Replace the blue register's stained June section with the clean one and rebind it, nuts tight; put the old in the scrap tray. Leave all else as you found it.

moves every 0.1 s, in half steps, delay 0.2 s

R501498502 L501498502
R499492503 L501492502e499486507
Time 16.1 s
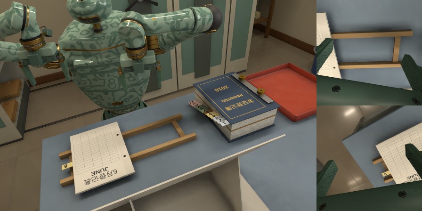C538 R398598421500600501600500509110e331564437 L476611421500600499600500509110e539568456

R500476504e499474513 L500478504e495460519
R499460507497500499500e500454522 L499460507498500501500e492440527
R500450506e503446525 L498448505e488434529
R501450504e506448521 L499448503e486440523
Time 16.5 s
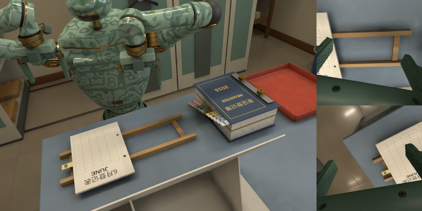C538 R398593422500600500600500509110e331559440 L476606422500600499600500509110e538560459

R499458498e505454517 L502458499e490450517
R499462498e504456516 L501464497e491452514
R499472498500500500500e503460512 L499472498e491456510
R501488497503500501500e502478506 L499488498e493474505
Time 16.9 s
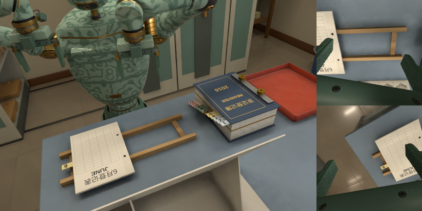C538 R398583422500600500600500509110e331548444 L476596421500600499600500509110e535548464

R501500497 L501500497500500500500
R501502497500500500500
hold
hold
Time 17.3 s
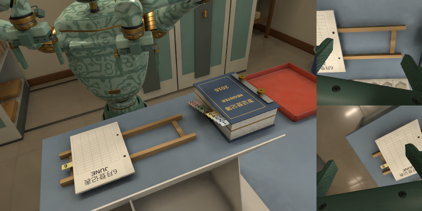C538 R398582421499600502600500509110e332545444 L476596421500600500600500509110e534545464

hold
B502502505
B506505514
B511509524
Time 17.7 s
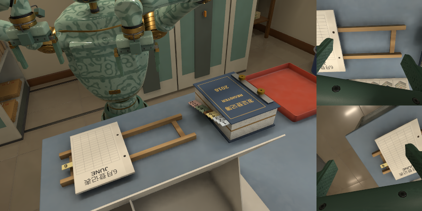C538 R398582421500600501600500510110e332545445 L476595421500600499600500510110e534545464

B514512533
B517515540
B519516544
B519516544
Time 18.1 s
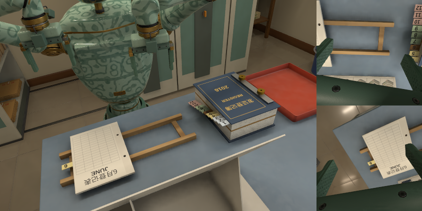C538 R415582413500600501598500520110e347545430 L493595421500600499598500520110e547545470

B518516542
B517515538
B514512532
B510508522
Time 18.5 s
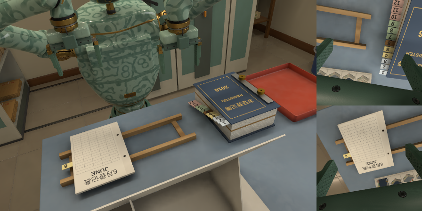C538 R436582406499600501595500531110e364545417 L512595423500600499595500531110e558545477

R494498502 B505504511
hold
hold
hold
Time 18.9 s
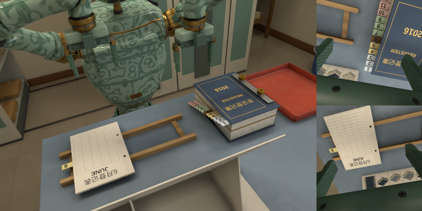C538 R446582404499600501593501536110e376545409 L522595425500600499593500536110e566545483

hold
R504510490500514494460 L497502486486512497460
R508522477500532485460 L491504471471526492460
R513536462497548477460 L484506455458540487460
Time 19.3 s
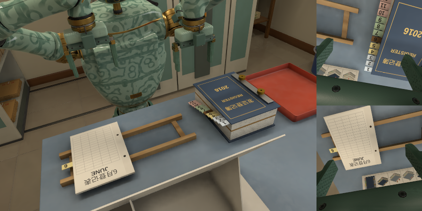C538 R446582404500600501594500535110e376545409 L522595424501600498594500535110e566545483

R518546448490562474486 L479506442446552483471
R520556432480570471500 L475506432436564480500
R524564419468572470500 L469504428430570476500
R526568410456564466500 L465500430429572473500
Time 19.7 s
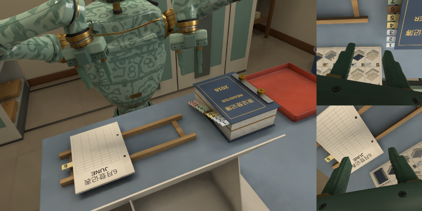C538 R450593392518598489598481489060e370557404 L517597411504590456600493495045e571554481

R528570405448550461500 L463498435429572468500
R537568405448526452500 L460496443427570463500
R547564412450500445500 L459494452428568460500
R553556427458474444500 L461494462429566457500e520582518
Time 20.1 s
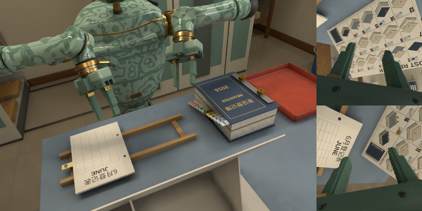C538 R457609371534579448577445468060e366571401 L509597396488556418579456458045e577573479

R556546445463452446500 L465496471428562456500e519570525
R543530468455438458500 L471498486431558452500
R527512487445434470500 L477500496433554451500
R515500505444432477500 L485502506438554452500
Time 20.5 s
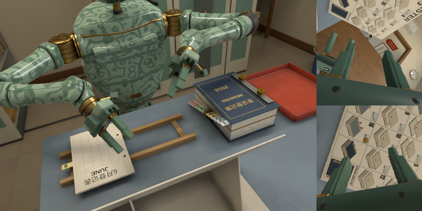C538 R468619359570547446556417501060e359590402 L502596390464524410541418461045e580585482

R502492516447434480500 L498506516441552450500
R486482529468438480500e502440495 L509508527441550450500
R464472551516448485500e498426501 L520512539439552445500
R450466563555460493500e487428512 L534518553439554438500
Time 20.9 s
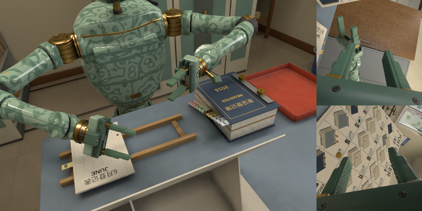C538 R470619361596515476526420554060e354593405 L500597391435505424495400498045e582591488

R446458558569476496500e475444523 L547522563438554437500
R453460549566486497500e470462527 L557524567440554436500
R467468537553494498500 L564524569442552435500
R480478525536496498500 L573526570443552434500
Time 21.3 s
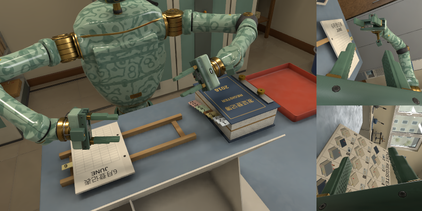C538 R460611373599511505510403523060e351579408 L508601403413513452461423550045e585591495

R490488513 L578528572447554433500
R497496503504500499500 L583528572450554434500
R500498500500500500500 L588528568453556432500
L591528567459558430500
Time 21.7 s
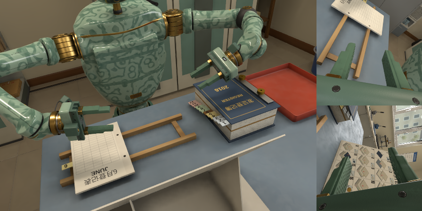C538 R456608377599509510509400501060e347576412 L524608419413543475462474589045e586587503

L595526565463560431500e500468528
L598522562467562429500
L602520560475564426500
L602518556482562429500
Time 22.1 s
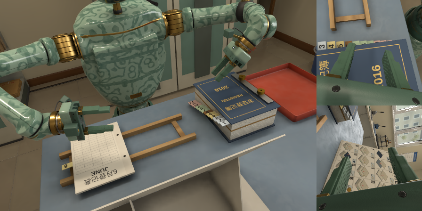C538 R456608377599509510509400501060e347576412 L544614434438578490502515599045e587582510

L595512548491558435500
L583508540497550443500
L562504531501538454500
L541502522503526469500
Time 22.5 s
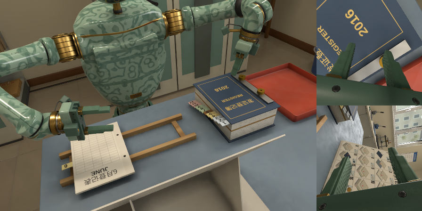C538 R456608377599509510509400501060e347576412 L566617445482598497553512584045e587578516

L520500511
L506500504
hold
hold
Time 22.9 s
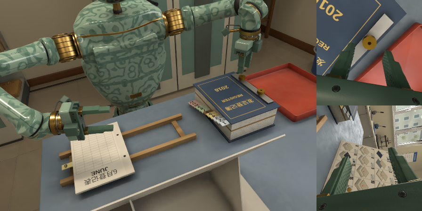C538 R456608377599509510509400501060e347576412 L573618449499600499566501575045e586577519

L500506500502492499492
L498512501499484498500
L498520501499474498500
L499524503500468500500
L498524501500472500500
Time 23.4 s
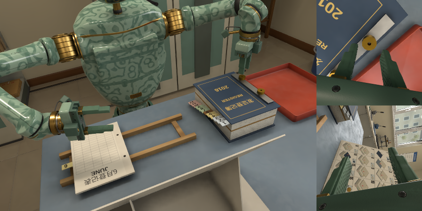C538 R456608377599509510509400501060e347576412 L573620449500600500562500579037e586578519

L498524501500478500500
L499526503500486500500
L501524502500494500500
L500516500
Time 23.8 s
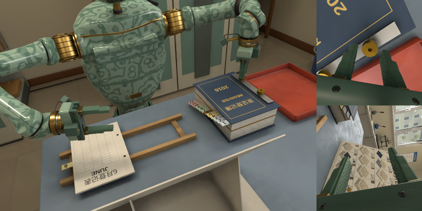C538 R456608377599509510509400501060e347576412 L573625449500600500544500590037e587580519

hold
hold
L499498503500500500463
hold
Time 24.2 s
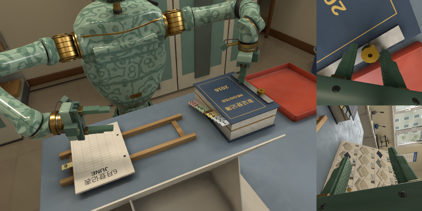C538 R456608377599509510509400501060e347576412 L573629449500600500541500591037e587581519

hold
L500498500
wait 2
L500498500500452500500
L500498500499406498500e502494499
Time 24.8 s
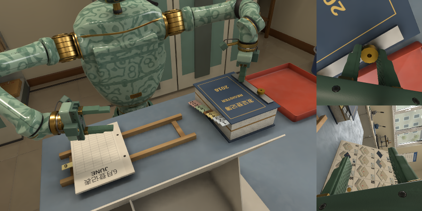C538 R456608377599509510509400501060e347576412 L573629449500600500541500591025e587581520

L500498500499390498500
L500498500499388498500
L500498500499388498500
L499498498499388498500
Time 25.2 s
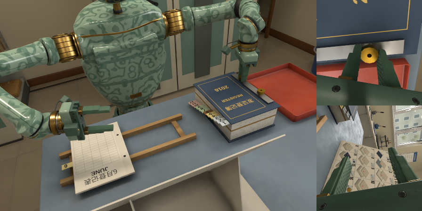C538 R456607377599509510509400501060e347576412 L573629449500600500475500597025e587581520

L499498498501388497500
L499498498501388497500
L501498497499388498500
L501498497499390498500
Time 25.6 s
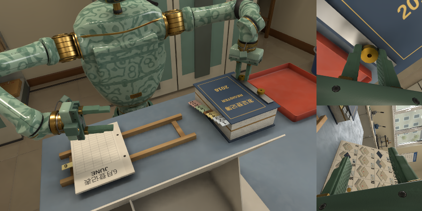C538 R456607377599509510509400501060e347576412 L573629449500600501410500544025e587582520

L501498497499390498500
L501498497499388498500e500498500
L501498497501388497500
L503498497500388496500
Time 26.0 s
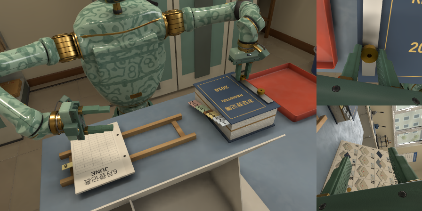C538 R456607377599509510509400501060e347576412 L573629449499600500408499461025e587583520

L503498497500390496500
L504498499501390497500
L504498499501388497500
L504498499501388497500
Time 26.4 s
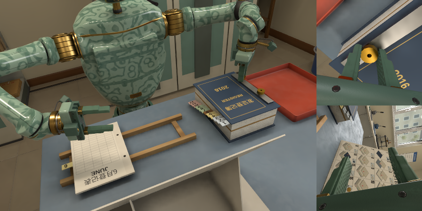C538 R456607377599509510509400501060e347576412 L573629449499600500469500405025e587584520

L504498499501388497500
L502498499501388497500e500498496
L502498499501388497500
L503498501501390497500
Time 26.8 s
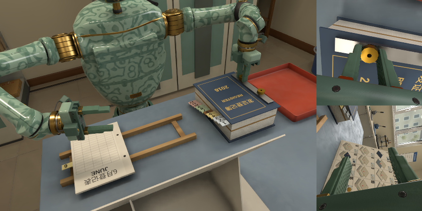C538 R456607377599509510509400501060e347576412 L573629449500600500552500414025e587585519

L503498501501390497500
L503498501502396499500
L503498501500436500500
L503498501499478498500
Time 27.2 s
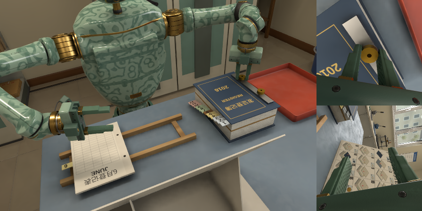C538 R456608377599509510509400501060e347576412 L573629449500600500596500472025e587586519

hold
hold
L501498502500550500510
L501498502500600500509
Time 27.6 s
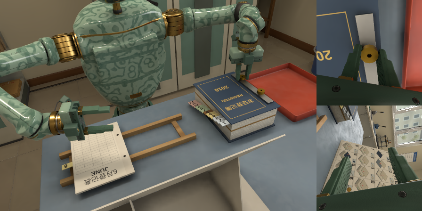C538 R456608377599509510509400501060e347576412 L573629449500600500600500501025e587586519

L501498502500616500500
L500498500500618500500e501488502
L500498500500616500500
L500498500500616500500
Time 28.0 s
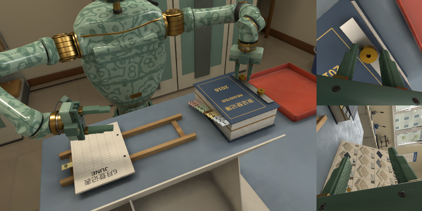C538 R456607377599509510509400501060e347576412 L573629449500600500583500445034e587586519

L499500503500616500500
L498500501500616500500
L500500500501616502500
L500500500501616502500
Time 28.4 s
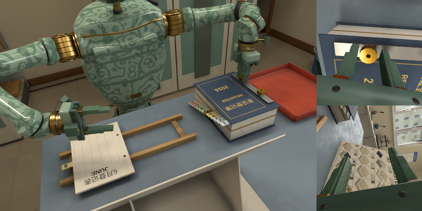C538 R456608377599509510509400501060e347576412 L573628449501600500498500400034e587584519

L501498502498616501500
L501498502498616501500
L498498501501614502500e501490502
L498500501501614502500
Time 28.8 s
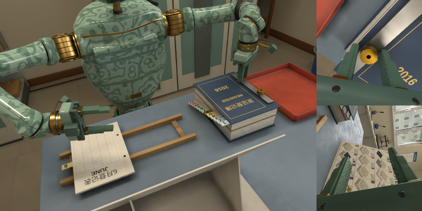C538 R456608377599509510509400501060e347576412 L573629449500600500428500431034e587584519

L500498500500616500500
L501500502500616500500
L501500502499616503500
L498498501499616503500
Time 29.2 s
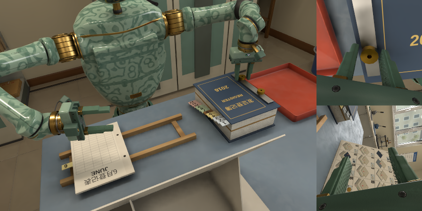C538 R456608377599509510509400501060e347576412 L573628449501600500403501524034e587582519

L498498501500616500500
L500498500500616500500
L501500502501616502500e501490502
L501500502501616502500
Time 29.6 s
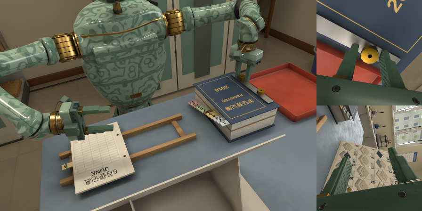C538 R456607377599509510509400501060e347576412 L573629449501600500448500585034e587582520

L498498501500616500500
L498498501500608500500
L500498500501566502500
hold
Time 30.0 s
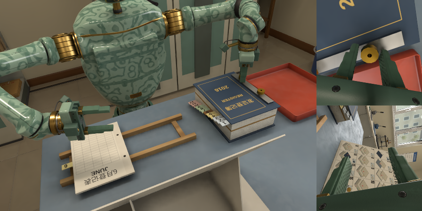C538 R456607377599509510509400501060e347576412 L573629449501600500534500594034e587580520

L501500502500502500500
hold
L498500501500492500466
L498500501500450500500
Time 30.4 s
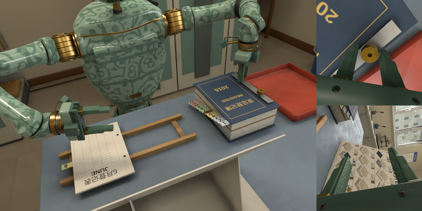C538 R456608377599509510509400501060e347576412 L573628449500600500560500580034e587580520

L501498502499406498500
L500498500499388498500
L500498500499384498500
L500498500499384498500e501498497
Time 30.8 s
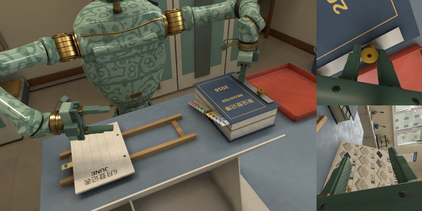C538 R456608377599509510509400501060e347576412 L573629449500600500526500596025e587581520

L500498500499384498500
L500498500499384498500
L500498500499384498500
L500498500501384497500
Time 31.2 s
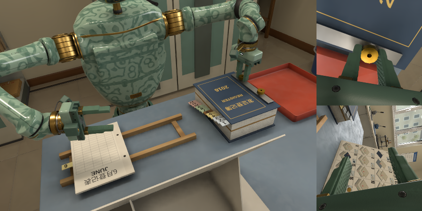C538 R456608377599509510509400501060e347576412 L573629449500600500433500574025e587582520

L500498500501384497500
L501498497499384498500
L501498497499384498500e500498496
L502498499501384497500
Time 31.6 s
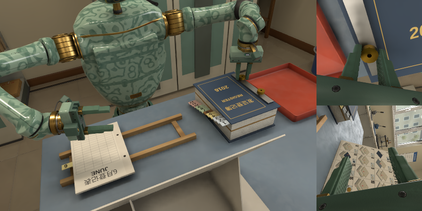C538 R456607377599509510509400501060e347576412 L573629449500600500400500505025e587583520

L502498499501384497500
L502498499501384497500
L502498499501384497500
L502498499501384497500
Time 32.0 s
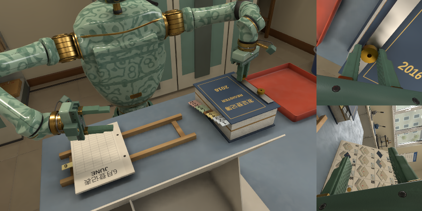C538 R456608377599509510509400501060e347576412 L573629449499600500433500425025e587584520

L502498499501384497500
L502498499501384497500e500498494
L503498501501384497500
L503498501502384499500
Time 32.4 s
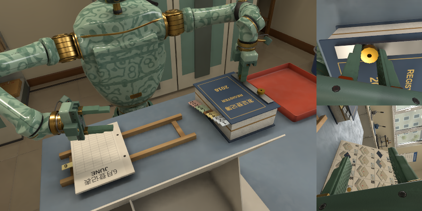C538 R456607377599509510509400501060e347576412 L573628449500600499516499401025e587585520

L503498501502384499500
L503498501502384499500
L503498501502392499500
L503498501502434499500
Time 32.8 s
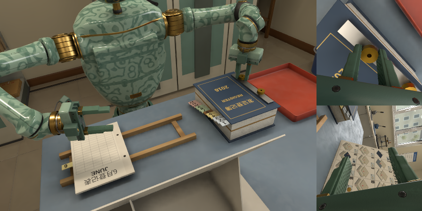C538 R456608377599509510509400501060e347576412 L573628449500600499587500451025e587586519

L501498502502476499500
hold
hold
L501498502500550500510
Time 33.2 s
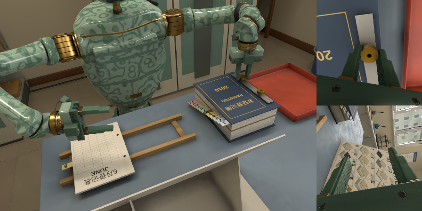C538 R456608377599509510509400501060e347576412 L573628449500600500600500501025e587586519

L501498502500600500509e500490500
L501498502500616500500
L500498500500618500500
L500500500500616500500
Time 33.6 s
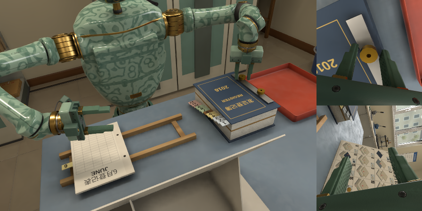C538 R456608377599509510509400501060e347576412 L573628449500600500594500465035e587586519

L498500501500616500500
L499498503500616500500
L501498502500616500500
L500498500501616502500e501490502
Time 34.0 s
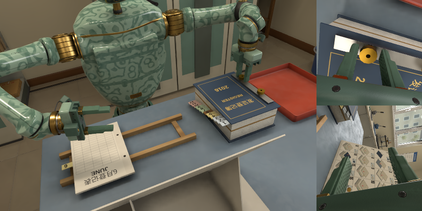C538 R456608377599509510509400501060e347576412 L573628449500600500531500405034e587585519

L498500501501616502500
L498500501498616501500
L501498502498616501500
L501498502500614500500
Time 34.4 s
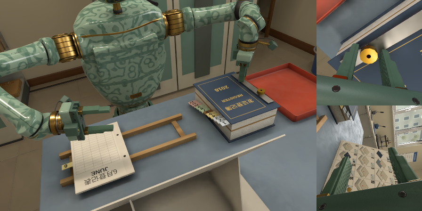C538 R456608377599509510509400501060e347576412 L573628449500600500445500416034e587583519

L500500500500614500500
L498500501501616502500
L498498501501616502500
L500498500498616501500e500490500
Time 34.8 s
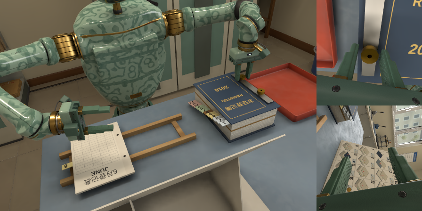C538 R456608377599509510509400501060e347576412 L573628449501600500401501490034e587583519

L501498502498616501500
L501498502500616500500
L500500500501616502500
L500500500501616502500
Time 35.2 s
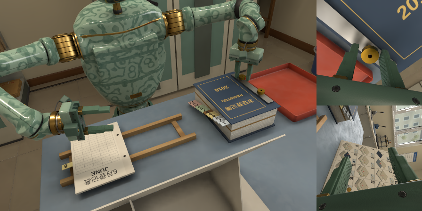C538 R456607377599509510509400501060e347576412 L573628449500600500430501571034e587581520

L499500503500616500500
L499498503500616500500
L500498500501608502500e501490502
L500500500501566502500
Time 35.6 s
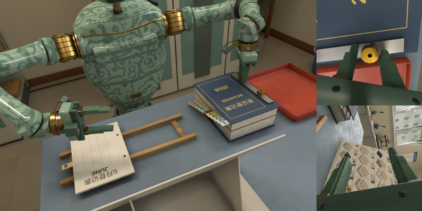C538 R456608377599509510509400501060e347576412 L573628449500600500512500599034e587581520

L500498500500522500500
hold
hold
hold
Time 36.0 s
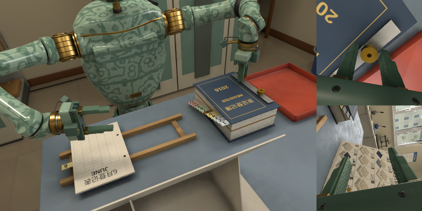C538 R456608377599509510509400501060e347576412 L573628449500600500560500580034e587580520

hold
L499498503
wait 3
L501500502500450500466
L501500502500400500500
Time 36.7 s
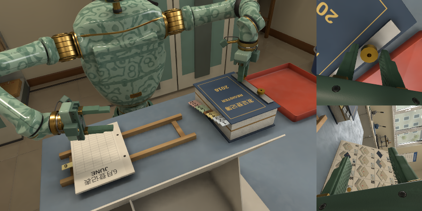C538 R456607377599509510509400501060e347576412 L573628449500600500559500580034e587580520

L499500503499386498500
L499500503499384498500
L499500503500384500500
L501500502500384500500
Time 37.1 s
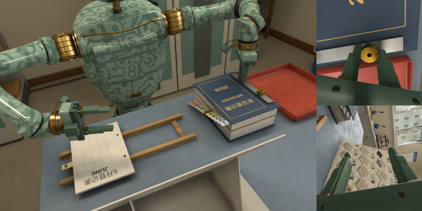C538 R456608377599509510509400501060e347576412 L573628449500600500482500598025e587581520

L501500502500384500500
L500500500501384497500e502500499
L500500500501384497500
L500500500499384498500
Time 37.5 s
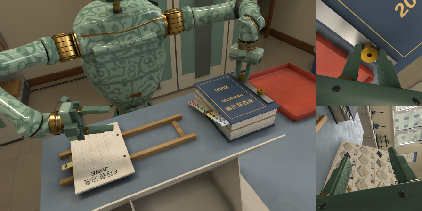C538 R456607377599509510509400501060e347576412 L573628449500600500418500557025e587582520

L501500502499384498500
L501500502501384497500
L503500501501384497500e500498496
L502500499501384497500
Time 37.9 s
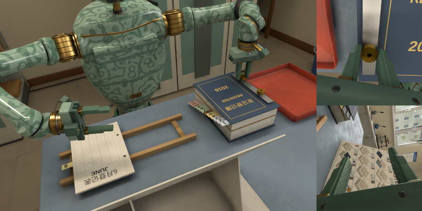C538 R456607377599509510509400501060e347576412 L573628449500600500408500461025e587583520

L503500501501384497500
L503500501501384497500
L503500501502382499500
L503500501502384499500
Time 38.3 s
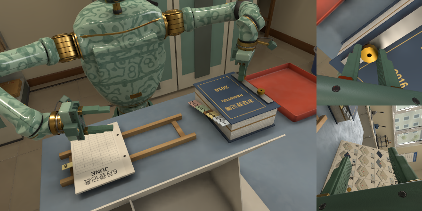C538 R456608377599509510509400501060e347576412 L573628449500600499472499404025e587584520

L503500501501384497500
L503500501502384499500e500498496
L503498503502384499500
L503498503502384499500
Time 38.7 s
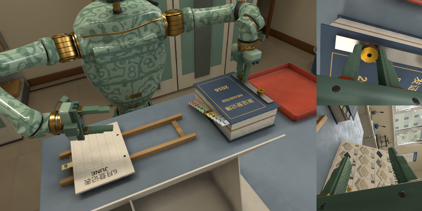C538 R456608377599509510509400501060e347576412 L573628449500600499557499418025e587585520

L501498504502384499500
L501498504502392499500
L501498504502434499500
L501498504502478499500
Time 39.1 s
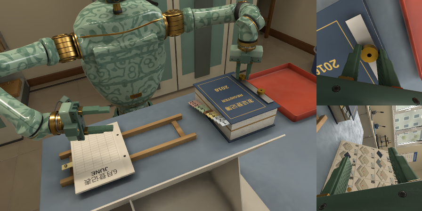C538 R456608377599509510509400501060e347576412 L573628449500600499598500481025e587586520

hold
hold
L501498502500500500500
hold
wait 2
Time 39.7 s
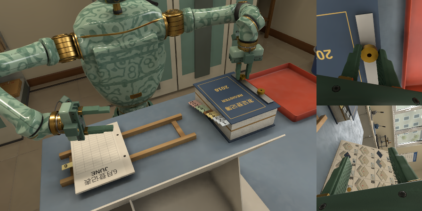C538 R456608377599509510509400501060e347576412 L573628449500600499600500501025e587586519

L501500502500500500500
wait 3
L501500502502552499510
L501500504502600499509
L501498504500616500500
L501498502501616502500
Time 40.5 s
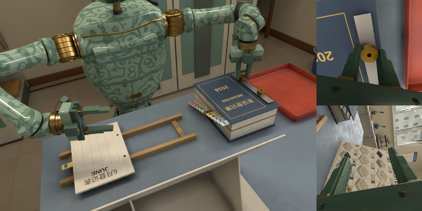C538 R456608377599509510509400501060e347576412 L573628449500600500599500486027e587586519

L498500501501616502500
L498500501498616501500
L500498500498616501500
L501498502500616500500
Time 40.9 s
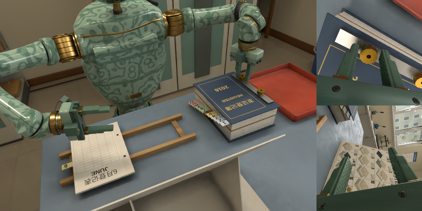C538 R456608377599509510509400501060e347576412 L573628449500600500552500414034e587585519

L500498500500616500500e501490502
L500498500500616500500
L498498501500616500500
L499500503498616501500
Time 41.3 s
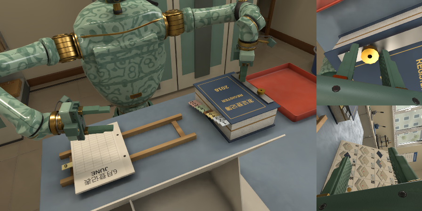C538 R456608377599509510509400501060e347576412 L573628449500600500465500406034e587584519

L501500502499616503500
L500498500500616500500
L500498500500616500500
L498500501500616500500
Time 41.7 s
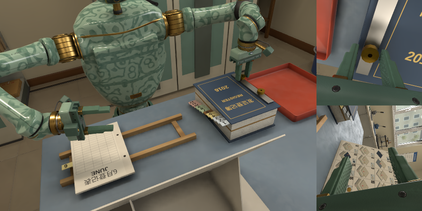C538 R456607377599509510509400501060e347576412 L573628449500600500402500479034e587583520

L501500502499616503500e500490500
L501498502501616502500
L500498500500614500500
L498500501500616500500
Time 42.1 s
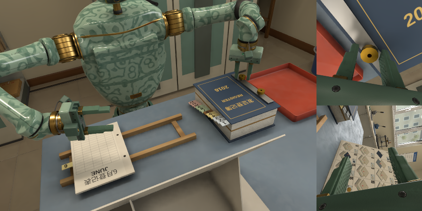C538 R456608377599509510509400501060e347576412 L573628449500600500416500554034e587582520

L498500501499616503500
L501498502499616503500
L501498502500616500500
L498500501500608500500
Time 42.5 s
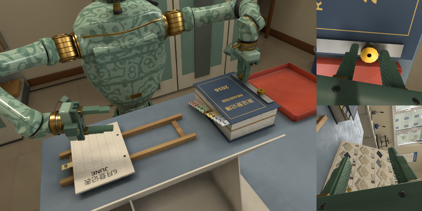C538 R456608377599509510509400501060e347576412 L573628449500600500501500600034e587582520

L498500501500566500500
hold
L501498502500502500500
hold
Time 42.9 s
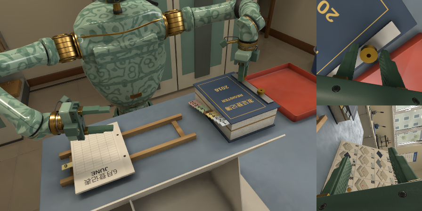C538 R456608377599509510509400501060e347576412 L573628449500600500559500580034e587581520

hold
L500500500500450500466e501494497
L499500498500400500500
L498498501502384499500
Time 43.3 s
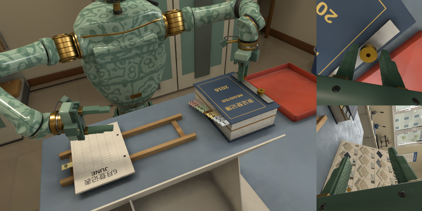C538 R456608377599509510509400501060e347576412 L573628449500600500547500589026e587581520

L499498503502384499500
L500498500499384498500
L500498500499384498500
L500498500500384500500
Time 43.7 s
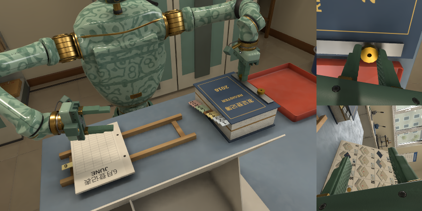C538 R456608377599509510509400501060e347576412 L573628449500600500460500592026e587582520

L500498500502384499500
L500498500501384497500e500498496
L500498500499384498500
L500498500499384498500
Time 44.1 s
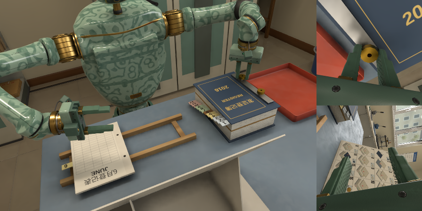C538 R456607377599509510509400501060e347576412 L573628449500600500407500537026e587583520

L502498499501384497500
L502498499501384497500
L502498499501384497500
L502498499501384497500
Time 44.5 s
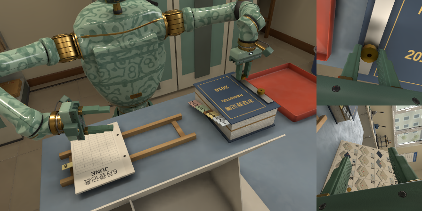C538 R456607377599509510509400501060e347576412 L573628449499600500413499451026e587584520

L502498499501384497500e500498496
L502498499501384497500
L503498501501384497500
L503498501501384497500
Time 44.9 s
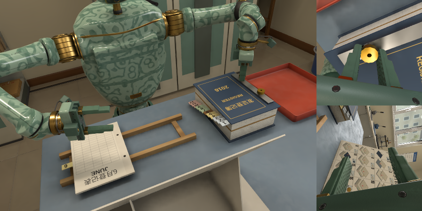C538 R456608377599509510509400501060e347576412 L573628449499600500484499401026e587584520

L503498501502384499500
L503498501502384499500
L503498501502384499500
L503498501502384499500e500498500
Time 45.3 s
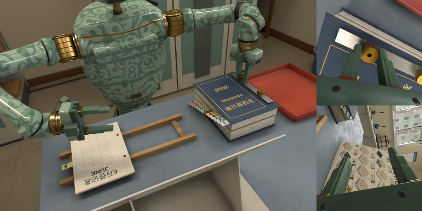C538 R456607377599509510509400501060e346576412 L573628449500600499567500425026e587586519

L501498502502392499500
L501498502502434499500
L501498502502478499500
hold
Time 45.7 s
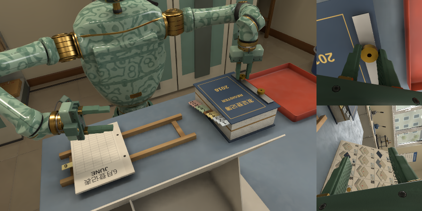C538 R456608377599509510509400501060e347576412 L573628449500600500600500500026e587586519

hold
L501498502500550500510
L501498502500600500509
L501498502500616500500
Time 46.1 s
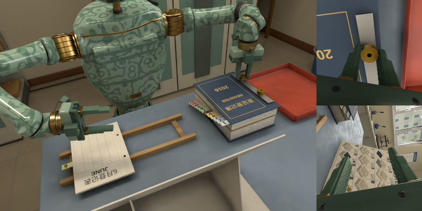C538 R456608377599509510509400501060e347576412 L573628449500600500600500496026e587586519

L501500502500616500500
L499500503500616500500
L498498501501616502500
L498498501501616502500
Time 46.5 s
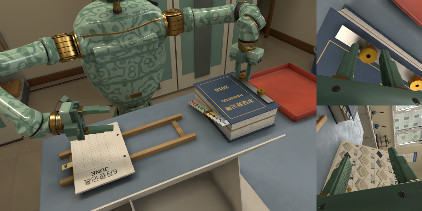C538 R456608377599509510509400501060e347576412 L573628449500600500551500414035e587585519

L500500500498616501500
L501500502498616501500e500490506
L501498502500616500500
L498498501500616500500
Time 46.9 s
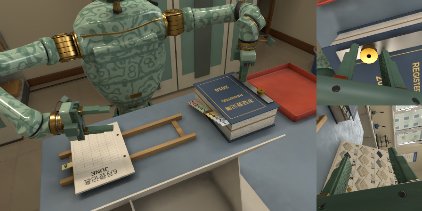C538 R456608377599509510509400501060e347576412 L573628449500600500465500406035e587584519

L498500501500616500500
L500498500499614503500
L500498500499614503500
L501500502500616500500
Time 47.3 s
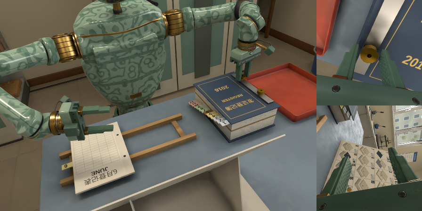C538 R456608377599509510509400501060e347576412 L573628449500600500405500468035e587583519

L501500502500616500500
L500498500498616501500
L498498501499616503500e501490502
L499500503501616502500
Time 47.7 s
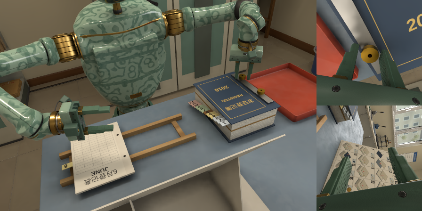C538 R456608377599509510509400501060e347576412 L573628449500600500410500544035e587583519

L500498500500616500500
L500500500500616500500
L500498500500616500500
L499498503501616502500
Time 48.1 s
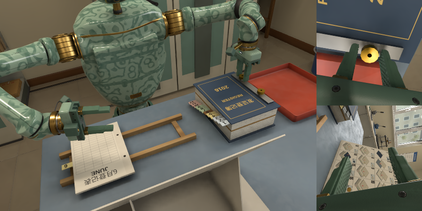C538 R456608377599509510509400501060e347576412 L573628449500600500478500598035e587581520

L499500503501608502500
L500500500500566500500
L500498500500522500500
hold
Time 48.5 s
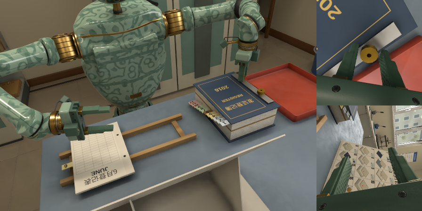C538 R456607377599509510509400501060e347576412 L573628449500600500559500581035e587581520

hold
L499500503500450500466
L498500501500400500500e501498504
L498500501500384500500
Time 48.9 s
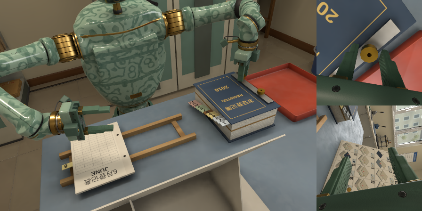C538 R456608377599509510509400501060e347576412 L573628449500600500555500583034e587581520

L498500501499384498500
L500500500499384498500
L500500500500384500500
L500500500500384500500
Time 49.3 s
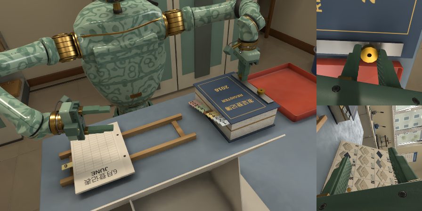C538 R456608377599509510509400501060e347576412 L573628449500600500460500592026e587582520

L500500500499384498500
L500500500501384497500
L500500500502384499500e501498497
L500500500499384498500
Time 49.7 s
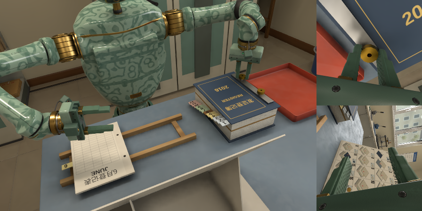C538 R456607377599509510509400501060e347576412 L573628449500600500404500527026e587583520

L500500500499384498500
L502500499502384499500
L502500499502384499500
L502500499501384497500
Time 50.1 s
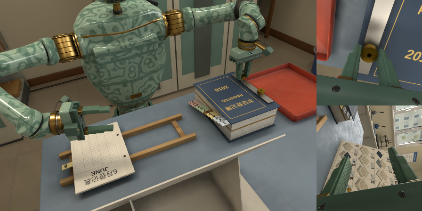C538 R456607377599509510509400501060e347576412 L573628449499600500413499451026e587583520

L502500499501384497500
L502500499501384497500
L503500501501384497500e500498500
L503498501502384499500
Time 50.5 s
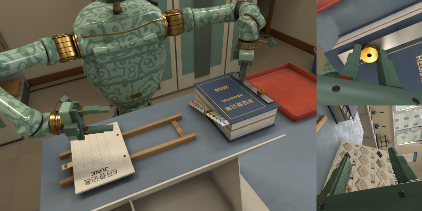C538 R456607377599509510509400501060e347576412 L573628449499600499494499400026e587585520

L503496501502384499500
L503494501504384499500
L503494501504384499500
L501492502502384499500
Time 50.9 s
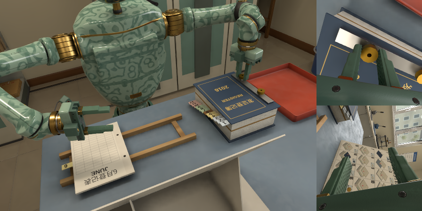C538 R456608377599509510509400501060e347576412 L573627449500600499566500425026e587585520

L501494502499392498500
L500496500500432500500
hold
L500498500500498500500
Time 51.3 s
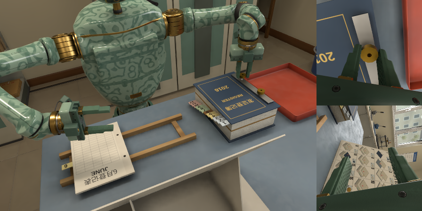C538 R456607377599509510509400501060e347576412 L573626449500600500600500497026e587586519

hold
L499496503
L496486501500504500500
L490474502500510500500
L475478502500524500500
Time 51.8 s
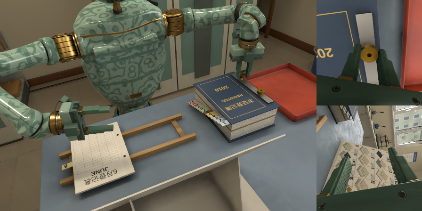C538 R456608377599509510509400501060e347576412 L573626449500600500600500501026e587586519

L459488499500542500500e500488485
L437496499500564500500e500490478
L418500499500584500500e501494470
L407502499501594502500e499490460
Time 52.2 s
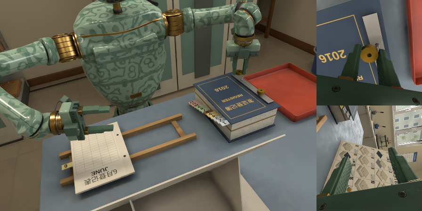C538 R456608377599509510509400501060e347576412 L568622449500600500598500482026e587584517

L402502498501600502500
L399502500501604502500
L399504500499604503500
L400502499499602503500
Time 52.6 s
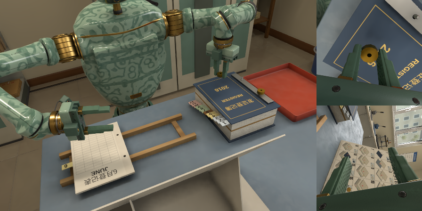C538 R456607377599509510509400501060e347576412 L548622448501600500564499423026e587582507

L400504499501602502500
L405512499501602502500
L413524498501602504500
L426544498501600504500e469504433
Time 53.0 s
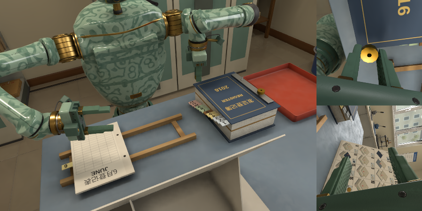C538 R456607377599509510509400501060e347576412 L523624448501600500480500402026e581580485

L438566497501598502500
L447582497499598503500
L455588496499594503500
L467576498499574503500
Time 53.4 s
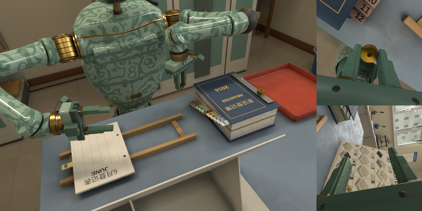C538 R456608377599509510509400501060e347576412 L509633447501600501423501436026e576581474

L476558499499552503500
L486544502499530503500
L494530500500512500500
L498516501
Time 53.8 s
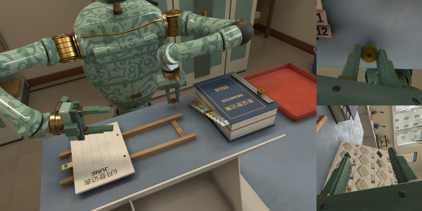C538 R456608377599509510509400501060e347576412 L501650446500600500401500488026e571588466

L500504500500500500514
hold
hold
hold
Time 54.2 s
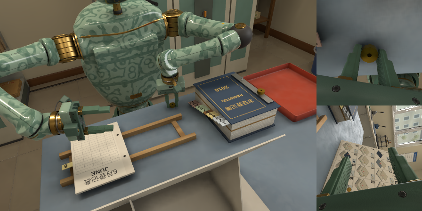C538 R456607377599509510509400501060e347576412 L501654446500600500400500494026e570590465

hold
hold
hold
hold
hold
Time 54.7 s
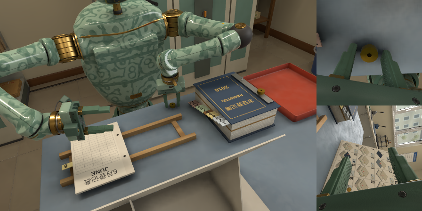C538 R456608377599509510509400501060e347576412 L501654446500600500400500494040e570590465

hold
L501480502500502500505
L505458502500510500500
L512434502500534500500
L520414501500556500500
L530402501501570502500
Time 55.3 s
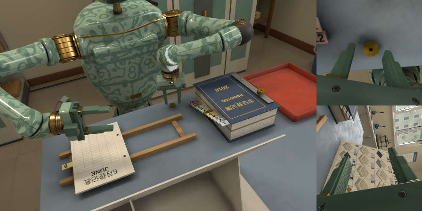C538 R456608377599509510509400501060e347576412 L502646446500600500400500506045e571584467

L540402499501576502500
L553418492500574500500
L565440485502568499500
L583464475502564499500
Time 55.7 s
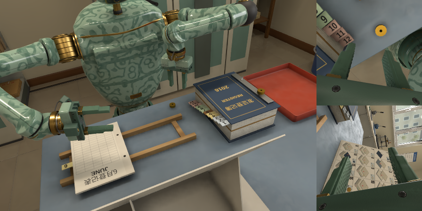C538 R456607377599509510509400501060e347576412 L509627446500600499414500552045e575572475

L600480470500564500500
L611490466500564500500
L617494464500562500500
L621496462500562500500
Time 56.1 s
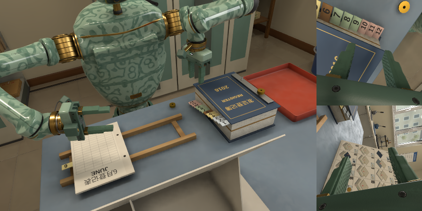C538 R456608377599509510509400501060e347576412 L529620440499600499450500587045e580567490

L621496462499564498500
L621498462499564498500
L620498460499562498500
L611498464499556498500e495488493
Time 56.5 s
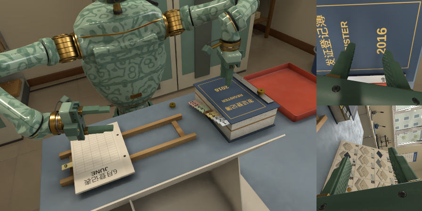C538 R456608377599509510509400501060e346576412 L555619432499600500497500600045e583568499

L598496469499550496500
L573496477499538496500
L550500486501526497500
L527502491501514497500
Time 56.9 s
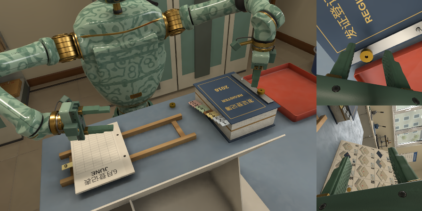C538 R456607377599509510509400501060e347576412 L579618424499600500539501592045e582566497

hold
L501498502
L501498502
L501502502500498500492
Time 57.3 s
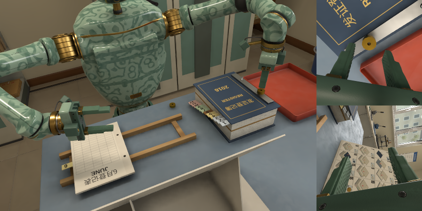C538 R456608377599509510509400501060e347576412 L583618423500600500545500589045e582566496

L500514500500496500500
L500524500497496499500
L501532502497494499500
L499536503500494500500
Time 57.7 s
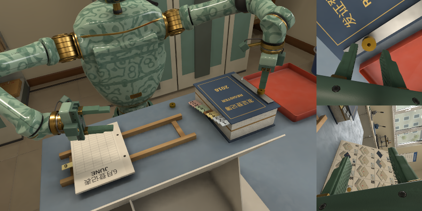C538 R456608377599509510509400501060e347576412 L583620423500600500544500590037e582567496

L498532501
L498524501
L498512501
hold
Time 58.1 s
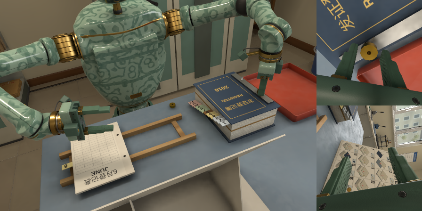C538 R456608377599509510509400501060e347576412 L583628423500600500541500591037e583571496

L500498500
L501498502500500500463
hold
hold
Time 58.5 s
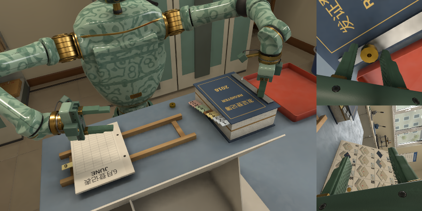C538 R456608377599509510509400501060e347576412 L583629423500600500541500591034e583571496

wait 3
L501498502500452500500
L501498502500402500500
L501498502500386500500
L500498500499386498500
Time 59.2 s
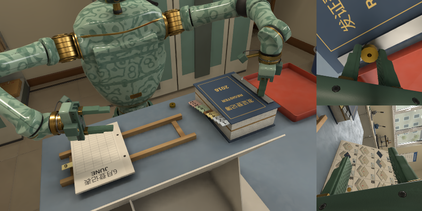C538 R456608377599509510509400501060e347576412 L583629423500600500517500599025e583572496

L500498500501388497500
L500498500502388499500
L500498500500386500500
L500498500499388498500e501500502
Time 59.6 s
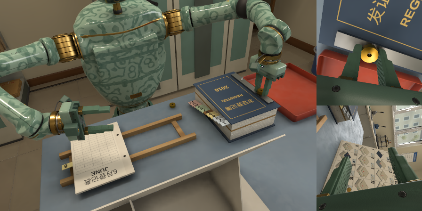C538 R456607377599509510509400501060e347576412 L583628424500600500444500583025e584573496

L502498499501388497500
L502498499502388499500
L502498499499388498500
L502498499499386498500
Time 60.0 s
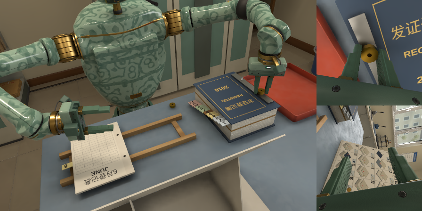C538 R456608377599509510509400501060e347576412 L583628424500600500401500510025e584574496

L502498499499386498500
L504498499501388497500
L504498499501388497500
L504498499501386497500
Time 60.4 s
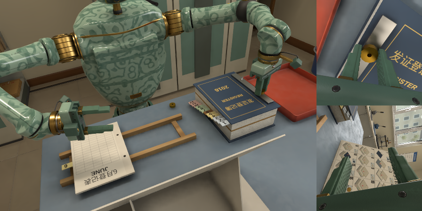C538 R456607377599509510509400501060e347576412 L582628424499600500428499430025e584577496

L504498500501386497500
L504498500501388497500
L504498500501388497500
L504498500501386497500
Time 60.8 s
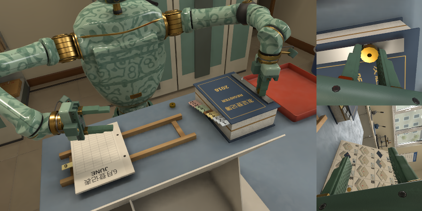C538 R456608377599509510509400501060e347576412 L582628423499600499517499402025e585580496

L503498501502386499500e499504498
L503498501502388499500
L503498503502388499500
L503498503502394499500
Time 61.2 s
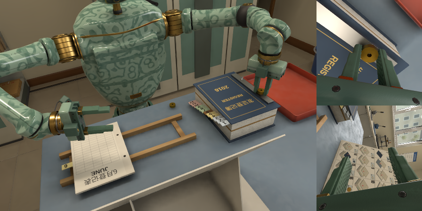C538 R456608377599509510509400501060e347576412 L582628423500600499581500441025e585582496

L503498503502434499500
hold
hold
hold
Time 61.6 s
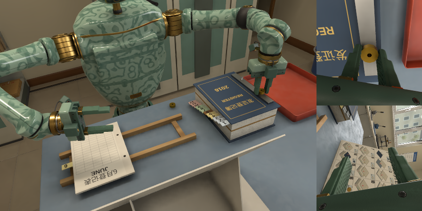C538 R456608377599509510509400501060e347576412 L583628423500600500600500509025e585584495

L501498502500500500500
hold
hold
hold
L501498502500500500500
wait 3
L501498502500552500510
L501498504500602500509
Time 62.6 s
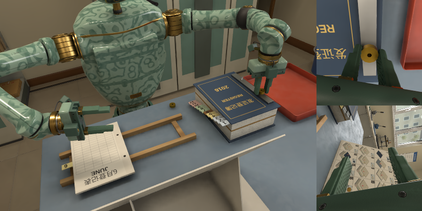C538 R456608377599509510509400501060e347576412 L583628423500600499599500510025e585584495

L501498504500618500500
L500498500500616500500
L500498500500616500500
L498500501500616500500
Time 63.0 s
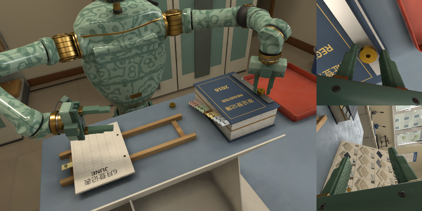C538 R456607377599509510509400501060e347576412 L583628423500600500581500442034e585582496

L498498501500616500500
L499498503500616500500
L501498502498616501500
L500500500498616501500
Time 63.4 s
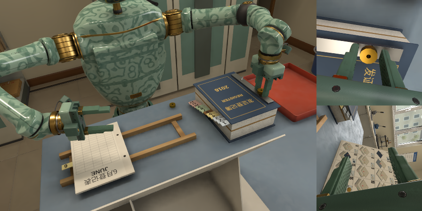C538 R456608377599509510509400501060e347576412 L583628423500600500506500400034e585579496

L500500500500614500500
L498498501500616500500
L498498501500616500500e497482499
L501498502500616500500
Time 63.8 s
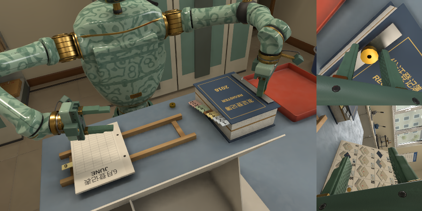C538 R456608377599509510509400501060e347576412 L583628423500600500426500433034e584577496

L501498502501616502500
L498500501501616502500
L500498500498616501500
L501498502498616501500
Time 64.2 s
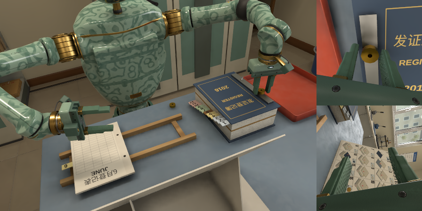C538 R456607377599509510509400501060e347576412 L583628423500600500400500505034e584575496

L501498502500616500500
L498498501500614500500
L498498501501616502500
L501500502501616502500
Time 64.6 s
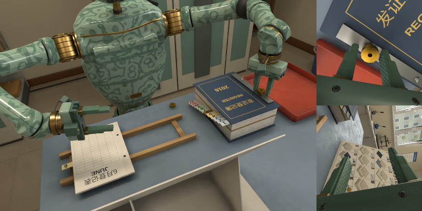C538 R456607377599509510509400501060e347576412 L583628423501600500441501581034e584573496

L501500502498614501500
L498498501500608500500
L498498501500566500500
L500498500500522500500
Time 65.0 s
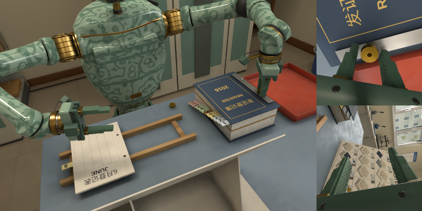C538 R456608377599509510509400501060e347576412 L583628423500600499535500594034e583571496

L501500502
hold
L501498502500492500466
L500498500500450500500
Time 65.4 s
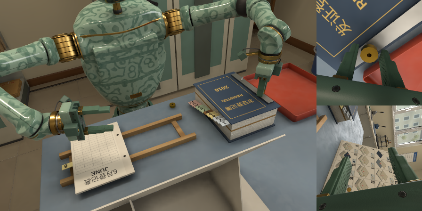C538 R456608377599509510509400501060e347576412 L583628423500600500553500585034e583571496

L500500500500406500500e500500496
L500500500500388500500
L500500500502384499500
L500500500502384499500
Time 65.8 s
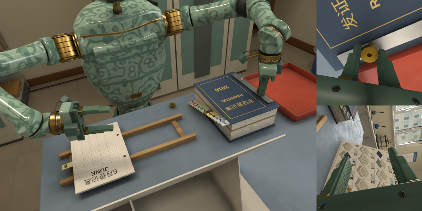C538 R456607377599509510509400501060e347576412 L583628423500600500507500600025e583571496

L500500500500384500500
L500500500499384498500
L500500500501384497500
L500500500502384499500
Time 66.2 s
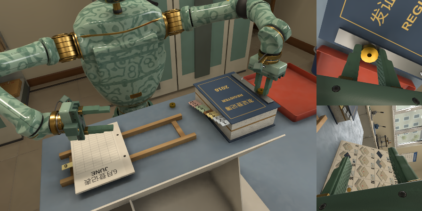C538 R456607377599509510509400501060e347576412 L583628424500600500435500576025e584573496

L500500500500384500500
L502500499499384498500
L502500499501384497500
L502500499501384497500
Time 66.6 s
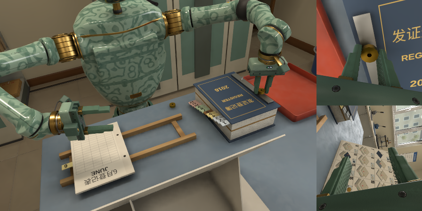C538 R456607377599509510509400501060e347576412 L582628424500600500401500486025e584576496

L502500499499384498500e500504496
L502500499499384498500
L502500499501384497500
L502498499501384497500
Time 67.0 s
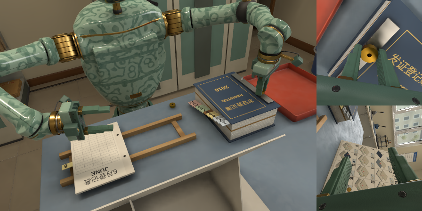C538 R456607377599509510509400501060e347576412 L582628424499600500449499414025e584578496

L502498499501384497500
L503498501502384499500
L503498501502384499500
L503498501502384499500
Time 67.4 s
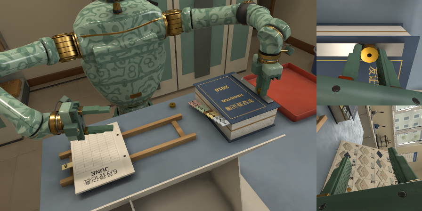C538 R456608377599509510509400501060e347576412 L582628423500600499524500403025e585580496

L503498501502384499500
L503498501502384499500
L503498501502392499500e500506500
L501498502500432500500
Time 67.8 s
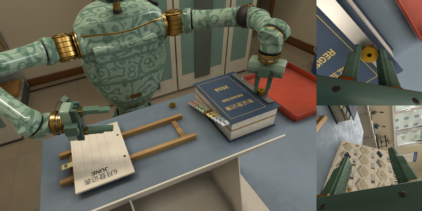C538 R456608377599509510509400501060e347576412 L582628423500600500595500468025e585584495

hold
hold
hold
L501498502500550500510
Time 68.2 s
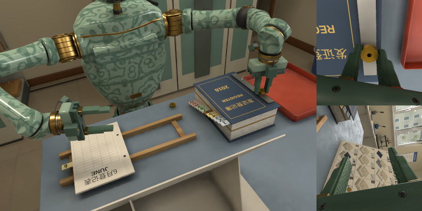C538 R456608377599509510509400501060e347576412 L583628423500600500600500509025e585584495

L501498502500600500509
L501498502500616500500
L501500502500616500500
L500498500500616500500
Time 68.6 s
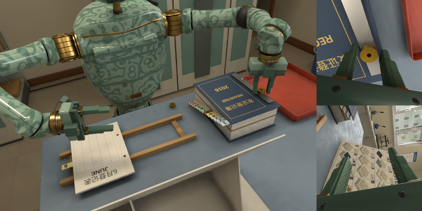C538 R456608377599509510509400501060e347576412 L583628423500600500596500472034e585583495

L498498501500616500500
L498498501500616500500
L501500502501616502500
L501500502499616503500
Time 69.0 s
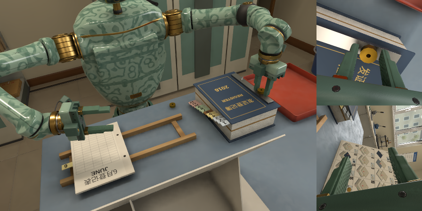C538 R456608377599509510509400501060e347576412 L583628423500600500538500408034e585580496

L500498500498614501500
L498498501498616501500e498484501
L498498501500616500500
L501498502500614500500
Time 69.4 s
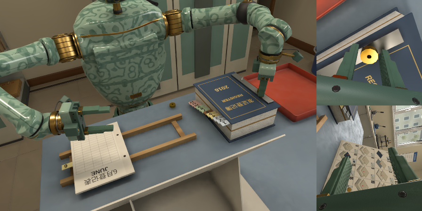C538 R456608377599509510509400501060e347576412 L583628423500600500452500412034e584578496

L501500502498616501500
L500500500498616501500
L498498501500616500500
L498498501500616500500
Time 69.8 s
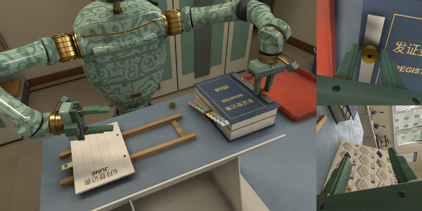C538 R456608377599509510509400501060e347576412 L583628423500600500402500482034e584575496

L501498502501616502500
L501500502501616502500
L500498500499616503500
L498498501498616501500
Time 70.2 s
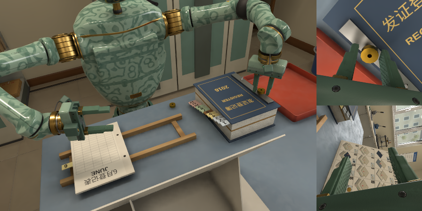C538 R456608377599509510509400501060e347576412 L583628423500600500425500566034e584574496

L499498503500614500500
L501500502500616500500e497486499
L500498500499608503500
L498498501500566500500
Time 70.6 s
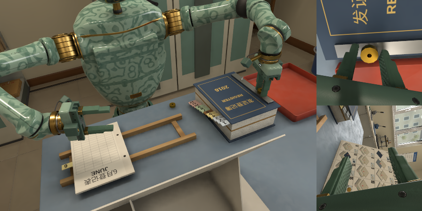C538 R456608377599509510509400501060e347576412 L583628423500600500515500599034e583571496

L501500502500522500500
hold
hold
L498498501502448499466
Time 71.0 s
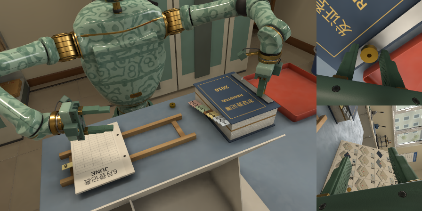C538 R456608377599509510509400501060e347576412 L583628423500600500553500585034e583570496

L498498501502400499500
L498500501499386498500
L498500501499384498500
L498500501500384500500
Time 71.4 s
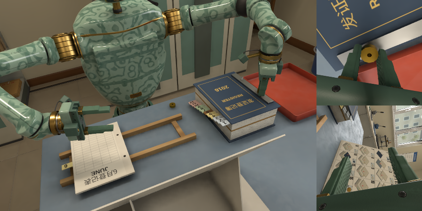C538 R456608377599509510509400501060e347576412 L583628423500600500519500598026e583571496

R498500501 L498500501500384500500
L500498500502384499500
L500498500502384499500
L499498498499384498500e501500502
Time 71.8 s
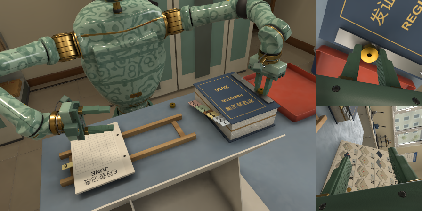C538 R456608377599509510509400501060e347576412 L583628424500600500435500576025e584573496

L499498498499384498500
L499498498499384498500
L501498497499384498500
L501498497501384497500
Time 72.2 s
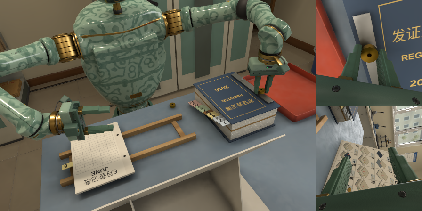C538 R456608377599509510509400501060e347576412 L583628424500600500400500497025e584575496

L502498499501384497500
L502498499501384497500
L502498499501384497500
L502498499501384497500
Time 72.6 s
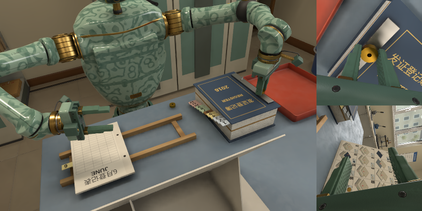C538 R456608377599509510509400501060e346576412 L582628424499600500440500420025e584577496

L502498499501384497500
L502498499501384497500
L502498499501384497500
L503498501502384499500
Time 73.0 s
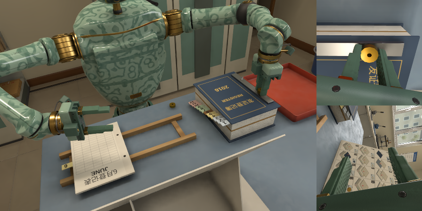C538 R456608377599509510509400501060e346576412 L582628423500600500525500403025e585580496

L503498501500384500500
L501498502499384498500e501508502
L501498502501392497500
L501498502500434500500
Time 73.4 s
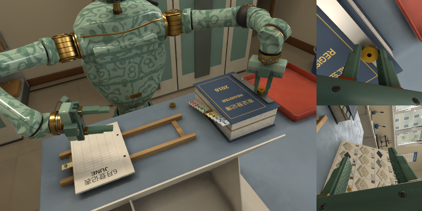C538 R456608377599509510509400501060e347576412 L582628423500600500591500458025e585583495

L501498502500478500500
hold
hold
L501498502500550500510
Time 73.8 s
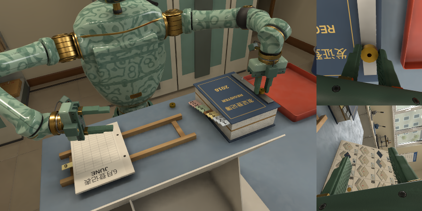C538 R456608377599509510509400501060e347576412 L583628423500600500600500509025e585584495

L501498502500600500509
L501498502500616500500
L498500501500616500500
L498498501500616500500
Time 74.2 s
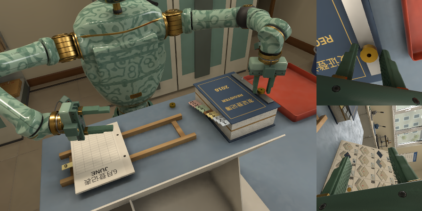C538 R456608377599509510509400501060e347576412 L583628423500600500592500462034e585582495

L500498500500616500500
L500498500499616503500
L501500502499616503500
L499500503500616500500
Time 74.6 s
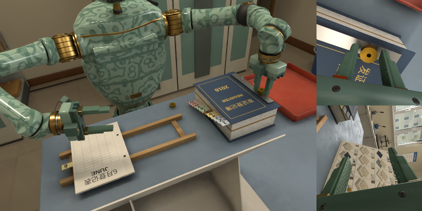C538 R456608377599509510509400501060e347576412 L583628423500600500538500408034e584580495

L498498501500616500500e497482499
L500498500498616501500
L500498500498614501500
L499498503500614500500
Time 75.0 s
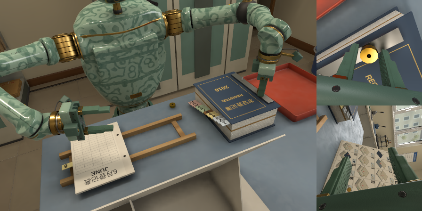C538 R456608377599509510509400501060e347576412 L583628423500600501452501412034e584577496

L498498501500616500500
L500500500499616503500
L501500502499616503500
L501498502500616500500
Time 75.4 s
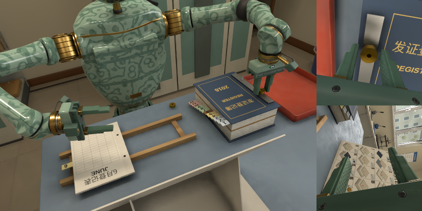C538 R456608377599509510509400501060e347576412 L582628423500600500400500493034e584575496

L498498501500616500500
L498498501501616502500
L501498502499616503500
L501498502498614501500
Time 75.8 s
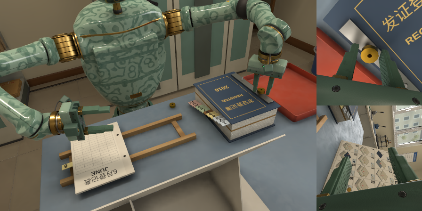C538 R456608377599509510509400501060e347576412 L582628423500600500432500574034e583573496

L501500502500616500500e498486501
L500500500500616500500
L498498501501608502500
L498498501501566502500
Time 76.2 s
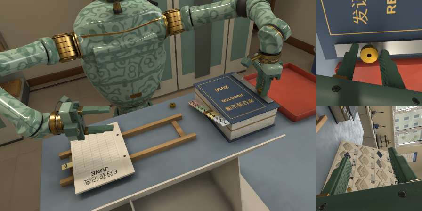C538 R456608377599509510509400501060e347576412 L583628423500600500515500599034e583571496

L500498500500522500500
hold
hold
L499500503500450500466
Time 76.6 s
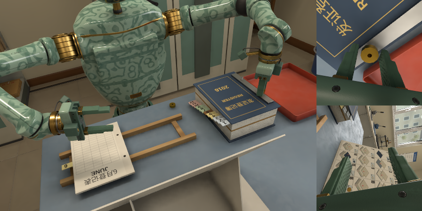C538 R456608377599509510509400501060e347576412 L583628423500600500553500585034e583570496

L499500503500400500500
L498500501500384500500
L500500500499384498500
L500500500499384498500
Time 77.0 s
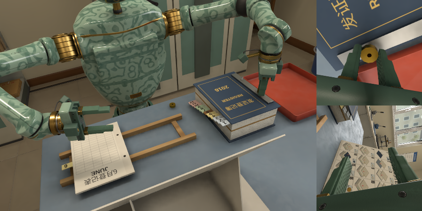C538 R456608377599509510509400501060e347576412 L583628423500600500507500600026e583572496

L500500500500384500500
L500500500500384500500e501500502
L500500500501384497500
L500500500502384499500
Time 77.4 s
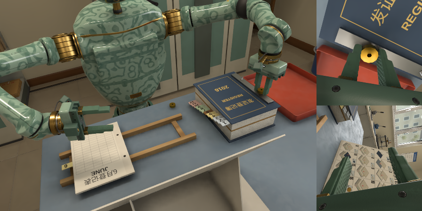C538 R456608377599509510509400501060e347576412 L583628423500600500435500576026e584573496

L500500500500384500500
L500500500499384498500
L500500500501384497500
L500500500501384497500
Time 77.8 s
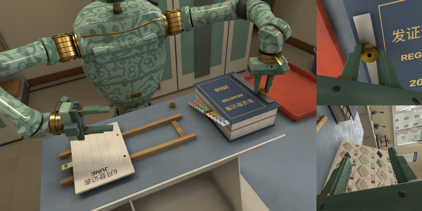C538 R456608377599509510509400501060e347576412 L583628424500600500400500497026e584574496

L500500500501384497500
L502500499501386497500
L502500499501384497500
L502500499502384499500
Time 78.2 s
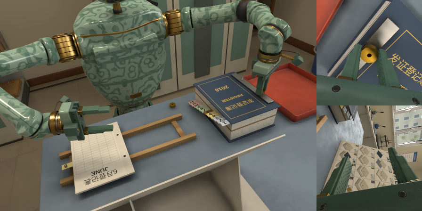C538 R456608377599509510509400501060e347576412 L582628423500600500449500414026e584578496

L502498499502384499500
L502498499502384499500
L500498500502384499500
L501498502502384499500
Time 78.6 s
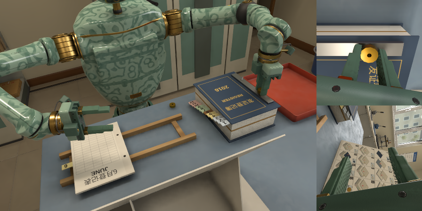C538 R456608377599509510509400501060e347576412 L582628423500600499535500406026e585580496

L501498502502384499500
L501498502502384499500e500506500
L500498500502392499500
L500498500500434500500
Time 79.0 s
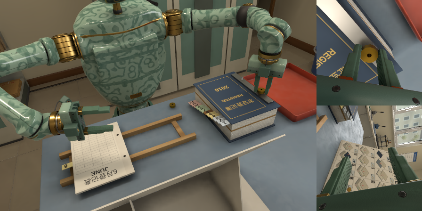C538 R456608377599509510509400501060e347576412 L582628423500600500591500458026e585583495

L500498500500478500500
hold
hold
L501498502500550500510
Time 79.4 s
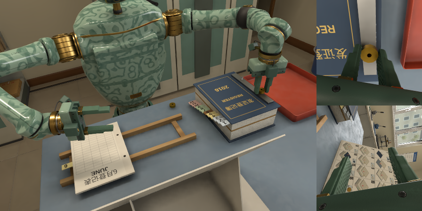C538 R456608377599509510509400501060e347576412 L583628423500600500600500509026e585583495

L501498502500600500508
L500500500498614501500
L498500501498616501500
L499500503500616500500
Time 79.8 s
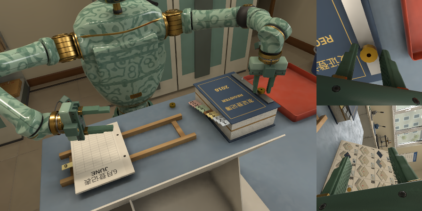C538 R456608377599509510509400501060e347576412 L583628423500600500592500461034e585582495

L499498503500616500500
L500498500500616500500
L500498500500616500500
L501500502500616500500
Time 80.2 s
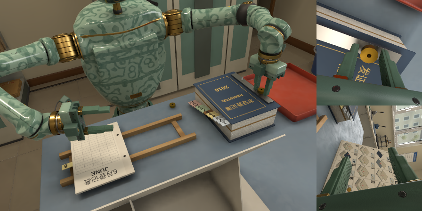C538 R456608377599509510509400501060e347576412 L583628423500600500538500408034e585580496

L498498501499616503500e498484501
L498498501499616503500
L500498500498616501500
L501500502500614500500
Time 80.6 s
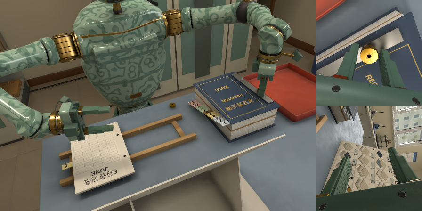C538 R456608377599509510509400501060e347576412 L583628423500600500442500418034e584576496

L501500502500614500500
L498498501498616501500
L498498501499616503500
L501498502500616500500
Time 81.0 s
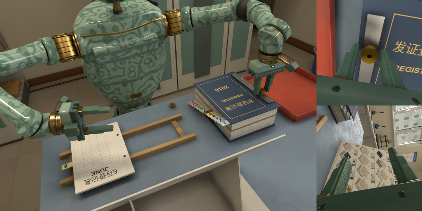C538 R456608377599509510509400501060e347576412 L583628423500600500400500493034e584575496

L500498500500616500500
L499500503501616502500
L501498502499616503500
L500498500498616501500
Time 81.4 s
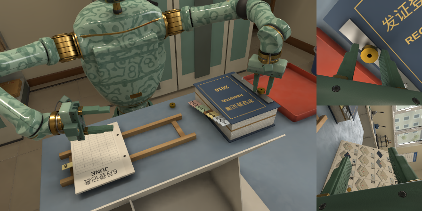C538 R456608377599509510509400501060e347576412 L583628423500600500425500566034e584573496

L500500500500616500500e497486499
L500498500500616500500
L499498503501606502500
L499500503501566502500
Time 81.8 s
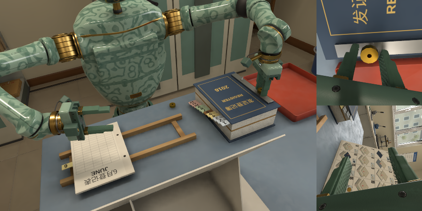C538 R456608377599509510509400501060e347576412 L583628423500600500504500600034e583571496

L500498500500522500500
hold
hold
L498500501500450500466
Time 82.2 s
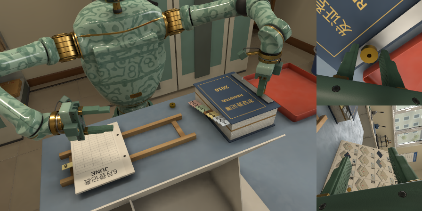C538 R456608377599509510509400501060e347576412 L583628423500600500553500585034e583570496

L500500500500400500500
L500500500500386500500
L500500500499384498500
L500500500499384498500
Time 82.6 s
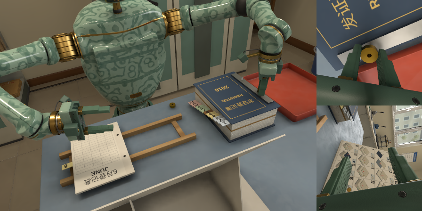C538 R456608377599509510509400501060e347576412 L583628423500600500507500600026e583572496

L500500500500384500500
L500500500502384499500e500500500
L500500500501384497500
L500500500502384499500
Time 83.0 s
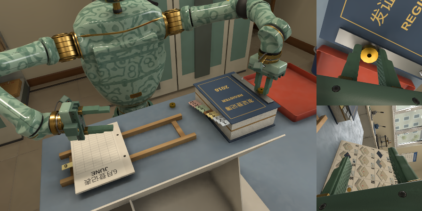C538 R456608377599509510509400501060e347576412 L583628423500600500427500568026e584573496

L500500500500384500500
L500500500499384498500
L500500500501384497500
L500500500501384497500
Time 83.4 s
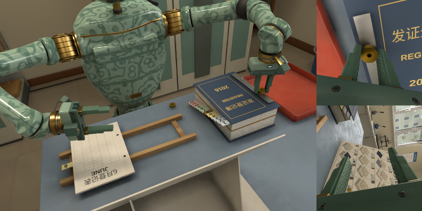C538 R456608377599509510509400501060e347576412 L583627423500600500400500497026e584574496

L500500500501384497500
L500498500501386497500
L500498500502384499500
L500498500502384499500
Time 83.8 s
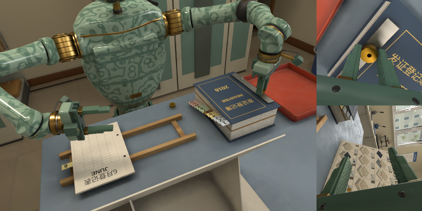C538 R456608377599509510509400501060e347576412 L582627423500600500440500420026e584577496

L500498500502384499500
L500498500502384499500
L500496500502384499500
L500494500502384499500e499500498
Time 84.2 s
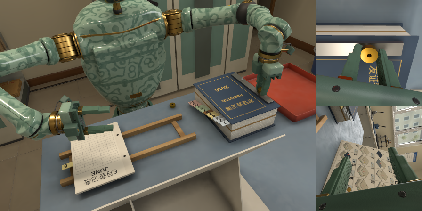C538 R456608377599509510509400501060e347576412 L582627423500600499535499406026e585580496

L500492500502384499500
L501492502502384499500
L501496502500392500500
L500498500500434500500
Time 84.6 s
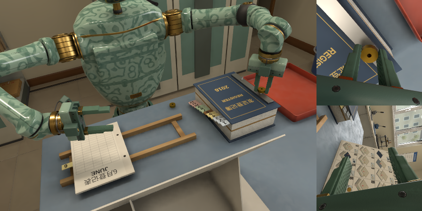C538 R456608377599509510509400501060e347576412 L583627423500600500595500469026e585581495

L498498501500478500500
hold
hold
L497486503500504500500
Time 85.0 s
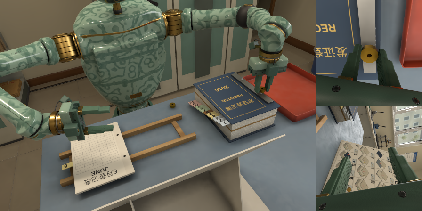C538 R456608377599509510509400501060e347576412 L583626423500600500600500509026e585582495

L491474504500506500500
L475476508500516500500
L456488513500530500500
L431496521500546500500
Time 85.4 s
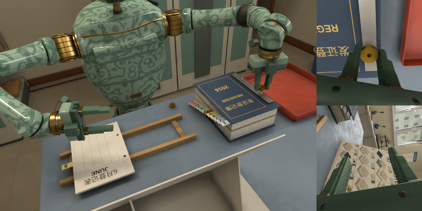C538 R456608377599509510509400501060e347576412 L581623424500600500600500505026e585581495

L410498528500560500500
L396500531501570502500
L390500533501574502500
L389502534501576502500
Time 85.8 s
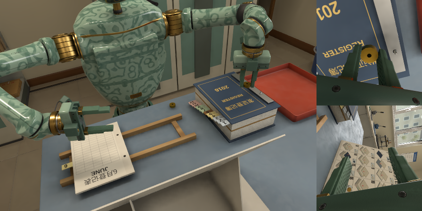C538 R456608377599509510509400501060e347576412 L567622428501600499596499474026e585581497

L389502534501576502500
L386502533501576502500
L386502533503574501500
L388502532503576501500e475486439
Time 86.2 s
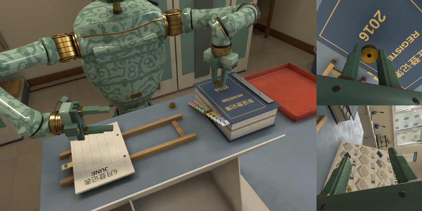C538 R456608377599509510509400501060e347576412 L543623434501600499566499425026e584580493

L390504531501576502500
L395516527501576504500
L402530520501576504500
L414552506501576502500
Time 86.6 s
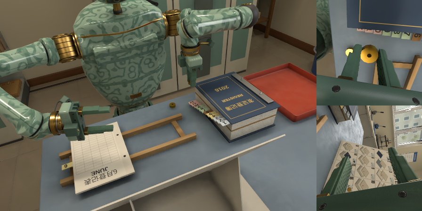C538 R456608377599509510509400501060e347576412 L518624441501600499515499401026e578577480

L424570498501576502500
L431580493499574503500
L438582490499570503500
L451570492499556503500
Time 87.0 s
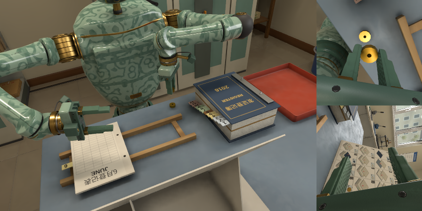C538 R456608377599509510509400501060e347576412 L499635443501600501458501409026e568581463

L465554494499540503500
L481538497500522500500
L493528499500508500500
L498516501
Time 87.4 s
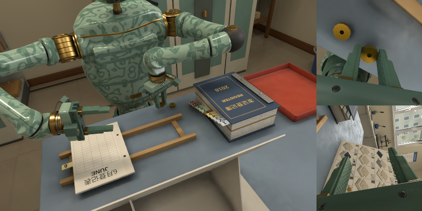C538 R456608377599509510509400501060e347576412 L488650441500600500424500435026e559588454

L500504500498500501514
hold
hold
hold
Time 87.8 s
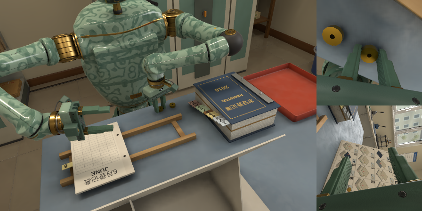C538 R456608377599509510509400501060e347576412 L487654441500600500421500438031e558591453

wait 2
L501480502500500500510
L505458502500502500500
L520434503500506500500
L535416507500508500500
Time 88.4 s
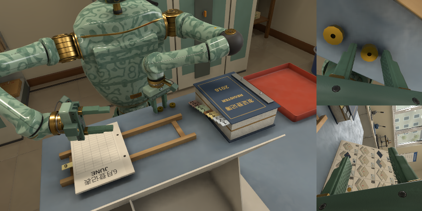C538 R456608377599509510509400501060e347576412 L487651441500600500421500438050e559588454

L549404508500510500500
L557402507502510499500
L568418503502510499500
L581440498502510499500
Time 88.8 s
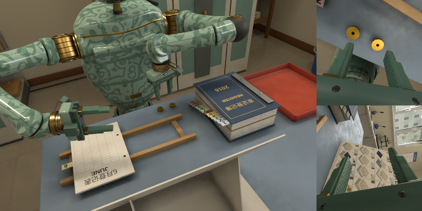C538 R456608377599509510509400501060e347576412 L496632442500600499417499444050e567575464

L598466491502510499500
L611484486500510500500
L621494484500508500500
L627498483502508499500
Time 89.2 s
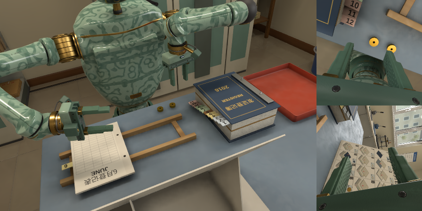C538 R456608377599509510509400501060e346576412 L515621441500600500413499450050e578571482

L629500483501508497500
L628500481499508498500
L626502482499510498500e513502549
L627502483499510498500e509500537
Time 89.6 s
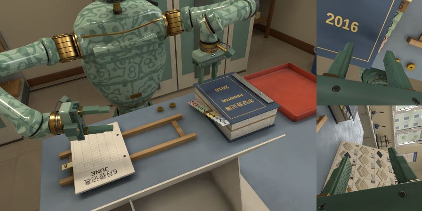C538 R456608377599509510509400501060e346576412 L543620437499600500410499456050e584573499

L619500485499508498500e503502525
L604500486499506498500e504502511
L579502488499504498500e501500504
L553502494499504498500
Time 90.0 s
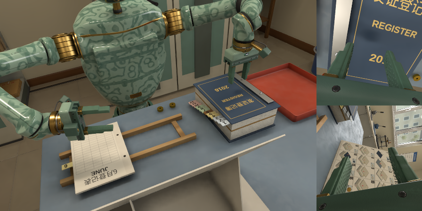C538 R456608377599509510509400501060e347576412 L566621434499600500408499462050e585573504

L529500497
hold
hold
hold
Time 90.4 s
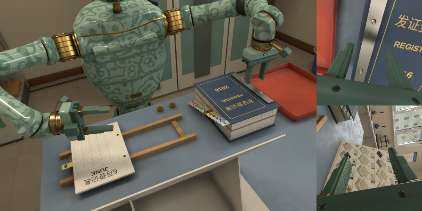C538 R456608377599509510509400501060e347576412 L579621433499600500407499464050e585573505

hold
hold
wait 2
L499512498499500498488
L499526498
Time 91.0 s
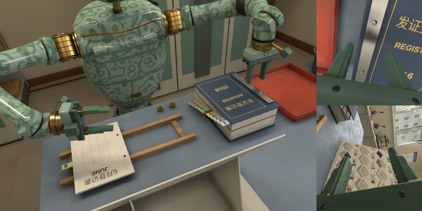C538 R456608377599509510509400501060e347576412 L579621432499600500407499464050e585573505

L499532498
L499532498
L500530500
L501524502
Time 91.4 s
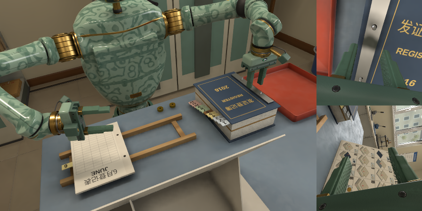C538 R456608377599509510509400501060e347576412 L579628432500600500407500464038e586576504

L501512502500500500500
hold
hold
L498498501500500500462
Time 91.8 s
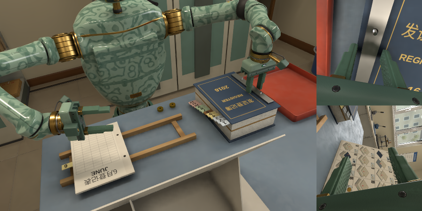C538 R456608377599509510509400501060e347576412 L579631432500600500407500464038e586577504

hold
hold
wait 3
L498482501
L498466501
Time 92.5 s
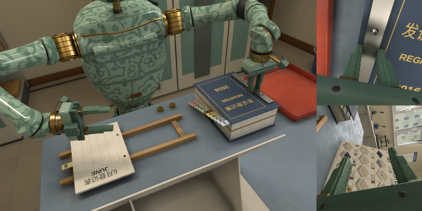C538 R456608377599509510509400501060e347576412 L579631432500600500407500464023e586577504

L498458501
L494458500500502500500
L480470499500508500500
L462484498500518500500
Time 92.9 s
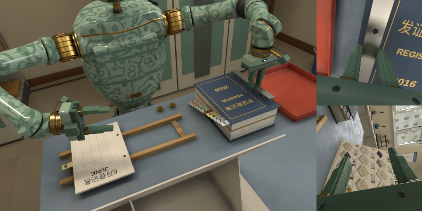C538 R456608377599509510509400501060e347576412 L579625432500600500407500464023e585575504

L435494498500530500500
L410500497500540500500
L393502498501548502500
L383502498501554502500e486482454
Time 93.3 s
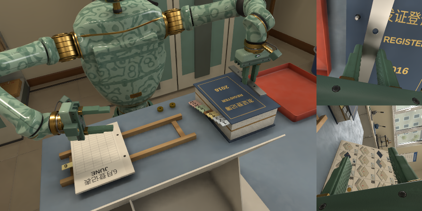C538 R456608377599509510509400501060e347576412 L570621431501600499403500478023e585573502

L380502496501556502500
L378502497501556502500
L378504497501556502500
L380504496501556502500
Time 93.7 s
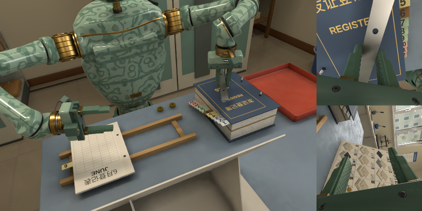C538 R456608377599509510509400501060e347576412 L545622430501600500402501517023e582570492

L380502496501556502500
L378502497501556502500
L377502495499556503500
L380504496499554503500
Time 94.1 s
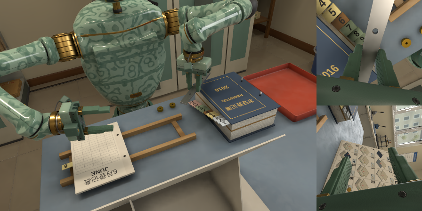C538 R456608377599509510509400501060e347576412 L515623429501600500421501561023e570566471

L389510497501550502500
L402518496501544502500
L422536495499532503500
L444558495499522503500
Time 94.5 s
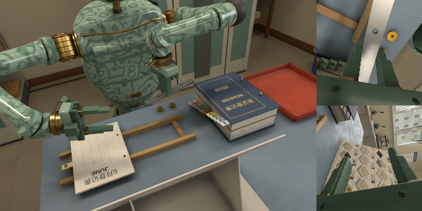C538 R456608377599509510509400501060e347576412 L490625428501600501451500587023e554566455

L465580494499512503500
L479592496
L488584496
L492566497500500500500
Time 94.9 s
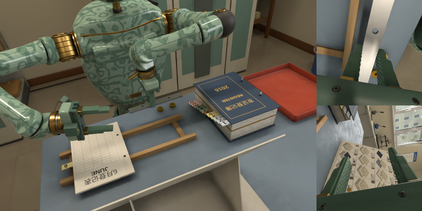C538 R456608377599509510509400501060e347576412 L480637426500600500464500593023e548572448

L496546500
L498532501
L500516500
L500504500500500500515
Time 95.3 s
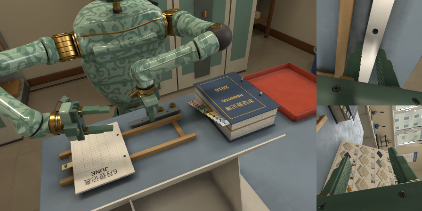C538 R456608377599509510509400501060e347576412 L478653426500600500464500593023e545583445

hold
hold
hold
hold
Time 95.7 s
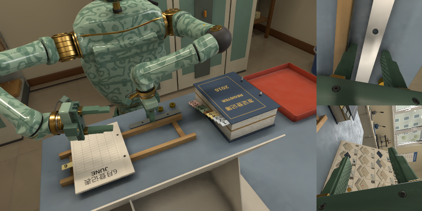C538 R456608377599509510509400501060e347576412 L478655426500600500464500593038e545583445

hold
L503480501
L506458504
L516434509
R503500503500500500496 L529414512
R518506508501498502500 L540398514
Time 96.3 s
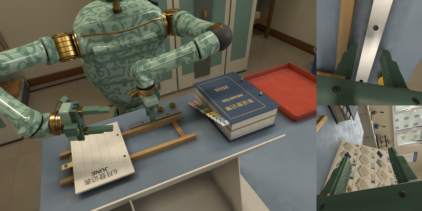C538 R456608377599509510509400501060e347576412 L479648426500600500464500593038e547577447

R536512516499494503500 L548390517500500500512
R560520526498492505500 L562392520
R578530533499490507500 L575402521
R588534538497488510500 L590416524
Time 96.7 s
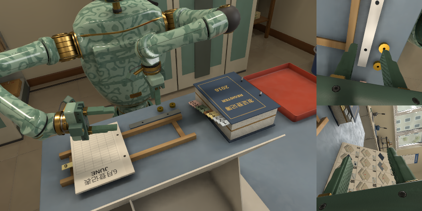C538 R460609379599510512510400501056e350576409 L486629429500600500464500593040e554567454

R594538540497486510500 L600430524
R596538541497486510500 L609444525
R596536539497488510500 L616454525
R594536540497488510500 L618458526
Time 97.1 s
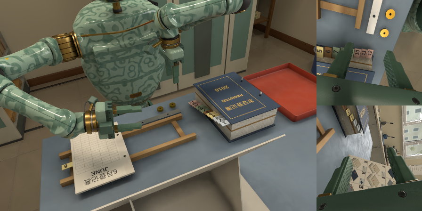C538 R479617387596516521516401504056e365576400 L506610434500600499464501593050e567557472

R594536540499488509500 L616458525
R596536539499490507500 L606462522
R595536537498494505500 L594468520
R592532536499496503500 L571474517
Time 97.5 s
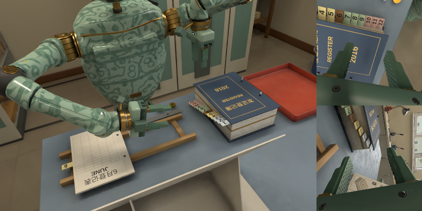C538 R500625396592523531522403507056e386578394 L531600439499600499464500593050e578557494

R584528533499498503500 L548482511
R564522524 L524490506
R543514515
R521506509 L500498500
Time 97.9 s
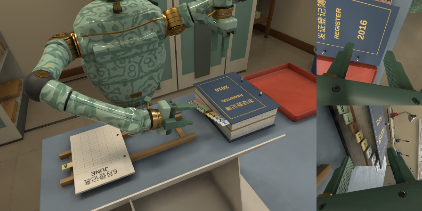C538 R520633404590526535524403509056e407584394 L547594443500600500464500593050e581558505

hold
R499498498
R499498498
R503500501500500500504
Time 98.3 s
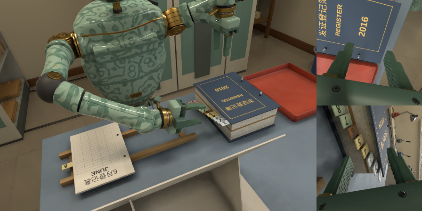C538 R526635406590526535524403509056e412586395 L548594443500600500464500593050e581558505

R510506509499502503500
R522514517500502504500
R530518522498500505500
R533518523498500505500
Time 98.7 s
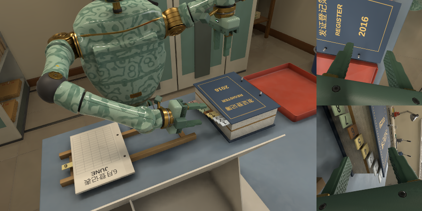C538 R527635407590527534525404510060e413587395 L548594443500600500464500593050e581557505

R532512520498502505500
R529504514499502503500
R527500513
R526500511
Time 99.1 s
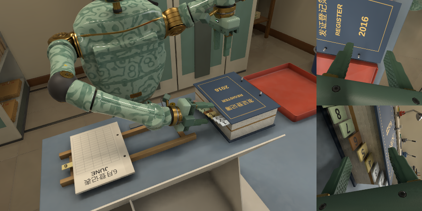C538 R534639411589531533529405511060e421588397 L548594443501600500464500593050e581557505

R525500509
R523498508
R513492506
R503484503
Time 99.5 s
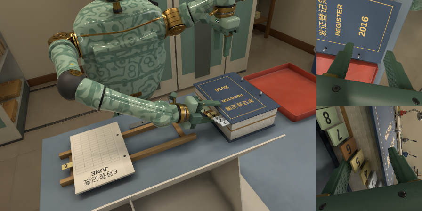C538 R540639414589531533529405511060e427588399 L548594443501600500464500593050e581557505

R498480501
R498476501
R498472501
R498474501
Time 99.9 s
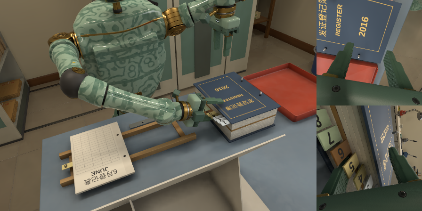C538 R542637414589531533529405510060e428587400 L548594443500600500464500593050e581558505

R498482501
hold
hold
hold
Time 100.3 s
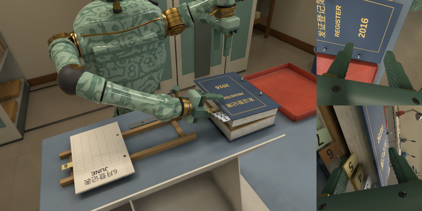C538 R542633414589531533529405510060e428584400 L548594443500600500464500593050e581557505

R506496504501500497497
R514498507503500492494
R517498510505498485500
R514498509505500481496
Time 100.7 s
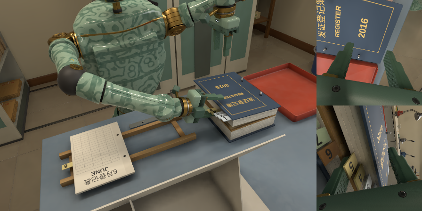C538 R543633414590529533527404510055e428584400 L548594443501600500464500593050e581557505

R510500509506500478500
R506500509507500480500
R510496520506500487500
R516494530
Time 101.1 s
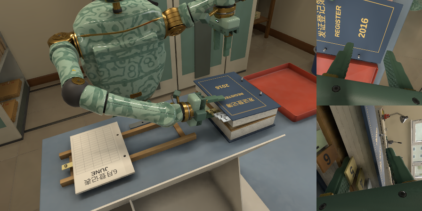C538 R545634415593515534514401506052e427595400 L548594443500600500464500593050e581557505

R520494539
R519494542501498497497
R518496540
R517496536501498497495
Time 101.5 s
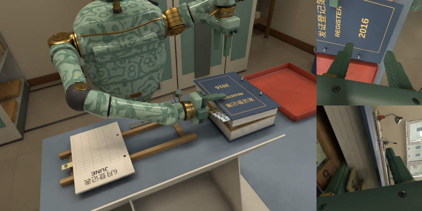C538 R548634421593512534511401504050e428602402 L548594443500600500464500593050e581557505

R510498526
R503498514501500497495
R499498509
R499498507501498497460
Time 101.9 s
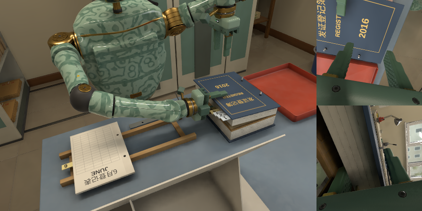C538 R550634424593511534510401504042e430603403 L548594443500600500464500593050e581557505

R499500507499498498460
R499498507499498498462
hold
hold
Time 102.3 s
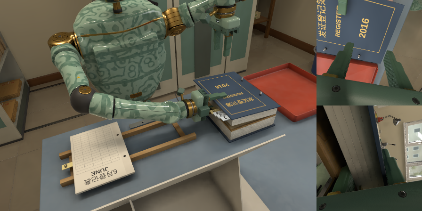C538 R549635424594510534509400503038e429605403 L548594443500600500464500593050e581557505

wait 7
R498490505499498498500
R497486503500498496500
R497480503501498493500
R497474503503498490500
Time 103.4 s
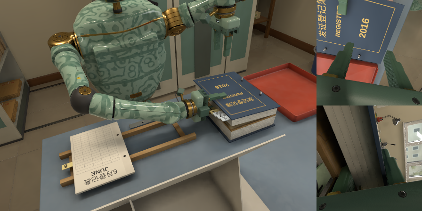C538 R549635425594510534509400503038e429606403 L548594443500600500464500593050e581557505

R497468503504498488500
R497462503506498487500
R497456503
R498448505
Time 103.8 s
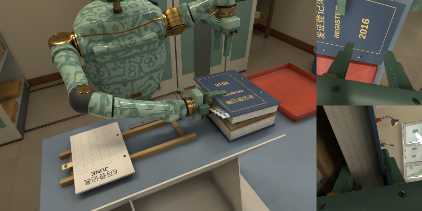C538 R549632424594508534507400503038e429604402 L549594443500600500464500593050e581557505

R496444506
R495442504
R495442504
R493444503
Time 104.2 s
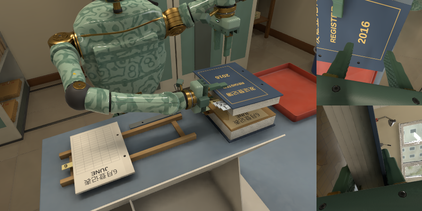C538 R549621424594508534507400503038e427598400 L549594443500600500464500593050e581557505

R478456494
R458464487
R432464476
R412460469e410496474
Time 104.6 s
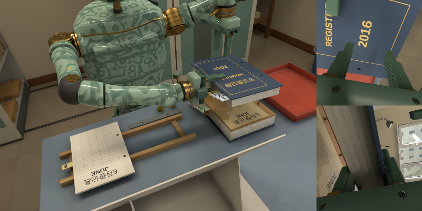C538 R546614423593507535507400503038e425592399 L549594443500600500464500593050e581557505

R394460463
R386462462
R382466459
R381472462
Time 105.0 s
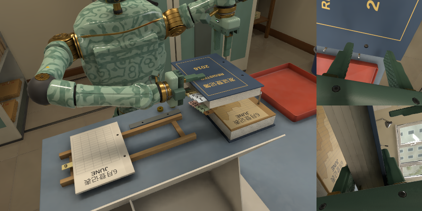C538 R522607415593507536507400502038e400584393 L548594443500600500464500593050e581558505

R381476462
R381478462 L496500501499498498500
R380480460 L491506493494492491500
R380480460 L483512483489484483500
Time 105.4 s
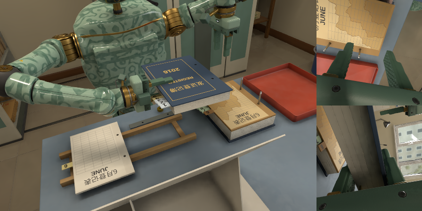C538 R498603407593507536507400502038e381577395 L548594443500600500464500593050e581558505

R380480460 L472520473484472472500
R380480460 L464528463478460461500
R380480460 L458532454471454455500
R380480458 L455534453471452454500
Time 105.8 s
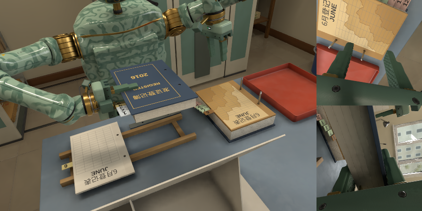C538 R468600397593507537507400503038e355573406 L543599436522597491447520583050e577555496

R380480458 L454534454470452452500
R380482460 L454532456470452452500
R380482460 L458536459470450452500
R381480462503504490500 L461544462470450452500e358490393
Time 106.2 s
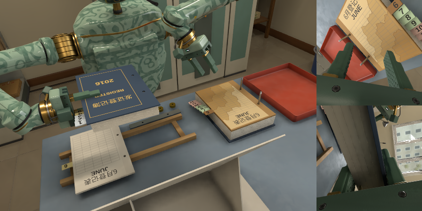C538 R445598389593507537507400503038e343575415 L534606426556582486436553556050e566549477

R388480463 L469556465470452452500e350508405
R400482465 L478568472470452452500e358542415
R422482473 L492580480471456455500
R447486480 L500582485476462462500
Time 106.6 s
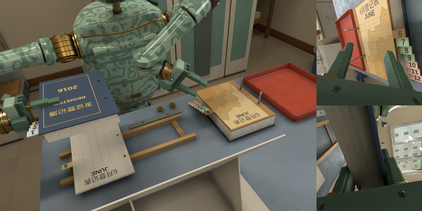C538 R419596380592507538506400503038e335580423 L526618417585553498448584518050e535547453

R475488491 L503568492480472471500
L503546497486482482500
L504522500494490491500
R501488504 L503506503
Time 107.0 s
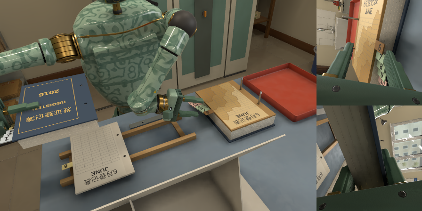C538 R408595376593507536506400503038e333581425 L526634414594530515471595492050e514565440

R501490502504500494500 L501500504
hold
hold
hold
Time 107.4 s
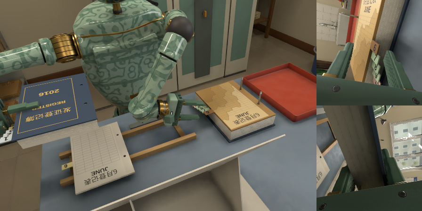C538 R409595376593507536506400503038e333581425 L526636414594528517473596490050e512569439

L501498504
L504498505
hold
hold
hold
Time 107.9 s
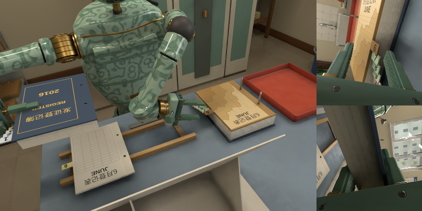C538 R409595376593507535506400503038e333581425 L526636414594528517473596490050e512569439

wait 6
L511508506500500500496
L523518508
L528516510
L530508511
L532502509
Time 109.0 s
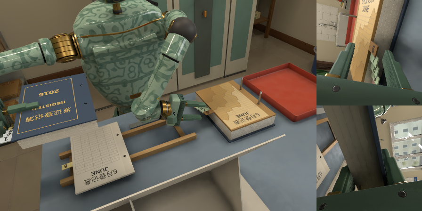C538 R409595376593507535506400503038e333581425 L530639415594528518473596490046e516571438

L532498509
L530498510499500503500
L525498509499502503494
L514492507
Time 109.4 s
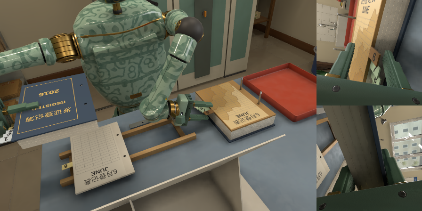C538 R409595376593507535506400503038e333581425 L536639416594528517473596490046e522570439

L501488504499500498490
L499484503500498496500
L499482503502500495490
L499480503502500495500
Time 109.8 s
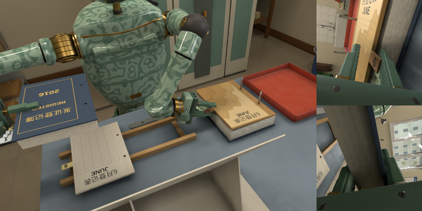C538 R409595376593507535506400503038e333581425 L539638417594529517473596490030e523568440

L501478502501500493493
L501478504501500493500
L501480504502500495500
L501484504502500495500
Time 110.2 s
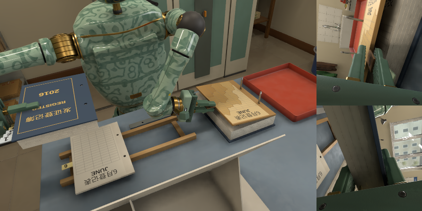C538 R409595376593507535506400503038e333581425 L539634417596523517478597491014e520565440

L501492504501500497487
hold
L501500502
hold
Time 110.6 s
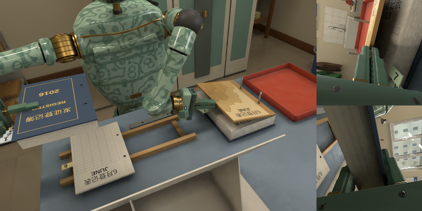C538 R409595376593507535506400503038e333581425 L539632417596521518480598493003e519564440

hold
L500500504
hold
hold
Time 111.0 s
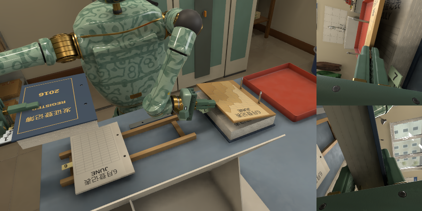C538 R409595376593507535506400503038e333581425 L539632417596521518480598492003e519565440

hold
L501492502
L501488502
L501480504
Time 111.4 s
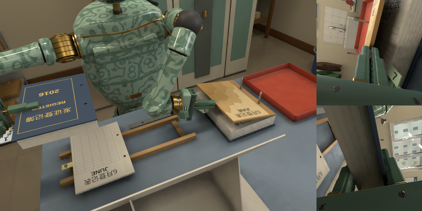C538 R409595376593507535506400503038e333581425 L539632417596521517480598493003e518565440

L500474504
L500466504
L500462504500500496500
L499458503e498472512
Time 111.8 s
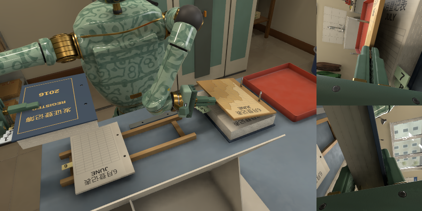C538 R409595376593507535506400503038e333581425 L539628417596522517479598493003e519562441

L499456503
L501458502
L501458502
L501460504
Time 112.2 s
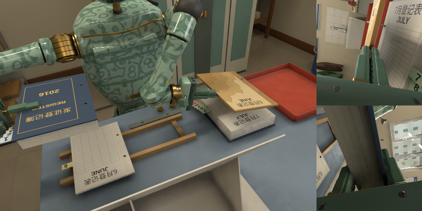C538 R409595376593507535506400503038e333581425 L539619417596521517480598492003e519555444

L500466504
L500478504
hold
hold
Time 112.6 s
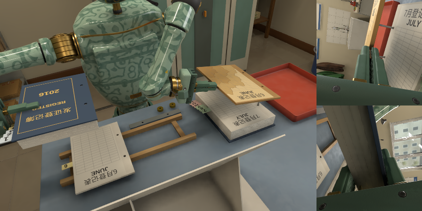C538 R409595376593507535506400503038e333581425 L539612417596521517480598492003e518549447

hold
hold
L517494510500500500500
L539492517499500503500
L564488524498498505500
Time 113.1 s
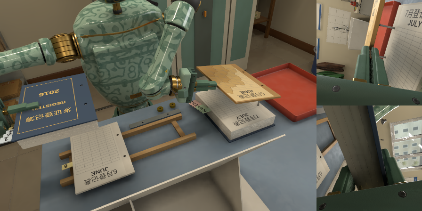C538 R409595376593507535506400503038e333581425 L540612417596521517480598492003e520548448

L580484533499498507500
L590482537497498510500
L597482538496498510500e598482562
L598484540496498512500e597488571
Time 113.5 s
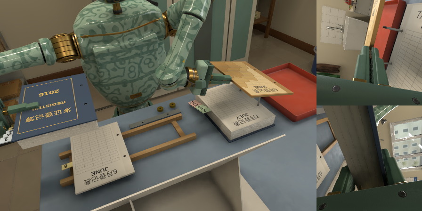C538 R409595376593507536506400503038e333581425 L554610422595527517474596491003e531544453

L598488540496498512500e590490578
L598490540494498513500e588500585
L598494540493496516500e591516593
L598498540494498517500e590532600
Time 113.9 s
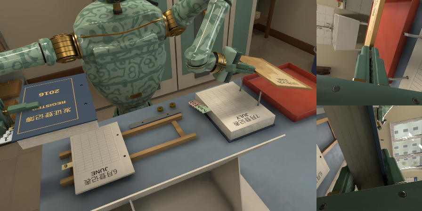C538 R409595376593507535506400503038e333581425 L577607430591538516463592486003e553541469

L597500538494498517500e580542602
L598502540493498520500
R500490504 L596504539491500521500
L593504538491500521500e547566589
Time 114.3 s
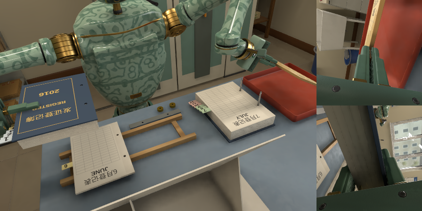C538 R409595376593507536506400503038e333581425 L599607439584553514450584481003e573548492

L592504536492498518500e539578577
L580508533495498515500e527570556
L560510526496500510500e516556541
L539514517497500508500e510540524
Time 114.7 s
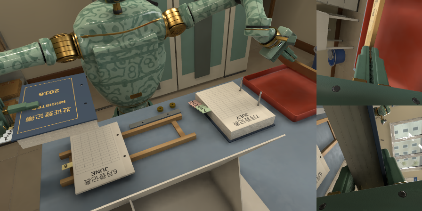C538 R409595376593507536506400503038e333581425 L621610448572568510435572475003e584567515

L523520510498500505500
L514524507499498503500
L509526507498500505512
L504516505498500505500
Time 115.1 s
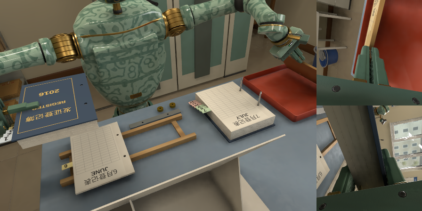C538 R409595376593507535506400503038e333581425 L627614450569572508432568474003e586573518

L497510503498500505527
L487520499497500510500
L479534496496500512510
L471548492494500513500
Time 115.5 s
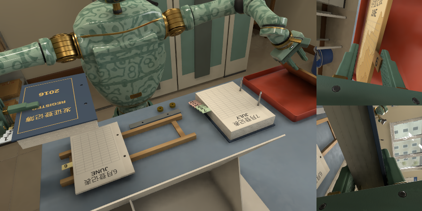C538 R409595376593507535506400503038e333581425 L627619450565576507428564472035e586575519

L466556490494500513500
L464560491494500513500
L466562490494500513500
L471560492494500513500
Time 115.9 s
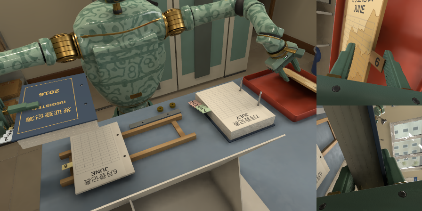C538 R409595376593507535506400503038e333581425 L620632447556582504422555470045e587578518

L476554494494500513500
L484544498496500510500
L489534500496502506500
L491522499497502503500
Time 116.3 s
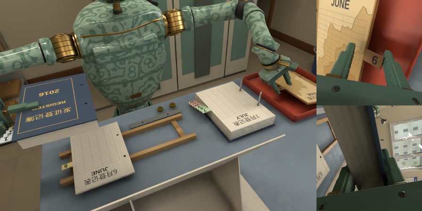C538 R409595376593507535506400503038e333581425 L615643445550587501418547468045e587581516

L491510499498500505500
L491494499
L491484499
L494488500
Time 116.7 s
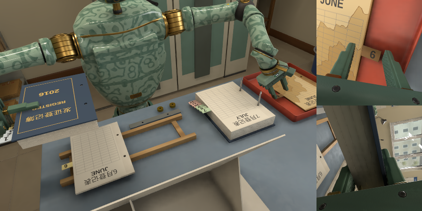C538 R409595376593507535506400503038e333581425 L613647444546589500416544467045e587582516

hold
hold
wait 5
L496478501504504499500
L494454502507506497500e499478498
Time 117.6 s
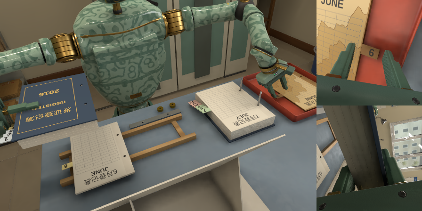C538 R409595376593507535506400503038e333581425 L612646444546589500416544467045e587582516

L492426501512510497500e499468492
L488408498516516496535e494462490
L485406489515522494500e491454484
L478416478513530490500e491458484
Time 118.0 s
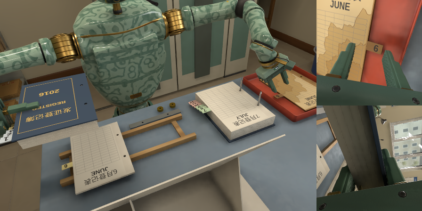C538 R409595376593507535506400503038e333581425 L611637444548588502415547474045e587578515

L472440462508538488500
L466464447502546488500
L453480432497558488500
L443488422492568486500
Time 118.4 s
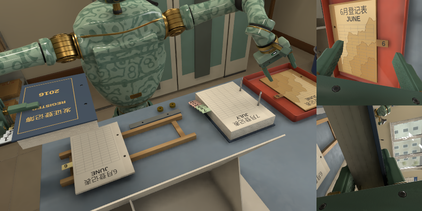C538 R409595376593507535506400503038e333581425 L605618437555583496417555502080e585569511

L433494415488572486500
L425494416484572487500
L419494421481572486500
L411494424478572487500e504516499
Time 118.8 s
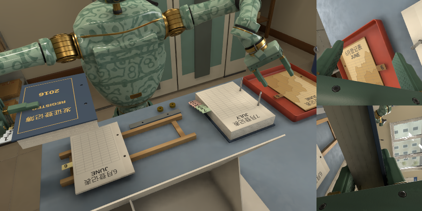C538 R409595376593507535506400503038e333581425 L592616418554576463434565538080e585570508

L403496429474572489500e504516500
L395498437471570492500
L388496448466570496500
L385496456462568498500
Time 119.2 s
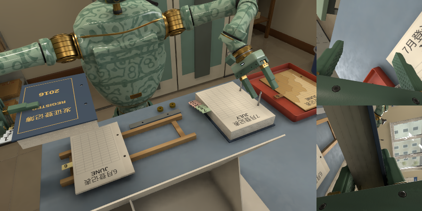C538 R409595376593507535506400503038e333581425 L575615403535564432463576553080e585572506

L380498464461566500500
L376500475463564504500
L387500487468558506500e500568483
L404502498473548507500e499574487
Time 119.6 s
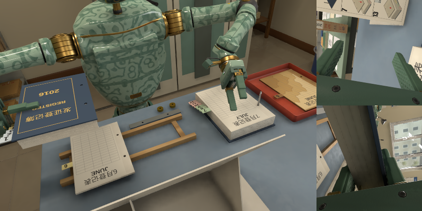C538 R409595376593507535506400503038e333581425 L546615391491540409495591540080e586582503

L432502503480534508500e496556489
L449500503485526506500e496540491
L444500505487526505500e494536485
L426504510487532505500e490534476
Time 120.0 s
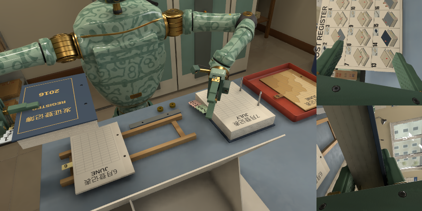C538 R409595376593507535506400503038e333581425 L528616389463524411501597526080e586593501

L402506518485544506500
L380510524487552505500
L371514533490556502500e476468419
L369520540494556496500e467448408
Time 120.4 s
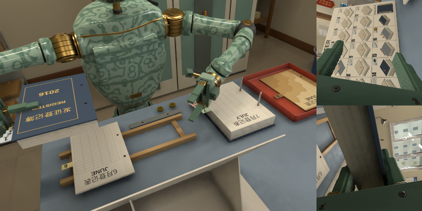C538 R409595376593507535506400503038e333581425 L508617392436513424503599514080e583599491

L377526537498548490500e458450405
L385536531501540487500e447456407
L403550515503528486500e443478417
L419556502505516485500e445504432
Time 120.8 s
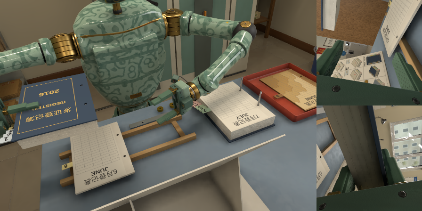C538 R409595376593507535506400503038e333581425 L479623398412514454512599508080e574590470

L442548495504508488500
L464534495503504492500
L482518499
hold
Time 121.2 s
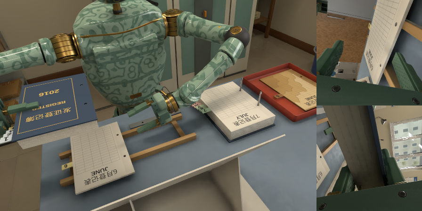C538 R409595376593507535506400503038e333581425 L464633398409522465521597508080e565591460

hold
hold
hold
hold
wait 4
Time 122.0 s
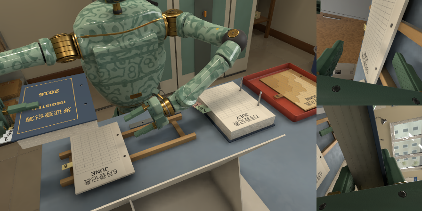C538 R409595376593507535506400503038e333581425 L462636398409524465522597509080e563592458

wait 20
L492508497497500503500
L483520490496500506500
L477522486497502508500
L472520485497502508500
L470512489498500505500
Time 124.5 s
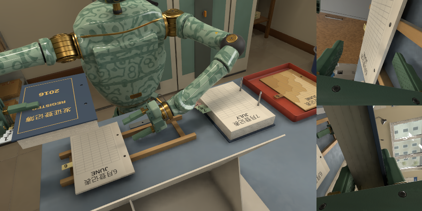C538 R409595376593507535506400503038e333581425 L459639396409521465520598507080e562596457

L470502490
L470498490
L470498490
L471498492
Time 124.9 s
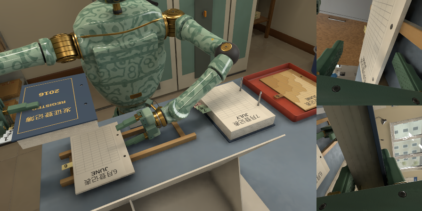C538 R409595376593507535506400503038e333581425 L452641392408518466517598506080e555603453

L474498493
L484498498
hold
hold
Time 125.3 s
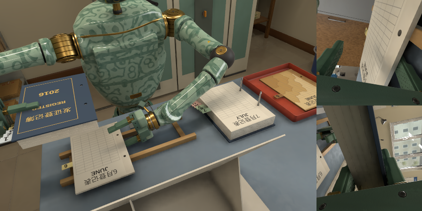C538 R409595376593507535506400503038e333581425 L446641390408518466516598506080e551604450

L501496504498500501478
hold
hold
hold
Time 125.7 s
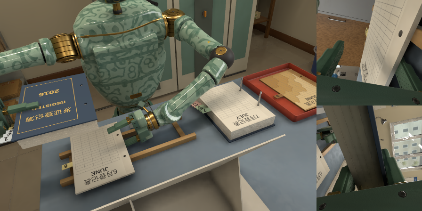C538 R409595376593507535506400503038e333581425 L447641390408517465516598506062e551604450

L501496502500500500478
hold
hold
L499498503
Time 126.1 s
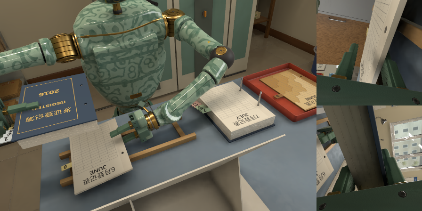C538 R409595376593507535506400503038e333581425 L447641390408517465516598506036e551604450

L499498503500500500482
hold
L499496503500500500482
hold
hold
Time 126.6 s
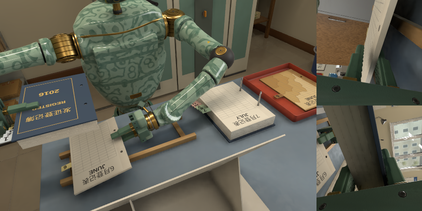C538 R409595376593507535506400503038e333581425 L447641390408517465516598506018e551604450

L501496504498500501500
hold
hold
hold
hold
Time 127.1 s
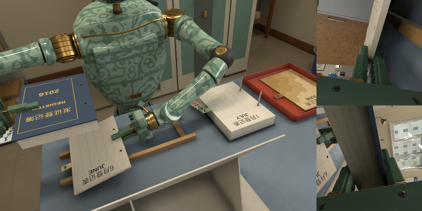C538 R409595376593507535506400503038e333581425 L447641390408518465517598506007e551604450

hold
L500494504
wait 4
L501476504497500503500
L506454504496500506500
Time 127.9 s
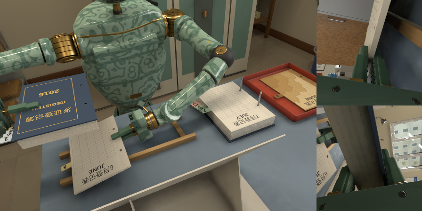C538 R409595376593507535506400503038e333581425 L446641390408518465517598506007e551603450

L519440510497500508500
L534432514497500510500
L556438523496500510500
L577446531495500509500
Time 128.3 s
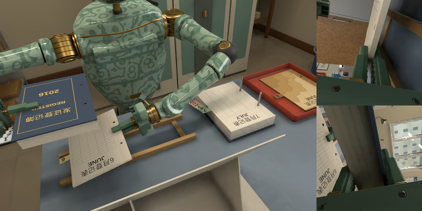C538 R409595376593507535506400503038e333581425 L451630391407514465513599505007e556598453

L594448535497500508500
L601448537497500508500
L602448539497500508500
L604448538497500508500
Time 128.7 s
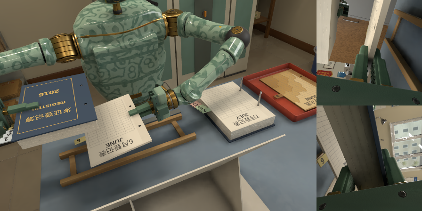C538 R409595376593507536506400503038e333581425 L467620398407509465508600503007e567591462

L606452537497500508500
L606460539497500508500
L609466540
L610470542498500505500
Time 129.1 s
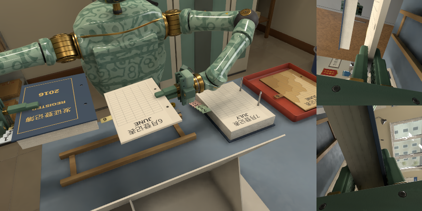C538 R409595376593507535506400503038e333581425 L490610406407504465503600501007e579582479

L610478544
L612486543497498503500
L612492543
L612496543
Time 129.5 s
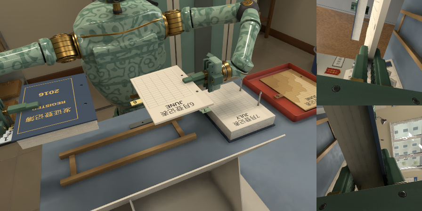C538 R409595376593507535506400503038e333581425 L518604416407501465501600500007e586579502

L612498543
L612498543
L614500543
L612506543
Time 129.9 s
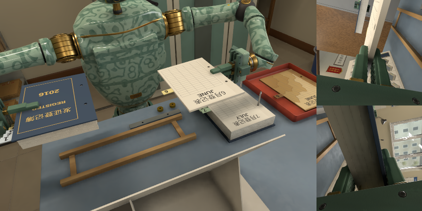C538 R409595376593507535506400503038e333581425 L539604424407501465501600500007e587582512

L609520540
L604536538
L591550533
L576558528
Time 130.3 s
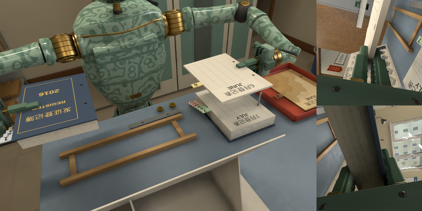C538 R409595376593507535506400503038e333581425 L567609435407501465501600500007e587586516

L556548521
L538534515
L519516510
L506504504
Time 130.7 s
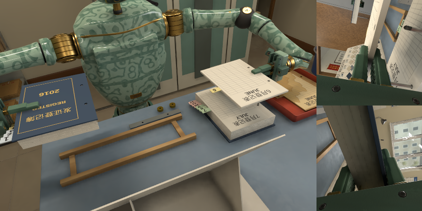C538 R409595376593507535506400503038e333581425 L580619439407501464501600500007e587590509

hold
L499498503499500503500
hold
hold
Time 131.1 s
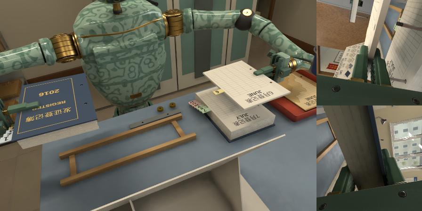C538 R409595376593507535506400503038e333581425 L580620439407501464501600500007e587591509

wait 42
L487504501499500503500
L474510500
L467514498499502503500
L468516500
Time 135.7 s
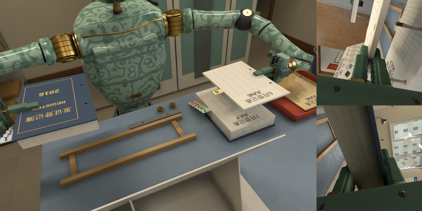C538 R409595376593507535506400503038e333581425 L579621439407500464500600500007e587591509

L478516500
L492512501
L497510503
L499510503
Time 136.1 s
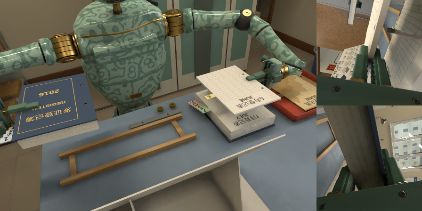C538 R409595376593507535506400503038e333581425 L573625438406500465500600500007e587591510

hold
hold
L500496504
hold
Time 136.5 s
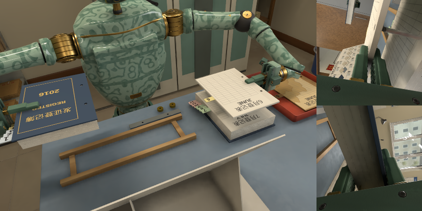C538 R409595376593507535506400503038e333581425 L573627438406500465500600500007e587592509

hold
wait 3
L499500503499500498500
L499502503501500491500
L499502503503500486500
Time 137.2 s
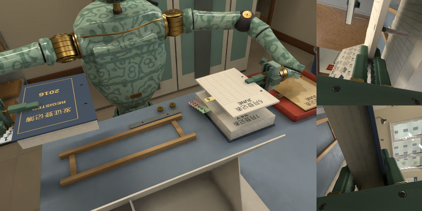C538 R409595376593507535506400503038e333581425 L573627438406500465500600500007e587592509

L497502503505500485500
L497504503506500487500
L499504503504500490500
L499504503
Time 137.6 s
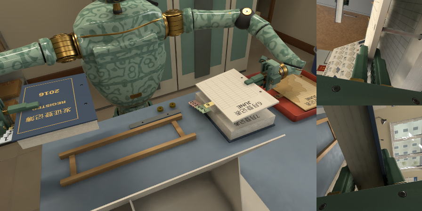C538 R409595376593507535506400503038e333581425 L573629438407512465512599504007e587590511

L500504504
L500506504498500501500
L501506502
L501508502499500503500
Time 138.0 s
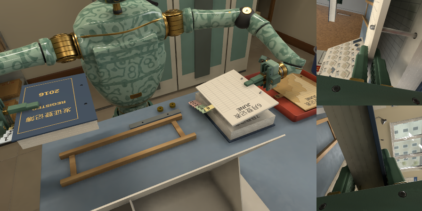C538 R409595376593507535506400503038e333581425 L573631438408517466516599506007e587589511

L500508504
L500508504
L499508503499500503500
L499508503500500500513
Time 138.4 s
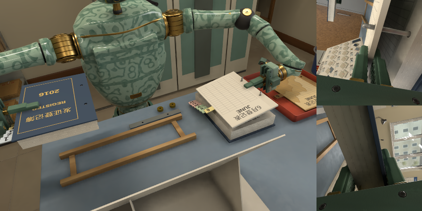C538 R409595376593507535506400503038e333581425 L573633438408516466515599506007e587590510

L499506503501500493500
L499504503503500486510
L501502504506500483500
L507502506507500484500
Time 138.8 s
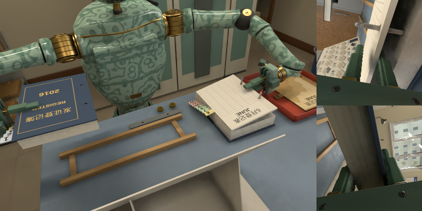C538 R409595376593507535506400503038e333581425 L573635438408520466519598507031e587591510

L509502507504500488500
L512500508503500490500
L514500507503500492500
L511500506501500493500
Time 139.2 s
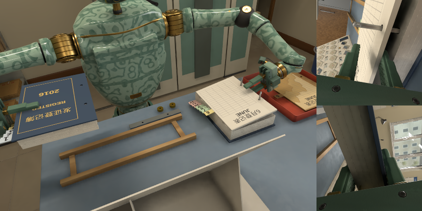C538 R409595376593507535506400503038e333581425 L574636439411531467529595511031e587588512

L511500506501500493500
L511500506502500495500
L511500506501500497500
L509500507
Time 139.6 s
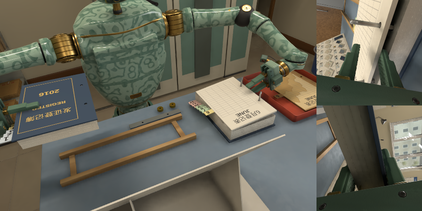C538 R409595376593507535506400503038e333581425 L577637440413537467534593513031e587588513

L509502507
L509500507
L509498505
L511496506
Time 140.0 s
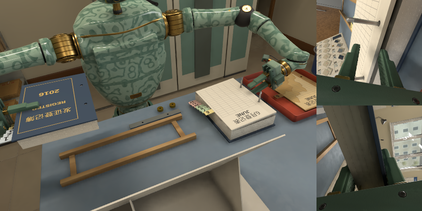C538 R409595376593507535506400503038e333581425 L579637441413537467535593513031e587588512

L511494506
L507496506
hold
hold
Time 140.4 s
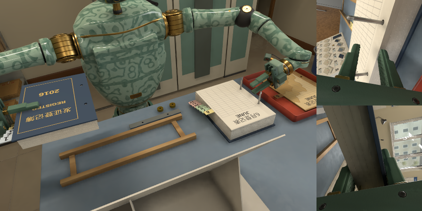C538 R409595376593507535506400503038e333581425 L581637441413537468535593513031e587588512

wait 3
L501500502
hold
hold
L499498503
hold
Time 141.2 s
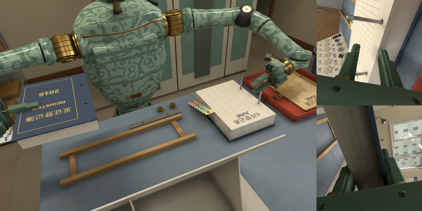C538 R409595376593507535506400503038e333581425 L581637441413537468535593513031e587588511

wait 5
R520492511 L507480506507496506500
R544494519 L514458507518492512540
R571496527 L519444510530488520540
R594498535 L522440511542484529540
R612502543 L520448507551480536540
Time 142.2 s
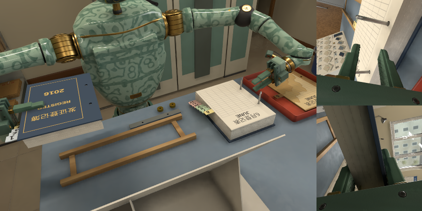C538 R413595378594507534506400503038e333581425 L583632442412535467530593520039e587587512

R620502547506496493500 L515460505558476542500e499504498
R621502548 L512466502560474543500e500510506
R621502548 L512468502562474542500e501510513
R623504548 L512470502563474544500e502506514
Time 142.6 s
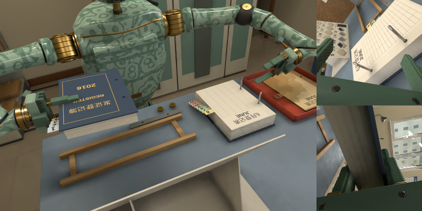C538 R438598385594507533506400503038e338579420 L587621443410525464501582557109e587586511

R623504548 L512472502561474544500e501498519
R623504548 L512472502558474542500
R621504548 L512474502554478539500
R621502548 L510478503542482530500
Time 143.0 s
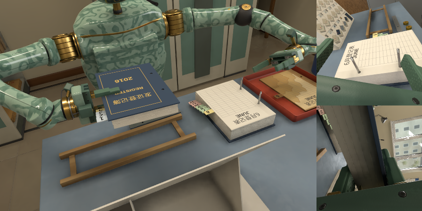C538 R469601396594506533506400503038e356576405 L590615443412513454461535585109e587587517

R621502548504496494500 L505486502530488520500
R623502548 L501492504514494509500
R621504548 L499496503503498503500
R620506547
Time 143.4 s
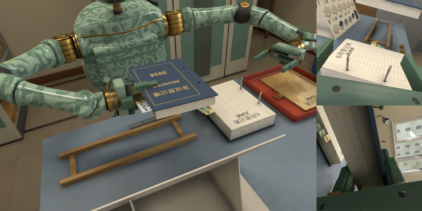C538 R493603404594507533506400503038e372579397 L592611443416510447447502585109e587586520

R620510547
R618516547
R612522548
R594522542
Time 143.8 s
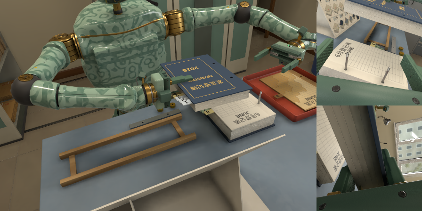C538 R525608415594507534506400503038e405589393 L592611443416510446446500584109e587586520

R576516534
R556508527
R539502521
R518494512
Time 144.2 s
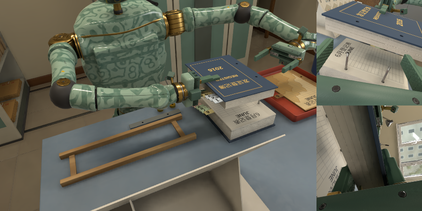C538 R544614422594507534507400502038e421594397 L593611443416510446446500584109e587586520

hold
hold
hold
hold
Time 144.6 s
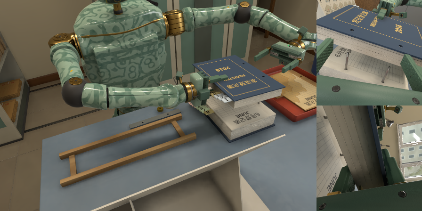C538 R549616424594507534507400502038e427595399 L592611443416510447446500584109e587586520

hold
L496496501
hold
L496496501
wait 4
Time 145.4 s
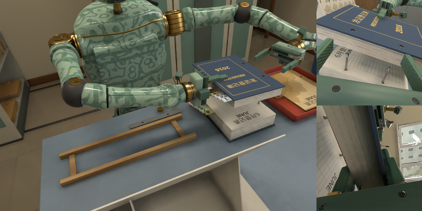C538 R549616424594507535506400503038e427595399 L592611443416510447446500584109e587586520

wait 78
R513490501
R528490500
R522490500
hold
hold
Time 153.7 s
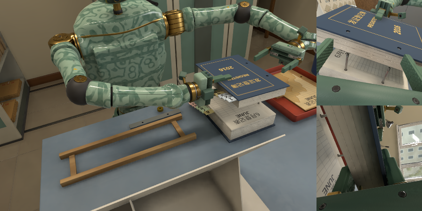C538 R554616424594507535506400503038e431595401 L592611443416510447446500584109e587586520

hold
hold
hold
hold
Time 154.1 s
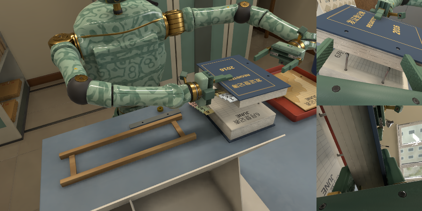C538 R553616424594507535506400503038e431594401 L592611443416510447446500584109e587586520

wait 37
R484494502
R473498502
R479502502
R493506503
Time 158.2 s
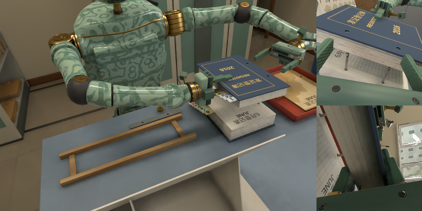C538 R552616424594507535506400503038e430595401 L592611443416510447446500584109e587586520

R500510504
R499508503
R497504503
R497504503
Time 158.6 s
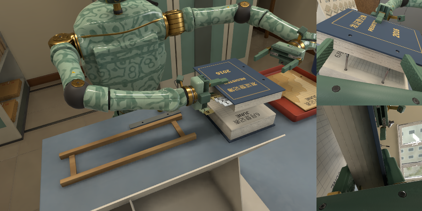C538 R550620424594507535506400503038e428598400 L592611443416510447446500584109e587586520

R497500503
hold
hold
hold
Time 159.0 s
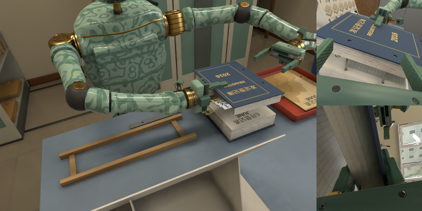C538 R550623424594507535506400503038e428600400 L592611443416510447446500584109e587586520

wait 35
R499490503
R499494503
R499496503
R498500501
R498500501
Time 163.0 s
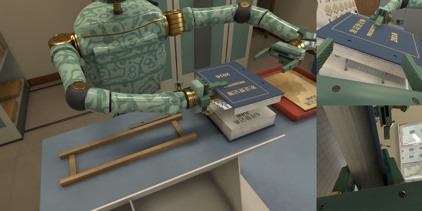C538 R550623424594507535506400503038e428600401 L592611443416510447446500584109e587586520

R499502503
R498500505
R497502503
R499500503
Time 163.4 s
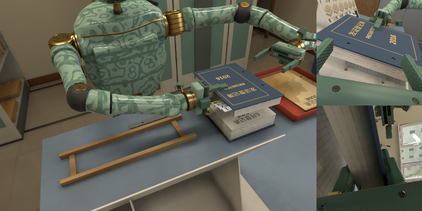C538 R550625424594506535506400503038e428602401 L592611443416510447446500584109e587586520

R499502503
R499502503
R499502503
R499502503
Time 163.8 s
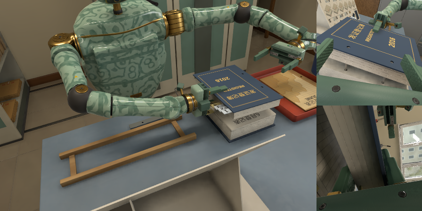C538 R550628424594506535506400503038e428603401 L592611443416510447446500584109e587586520

R499502503
R500500504
R500502504
R499502503502500495500
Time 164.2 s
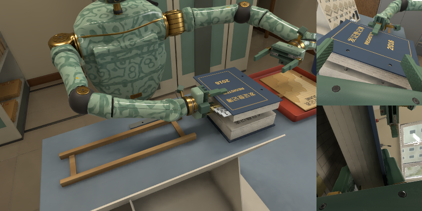C538 R550630424594506535506400503038e429605402 L592611443416510447446500584109e587586520

R499504503503498497500
R499500503503498497500
R501500504503500497500
R501502504501500497500
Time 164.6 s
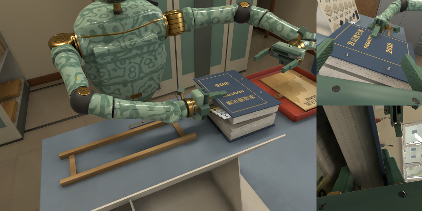C538 R550633424593508535507400503038e429606402 L592611443416510447446500584109e587586520

R500500504501500497500
R501500504502500499500
hold
hold
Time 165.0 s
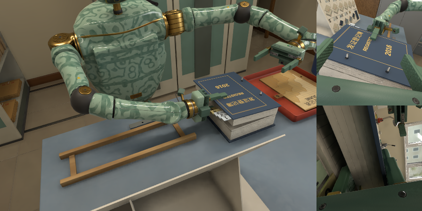C538 R550635424593510535509400503038e430605403 L592611443416510447446500584109e587586520

L499498503
hold
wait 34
R501494504499500498510
R501490504500500500514
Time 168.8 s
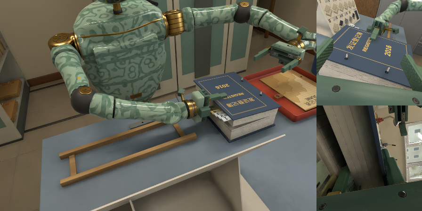C538 R550635424593510535510400503038e430606403 L592610443416510447446500584109e587586520

R498490501498500501500
R495494493
R490494480
R482496466
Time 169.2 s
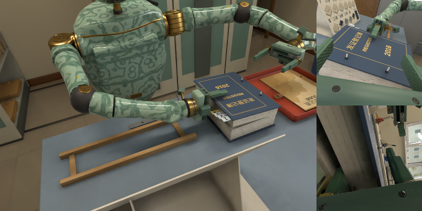C538 R550633424593510535510401503053e430604402 L592611443416510446446500584109e587586520

R479496459
R477498458499500503503
R477496468497500508500
R480496482493500514503 L495496498500500500460
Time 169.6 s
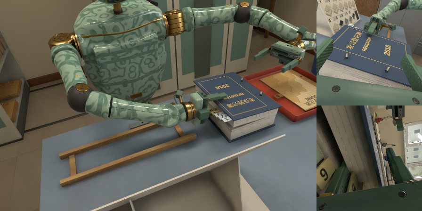C538 R547633418593510535510401503054e428602401 L592611443416510446446500584109e587586520

R480494487492502518500 L484488487501496504460
R480498489492502518500 L468480470499492509460
R482506492493500516500 L451468448500486515481
R483514494495500515500 L435460429502480521500
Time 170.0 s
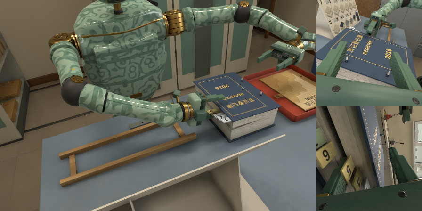C538 R544633414591522535521402508060e427592399 L589608439417507444444498583058e587586522

R484516493496500510500 L419458421504474522500
R485516495496500506500 L407460419509470518500
R481514495 L400468424511468511500
R475506493499500503500 L400476433512468504500
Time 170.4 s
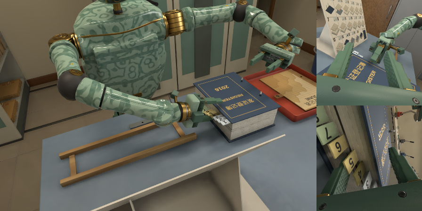C538 R541637412589530534528405510060e426588399 L572600421428497430431486571050e586586526

R466502490 L408486449513472499500
R454494486 L426492465509478496500
R436486480 L446498479507484495500
R422480473500500500500 L455500486507488495500
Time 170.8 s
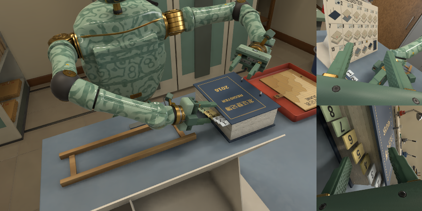C538 R533637410589531533529405511060e420587396 L553597409444503417419480554050e586585527

R407474466 L447502487508488493500
R394468463501502497500 L428508486511486485500
R392464462500504496500 L405518489519488473500
R396462462501506493500 L394528493525490460500e487408425
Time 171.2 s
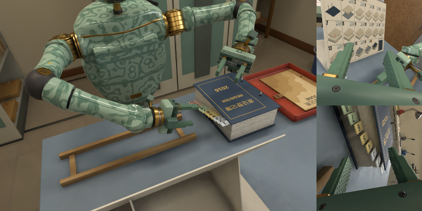C538 R516633403589531533529405511060e406582394 L543598406452510413413481546050e586584524

R398458461503510490500 L392536505530500447500e472394410
R395454458504512488500 L393548517537512436500e447374396
R392452457504514488500 L403546528537522431500e421362400
R390452458504514488500 L418546533540528432500e403376408
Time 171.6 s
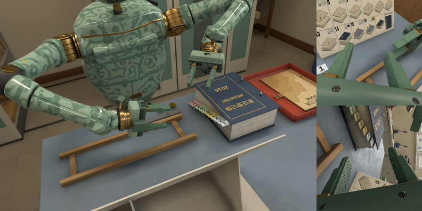C538 R490623393594523525522403507060e376576396 L516606406464547419411508544050e580558503

R393452459503514486500 L429542533544534437500e401408415
R394454456501514487500 L432542536548536442500e412450410
R403458462502512488500 L431544543554538452500e433494402
R417462466503510490500 L435542548560538461500e433510402
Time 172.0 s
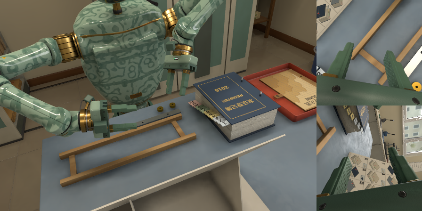C538 R467612383598514514513401503060e354576406 L500616412481583448434528569050e560538483

R451476479502506495500 L441542545557534471500e423512410
R482492492501502497500 L445546541549528476500
L453564534535520484500
L457580528520512490500
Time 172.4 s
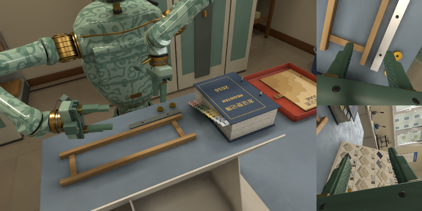C538 R455607378599509510509400501060e346576413 L486626422496599490459507591050e544541463

L467572520509506496500
R499498503 L477554513
L490530506
hold
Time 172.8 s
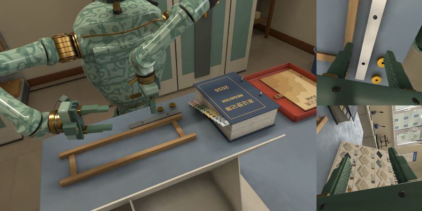C538 R455607378599509510509400501060e346576413 L479640426500600501465499594050e535547453

hold
hold
hold
hold
R501498502 L502500499
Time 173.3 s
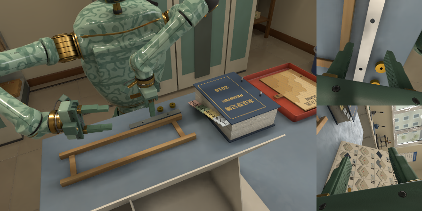C538 R455607378599509510509400501060e345576413 L478643427500600500465500594050e534549451

hold
hold
L500514500499500498488
L499530498
L499538498
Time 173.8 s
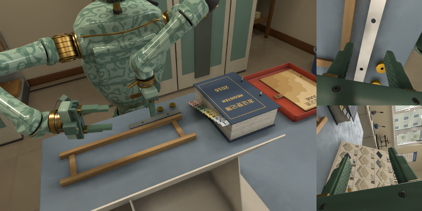C538 R455607378599509510509400501060e345576413 L478643426500600500465500594050e534549451

L499540498
L500536500
L499526503
L499514503
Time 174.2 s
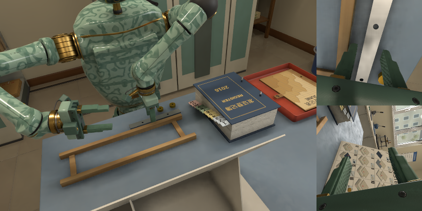C538 R455607378599509510509400501060e345576413 L478652426501600500465500594038e532553448

L500504500
hold
hold
L501498502500500500462
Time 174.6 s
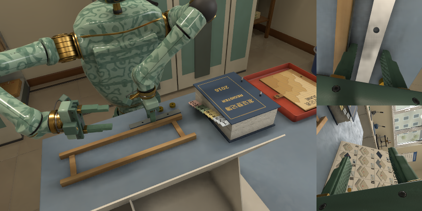C538 R455607378599509510509400501060e345576413 L478655426501600500465500594038e531556447

hold
hold
L498498501
hold
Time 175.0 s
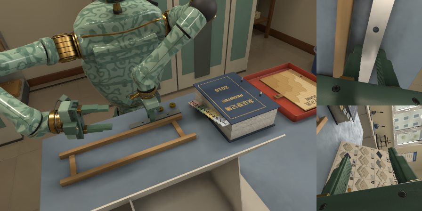C538 R455607378599509510509400501060e345576413 L478655426501600500465500594023e532556447

hold
hold
L501480502
L503456501
L506430504
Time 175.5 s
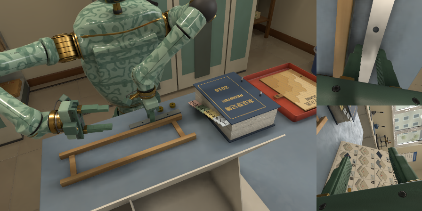C538 R455607378599509510509400501060e345576413 L478655426500600500465500594023e531556447

L509410505
L513400506500498500500e523444547
L519402505500496500500e526448550
L534418504502488499500e530460548
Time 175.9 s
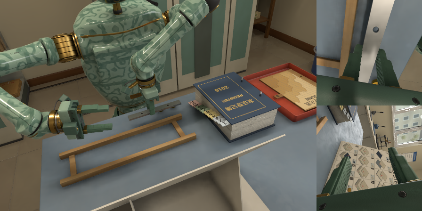C538 R455607378599509510508400501060e345576413 L479640426500600500465501594023e535548453

L550438501502476499500
L572460497500464500500
L593478495500452500500
L606488496502444499500
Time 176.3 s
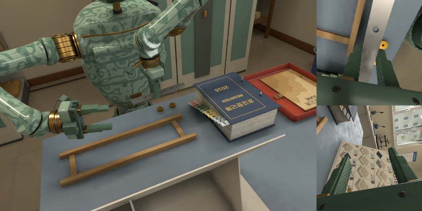C538 R455607378599509510509400501060e345576413 L487622427500600500455500590023e542539464

L614492495501440497500e574524550
L618494493499438498500e578540549
L618496493499438498500e571542549
L616494494501436497500e560540547
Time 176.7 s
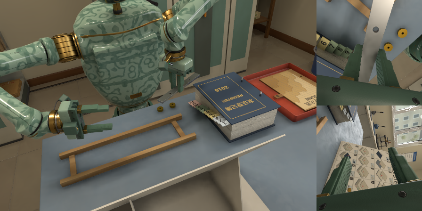C538 R455607378599509510509400501060e345576413 L513619426499600500420500560023e562543478

L616494494501436497500e552544544
L617496492501438497500e545542542
L617496492501438497500e536538537
L610494495501440497500
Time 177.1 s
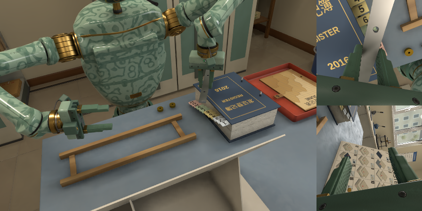C538 R455607378599509510509400501060e345576413 L538618424499600500401499516023e574552489

L599496495499448498500
L576496495499460496500e514522514
L553496498501472497500
L528498500501486497500
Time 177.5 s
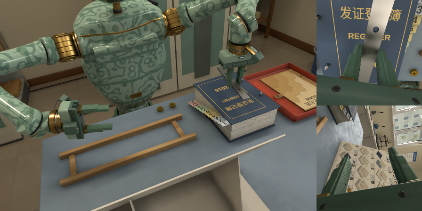C538 R455607378599509510509400501060e346576413 L559617423499600500403499478023e578557493

L506498500499496498500
hold
L500498500
L503500501
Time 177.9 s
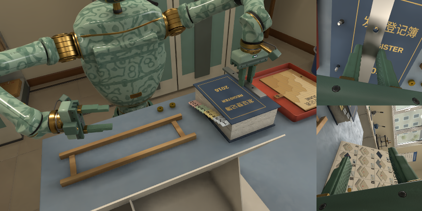C538 R455607378599509510509400501060e346576413 L567617423500600500406500465023e579559494

L510504509
L523510519
L535518529500498500500
L544522534
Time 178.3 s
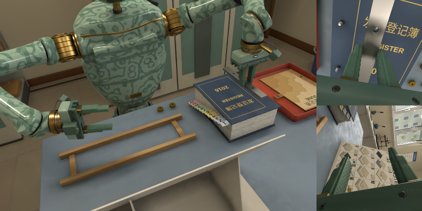C538 R455607378599509510509400501060e346576413 L568617423500600500406500465023e579559495

L541522533e517532532
L533520528
L520522518
L509520507
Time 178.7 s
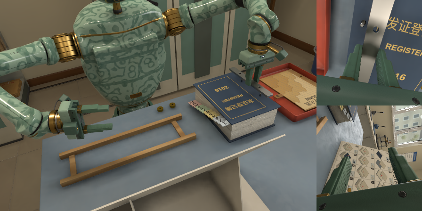C538 R455607378599509510509400501060e346576413 L576622430500600500407500464023e583565502

L503512503
hold
hold
hold
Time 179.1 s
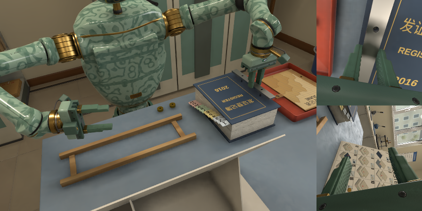C538 R455607378599509510509400501060e345576413 L579626432501600500407500464023e584567505

L498498501
L498500501
L498504501
L499506503501500497500
L499506503502500495500
L498506501503500492500
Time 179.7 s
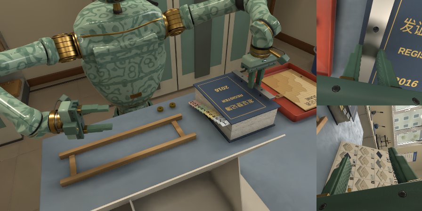C538 R455607378599509510509400501060e345576413 L579627432501600500407500464023e584568505

L498506501503500492500
L498504501503500492500
L498504501502500495500
L498506501
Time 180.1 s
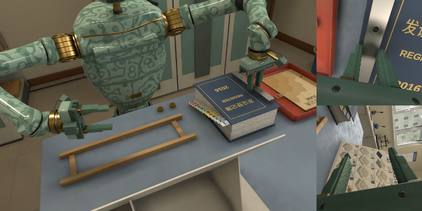C538 R455607378599509510509400501060e345576413 L579629432507600502407507465023e583567503

L498506501499500503500
L498504501497500508500
L498504501496500512500
L501506502496500510500
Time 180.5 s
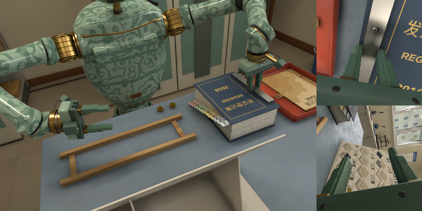C538 R455607378599509510509400501060e346576413 L579630432508600503407508465023e584567502

L500504500496500506500
L498502501499500503500
hold
hold
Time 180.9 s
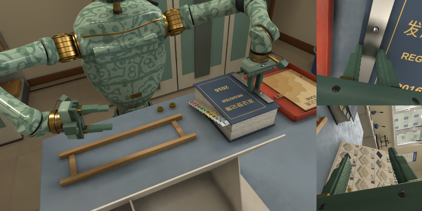C538 R455607378599509510509400501060e345576413 L579631432500600500406500465023e584569504

L500498500
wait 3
L499500503500500500517
hold
hold
L501500502
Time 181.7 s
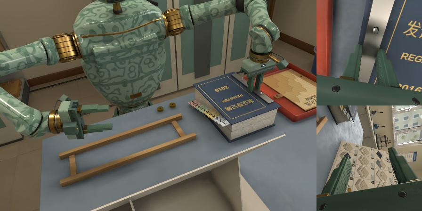C538 R455607378599509510509400501060e345576413 L579631432500600500407500465028e584570504

hold
L498486501
L498466501500500500505
L494458502500498500500
L484462504500496500500
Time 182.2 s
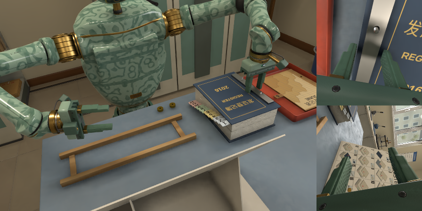C538 R455607378599509510509400501060e345576413 L579629432500600500407500464040e584568505

L463474509500490500500
L439484514500482500500
L413490520500474500500
L392490526500468500500
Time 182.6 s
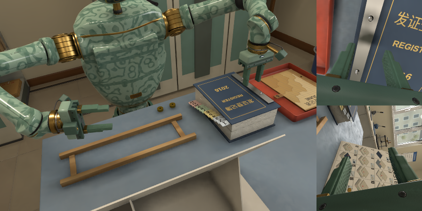C538 R455607378599509510509400501060e345576413 L573622434500600500409500459045e584566506

L377490528500466500500
L371494528501464502500e489482468
L371502528501464502500e484478455
L373506527501466502500
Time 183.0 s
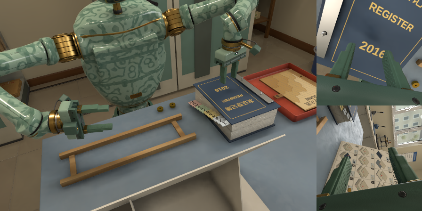C538 R455607378599509510509400501060e345576413 L552621438501600499419500441045e583565504

L374512525501466502500
L376520524501468502500
L392530520501472502500
L413542515501476502500
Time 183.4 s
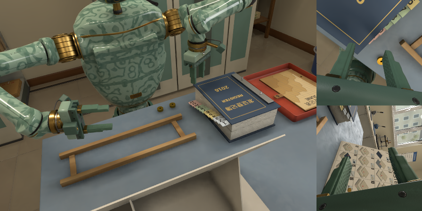C538 R455607378599509510509400501060e345576413 L520623444501600500441500420045e576560485

L439560509499480503500
L458576504499482503500
L474572500501488502500
L487556499501492502500e492532475
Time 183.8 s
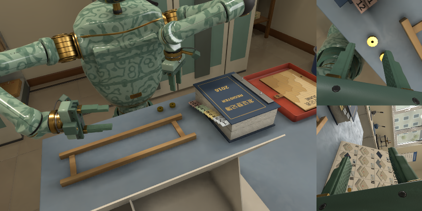C538 R455607378599509510509400501060e345576413 L504632447501600500454500411045e570563472

L494534500e496514489
L498512501e501508497
L500502500498500501500e503504501
L500500500
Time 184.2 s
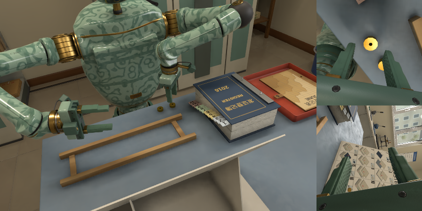C538 R455607378599509510509400501060e345576413 L501644446500600501461501408045e568570466

hold
L500498500500500500492
L500504500500506500500
L500510500500512500500
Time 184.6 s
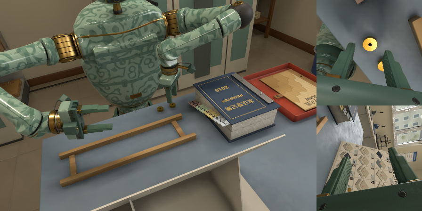C538 R455607378599509510509400501060e345576413 L501645446500600500461500408045e568571466

L498516501500520500500
L498520501500526500500
L499522498500524500500
L499524498500520500500
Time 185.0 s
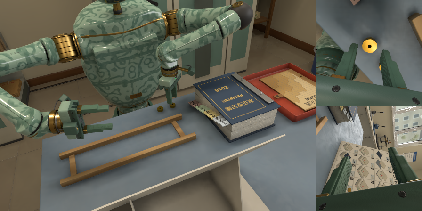C538 R455607378599509510509400501060e345576413 L501647446500600500450500413037e567572465

L498524501500514500500
L499524503
L500516500
L500506500
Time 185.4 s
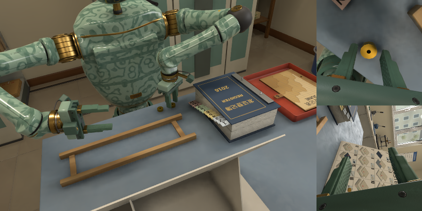C538 R455607378599509510509400501060e345576413 L500652446500600500439500421037e567574463

hold
hold
L501498502500500500463
hold
hold
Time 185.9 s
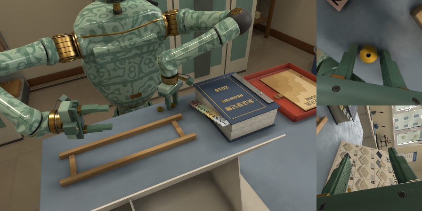C538 R455607378599509510509400501060e345576413 L500655446500600500439500421037e566575463

L500500500
hold
hold
L500478500
L503454501500496500500
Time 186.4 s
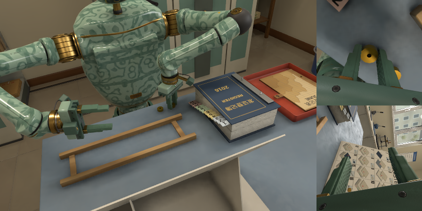C538 R455607378599509510509400501060e345576413 L501655446500600500439500421025e566575463

L507426506500482500500
L514406507500468500500e516446541
L520398507500460500500e519444548
L528402506500454500500e518452555
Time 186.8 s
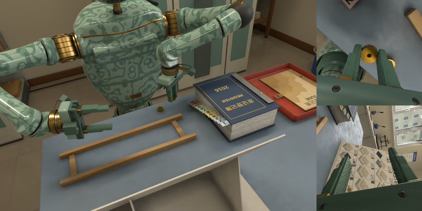C538 R455607378599509510509400501060e345576413 L502639446500600500450500413025e569567469

L543422504502450499500e526470560
L562446503502444499500e534490568
L586470500502436499500e544510582
L608486500502426499500e544520592
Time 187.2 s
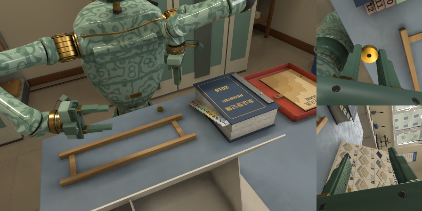C538 R455607378599509510508400501060e346576413 L510623447500600500480500402025e573560479

L622496498501418497500
L628498498501414497500
L631500499501414497500
L631500499500414496500
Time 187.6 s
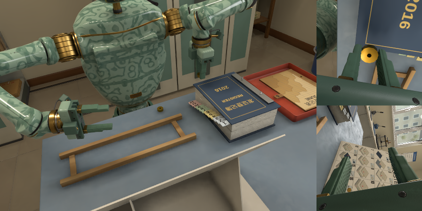C538 R455607378599509510509400501060e346576413 L534620447499600500537501407025e582564499

L622500498500420496500
L609498497501428497500
L584498499501444497500
L556500501501462497500
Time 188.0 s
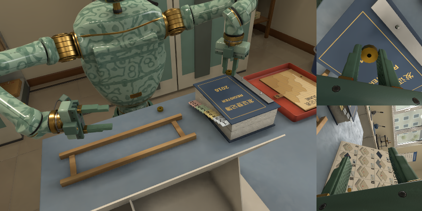C538 R455607378599509510509400501060e346576413 L564620447499600500588501452025e586573516

L530500501501480497500
hold
L500500500499500498500
hold
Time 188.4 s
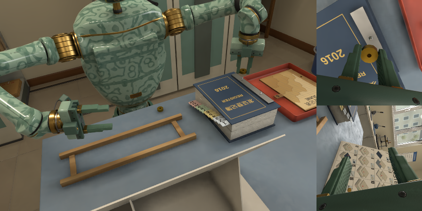C538 R455607378599509510509400501060e346576413 L572620447500600500595501468025e586574517

L501500502
L501504504500492500500
L501510508500484500500
L502514510500480500500
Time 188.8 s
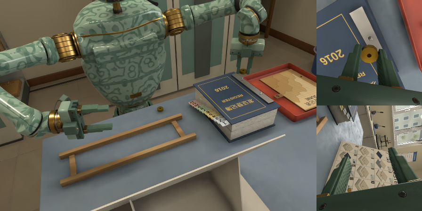C538 R455607378599509510509400501060e346576413 L572621447500600500596500470025e586575518

L504518511500478500500
L503518507500484500500
L500516504500492500500
L499516503500496500500
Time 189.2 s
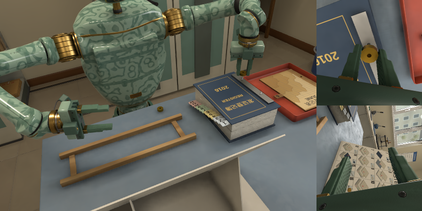C538 R455607378599509510509400501060e346576413 L573624449500600500599500484025e586577520

L501514502
L501508502
hold
hold
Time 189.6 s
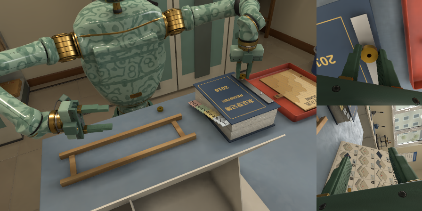C538 R455607378599509510509400501060e346576413 L573627449500600500599500486025e586578520

L500500500500548500500e498492501
L500500500498598501500
L500500500498614501500
L500500500500614500500
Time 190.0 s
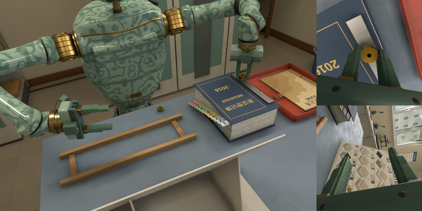C538 R455607378599509510508400501060e346575413 L573627449500600500592500461025e586577520

Re499500498 L500500500498614501500e499492503
L500500500498616501500
L500500500500616500500
L500500500498614501500
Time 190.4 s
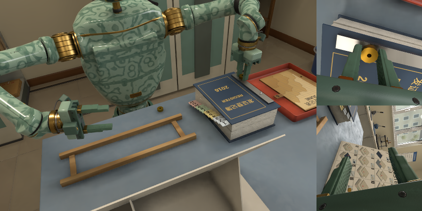C538 R455607378599509510509400501060e346575413 L573627449500600500529500404025e586576520

L500500500498614501500
L500500500500616500500
L500502500498616501500
L500502500499614503500
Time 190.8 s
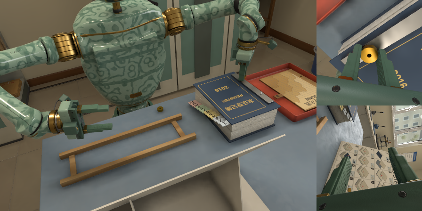C538 R455607378599509510509400501060e346575413 L573628449500600500444500417025e586576520

L500502500501614502500
L500502500499616503500
L500502500499614503500
L500502500499614503500
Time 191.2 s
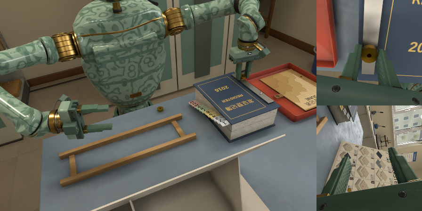C538 R455607378599509510509400501060e346575413 L573628449500600500400500491025e586575520

L500502500499616503500
L500502500501616502500
L500502500501614502500
L500502500501614502500
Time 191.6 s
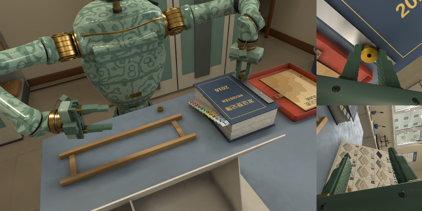C538 R455607378599509510509400501060e346575413 L573628449500600500430501571025e586575521

L500502500501614502500
L500502500501614502500
L500502500501614502500
L500502500501608502500
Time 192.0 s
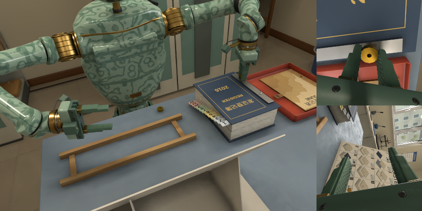C538 R455607378599509510509400501060e346575413 L573628449501600500510500599025e586575521

L500502500501566502500
L500502500500522500500
hold
hold
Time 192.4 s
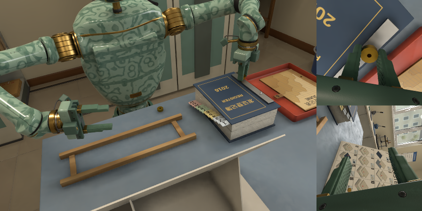C538 R455607378599509510509400501060e346575413 L573628449500600500567500574025e586575520

L500500500
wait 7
L500500500500450500510
L500502500500402500509
L500500500500386500500
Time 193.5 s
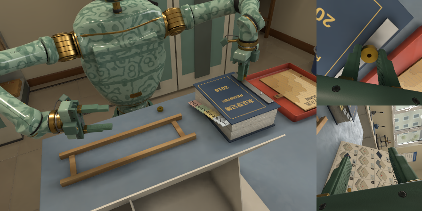C538 R455607378599509510509400501060e346575413 L573628449500600500563500578028e586575520

L499498503500384500500
L499500503500384500500
L500500500500384500500e498500501
L500498500502384499500
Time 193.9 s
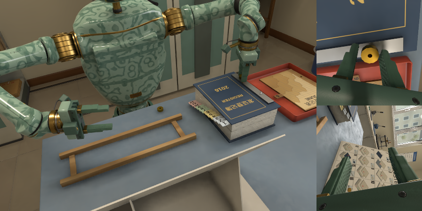C538 R455607378599509510509400501060e346575413 L573628449500600500481500598034e586577520

L500498500501384497500
L501500502499384498500
L499500503500384500500
L498500501500384500500
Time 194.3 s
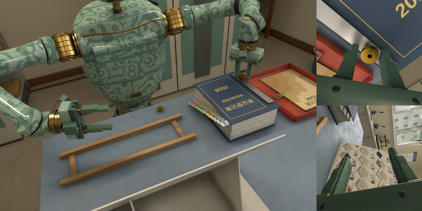C538 R455607378599509510509400501060e346575413 L573628449500600500411500546034e586578520

L500498500499384498500
L500498500501384497500e502500499
L499500503502384499500
L498500501500384500500
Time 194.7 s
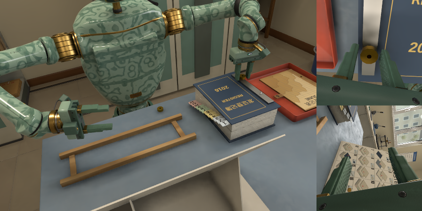C538 R455607378599509510509400501060e346575413 L573628449500600500405500470034e587579520

L500500500500384500500
L500498500500386500500e502500499
L501498502499386498500
L499498503501384497500
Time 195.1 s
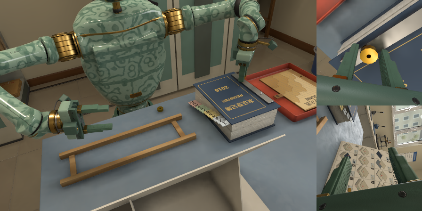C538 R455607378599509510509400501060e346575413 L573628449500600500464500407034e587580520

L498500501502384499500
L500500500500384500500
L500500500500384500500e501500497
L499500503500384500500
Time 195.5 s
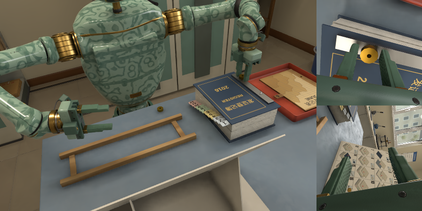C538 R455607378599509510509400501060e346575413 L573628449500600500550500413034e587580520

L498498501500392500500
L500498500500434500500
L500500500500478500500
hold
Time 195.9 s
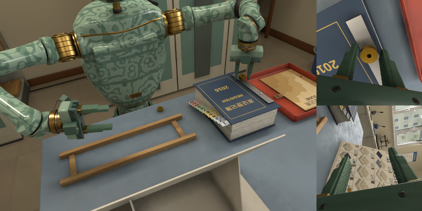C538 R455607378599509510509400501060e346575413 L573628449500600500598500482034e587581520

hold
L501498502500552500466
L501498502500602500500
L501498502500616500500e501490502
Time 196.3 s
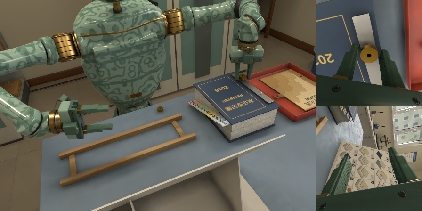C538 R455607378599509510509400501060e346575413 L573628449500600500600500492034e587581520

L500498500500614500500
L500498500498616501500
L500498500499616503500
L501498502500616500500
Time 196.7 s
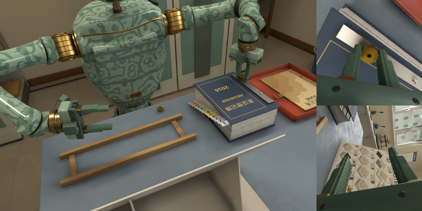C538 R455607378599509510509400501060e346575413 L573628449500600500562500421025e587580520

L500498500500616500500
L500498500500616500500e501492502
L500498500498616501500
L500500500498616501500
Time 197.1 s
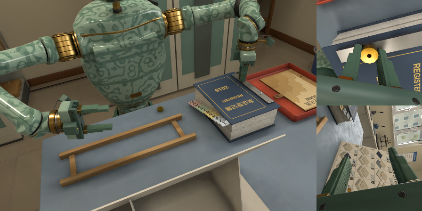C538 R455607378599509510509400501060e346575413 L573628449500600500477500403025e587580520

L500500500499616503500
L500500500499616503500
Re499500498 L500500500499616503500e499490503
L500500500499616503500
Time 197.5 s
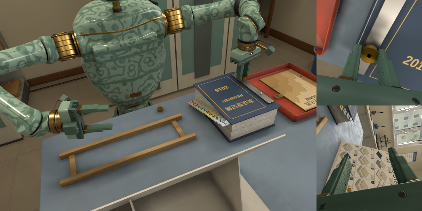C538 R455607378599509510509400501060e346575413 L573628449500600500406500467025e586579520

L500500500499616503500
L500500500499616503500
L500500500499616503500
L500500500501616502500
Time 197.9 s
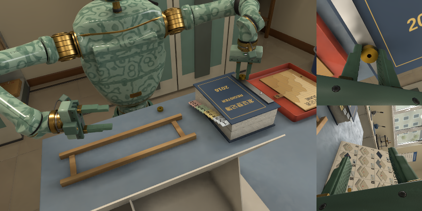C538 R455607378599509510509400501060e346575413 L573628449501600500410501543025e586577520

L500500500501616502500e497492499
L500500500501616502500
L500500500501616502500
L500500500501616502500
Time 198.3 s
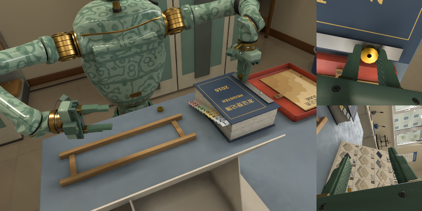C538 R455607378599509510509400501060e346575413 L573628449500600500477500597025e586577521

L500500500501608502500
L500500500500566500500
hold
hold
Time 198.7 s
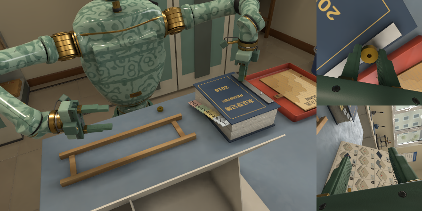C538 R455607378599509510509400501060e346575413 L573628449500600500564500577025e586576520

L500500500500500500500
Re499500498 Le498492501
hold
hold
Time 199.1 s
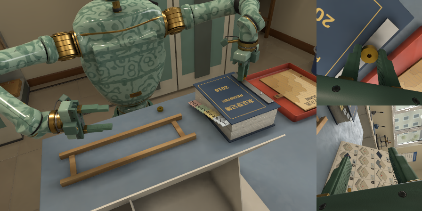C538 R455607378599509510509400501060e346575412 L573628449500600500567500574025e586575520

hold
L500500500500450500510
L500500500500400500509
L500500500500386500500
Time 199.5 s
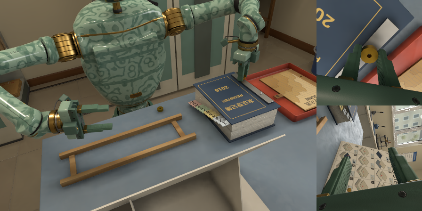C538 R455607378599509510509400501060e346575413 L573628449500600500563500578025e586575520

L499498503499386498500
L499498503499384498500
L500498500500384500500e500502500
L500500500500384500500
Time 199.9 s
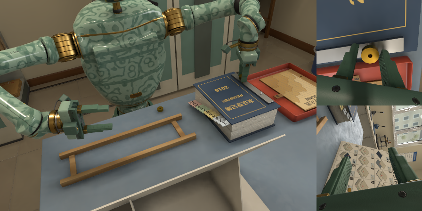C538 R455607378599509510509400501060e346575412 L573628449500600500481500598034e586577520

L498500501500384500500
L499500503502384499500
L501498502502384499500
L500498500499384498500e502500499
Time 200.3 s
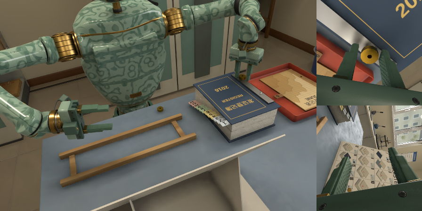C538 R455607378599509510509400501060e346574412 L573628449500600500412500547034e586578520

Re498508501 L500500500499384498500
L499498503499384498500e502502499
L501500502502384499500
L500498500500384500500
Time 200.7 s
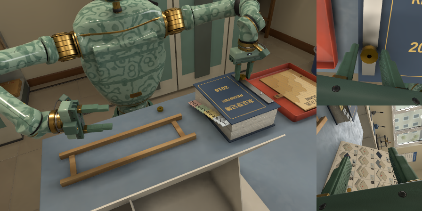C538 R455607378599509510509400501060e346575413 L573628449500600500408500460034e586579520

L498500501500384500500
L498500501502384499500
L500500500501386497500e501500497
L500498500501386497500
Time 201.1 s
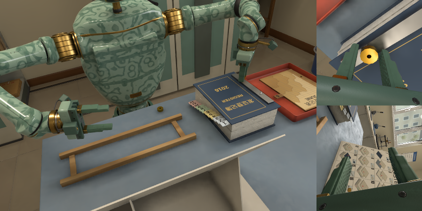C538 R455607378599509510509400501060e346575413 L573628449500600500464500407034e587580520

L499498503500384500500
L499500503500384500500
L501500502500384500500
L500500500500384500500e501498497
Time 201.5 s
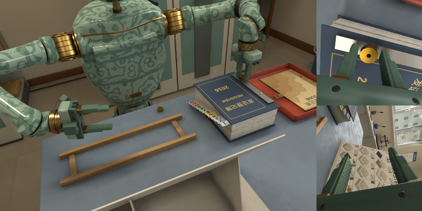C538 R455607378599509510509400501060e346575413 L573628449500600500559500419034e587581520

L500498500502392499500
L498498501500434500500
L498500501500478500500
hold
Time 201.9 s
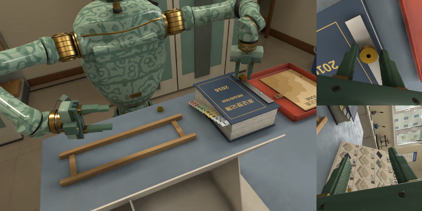C538 R455607378599509510509400501060e346575413 L573628449500600500598500482034e587581520

hold
hold
hold
L501498502500550500466
L501498502498600501500
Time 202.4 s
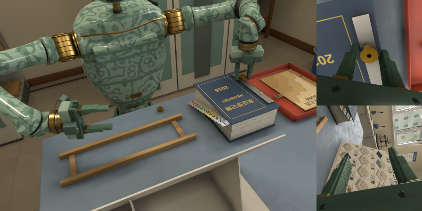C538 R455607378599509510509400501060e346575413 L573628449500600500600500491034e587581520

L500498500498614501500
L500498500500616500500
L500498500500616500500e501490502
L500500500498616501500
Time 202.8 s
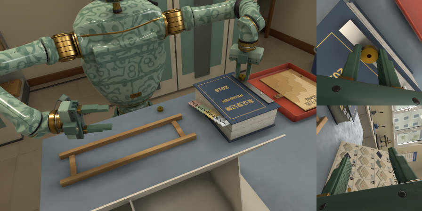C538 R455607378599509510509400501060e346575413 L573628449500600500578500437026e587581520

L500500500498616501500
L500500500500616500500
L500500500500616500500
L500500500499616503500
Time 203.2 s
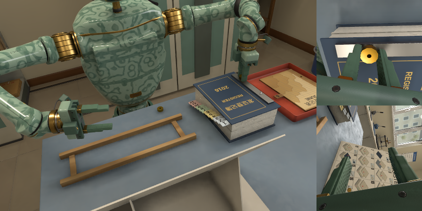C538 R455607378599509510509400501060e346575413 L573628449500600500488500401026e587580520

Re499500498 L500500500499616503500e499490503
L501500502499616503500
L500500500498616501500
L500500500499616503500
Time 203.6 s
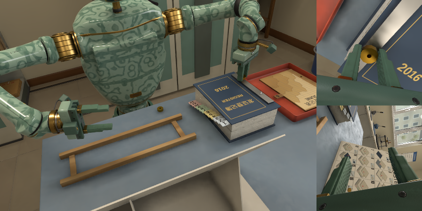C538 R455607378599509510509400501060e346575413 L573628449500600500422500438026e586578520

L500500500499616503500
L500500500499616503500
L500500500501616502500
Re499500498 L500500500501616502500e498490501
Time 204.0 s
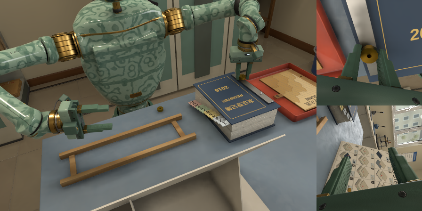C538 R455607378599509510509400501060e346575413 L573628449501600500402501522026e586578520

L500500500499616503500
L501500502501616502500
L501500502501616502500
L500500500501616502500
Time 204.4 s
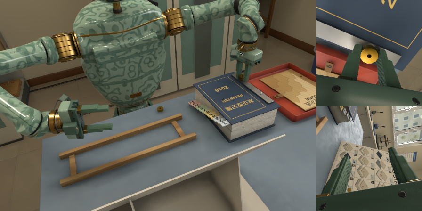C538 R455607378599509510509400501060e346575413 L573628449501600500456501590026e586577521

L500500500501616502500e498490501
L500500500501608502500
L500500500500566500500
L500500500500522500500
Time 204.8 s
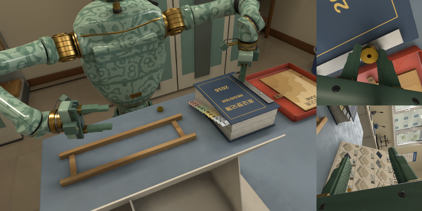C538 R455607378599509510509400501060e346575413 L573628449500600500543500591026e586576521

hold
hold
L500500500500450500510
L500500500500400500508
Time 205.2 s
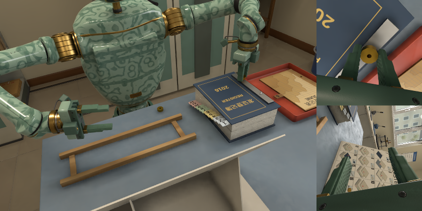C538 R455607378599509510509400501060e346575413 L573628449500600500567500574026e586575520

L501500502500386500500
L501498502500384500500
L499498503502384499500e498498501
L498500501501384497500
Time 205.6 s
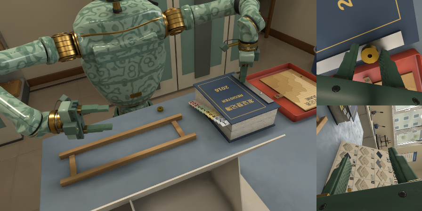C538 R455607378599509510509400501060e346575413 L573628449500600500503500600034e586577521

L500498500499384498500
L500498500500384500500
L501500502500384500500
L499500503499384498500
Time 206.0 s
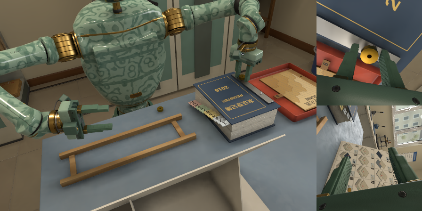C538 R455607378599509510509400501060e346575413 L573628449500600500432500573034e586577520

L498500501499384498500
L500498500500384500500e501500497
L500498500500384500500
L498500501502384499500
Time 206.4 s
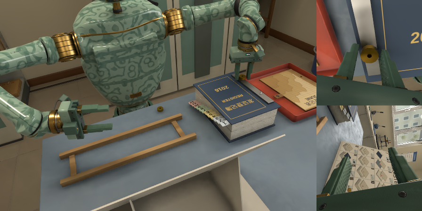C538 R455607378599509510509400501060e346575413 L573628449500600500402500481034e586579520

L499500503502384499500
L500498500499386498500
L500500500499386498500e502500499
L501500502500384500500
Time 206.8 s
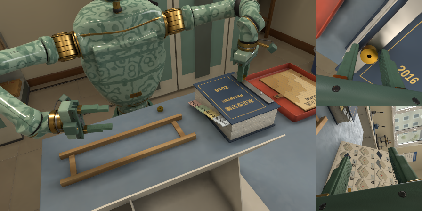C538 R455607378599509510509400501060e346575413 L573628449500600500444500417034e587580520

L500498500500384500500
L498498501502384499500
L498500501502384499500
L501500502500384500500e501498502
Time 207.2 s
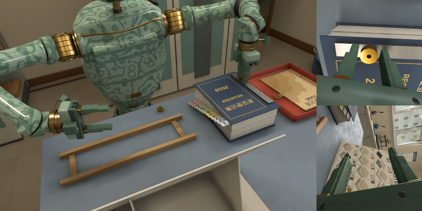C538 R455607378599509510509400501060e346575413 L573628449500600500539500408034e587581520

L501500502500384500500
L499498503500392500500
L498500501500434500500
L500500500500478500500
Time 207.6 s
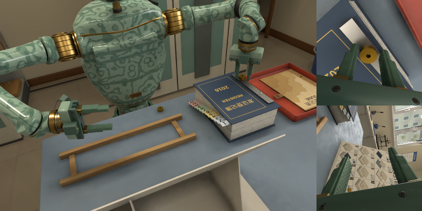C538 R455607378599509510509400501060e346575413 L573628449500600500593500462034e587581520

hold
hold
L498498501500550500466
L498498501500600500500
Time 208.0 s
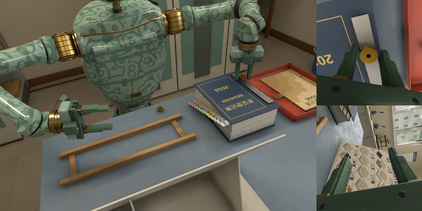C538 R455607378599509510509400501060e346575413 L573628449500600500600500492034e587581520

L500498500500616500500
L500498500500616500500
L500498500498616501500e501492502
L500498500499616503500
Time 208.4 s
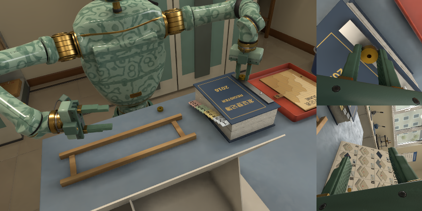C538 R455607378599509510509400501060e346575413 L573628449500600500570500429026e587581520

L500498500500616500500
L500498500500616500500
L500498500500616500500
L500498500500616500500e501492502
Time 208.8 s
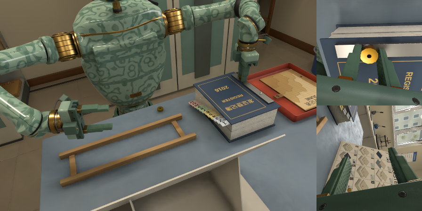C538 R455607378599509510509400501060e346575413 L573629449500600500488500401026e587580520

L500498500501616502500
L500498500501616502500
L500498500499616503500
L500498500499616503500
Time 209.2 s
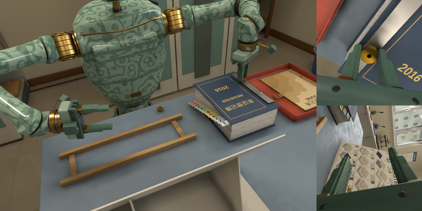C538 R455607378599509510509400501060e346574412 L573629449500600500415501447026e586579520

Re499500498 L500498500499616503500e499490503
L500498500499616503500
L500498500499616503500
L500498500501616502500
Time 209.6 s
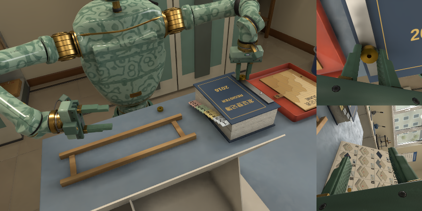C538 R455607378599509510509400501060e346574412 L573629449501600500403500522026e586578520

L500498500501614502500
L500500500501614502500
Re499500498 L500500500501616502500e498490501
L500500500501616502500
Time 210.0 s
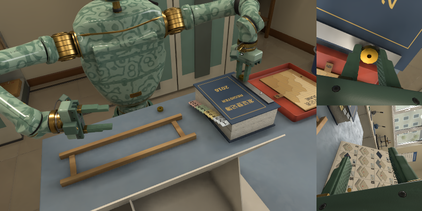C538 R455607378599509510509400501060e346574412 L573629449501600500456501590026e586577520

L500500500501616502500
L500500500501608502500
L500500500501566502500
L500500500500524500500
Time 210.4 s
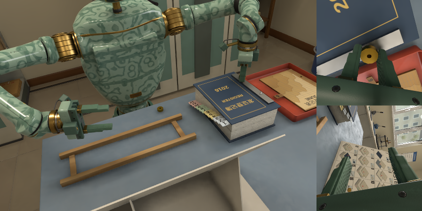C538 R455607378599509510509400501060e346574412 L573629449501600499542500591026e586576521

L500500500500504500500
hold
L500500500500490500510
L500498500500450500508
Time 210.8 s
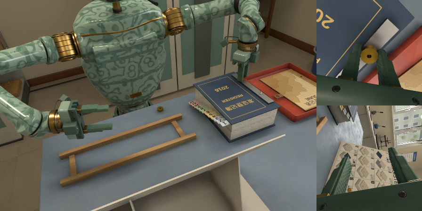C538 R455607378599509510509400501060e346574412 L573629449500600500568500574026e586576521

L500500500500406500500
L499500503502388499500e500502500
L499498503502384499500
L498498501499384498500
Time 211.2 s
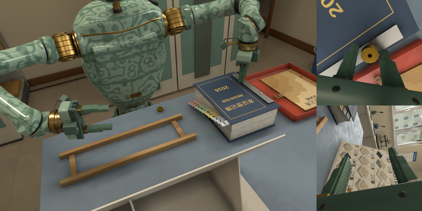C538 R455607378599509510509400501060e346574412 L573629449500600500536500593034e586576520

L500500500499384498500
L501500502499384498500e499502503
L501500502500384500500
L498498501500384500500
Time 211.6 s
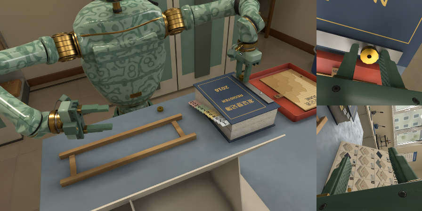C538 R455607378599509510509400501060e346574412 L573629449500600500450500586034e586577520

L498498501499384498500
L501500502499384498500
L501500502500384500500e502502499
L500498500500384500500
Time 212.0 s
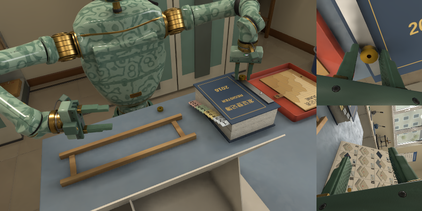C538 R455607378599509510509400501060e346574412 L573629449500600500401500515034e586578520

L500498500501384497500
L498500501501386497500
L498500501500386500500
L501500502500384500500e501500502
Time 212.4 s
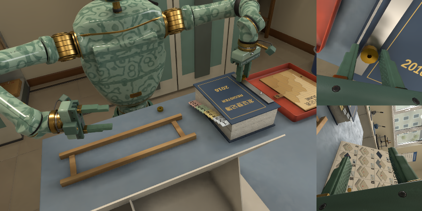C538 R455607378599509510509400501060e346574412 L573629449500600500427500432034e587579520

Re498508501 L501498502499384498500
L498498501499384498500
L498500501500384500500
L500498500500384500500e501496497
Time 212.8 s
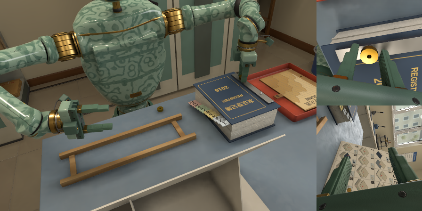C538 R455607378599509510509400501060e346575412 L573629449500600500507500400034e587580520

L501498502502384499500
L500498500502384499500
L500500500500392500500
L498500501500434500500
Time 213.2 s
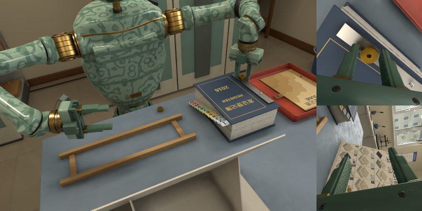C538 R455607378599509510509400501060e346575413 L573628449500600500588500452034e587581520

L499500503500478500500
hold
hold
L500498500500546500466
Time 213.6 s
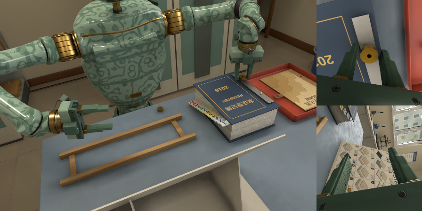C538 R455607378599509510509400501060e346575413 L573629449500600500600500492034e587581520

L500498500498592501500
L500500500498606501500
L500500500500608500500e501490502
L500500500500606500500
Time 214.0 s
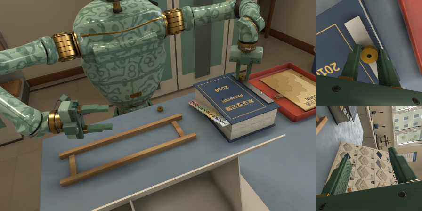C538 R455607378599509510509400501060e346575413 L573629449500600500586500449026e587581520

L500500500501606502500
L500500500501608502500
L500500500501608502500
L500500500500606500500
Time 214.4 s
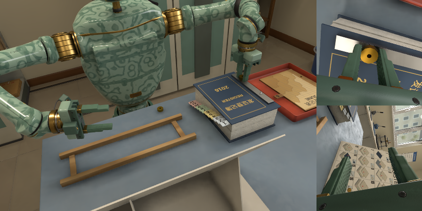C538 R455607378599509510509400501060e346575413 L573629449500600500531500405026e587580520

L500500500498606501500
Re499500498 L500500500501606502500e499492503
L500500500501606502500
L500500500498606501500
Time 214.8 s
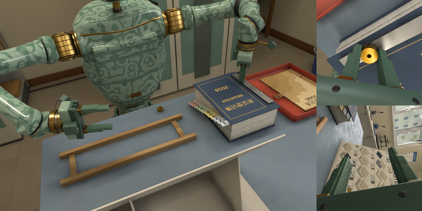C538 R455607378599509510509400501060e346575413 L573629449500600500452500413026e587580520

L500500500498606501500
L500500500499606503500
Re499500498 L500500500499606503500e499492503
L500500500499608503500
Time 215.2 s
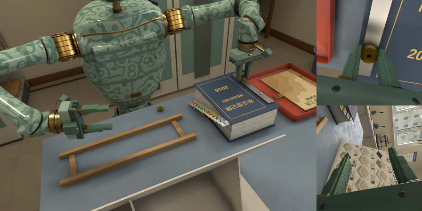C538 R455607378599509510509400501060e346575413 L573629449501600500403501476026e586579520

L500500500500602500500
L500500500500578500500
L500500500499556503500
L500500500499546503500
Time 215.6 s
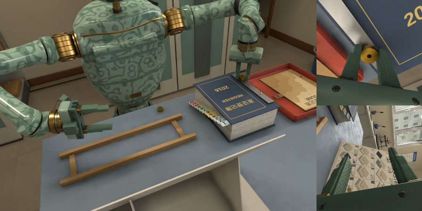C538 R455607378599509510509400501060e346575413 L573629449501600500415501553026e586577520

L500500500501542502500
L500500500500542500500
L500500500500542500500
L500500500501542502500
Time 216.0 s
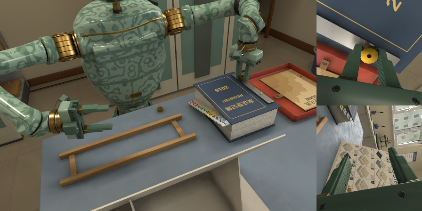C538 R455607378599509510509400501060e346575413 L573629449500600500445500584026e586577520

L500500500500542500500
L500500500500544500500
L500500500500544500500e496490501
L500500500500542500500
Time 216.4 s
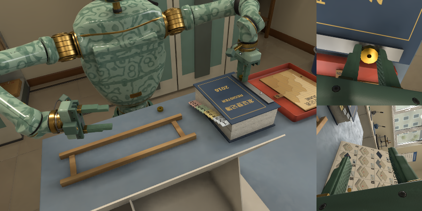C538 R455607378599509510509400501060e346575413 L573629449500600500471500596026e586577520

L500500500500542500500
L500500500501532502500
L500500500500520500500
L500500500500516500500
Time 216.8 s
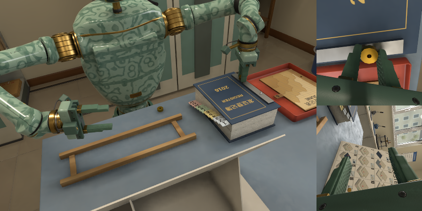C538 R455607378599509510509400501060e346575413 L573629449500600500504500600025e586576520

L500500500500516500500
L500500500500516500500
L500500500500516500500
L500500500500496500500
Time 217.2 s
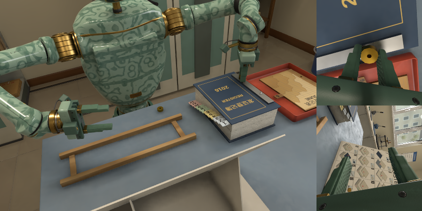C538 R455607378599509510509400501060e346575413 L573629449500600500517500599025e586576520

hold
hold
hold
hold
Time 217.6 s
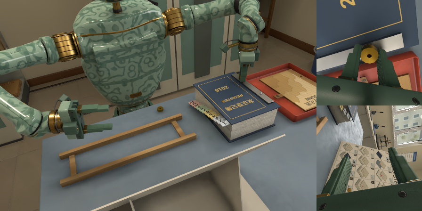C538 R455607378599509510509400501060e346575413 L573629449500600500518500598025e586576520

L498500501500498500515
hold
hold
L500498500
L501492502
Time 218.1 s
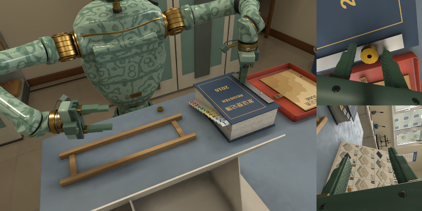C538 R455607378599509510509400501060e346575413 L573629449500600500518500598040e586576520

L498476501
L494466500500494500505
L484470498500482500500
L472482494500468500500
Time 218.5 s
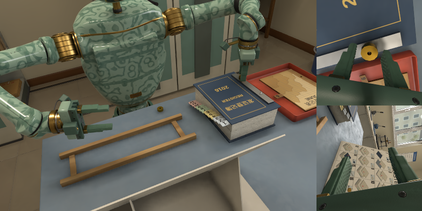C538 R455607378599509510509400501060e346575413 L573626449500600500517500599040e586575520

L452488489500448500500
L436492487500430500500
L424492483502418499500
L415492482500410500500e492476449
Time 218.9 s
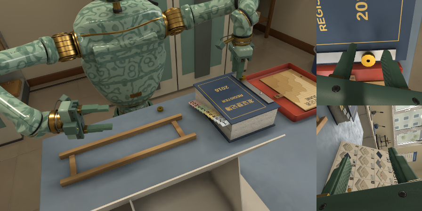C538 R455607378599509510509400501060e346575413 L562622447500600500477500597046e586572515

L408492485500406500500e490480442
L402494488500406500500e487484434
L392502489500406500500
L383504493497408499500
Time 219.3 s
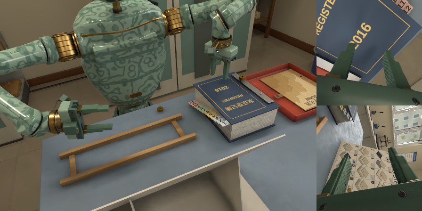C538 R455607378599509510509400501060e346575413 L542620443501600501420500559045e584568502

L374508497498410501500
L371512500498412501500
L372516502500416500500
L376520502498422501500
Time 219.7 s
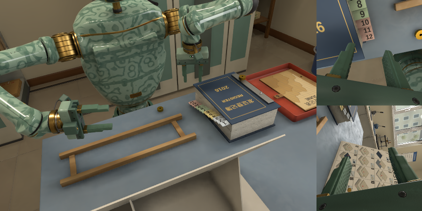C538 R455607378599509510509400501060e346575413 L519622441501600500400501502045e579566486

L395532501499430503500
L421548502499440503500
L448566499499448503500
L467576498498456501500
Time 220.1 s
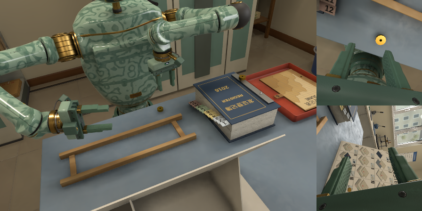C538 R455607378599509510509400501060e346575413 L492629441501600500417501444045e562572459

L481566497498468501500
L491548499500480500500
L496524501500490500500
hold
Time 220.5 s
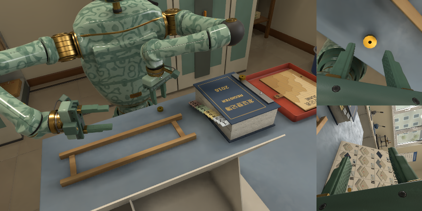C538 R455607378599509510509400501060e346575413 L487644441501600500435501424045e558583454

L500498500
hold
L500502500500498500492
L500514500500492500500
L500526500498486501500
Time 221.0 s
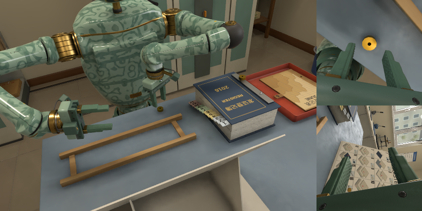C538 R455607378599509510509400501060e346575413 L487644441500600500436500423045e558583454

L500532500498484501500
L500534500500486500500
L500532500500492500500
L500524500
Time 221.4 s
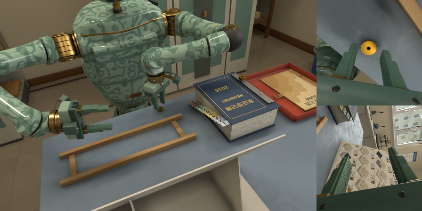C538 R455607378599509510509400501060e346575413 L487650440500600500444500417037e558589454

hold
hold
L501500502500500500463
L501500502
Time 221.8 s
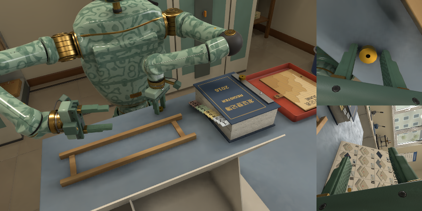C538 R455607378599509510509400501060e346575413 L487655440500600500446500416037e558591454

hold
hold
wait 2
L500480500500498500500
L501456502500494500500
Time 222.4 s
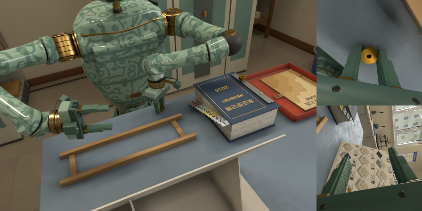C538 R455607378599509510509400501060e346575413 L487655440500600500446500416025e558591454

L506428504500484500500e509454507
L513408506500472500500
L520398507500464500500
L527400504502460499500
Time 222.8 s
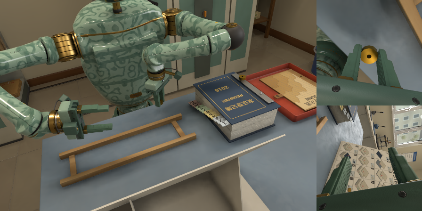C538 R455607378599509510508400501060e346575413 L488643441500600499454499411025e559585455

L540420499502460499500
L555442493502458499500
L578466484500454500500
L597484478500450500500
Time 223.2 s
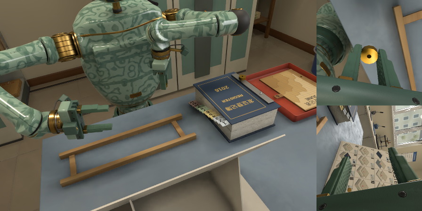C538 R455607378599508510508400501060e346575413 L498622441499600500487500401025e567574463

L612494474501446497500
L620498471501444497500
L626500471499442498500
L626500471499442498500
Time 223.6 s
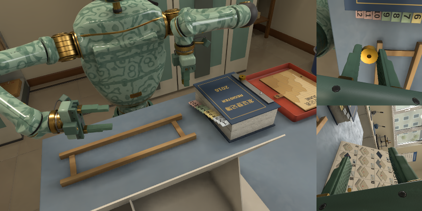C538 R455607378599509510509400501060e346575413 L518620436499600500522501402025e576574476

L626498471499442498500
L625498469499442498500
L625500469501442497500
L625500469500442496500
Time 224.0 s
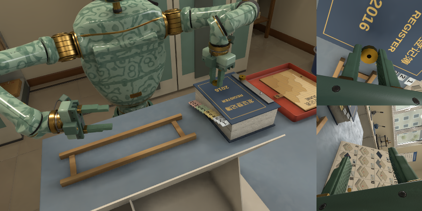C538 R455607378599509510509400501060e346575413 L546620430498600500562501421025e582576490

L618500472499446496500
L602498476499452498500
L579500481499464498500
L553500487499476496500
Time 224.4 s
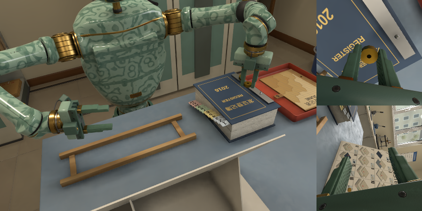C538 R455607378599509510509400501060e346575413 L572620423499600500589501454025e584577494

L527500493501488497500
hold
L500498500499500498500
hold
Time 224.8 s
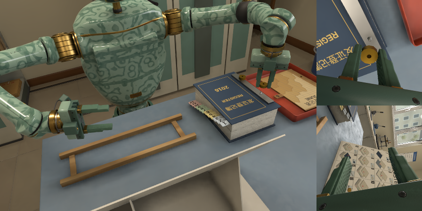C538 R455607378599509510509400501060e346575413 L582620421499600501595501468025e583577493

hold
L499502503500490500500
L500506504500480500500
L500510506500470500500
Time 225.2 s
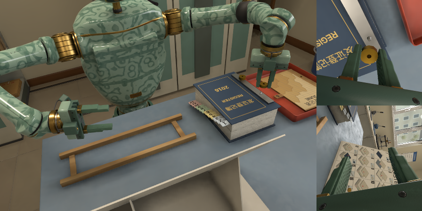C538 R455607378599509510509400501060e346575413 L582620421500600500595500469025e583577493

L499514509500462500500
L500514511500462500500
L501512508500468500500e503506507
L500512506500478500500e501500504
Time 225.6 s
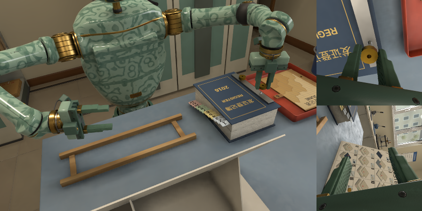C538 R455607378599509510509400501060e346575413 L582623423500600500600500493025e584579494

L500512504500488500500
L501516502500494500500
L500516500
L500510500
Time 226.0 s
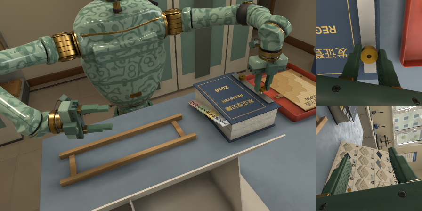C538 R455607378599509510509400501060e346575413 L583627424500600500600500508025e584581496

hold
hold
hold
L500502500498550501500
L501502497498600501500
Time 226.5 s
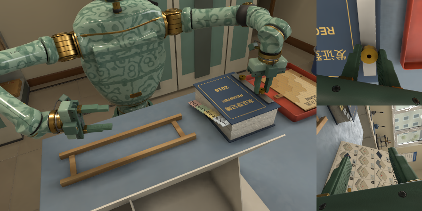C538 R455607378599509510509400501060e346575413 L583628424500600500600500509025e585581496

L501502497500614500500
L499502498498616501500
L499502498499618503500
L499502498501618502500
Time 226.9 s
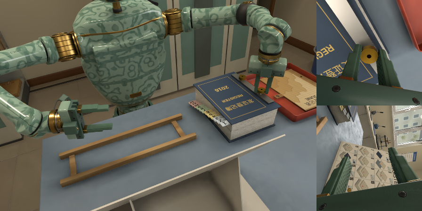C538 R455607378599509510509400501060e346575413 L583628424500600500582500443025e584579496

L499502498498616501500
L500502500498616501500
L500502500501618502500
L500502500501618502500
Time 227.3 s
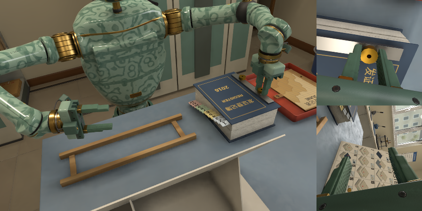C538 R455607378599509510509400501060e346575413 L583628423500600500507500400025e584577496

L498502501498618501500
L498502501498616501500e499486503
L498502501499616503500
L500502500499616503500
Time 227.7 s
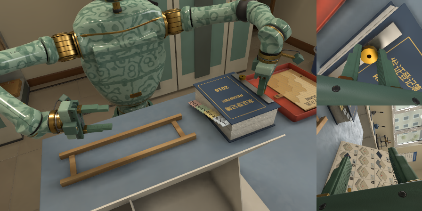C538 R455607378599509510509400501060e346575413 L583628423500600500435500424025e584576496

L500502500499618503500
L500502500499616503500
L501502502501616502500
L501502502501616502500
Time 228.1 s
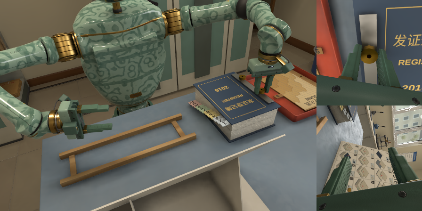C538 R455607378599509510509400501060e346575413 L583628423500600500400500503025e584573496

L501502502499616503500
L501502502499616503500
L501502502501616502500
L502502499501616502500e499486496
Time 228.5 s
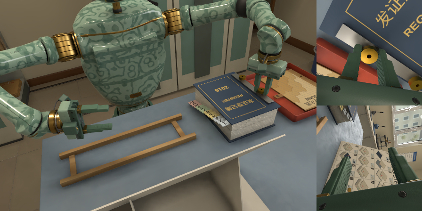C538 R455607378599509510508400501060e346575413 L582628423500600499439501579025e583572496

L502502499501616502500
L502502499500608500500
L502502499500568500500
L502502499500524500500
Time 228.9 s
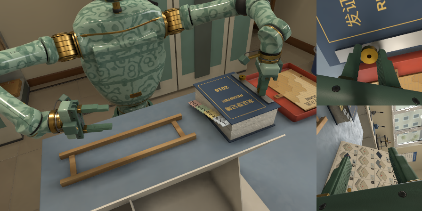C538 R455607378599509510508400501060e346575413 L582628423500600500523500597025e583569496

hold
hold
L500500500
hold
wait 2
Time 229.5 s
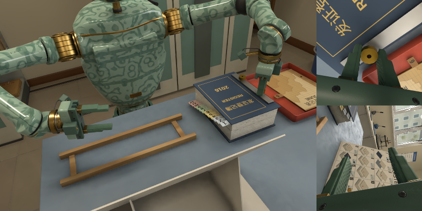C538 R455607378599509510509400501060e346575413 L582628423500600500551500586025e583569496

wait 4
L500500500500450500510
L502502499500400500509
L502502499500386500500
L501500502502384499500
L499500503502384499500
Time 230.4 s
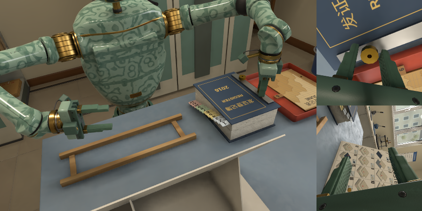C538 R455607378599509510509400501060e346575413 L583628423500600500516500599034e583570496

L500500500499384498500
L500498500499384498500
L499498503500384500500
L499498503500384500500
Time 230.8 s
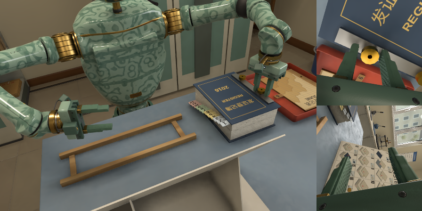C538 R455607378599509510509400501060e346575413 L583628423500600500433500574034e583572496

L500500500502384499500
L500500500502386499500e500502500
L498500501502384499500
L498498501501384497500
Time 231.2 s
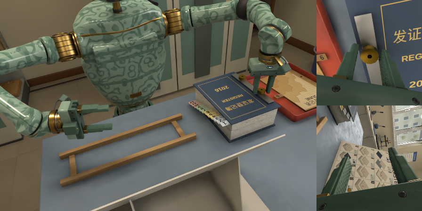C538 R455607378599509510509400501060e346575413 L583628423500600500400500494034e584575496

L501498502501384497500
L501498502499384498500
L500500500500384500500
L498500501500386500500
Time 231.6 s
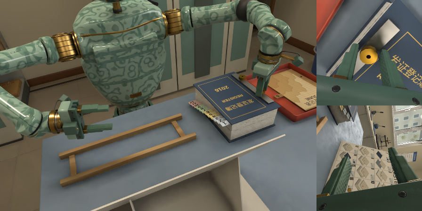C538 R455607378599509510509400501060e346575413 L583628423500600500442500419034e584576496

L498500501502386499500
L499500503502384499500
L500498500500384500500
L500498500499384498500e501506502
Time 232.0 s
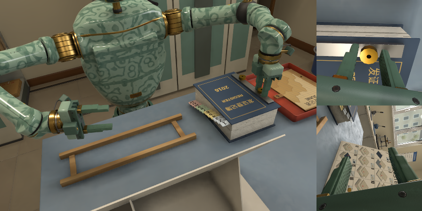C538 R455607378599509510509400501060e346575413 L583628423500600500526500404034e584579496

L501500502502384499500
L499498503502384499500
L500498500500392500500
L500500500500434500500
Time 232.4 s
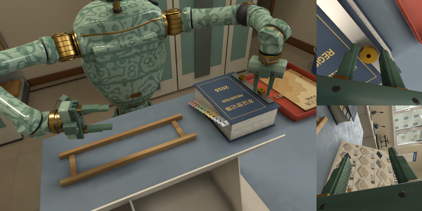C538 R455607378599509510509400501060e346575413 L583628423500600500592500461034e584581496

L501500502500478500500
hold
L498498501
L498498501500510500466
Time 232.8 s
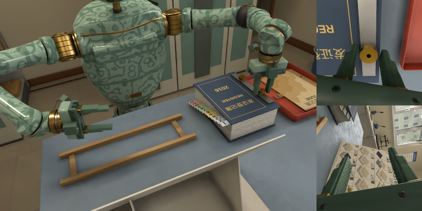C538 R455607378599509510509400501060e346575413 L583628423500600500599500512034e585583495

L498498501500550500500
L500500500500594500500
L501500502500614500500
L501500502498616501500
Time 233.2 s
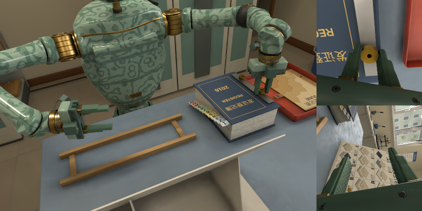C538 R455607378599509510509400501060e346575413 L583628423500600500600500495025e585582495

L501500502499616503500
L500500500500616500500
L500500500500616500500e498484501
L500500500498616501500
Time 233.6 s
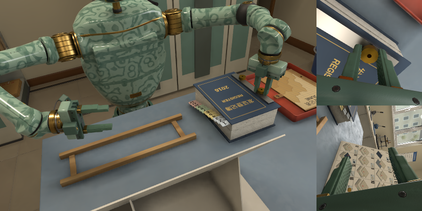C538 R455607378599509510509400501060e346575413 L582628423500600500550500413025e584579496

L500500500500616500500
L500500500501616502500
L502500499499616503500
L502500499498616501500
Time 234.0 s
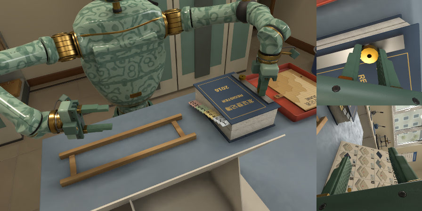C538 R455607378599509510509400501060e346575413 L582628423500600500464500407025e584576496

L502500499498614501500
L500500500498614501500
L500500500499616503500
L499500498499618503500e497486499
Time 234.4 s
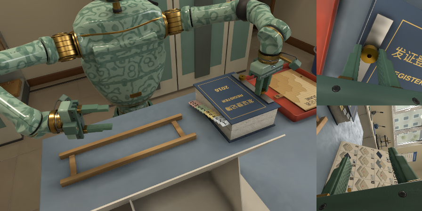C538 R455607378599509510509400501060e346575413 L583628423500600500409500459025e584575496

L499500498499616503500
L499500498499616503500
L500500500499616503500
L500500500499616503500
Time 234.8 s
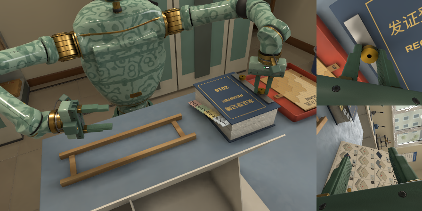C538 R455607378599509510509400501060e346575413 L583628423501600500416501555025e583572496

L498500501501616502500
L498500501501616502500
L498500501501616502500
L498500501501608502500
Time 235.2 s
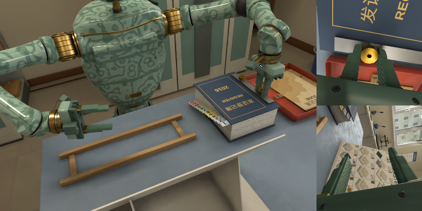C538 R455607378599509510509400501060e346575413 L583628423501600500491500600025e583571496

L498500501501566502500
L498500501501522502500
hold
hold
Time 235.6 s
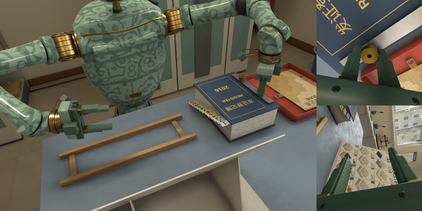C538 R455607378599509510509400501060e346575413 L583628423500600500551500586025e583570496

L498500501500450500510
L498500501500400500509
L498500501500386500500e501502497
L501500502500384500500
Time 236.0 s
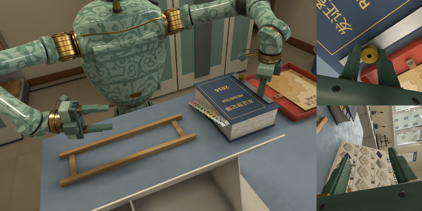C538 R455607378599509510509400501060e346575413 L583628423500600500527500596035e583571496

L501498502500384500500
L501498502500384500500
L500498500500384500500
L498500501500384500500
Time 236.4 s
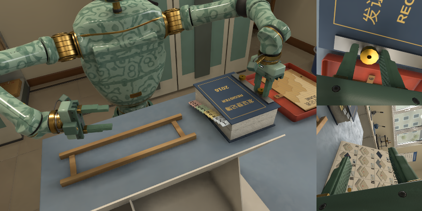C538 R455607378599509510509400501060e346575413 L583629423500600500452500588034e583571496

L501500502501384497500
L501500502502384499500
L500498500500384500500
L498498501499384498500
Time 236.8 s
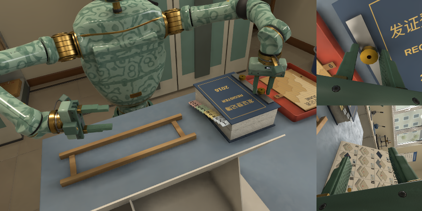C538 R455607378599509510509400501060e346575413 L583629423500600500400500506034e584574496

L498498501501384497500e500502500
L500500500500384500500
L500500500500386500500
L501500502502386499500
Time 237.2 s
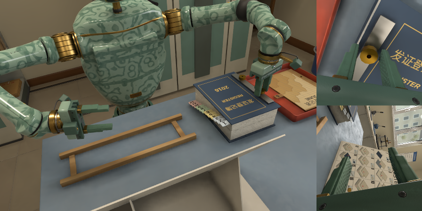C538 R455607378599509510509400501060e346575413 L583628423500600500425500434034e584575496

L499498503502384499500
L498498501499384498500
L498500501499384498500
L500500500500384500500
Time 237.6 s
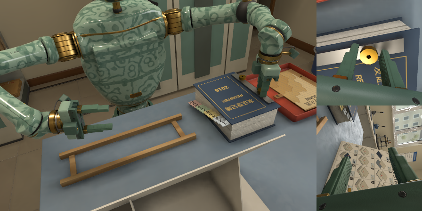C538 R455607378599509510509400501060e346575413 L583628423500600500515500401034e584579496

L501498502502384499500
L501498502502384499500e500504500
L498498501500384500500
L500500500500392500500
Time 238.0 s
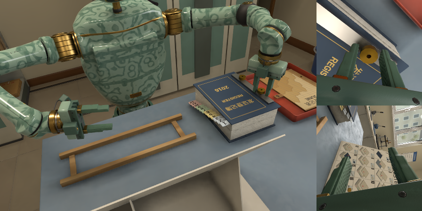C538 R455607378599509510509400501060e346575413 L583628423500600500587500450034e584581495

L501500502500434500500
hold
L498498501500498500500
hold
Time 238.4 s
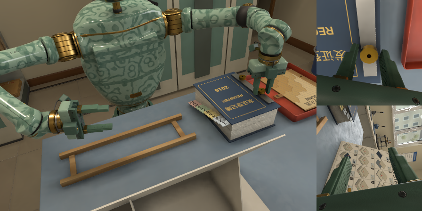C538 R455607378599509510509400501060e346575413 L583629423500600500600500510034e585582495

L500500500500508500466
L501500502500550500500
L501498502500594500500
L501498502500612500500
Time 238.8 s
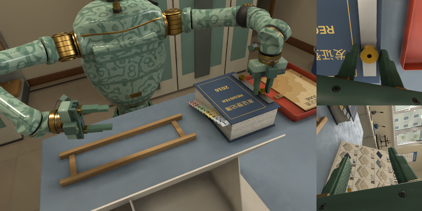C538 R455607378599509510509400501060e346575413 L583628423500600500600500503026e585582495

L501500502498616501500
L501500502499618503500
L501500502501616502500
L501500502500616500500
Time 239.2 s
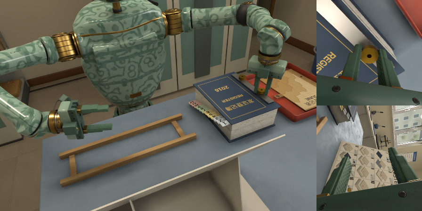C538 R455607378599509510509400501060e346575413 L582628423500600500576500435025e584580496

L501500502500616500500
L501500502500616500500e498482501
L502500499500616500500
L502500499501616502500
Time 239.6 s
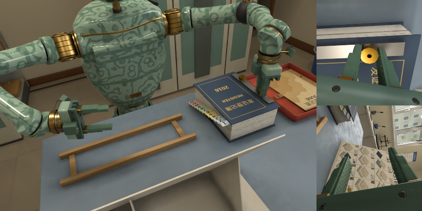C538 R455607378599509510509400501060e346575413 L582629423500600500486500401025e584577496

L502500499499616503500
L502500499498616501500
L500500500498616501500
L500500500499616503500
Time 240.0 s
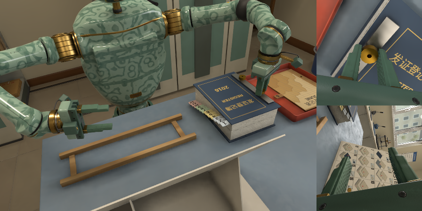C538 R455607378599509510509400501060e346575413 L583629424500600500414500449025e584575496

L500500500499616503500
L499500498499616503500
L499500498499616503500
L500500500499616503500
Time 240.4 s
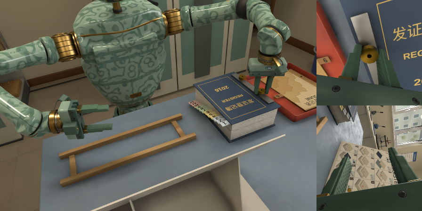C538 R455607378599509510509400501060e346575413 L583629424501600500403501525025e584573496

L498500501499616503500
L498500501501616502500e497486499
L498500501501616502500
L498500501501616502500
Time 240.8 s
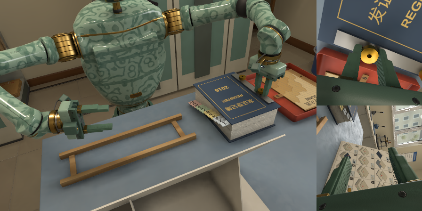C538 R455607378599509510509400501060e346575413 L583629423501600500469501595025e583571496

L498500501501608502500
L498500501501566502500
L498500501501522502500
hold
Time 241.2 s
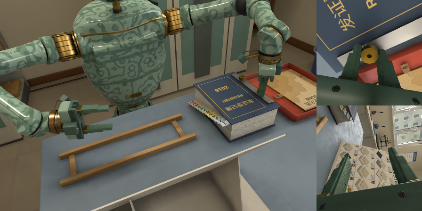C538 R455607378599509510509400501060e346575413 L583629423501600499548500588025e583570496

hold
L498500501500450500510
L498500501502400499509
L501500502502384499500
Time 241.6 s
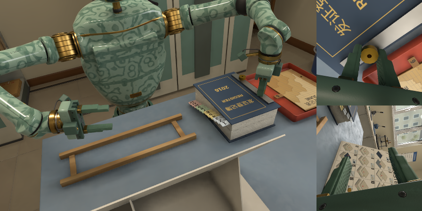C538 R455607378599509510509400501060e346575413 L583629423500600500551500586025e583570496

L501498502500384500500
L501498502500384500500
L500498500499386498500
L498500501499384498500e501502504
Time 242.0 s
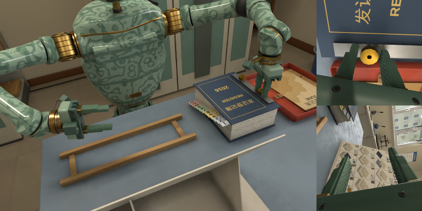C538 R455607378599509510509400501060e346575413 L583629423500600500461500592034e583572496

L498500501499384498500
L501498502500384500500
L501498502500384500500
L500498500502384499500
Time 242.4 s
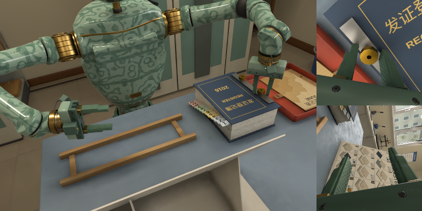C538 R455607378599509510509400501060e346575413 L582629423500600500404500528034e584573496

L500498500501386497500
L498500501499386498500
L499500503499384498500
L501500502500384500500
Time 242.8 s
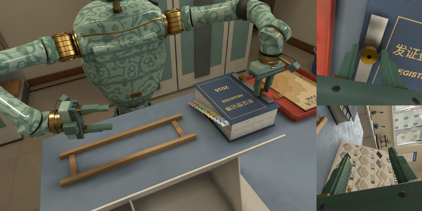C538 R455607378599509510509400501060e346575413 L583629423500600500418500443034e584576496

L500498500500384500500
L498498501502384499500
L498500501502384499500e499500498
L500500500499384498500
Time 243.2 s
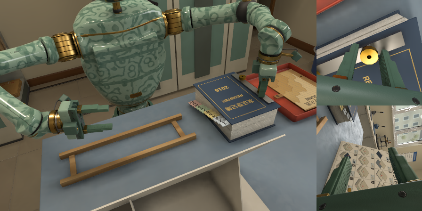C538 R455607378599509510509400501060e346575413 L583629423500600500493500400034e584578496

L500498500499384498500
L499500503500386500500
L499500503500384500500
L501498502502384499500
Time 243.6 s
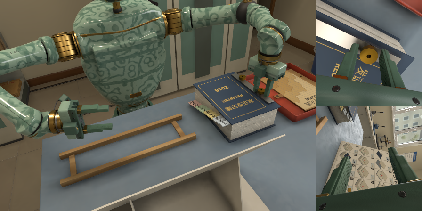C538 R455607378599509510509400501060e346575413 L583629423500600500573500432034e584580496

L500498500502392499500
L498500501500434500500
hold
L501498502500498500500
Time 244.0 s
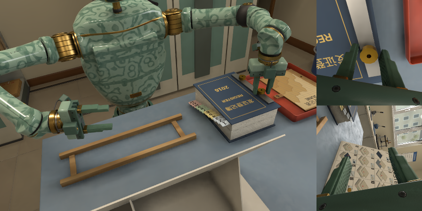C538 R455607378599509510509400501060e346575413 L583629423500600500600500501034e584582495

L500498500500500500500
hold
L498500501500508500466
L499500503500550500500
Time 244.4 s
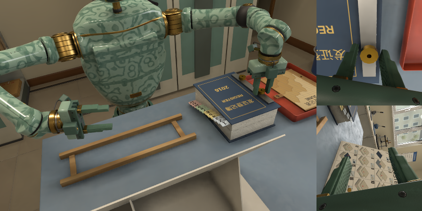C538 R455607378599509510509400501060e346575413 L583629423500600500599500511034e584582495

L501498502498594501500
L501498502499612503500
L501498502500616500500
L501498502500616500500
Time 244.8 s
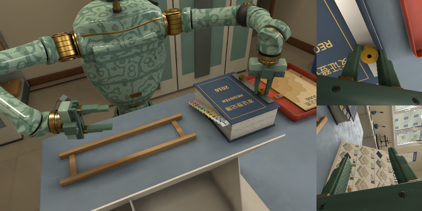C538 R455607378599509510509400501060e346575413 L583629423500600500593500464025e585581496

L501498502500616500500
L501498502500616500500
L501500502501616502500
L501500502501616502500
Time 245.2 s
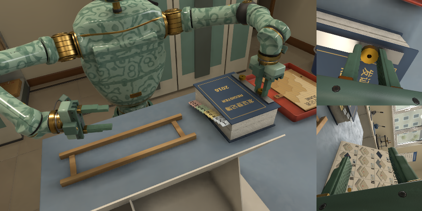C538 R455607378599509510509400501060e346575413 L582629423500600500519500402025e584579496

L500500500498616501500e498482501
L502500499498616501500
L502500499500616500500
L502500499500616500500
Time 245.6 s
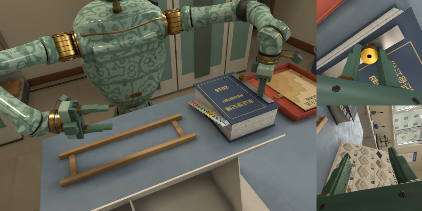C538 R455607378599509510509400501060e346575413 L582629423500600500444500417025e584576496

L500500500498616501500
L500500500499616503500
L500500500499616503500
L500500500499616503500
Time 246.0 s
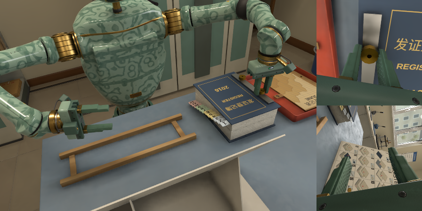C538 R455607378599509510509400501060e346575413 L583629423500600500400500503025e584574496

L500500500499616503500
L500500500499616503500
L498500501501616502500
L498500501501616502500
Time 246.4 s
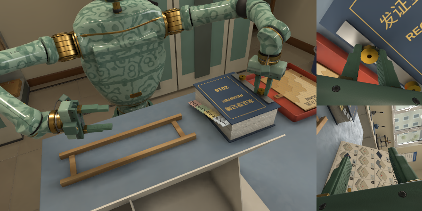C538 R455607378599509510509400501060e346575413 L583629423500600500439500579025e583572496

L498500501501616502500
L498500501501616502500
L498500501501608502500e497488499
L498500501501566502500
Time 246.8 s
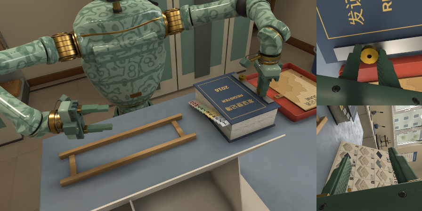C538 R455607378599509510509400501060e346575413 L583629423501600500524500597025e583571496

L498500501501522502500
hold
hold
L500498500500500500500
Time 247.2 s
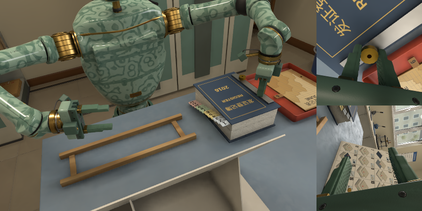C538 R455607378599509510509400501060e346575412 L583629423500600500552500586025e583569496

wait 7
L500500500500492500510
L498500501500450500509
L499500503502406499500
L499500503502388499500
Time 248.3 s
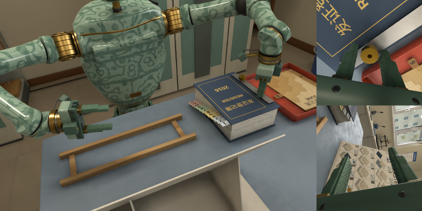C538 R455607378599509510509400501060e346575413 L583629423500600500537500593034e583570496

L500498500500384500500
L501498502499384498500
L501500502499384498500
L498498501500384500500
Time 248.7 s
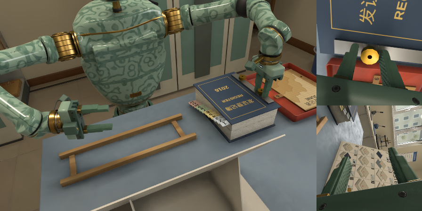C538 R455607378599509510509400501060e346575413 L583629423500600500452500588034e583572496

L499500503502384499500
L501500502502384499500
L500498500499384498500
L500498500499384498500e501502502
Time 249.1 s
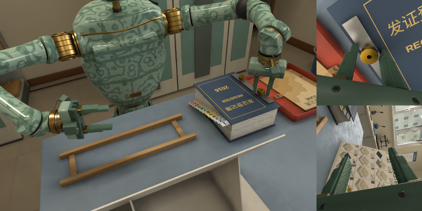C538 R455607378599509510509400501060e346575413 L583629423500600500404500528034e584574496

L499500503500384500500
L498498501500384500500
L500500500502386499500
L500500500502384499500
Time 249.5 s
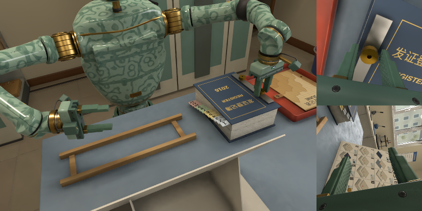C538 R455607378599509510509400501060e346575413 L583629423500600500418499443034e584575496

L500498500501384497500
L499498503501384497500
L499498503500384500500
L500500500500386500500
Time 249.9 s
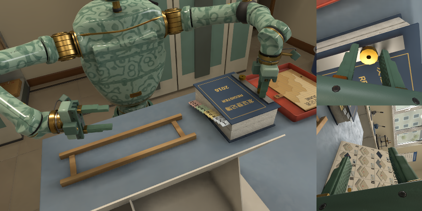C538 R455607378599509510509400501060e346575413 L583629423500600500493500400034e584578496

L500500500500384500500
L498500501501384497500
L499498503502384499500e500502500
L500498500500384500500
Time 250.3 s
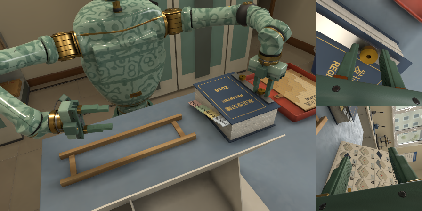C538 R455607378599509510509400501060e346575413 L583629423500600500574500432034e584581496

L500498500500392500500
L498500501500434500500
L501500502500478500500
hold
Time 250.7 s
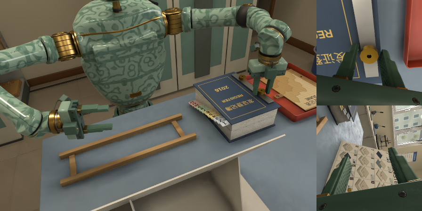C538 R455607378599509510509400501060e346575413 L583629423500600500600500507034e584582495

hold
L498498501
hold
L498498501
L496498501
hold
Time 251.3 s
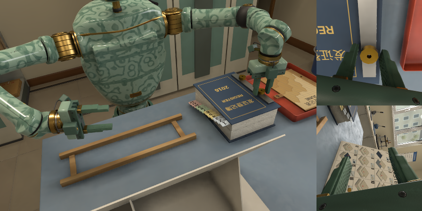C538 R455607378599509510509400501060e346575413 L583629423500600500599500511034e584582495

hold
hold
L501500502500546500466
L503500501500590500500
L498498501500604500500
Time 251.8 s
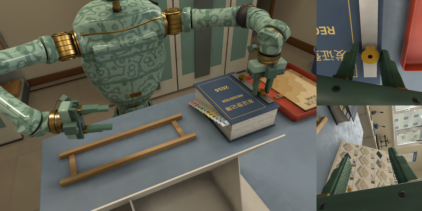C538 R455607378599509510509400501060e346575413 L582629423500600500600500506034e584582496

L498498501500606500500
L498498501501606502500
L498498501498606501500
L498498501499606503500
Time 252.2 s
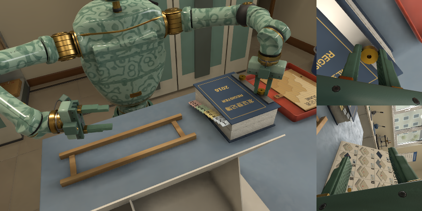C538 R455607378599509510509400501060e346575412 L583629423500600500580500440025e584580496

L499498503501604502500
L499498503500604500500
L498498501500606500500
L498498501501606502500
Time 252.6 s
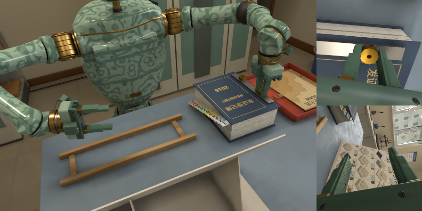C538 R455607378599509510509400501060e346575413 L583629423500600500512500401025e584579496

L498498501501606502500
L498498501500606500500
L498498501498606501500
L498498501501606502500e497484499
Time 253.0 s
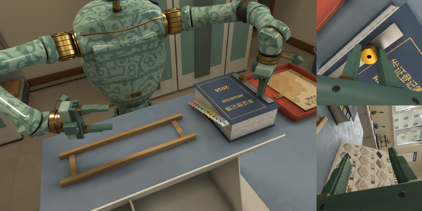C538 R455607378599509510509400501060e346575413 L583629423500600500436500423025e584577496

L498498501501606502500
L498500501499606503500
L498500501499602503500
L498500501501578502500
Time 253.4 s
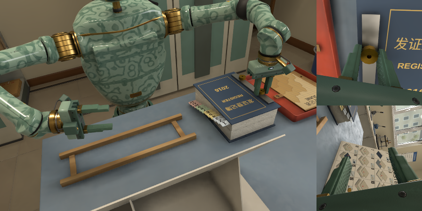C538 R455607378599509510509400501060e346575413 L583629423501600500400501505025e584574496

L498498501501556502500
L498498501499546503500
L498498501499544503500
L498498501501544502500
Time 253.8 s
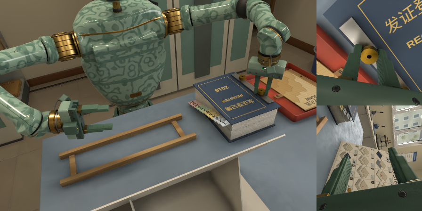C538 R455607378599509510509400501060e346575413 L583629423501600500415501553025e583573496

L498498501501542502500
L498498501500532500500
L499498503500520500500
L499498503500516500500
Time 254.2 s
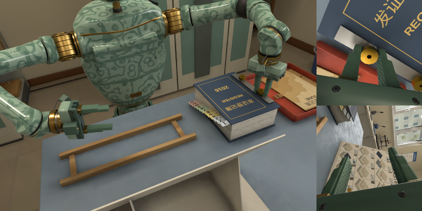C538 R455607378599509510509400501060e346575413 L583629423500600500437500578025e583572496

L498498501500516500500
L498498501500516500500
L499498503500496500500
hold
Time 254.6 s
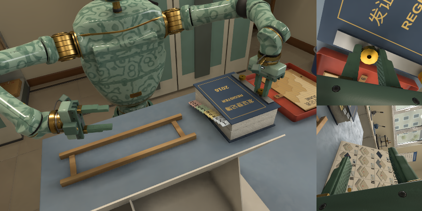C538 R455607378599509510509400501060e346575413 L583629423500600500448500585025e583572496

hold
hold
hold
L501498502500498500515
hold
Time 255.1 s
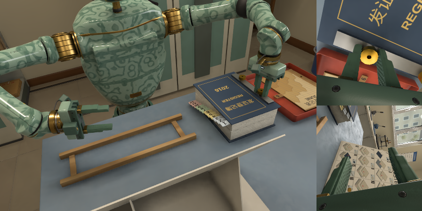C538 R455607378599509510509400501060e346575413 L582629423501600500447500585025e583572496

hold
hold
L498492501
L498474501
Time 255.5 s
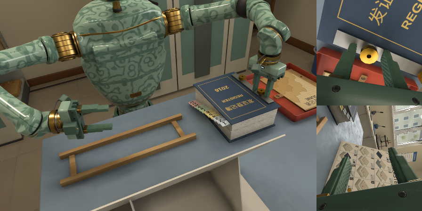C538 R455607378599509510509400501060e346575413 L583629423500600500446500584040e583572496

L497452503500500500530
L489430509
L477414518
L459412532
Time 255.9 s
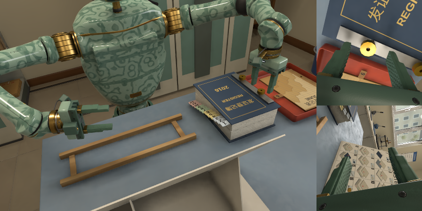C538 R455607378599509510509400501060e346575413 L582619424500600500446501584070e583568497

L445414541
L444418542
L447426541
L459444532
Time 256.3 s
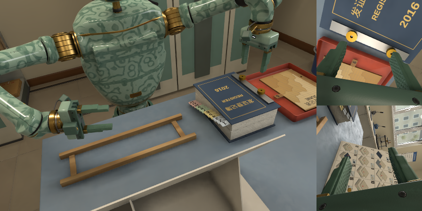C538 R455607378599509510508400501060e346575413 L572602431501600499446501584070e582562501

L472464522
L487482510
hold
hold
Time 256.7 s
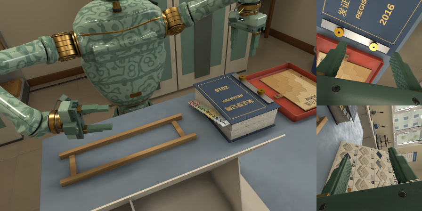C538 R455607378599509510509400501060e346575412 L565591437501600499446501584070e580557505

hold
hold
hold
hold
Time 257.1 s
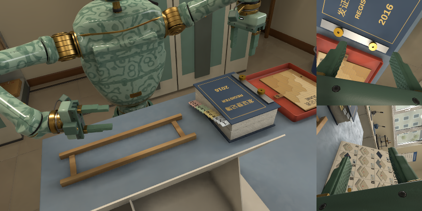C538 R455607378599509510509400501060e346575413 L565591437500600500446500584070e580557505

L501500502
hold
hold
hold
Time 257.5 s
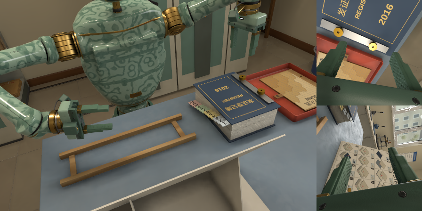C538 R455607378599509510509400501060e346575413 L565592437500600500446500584070e580557505

done
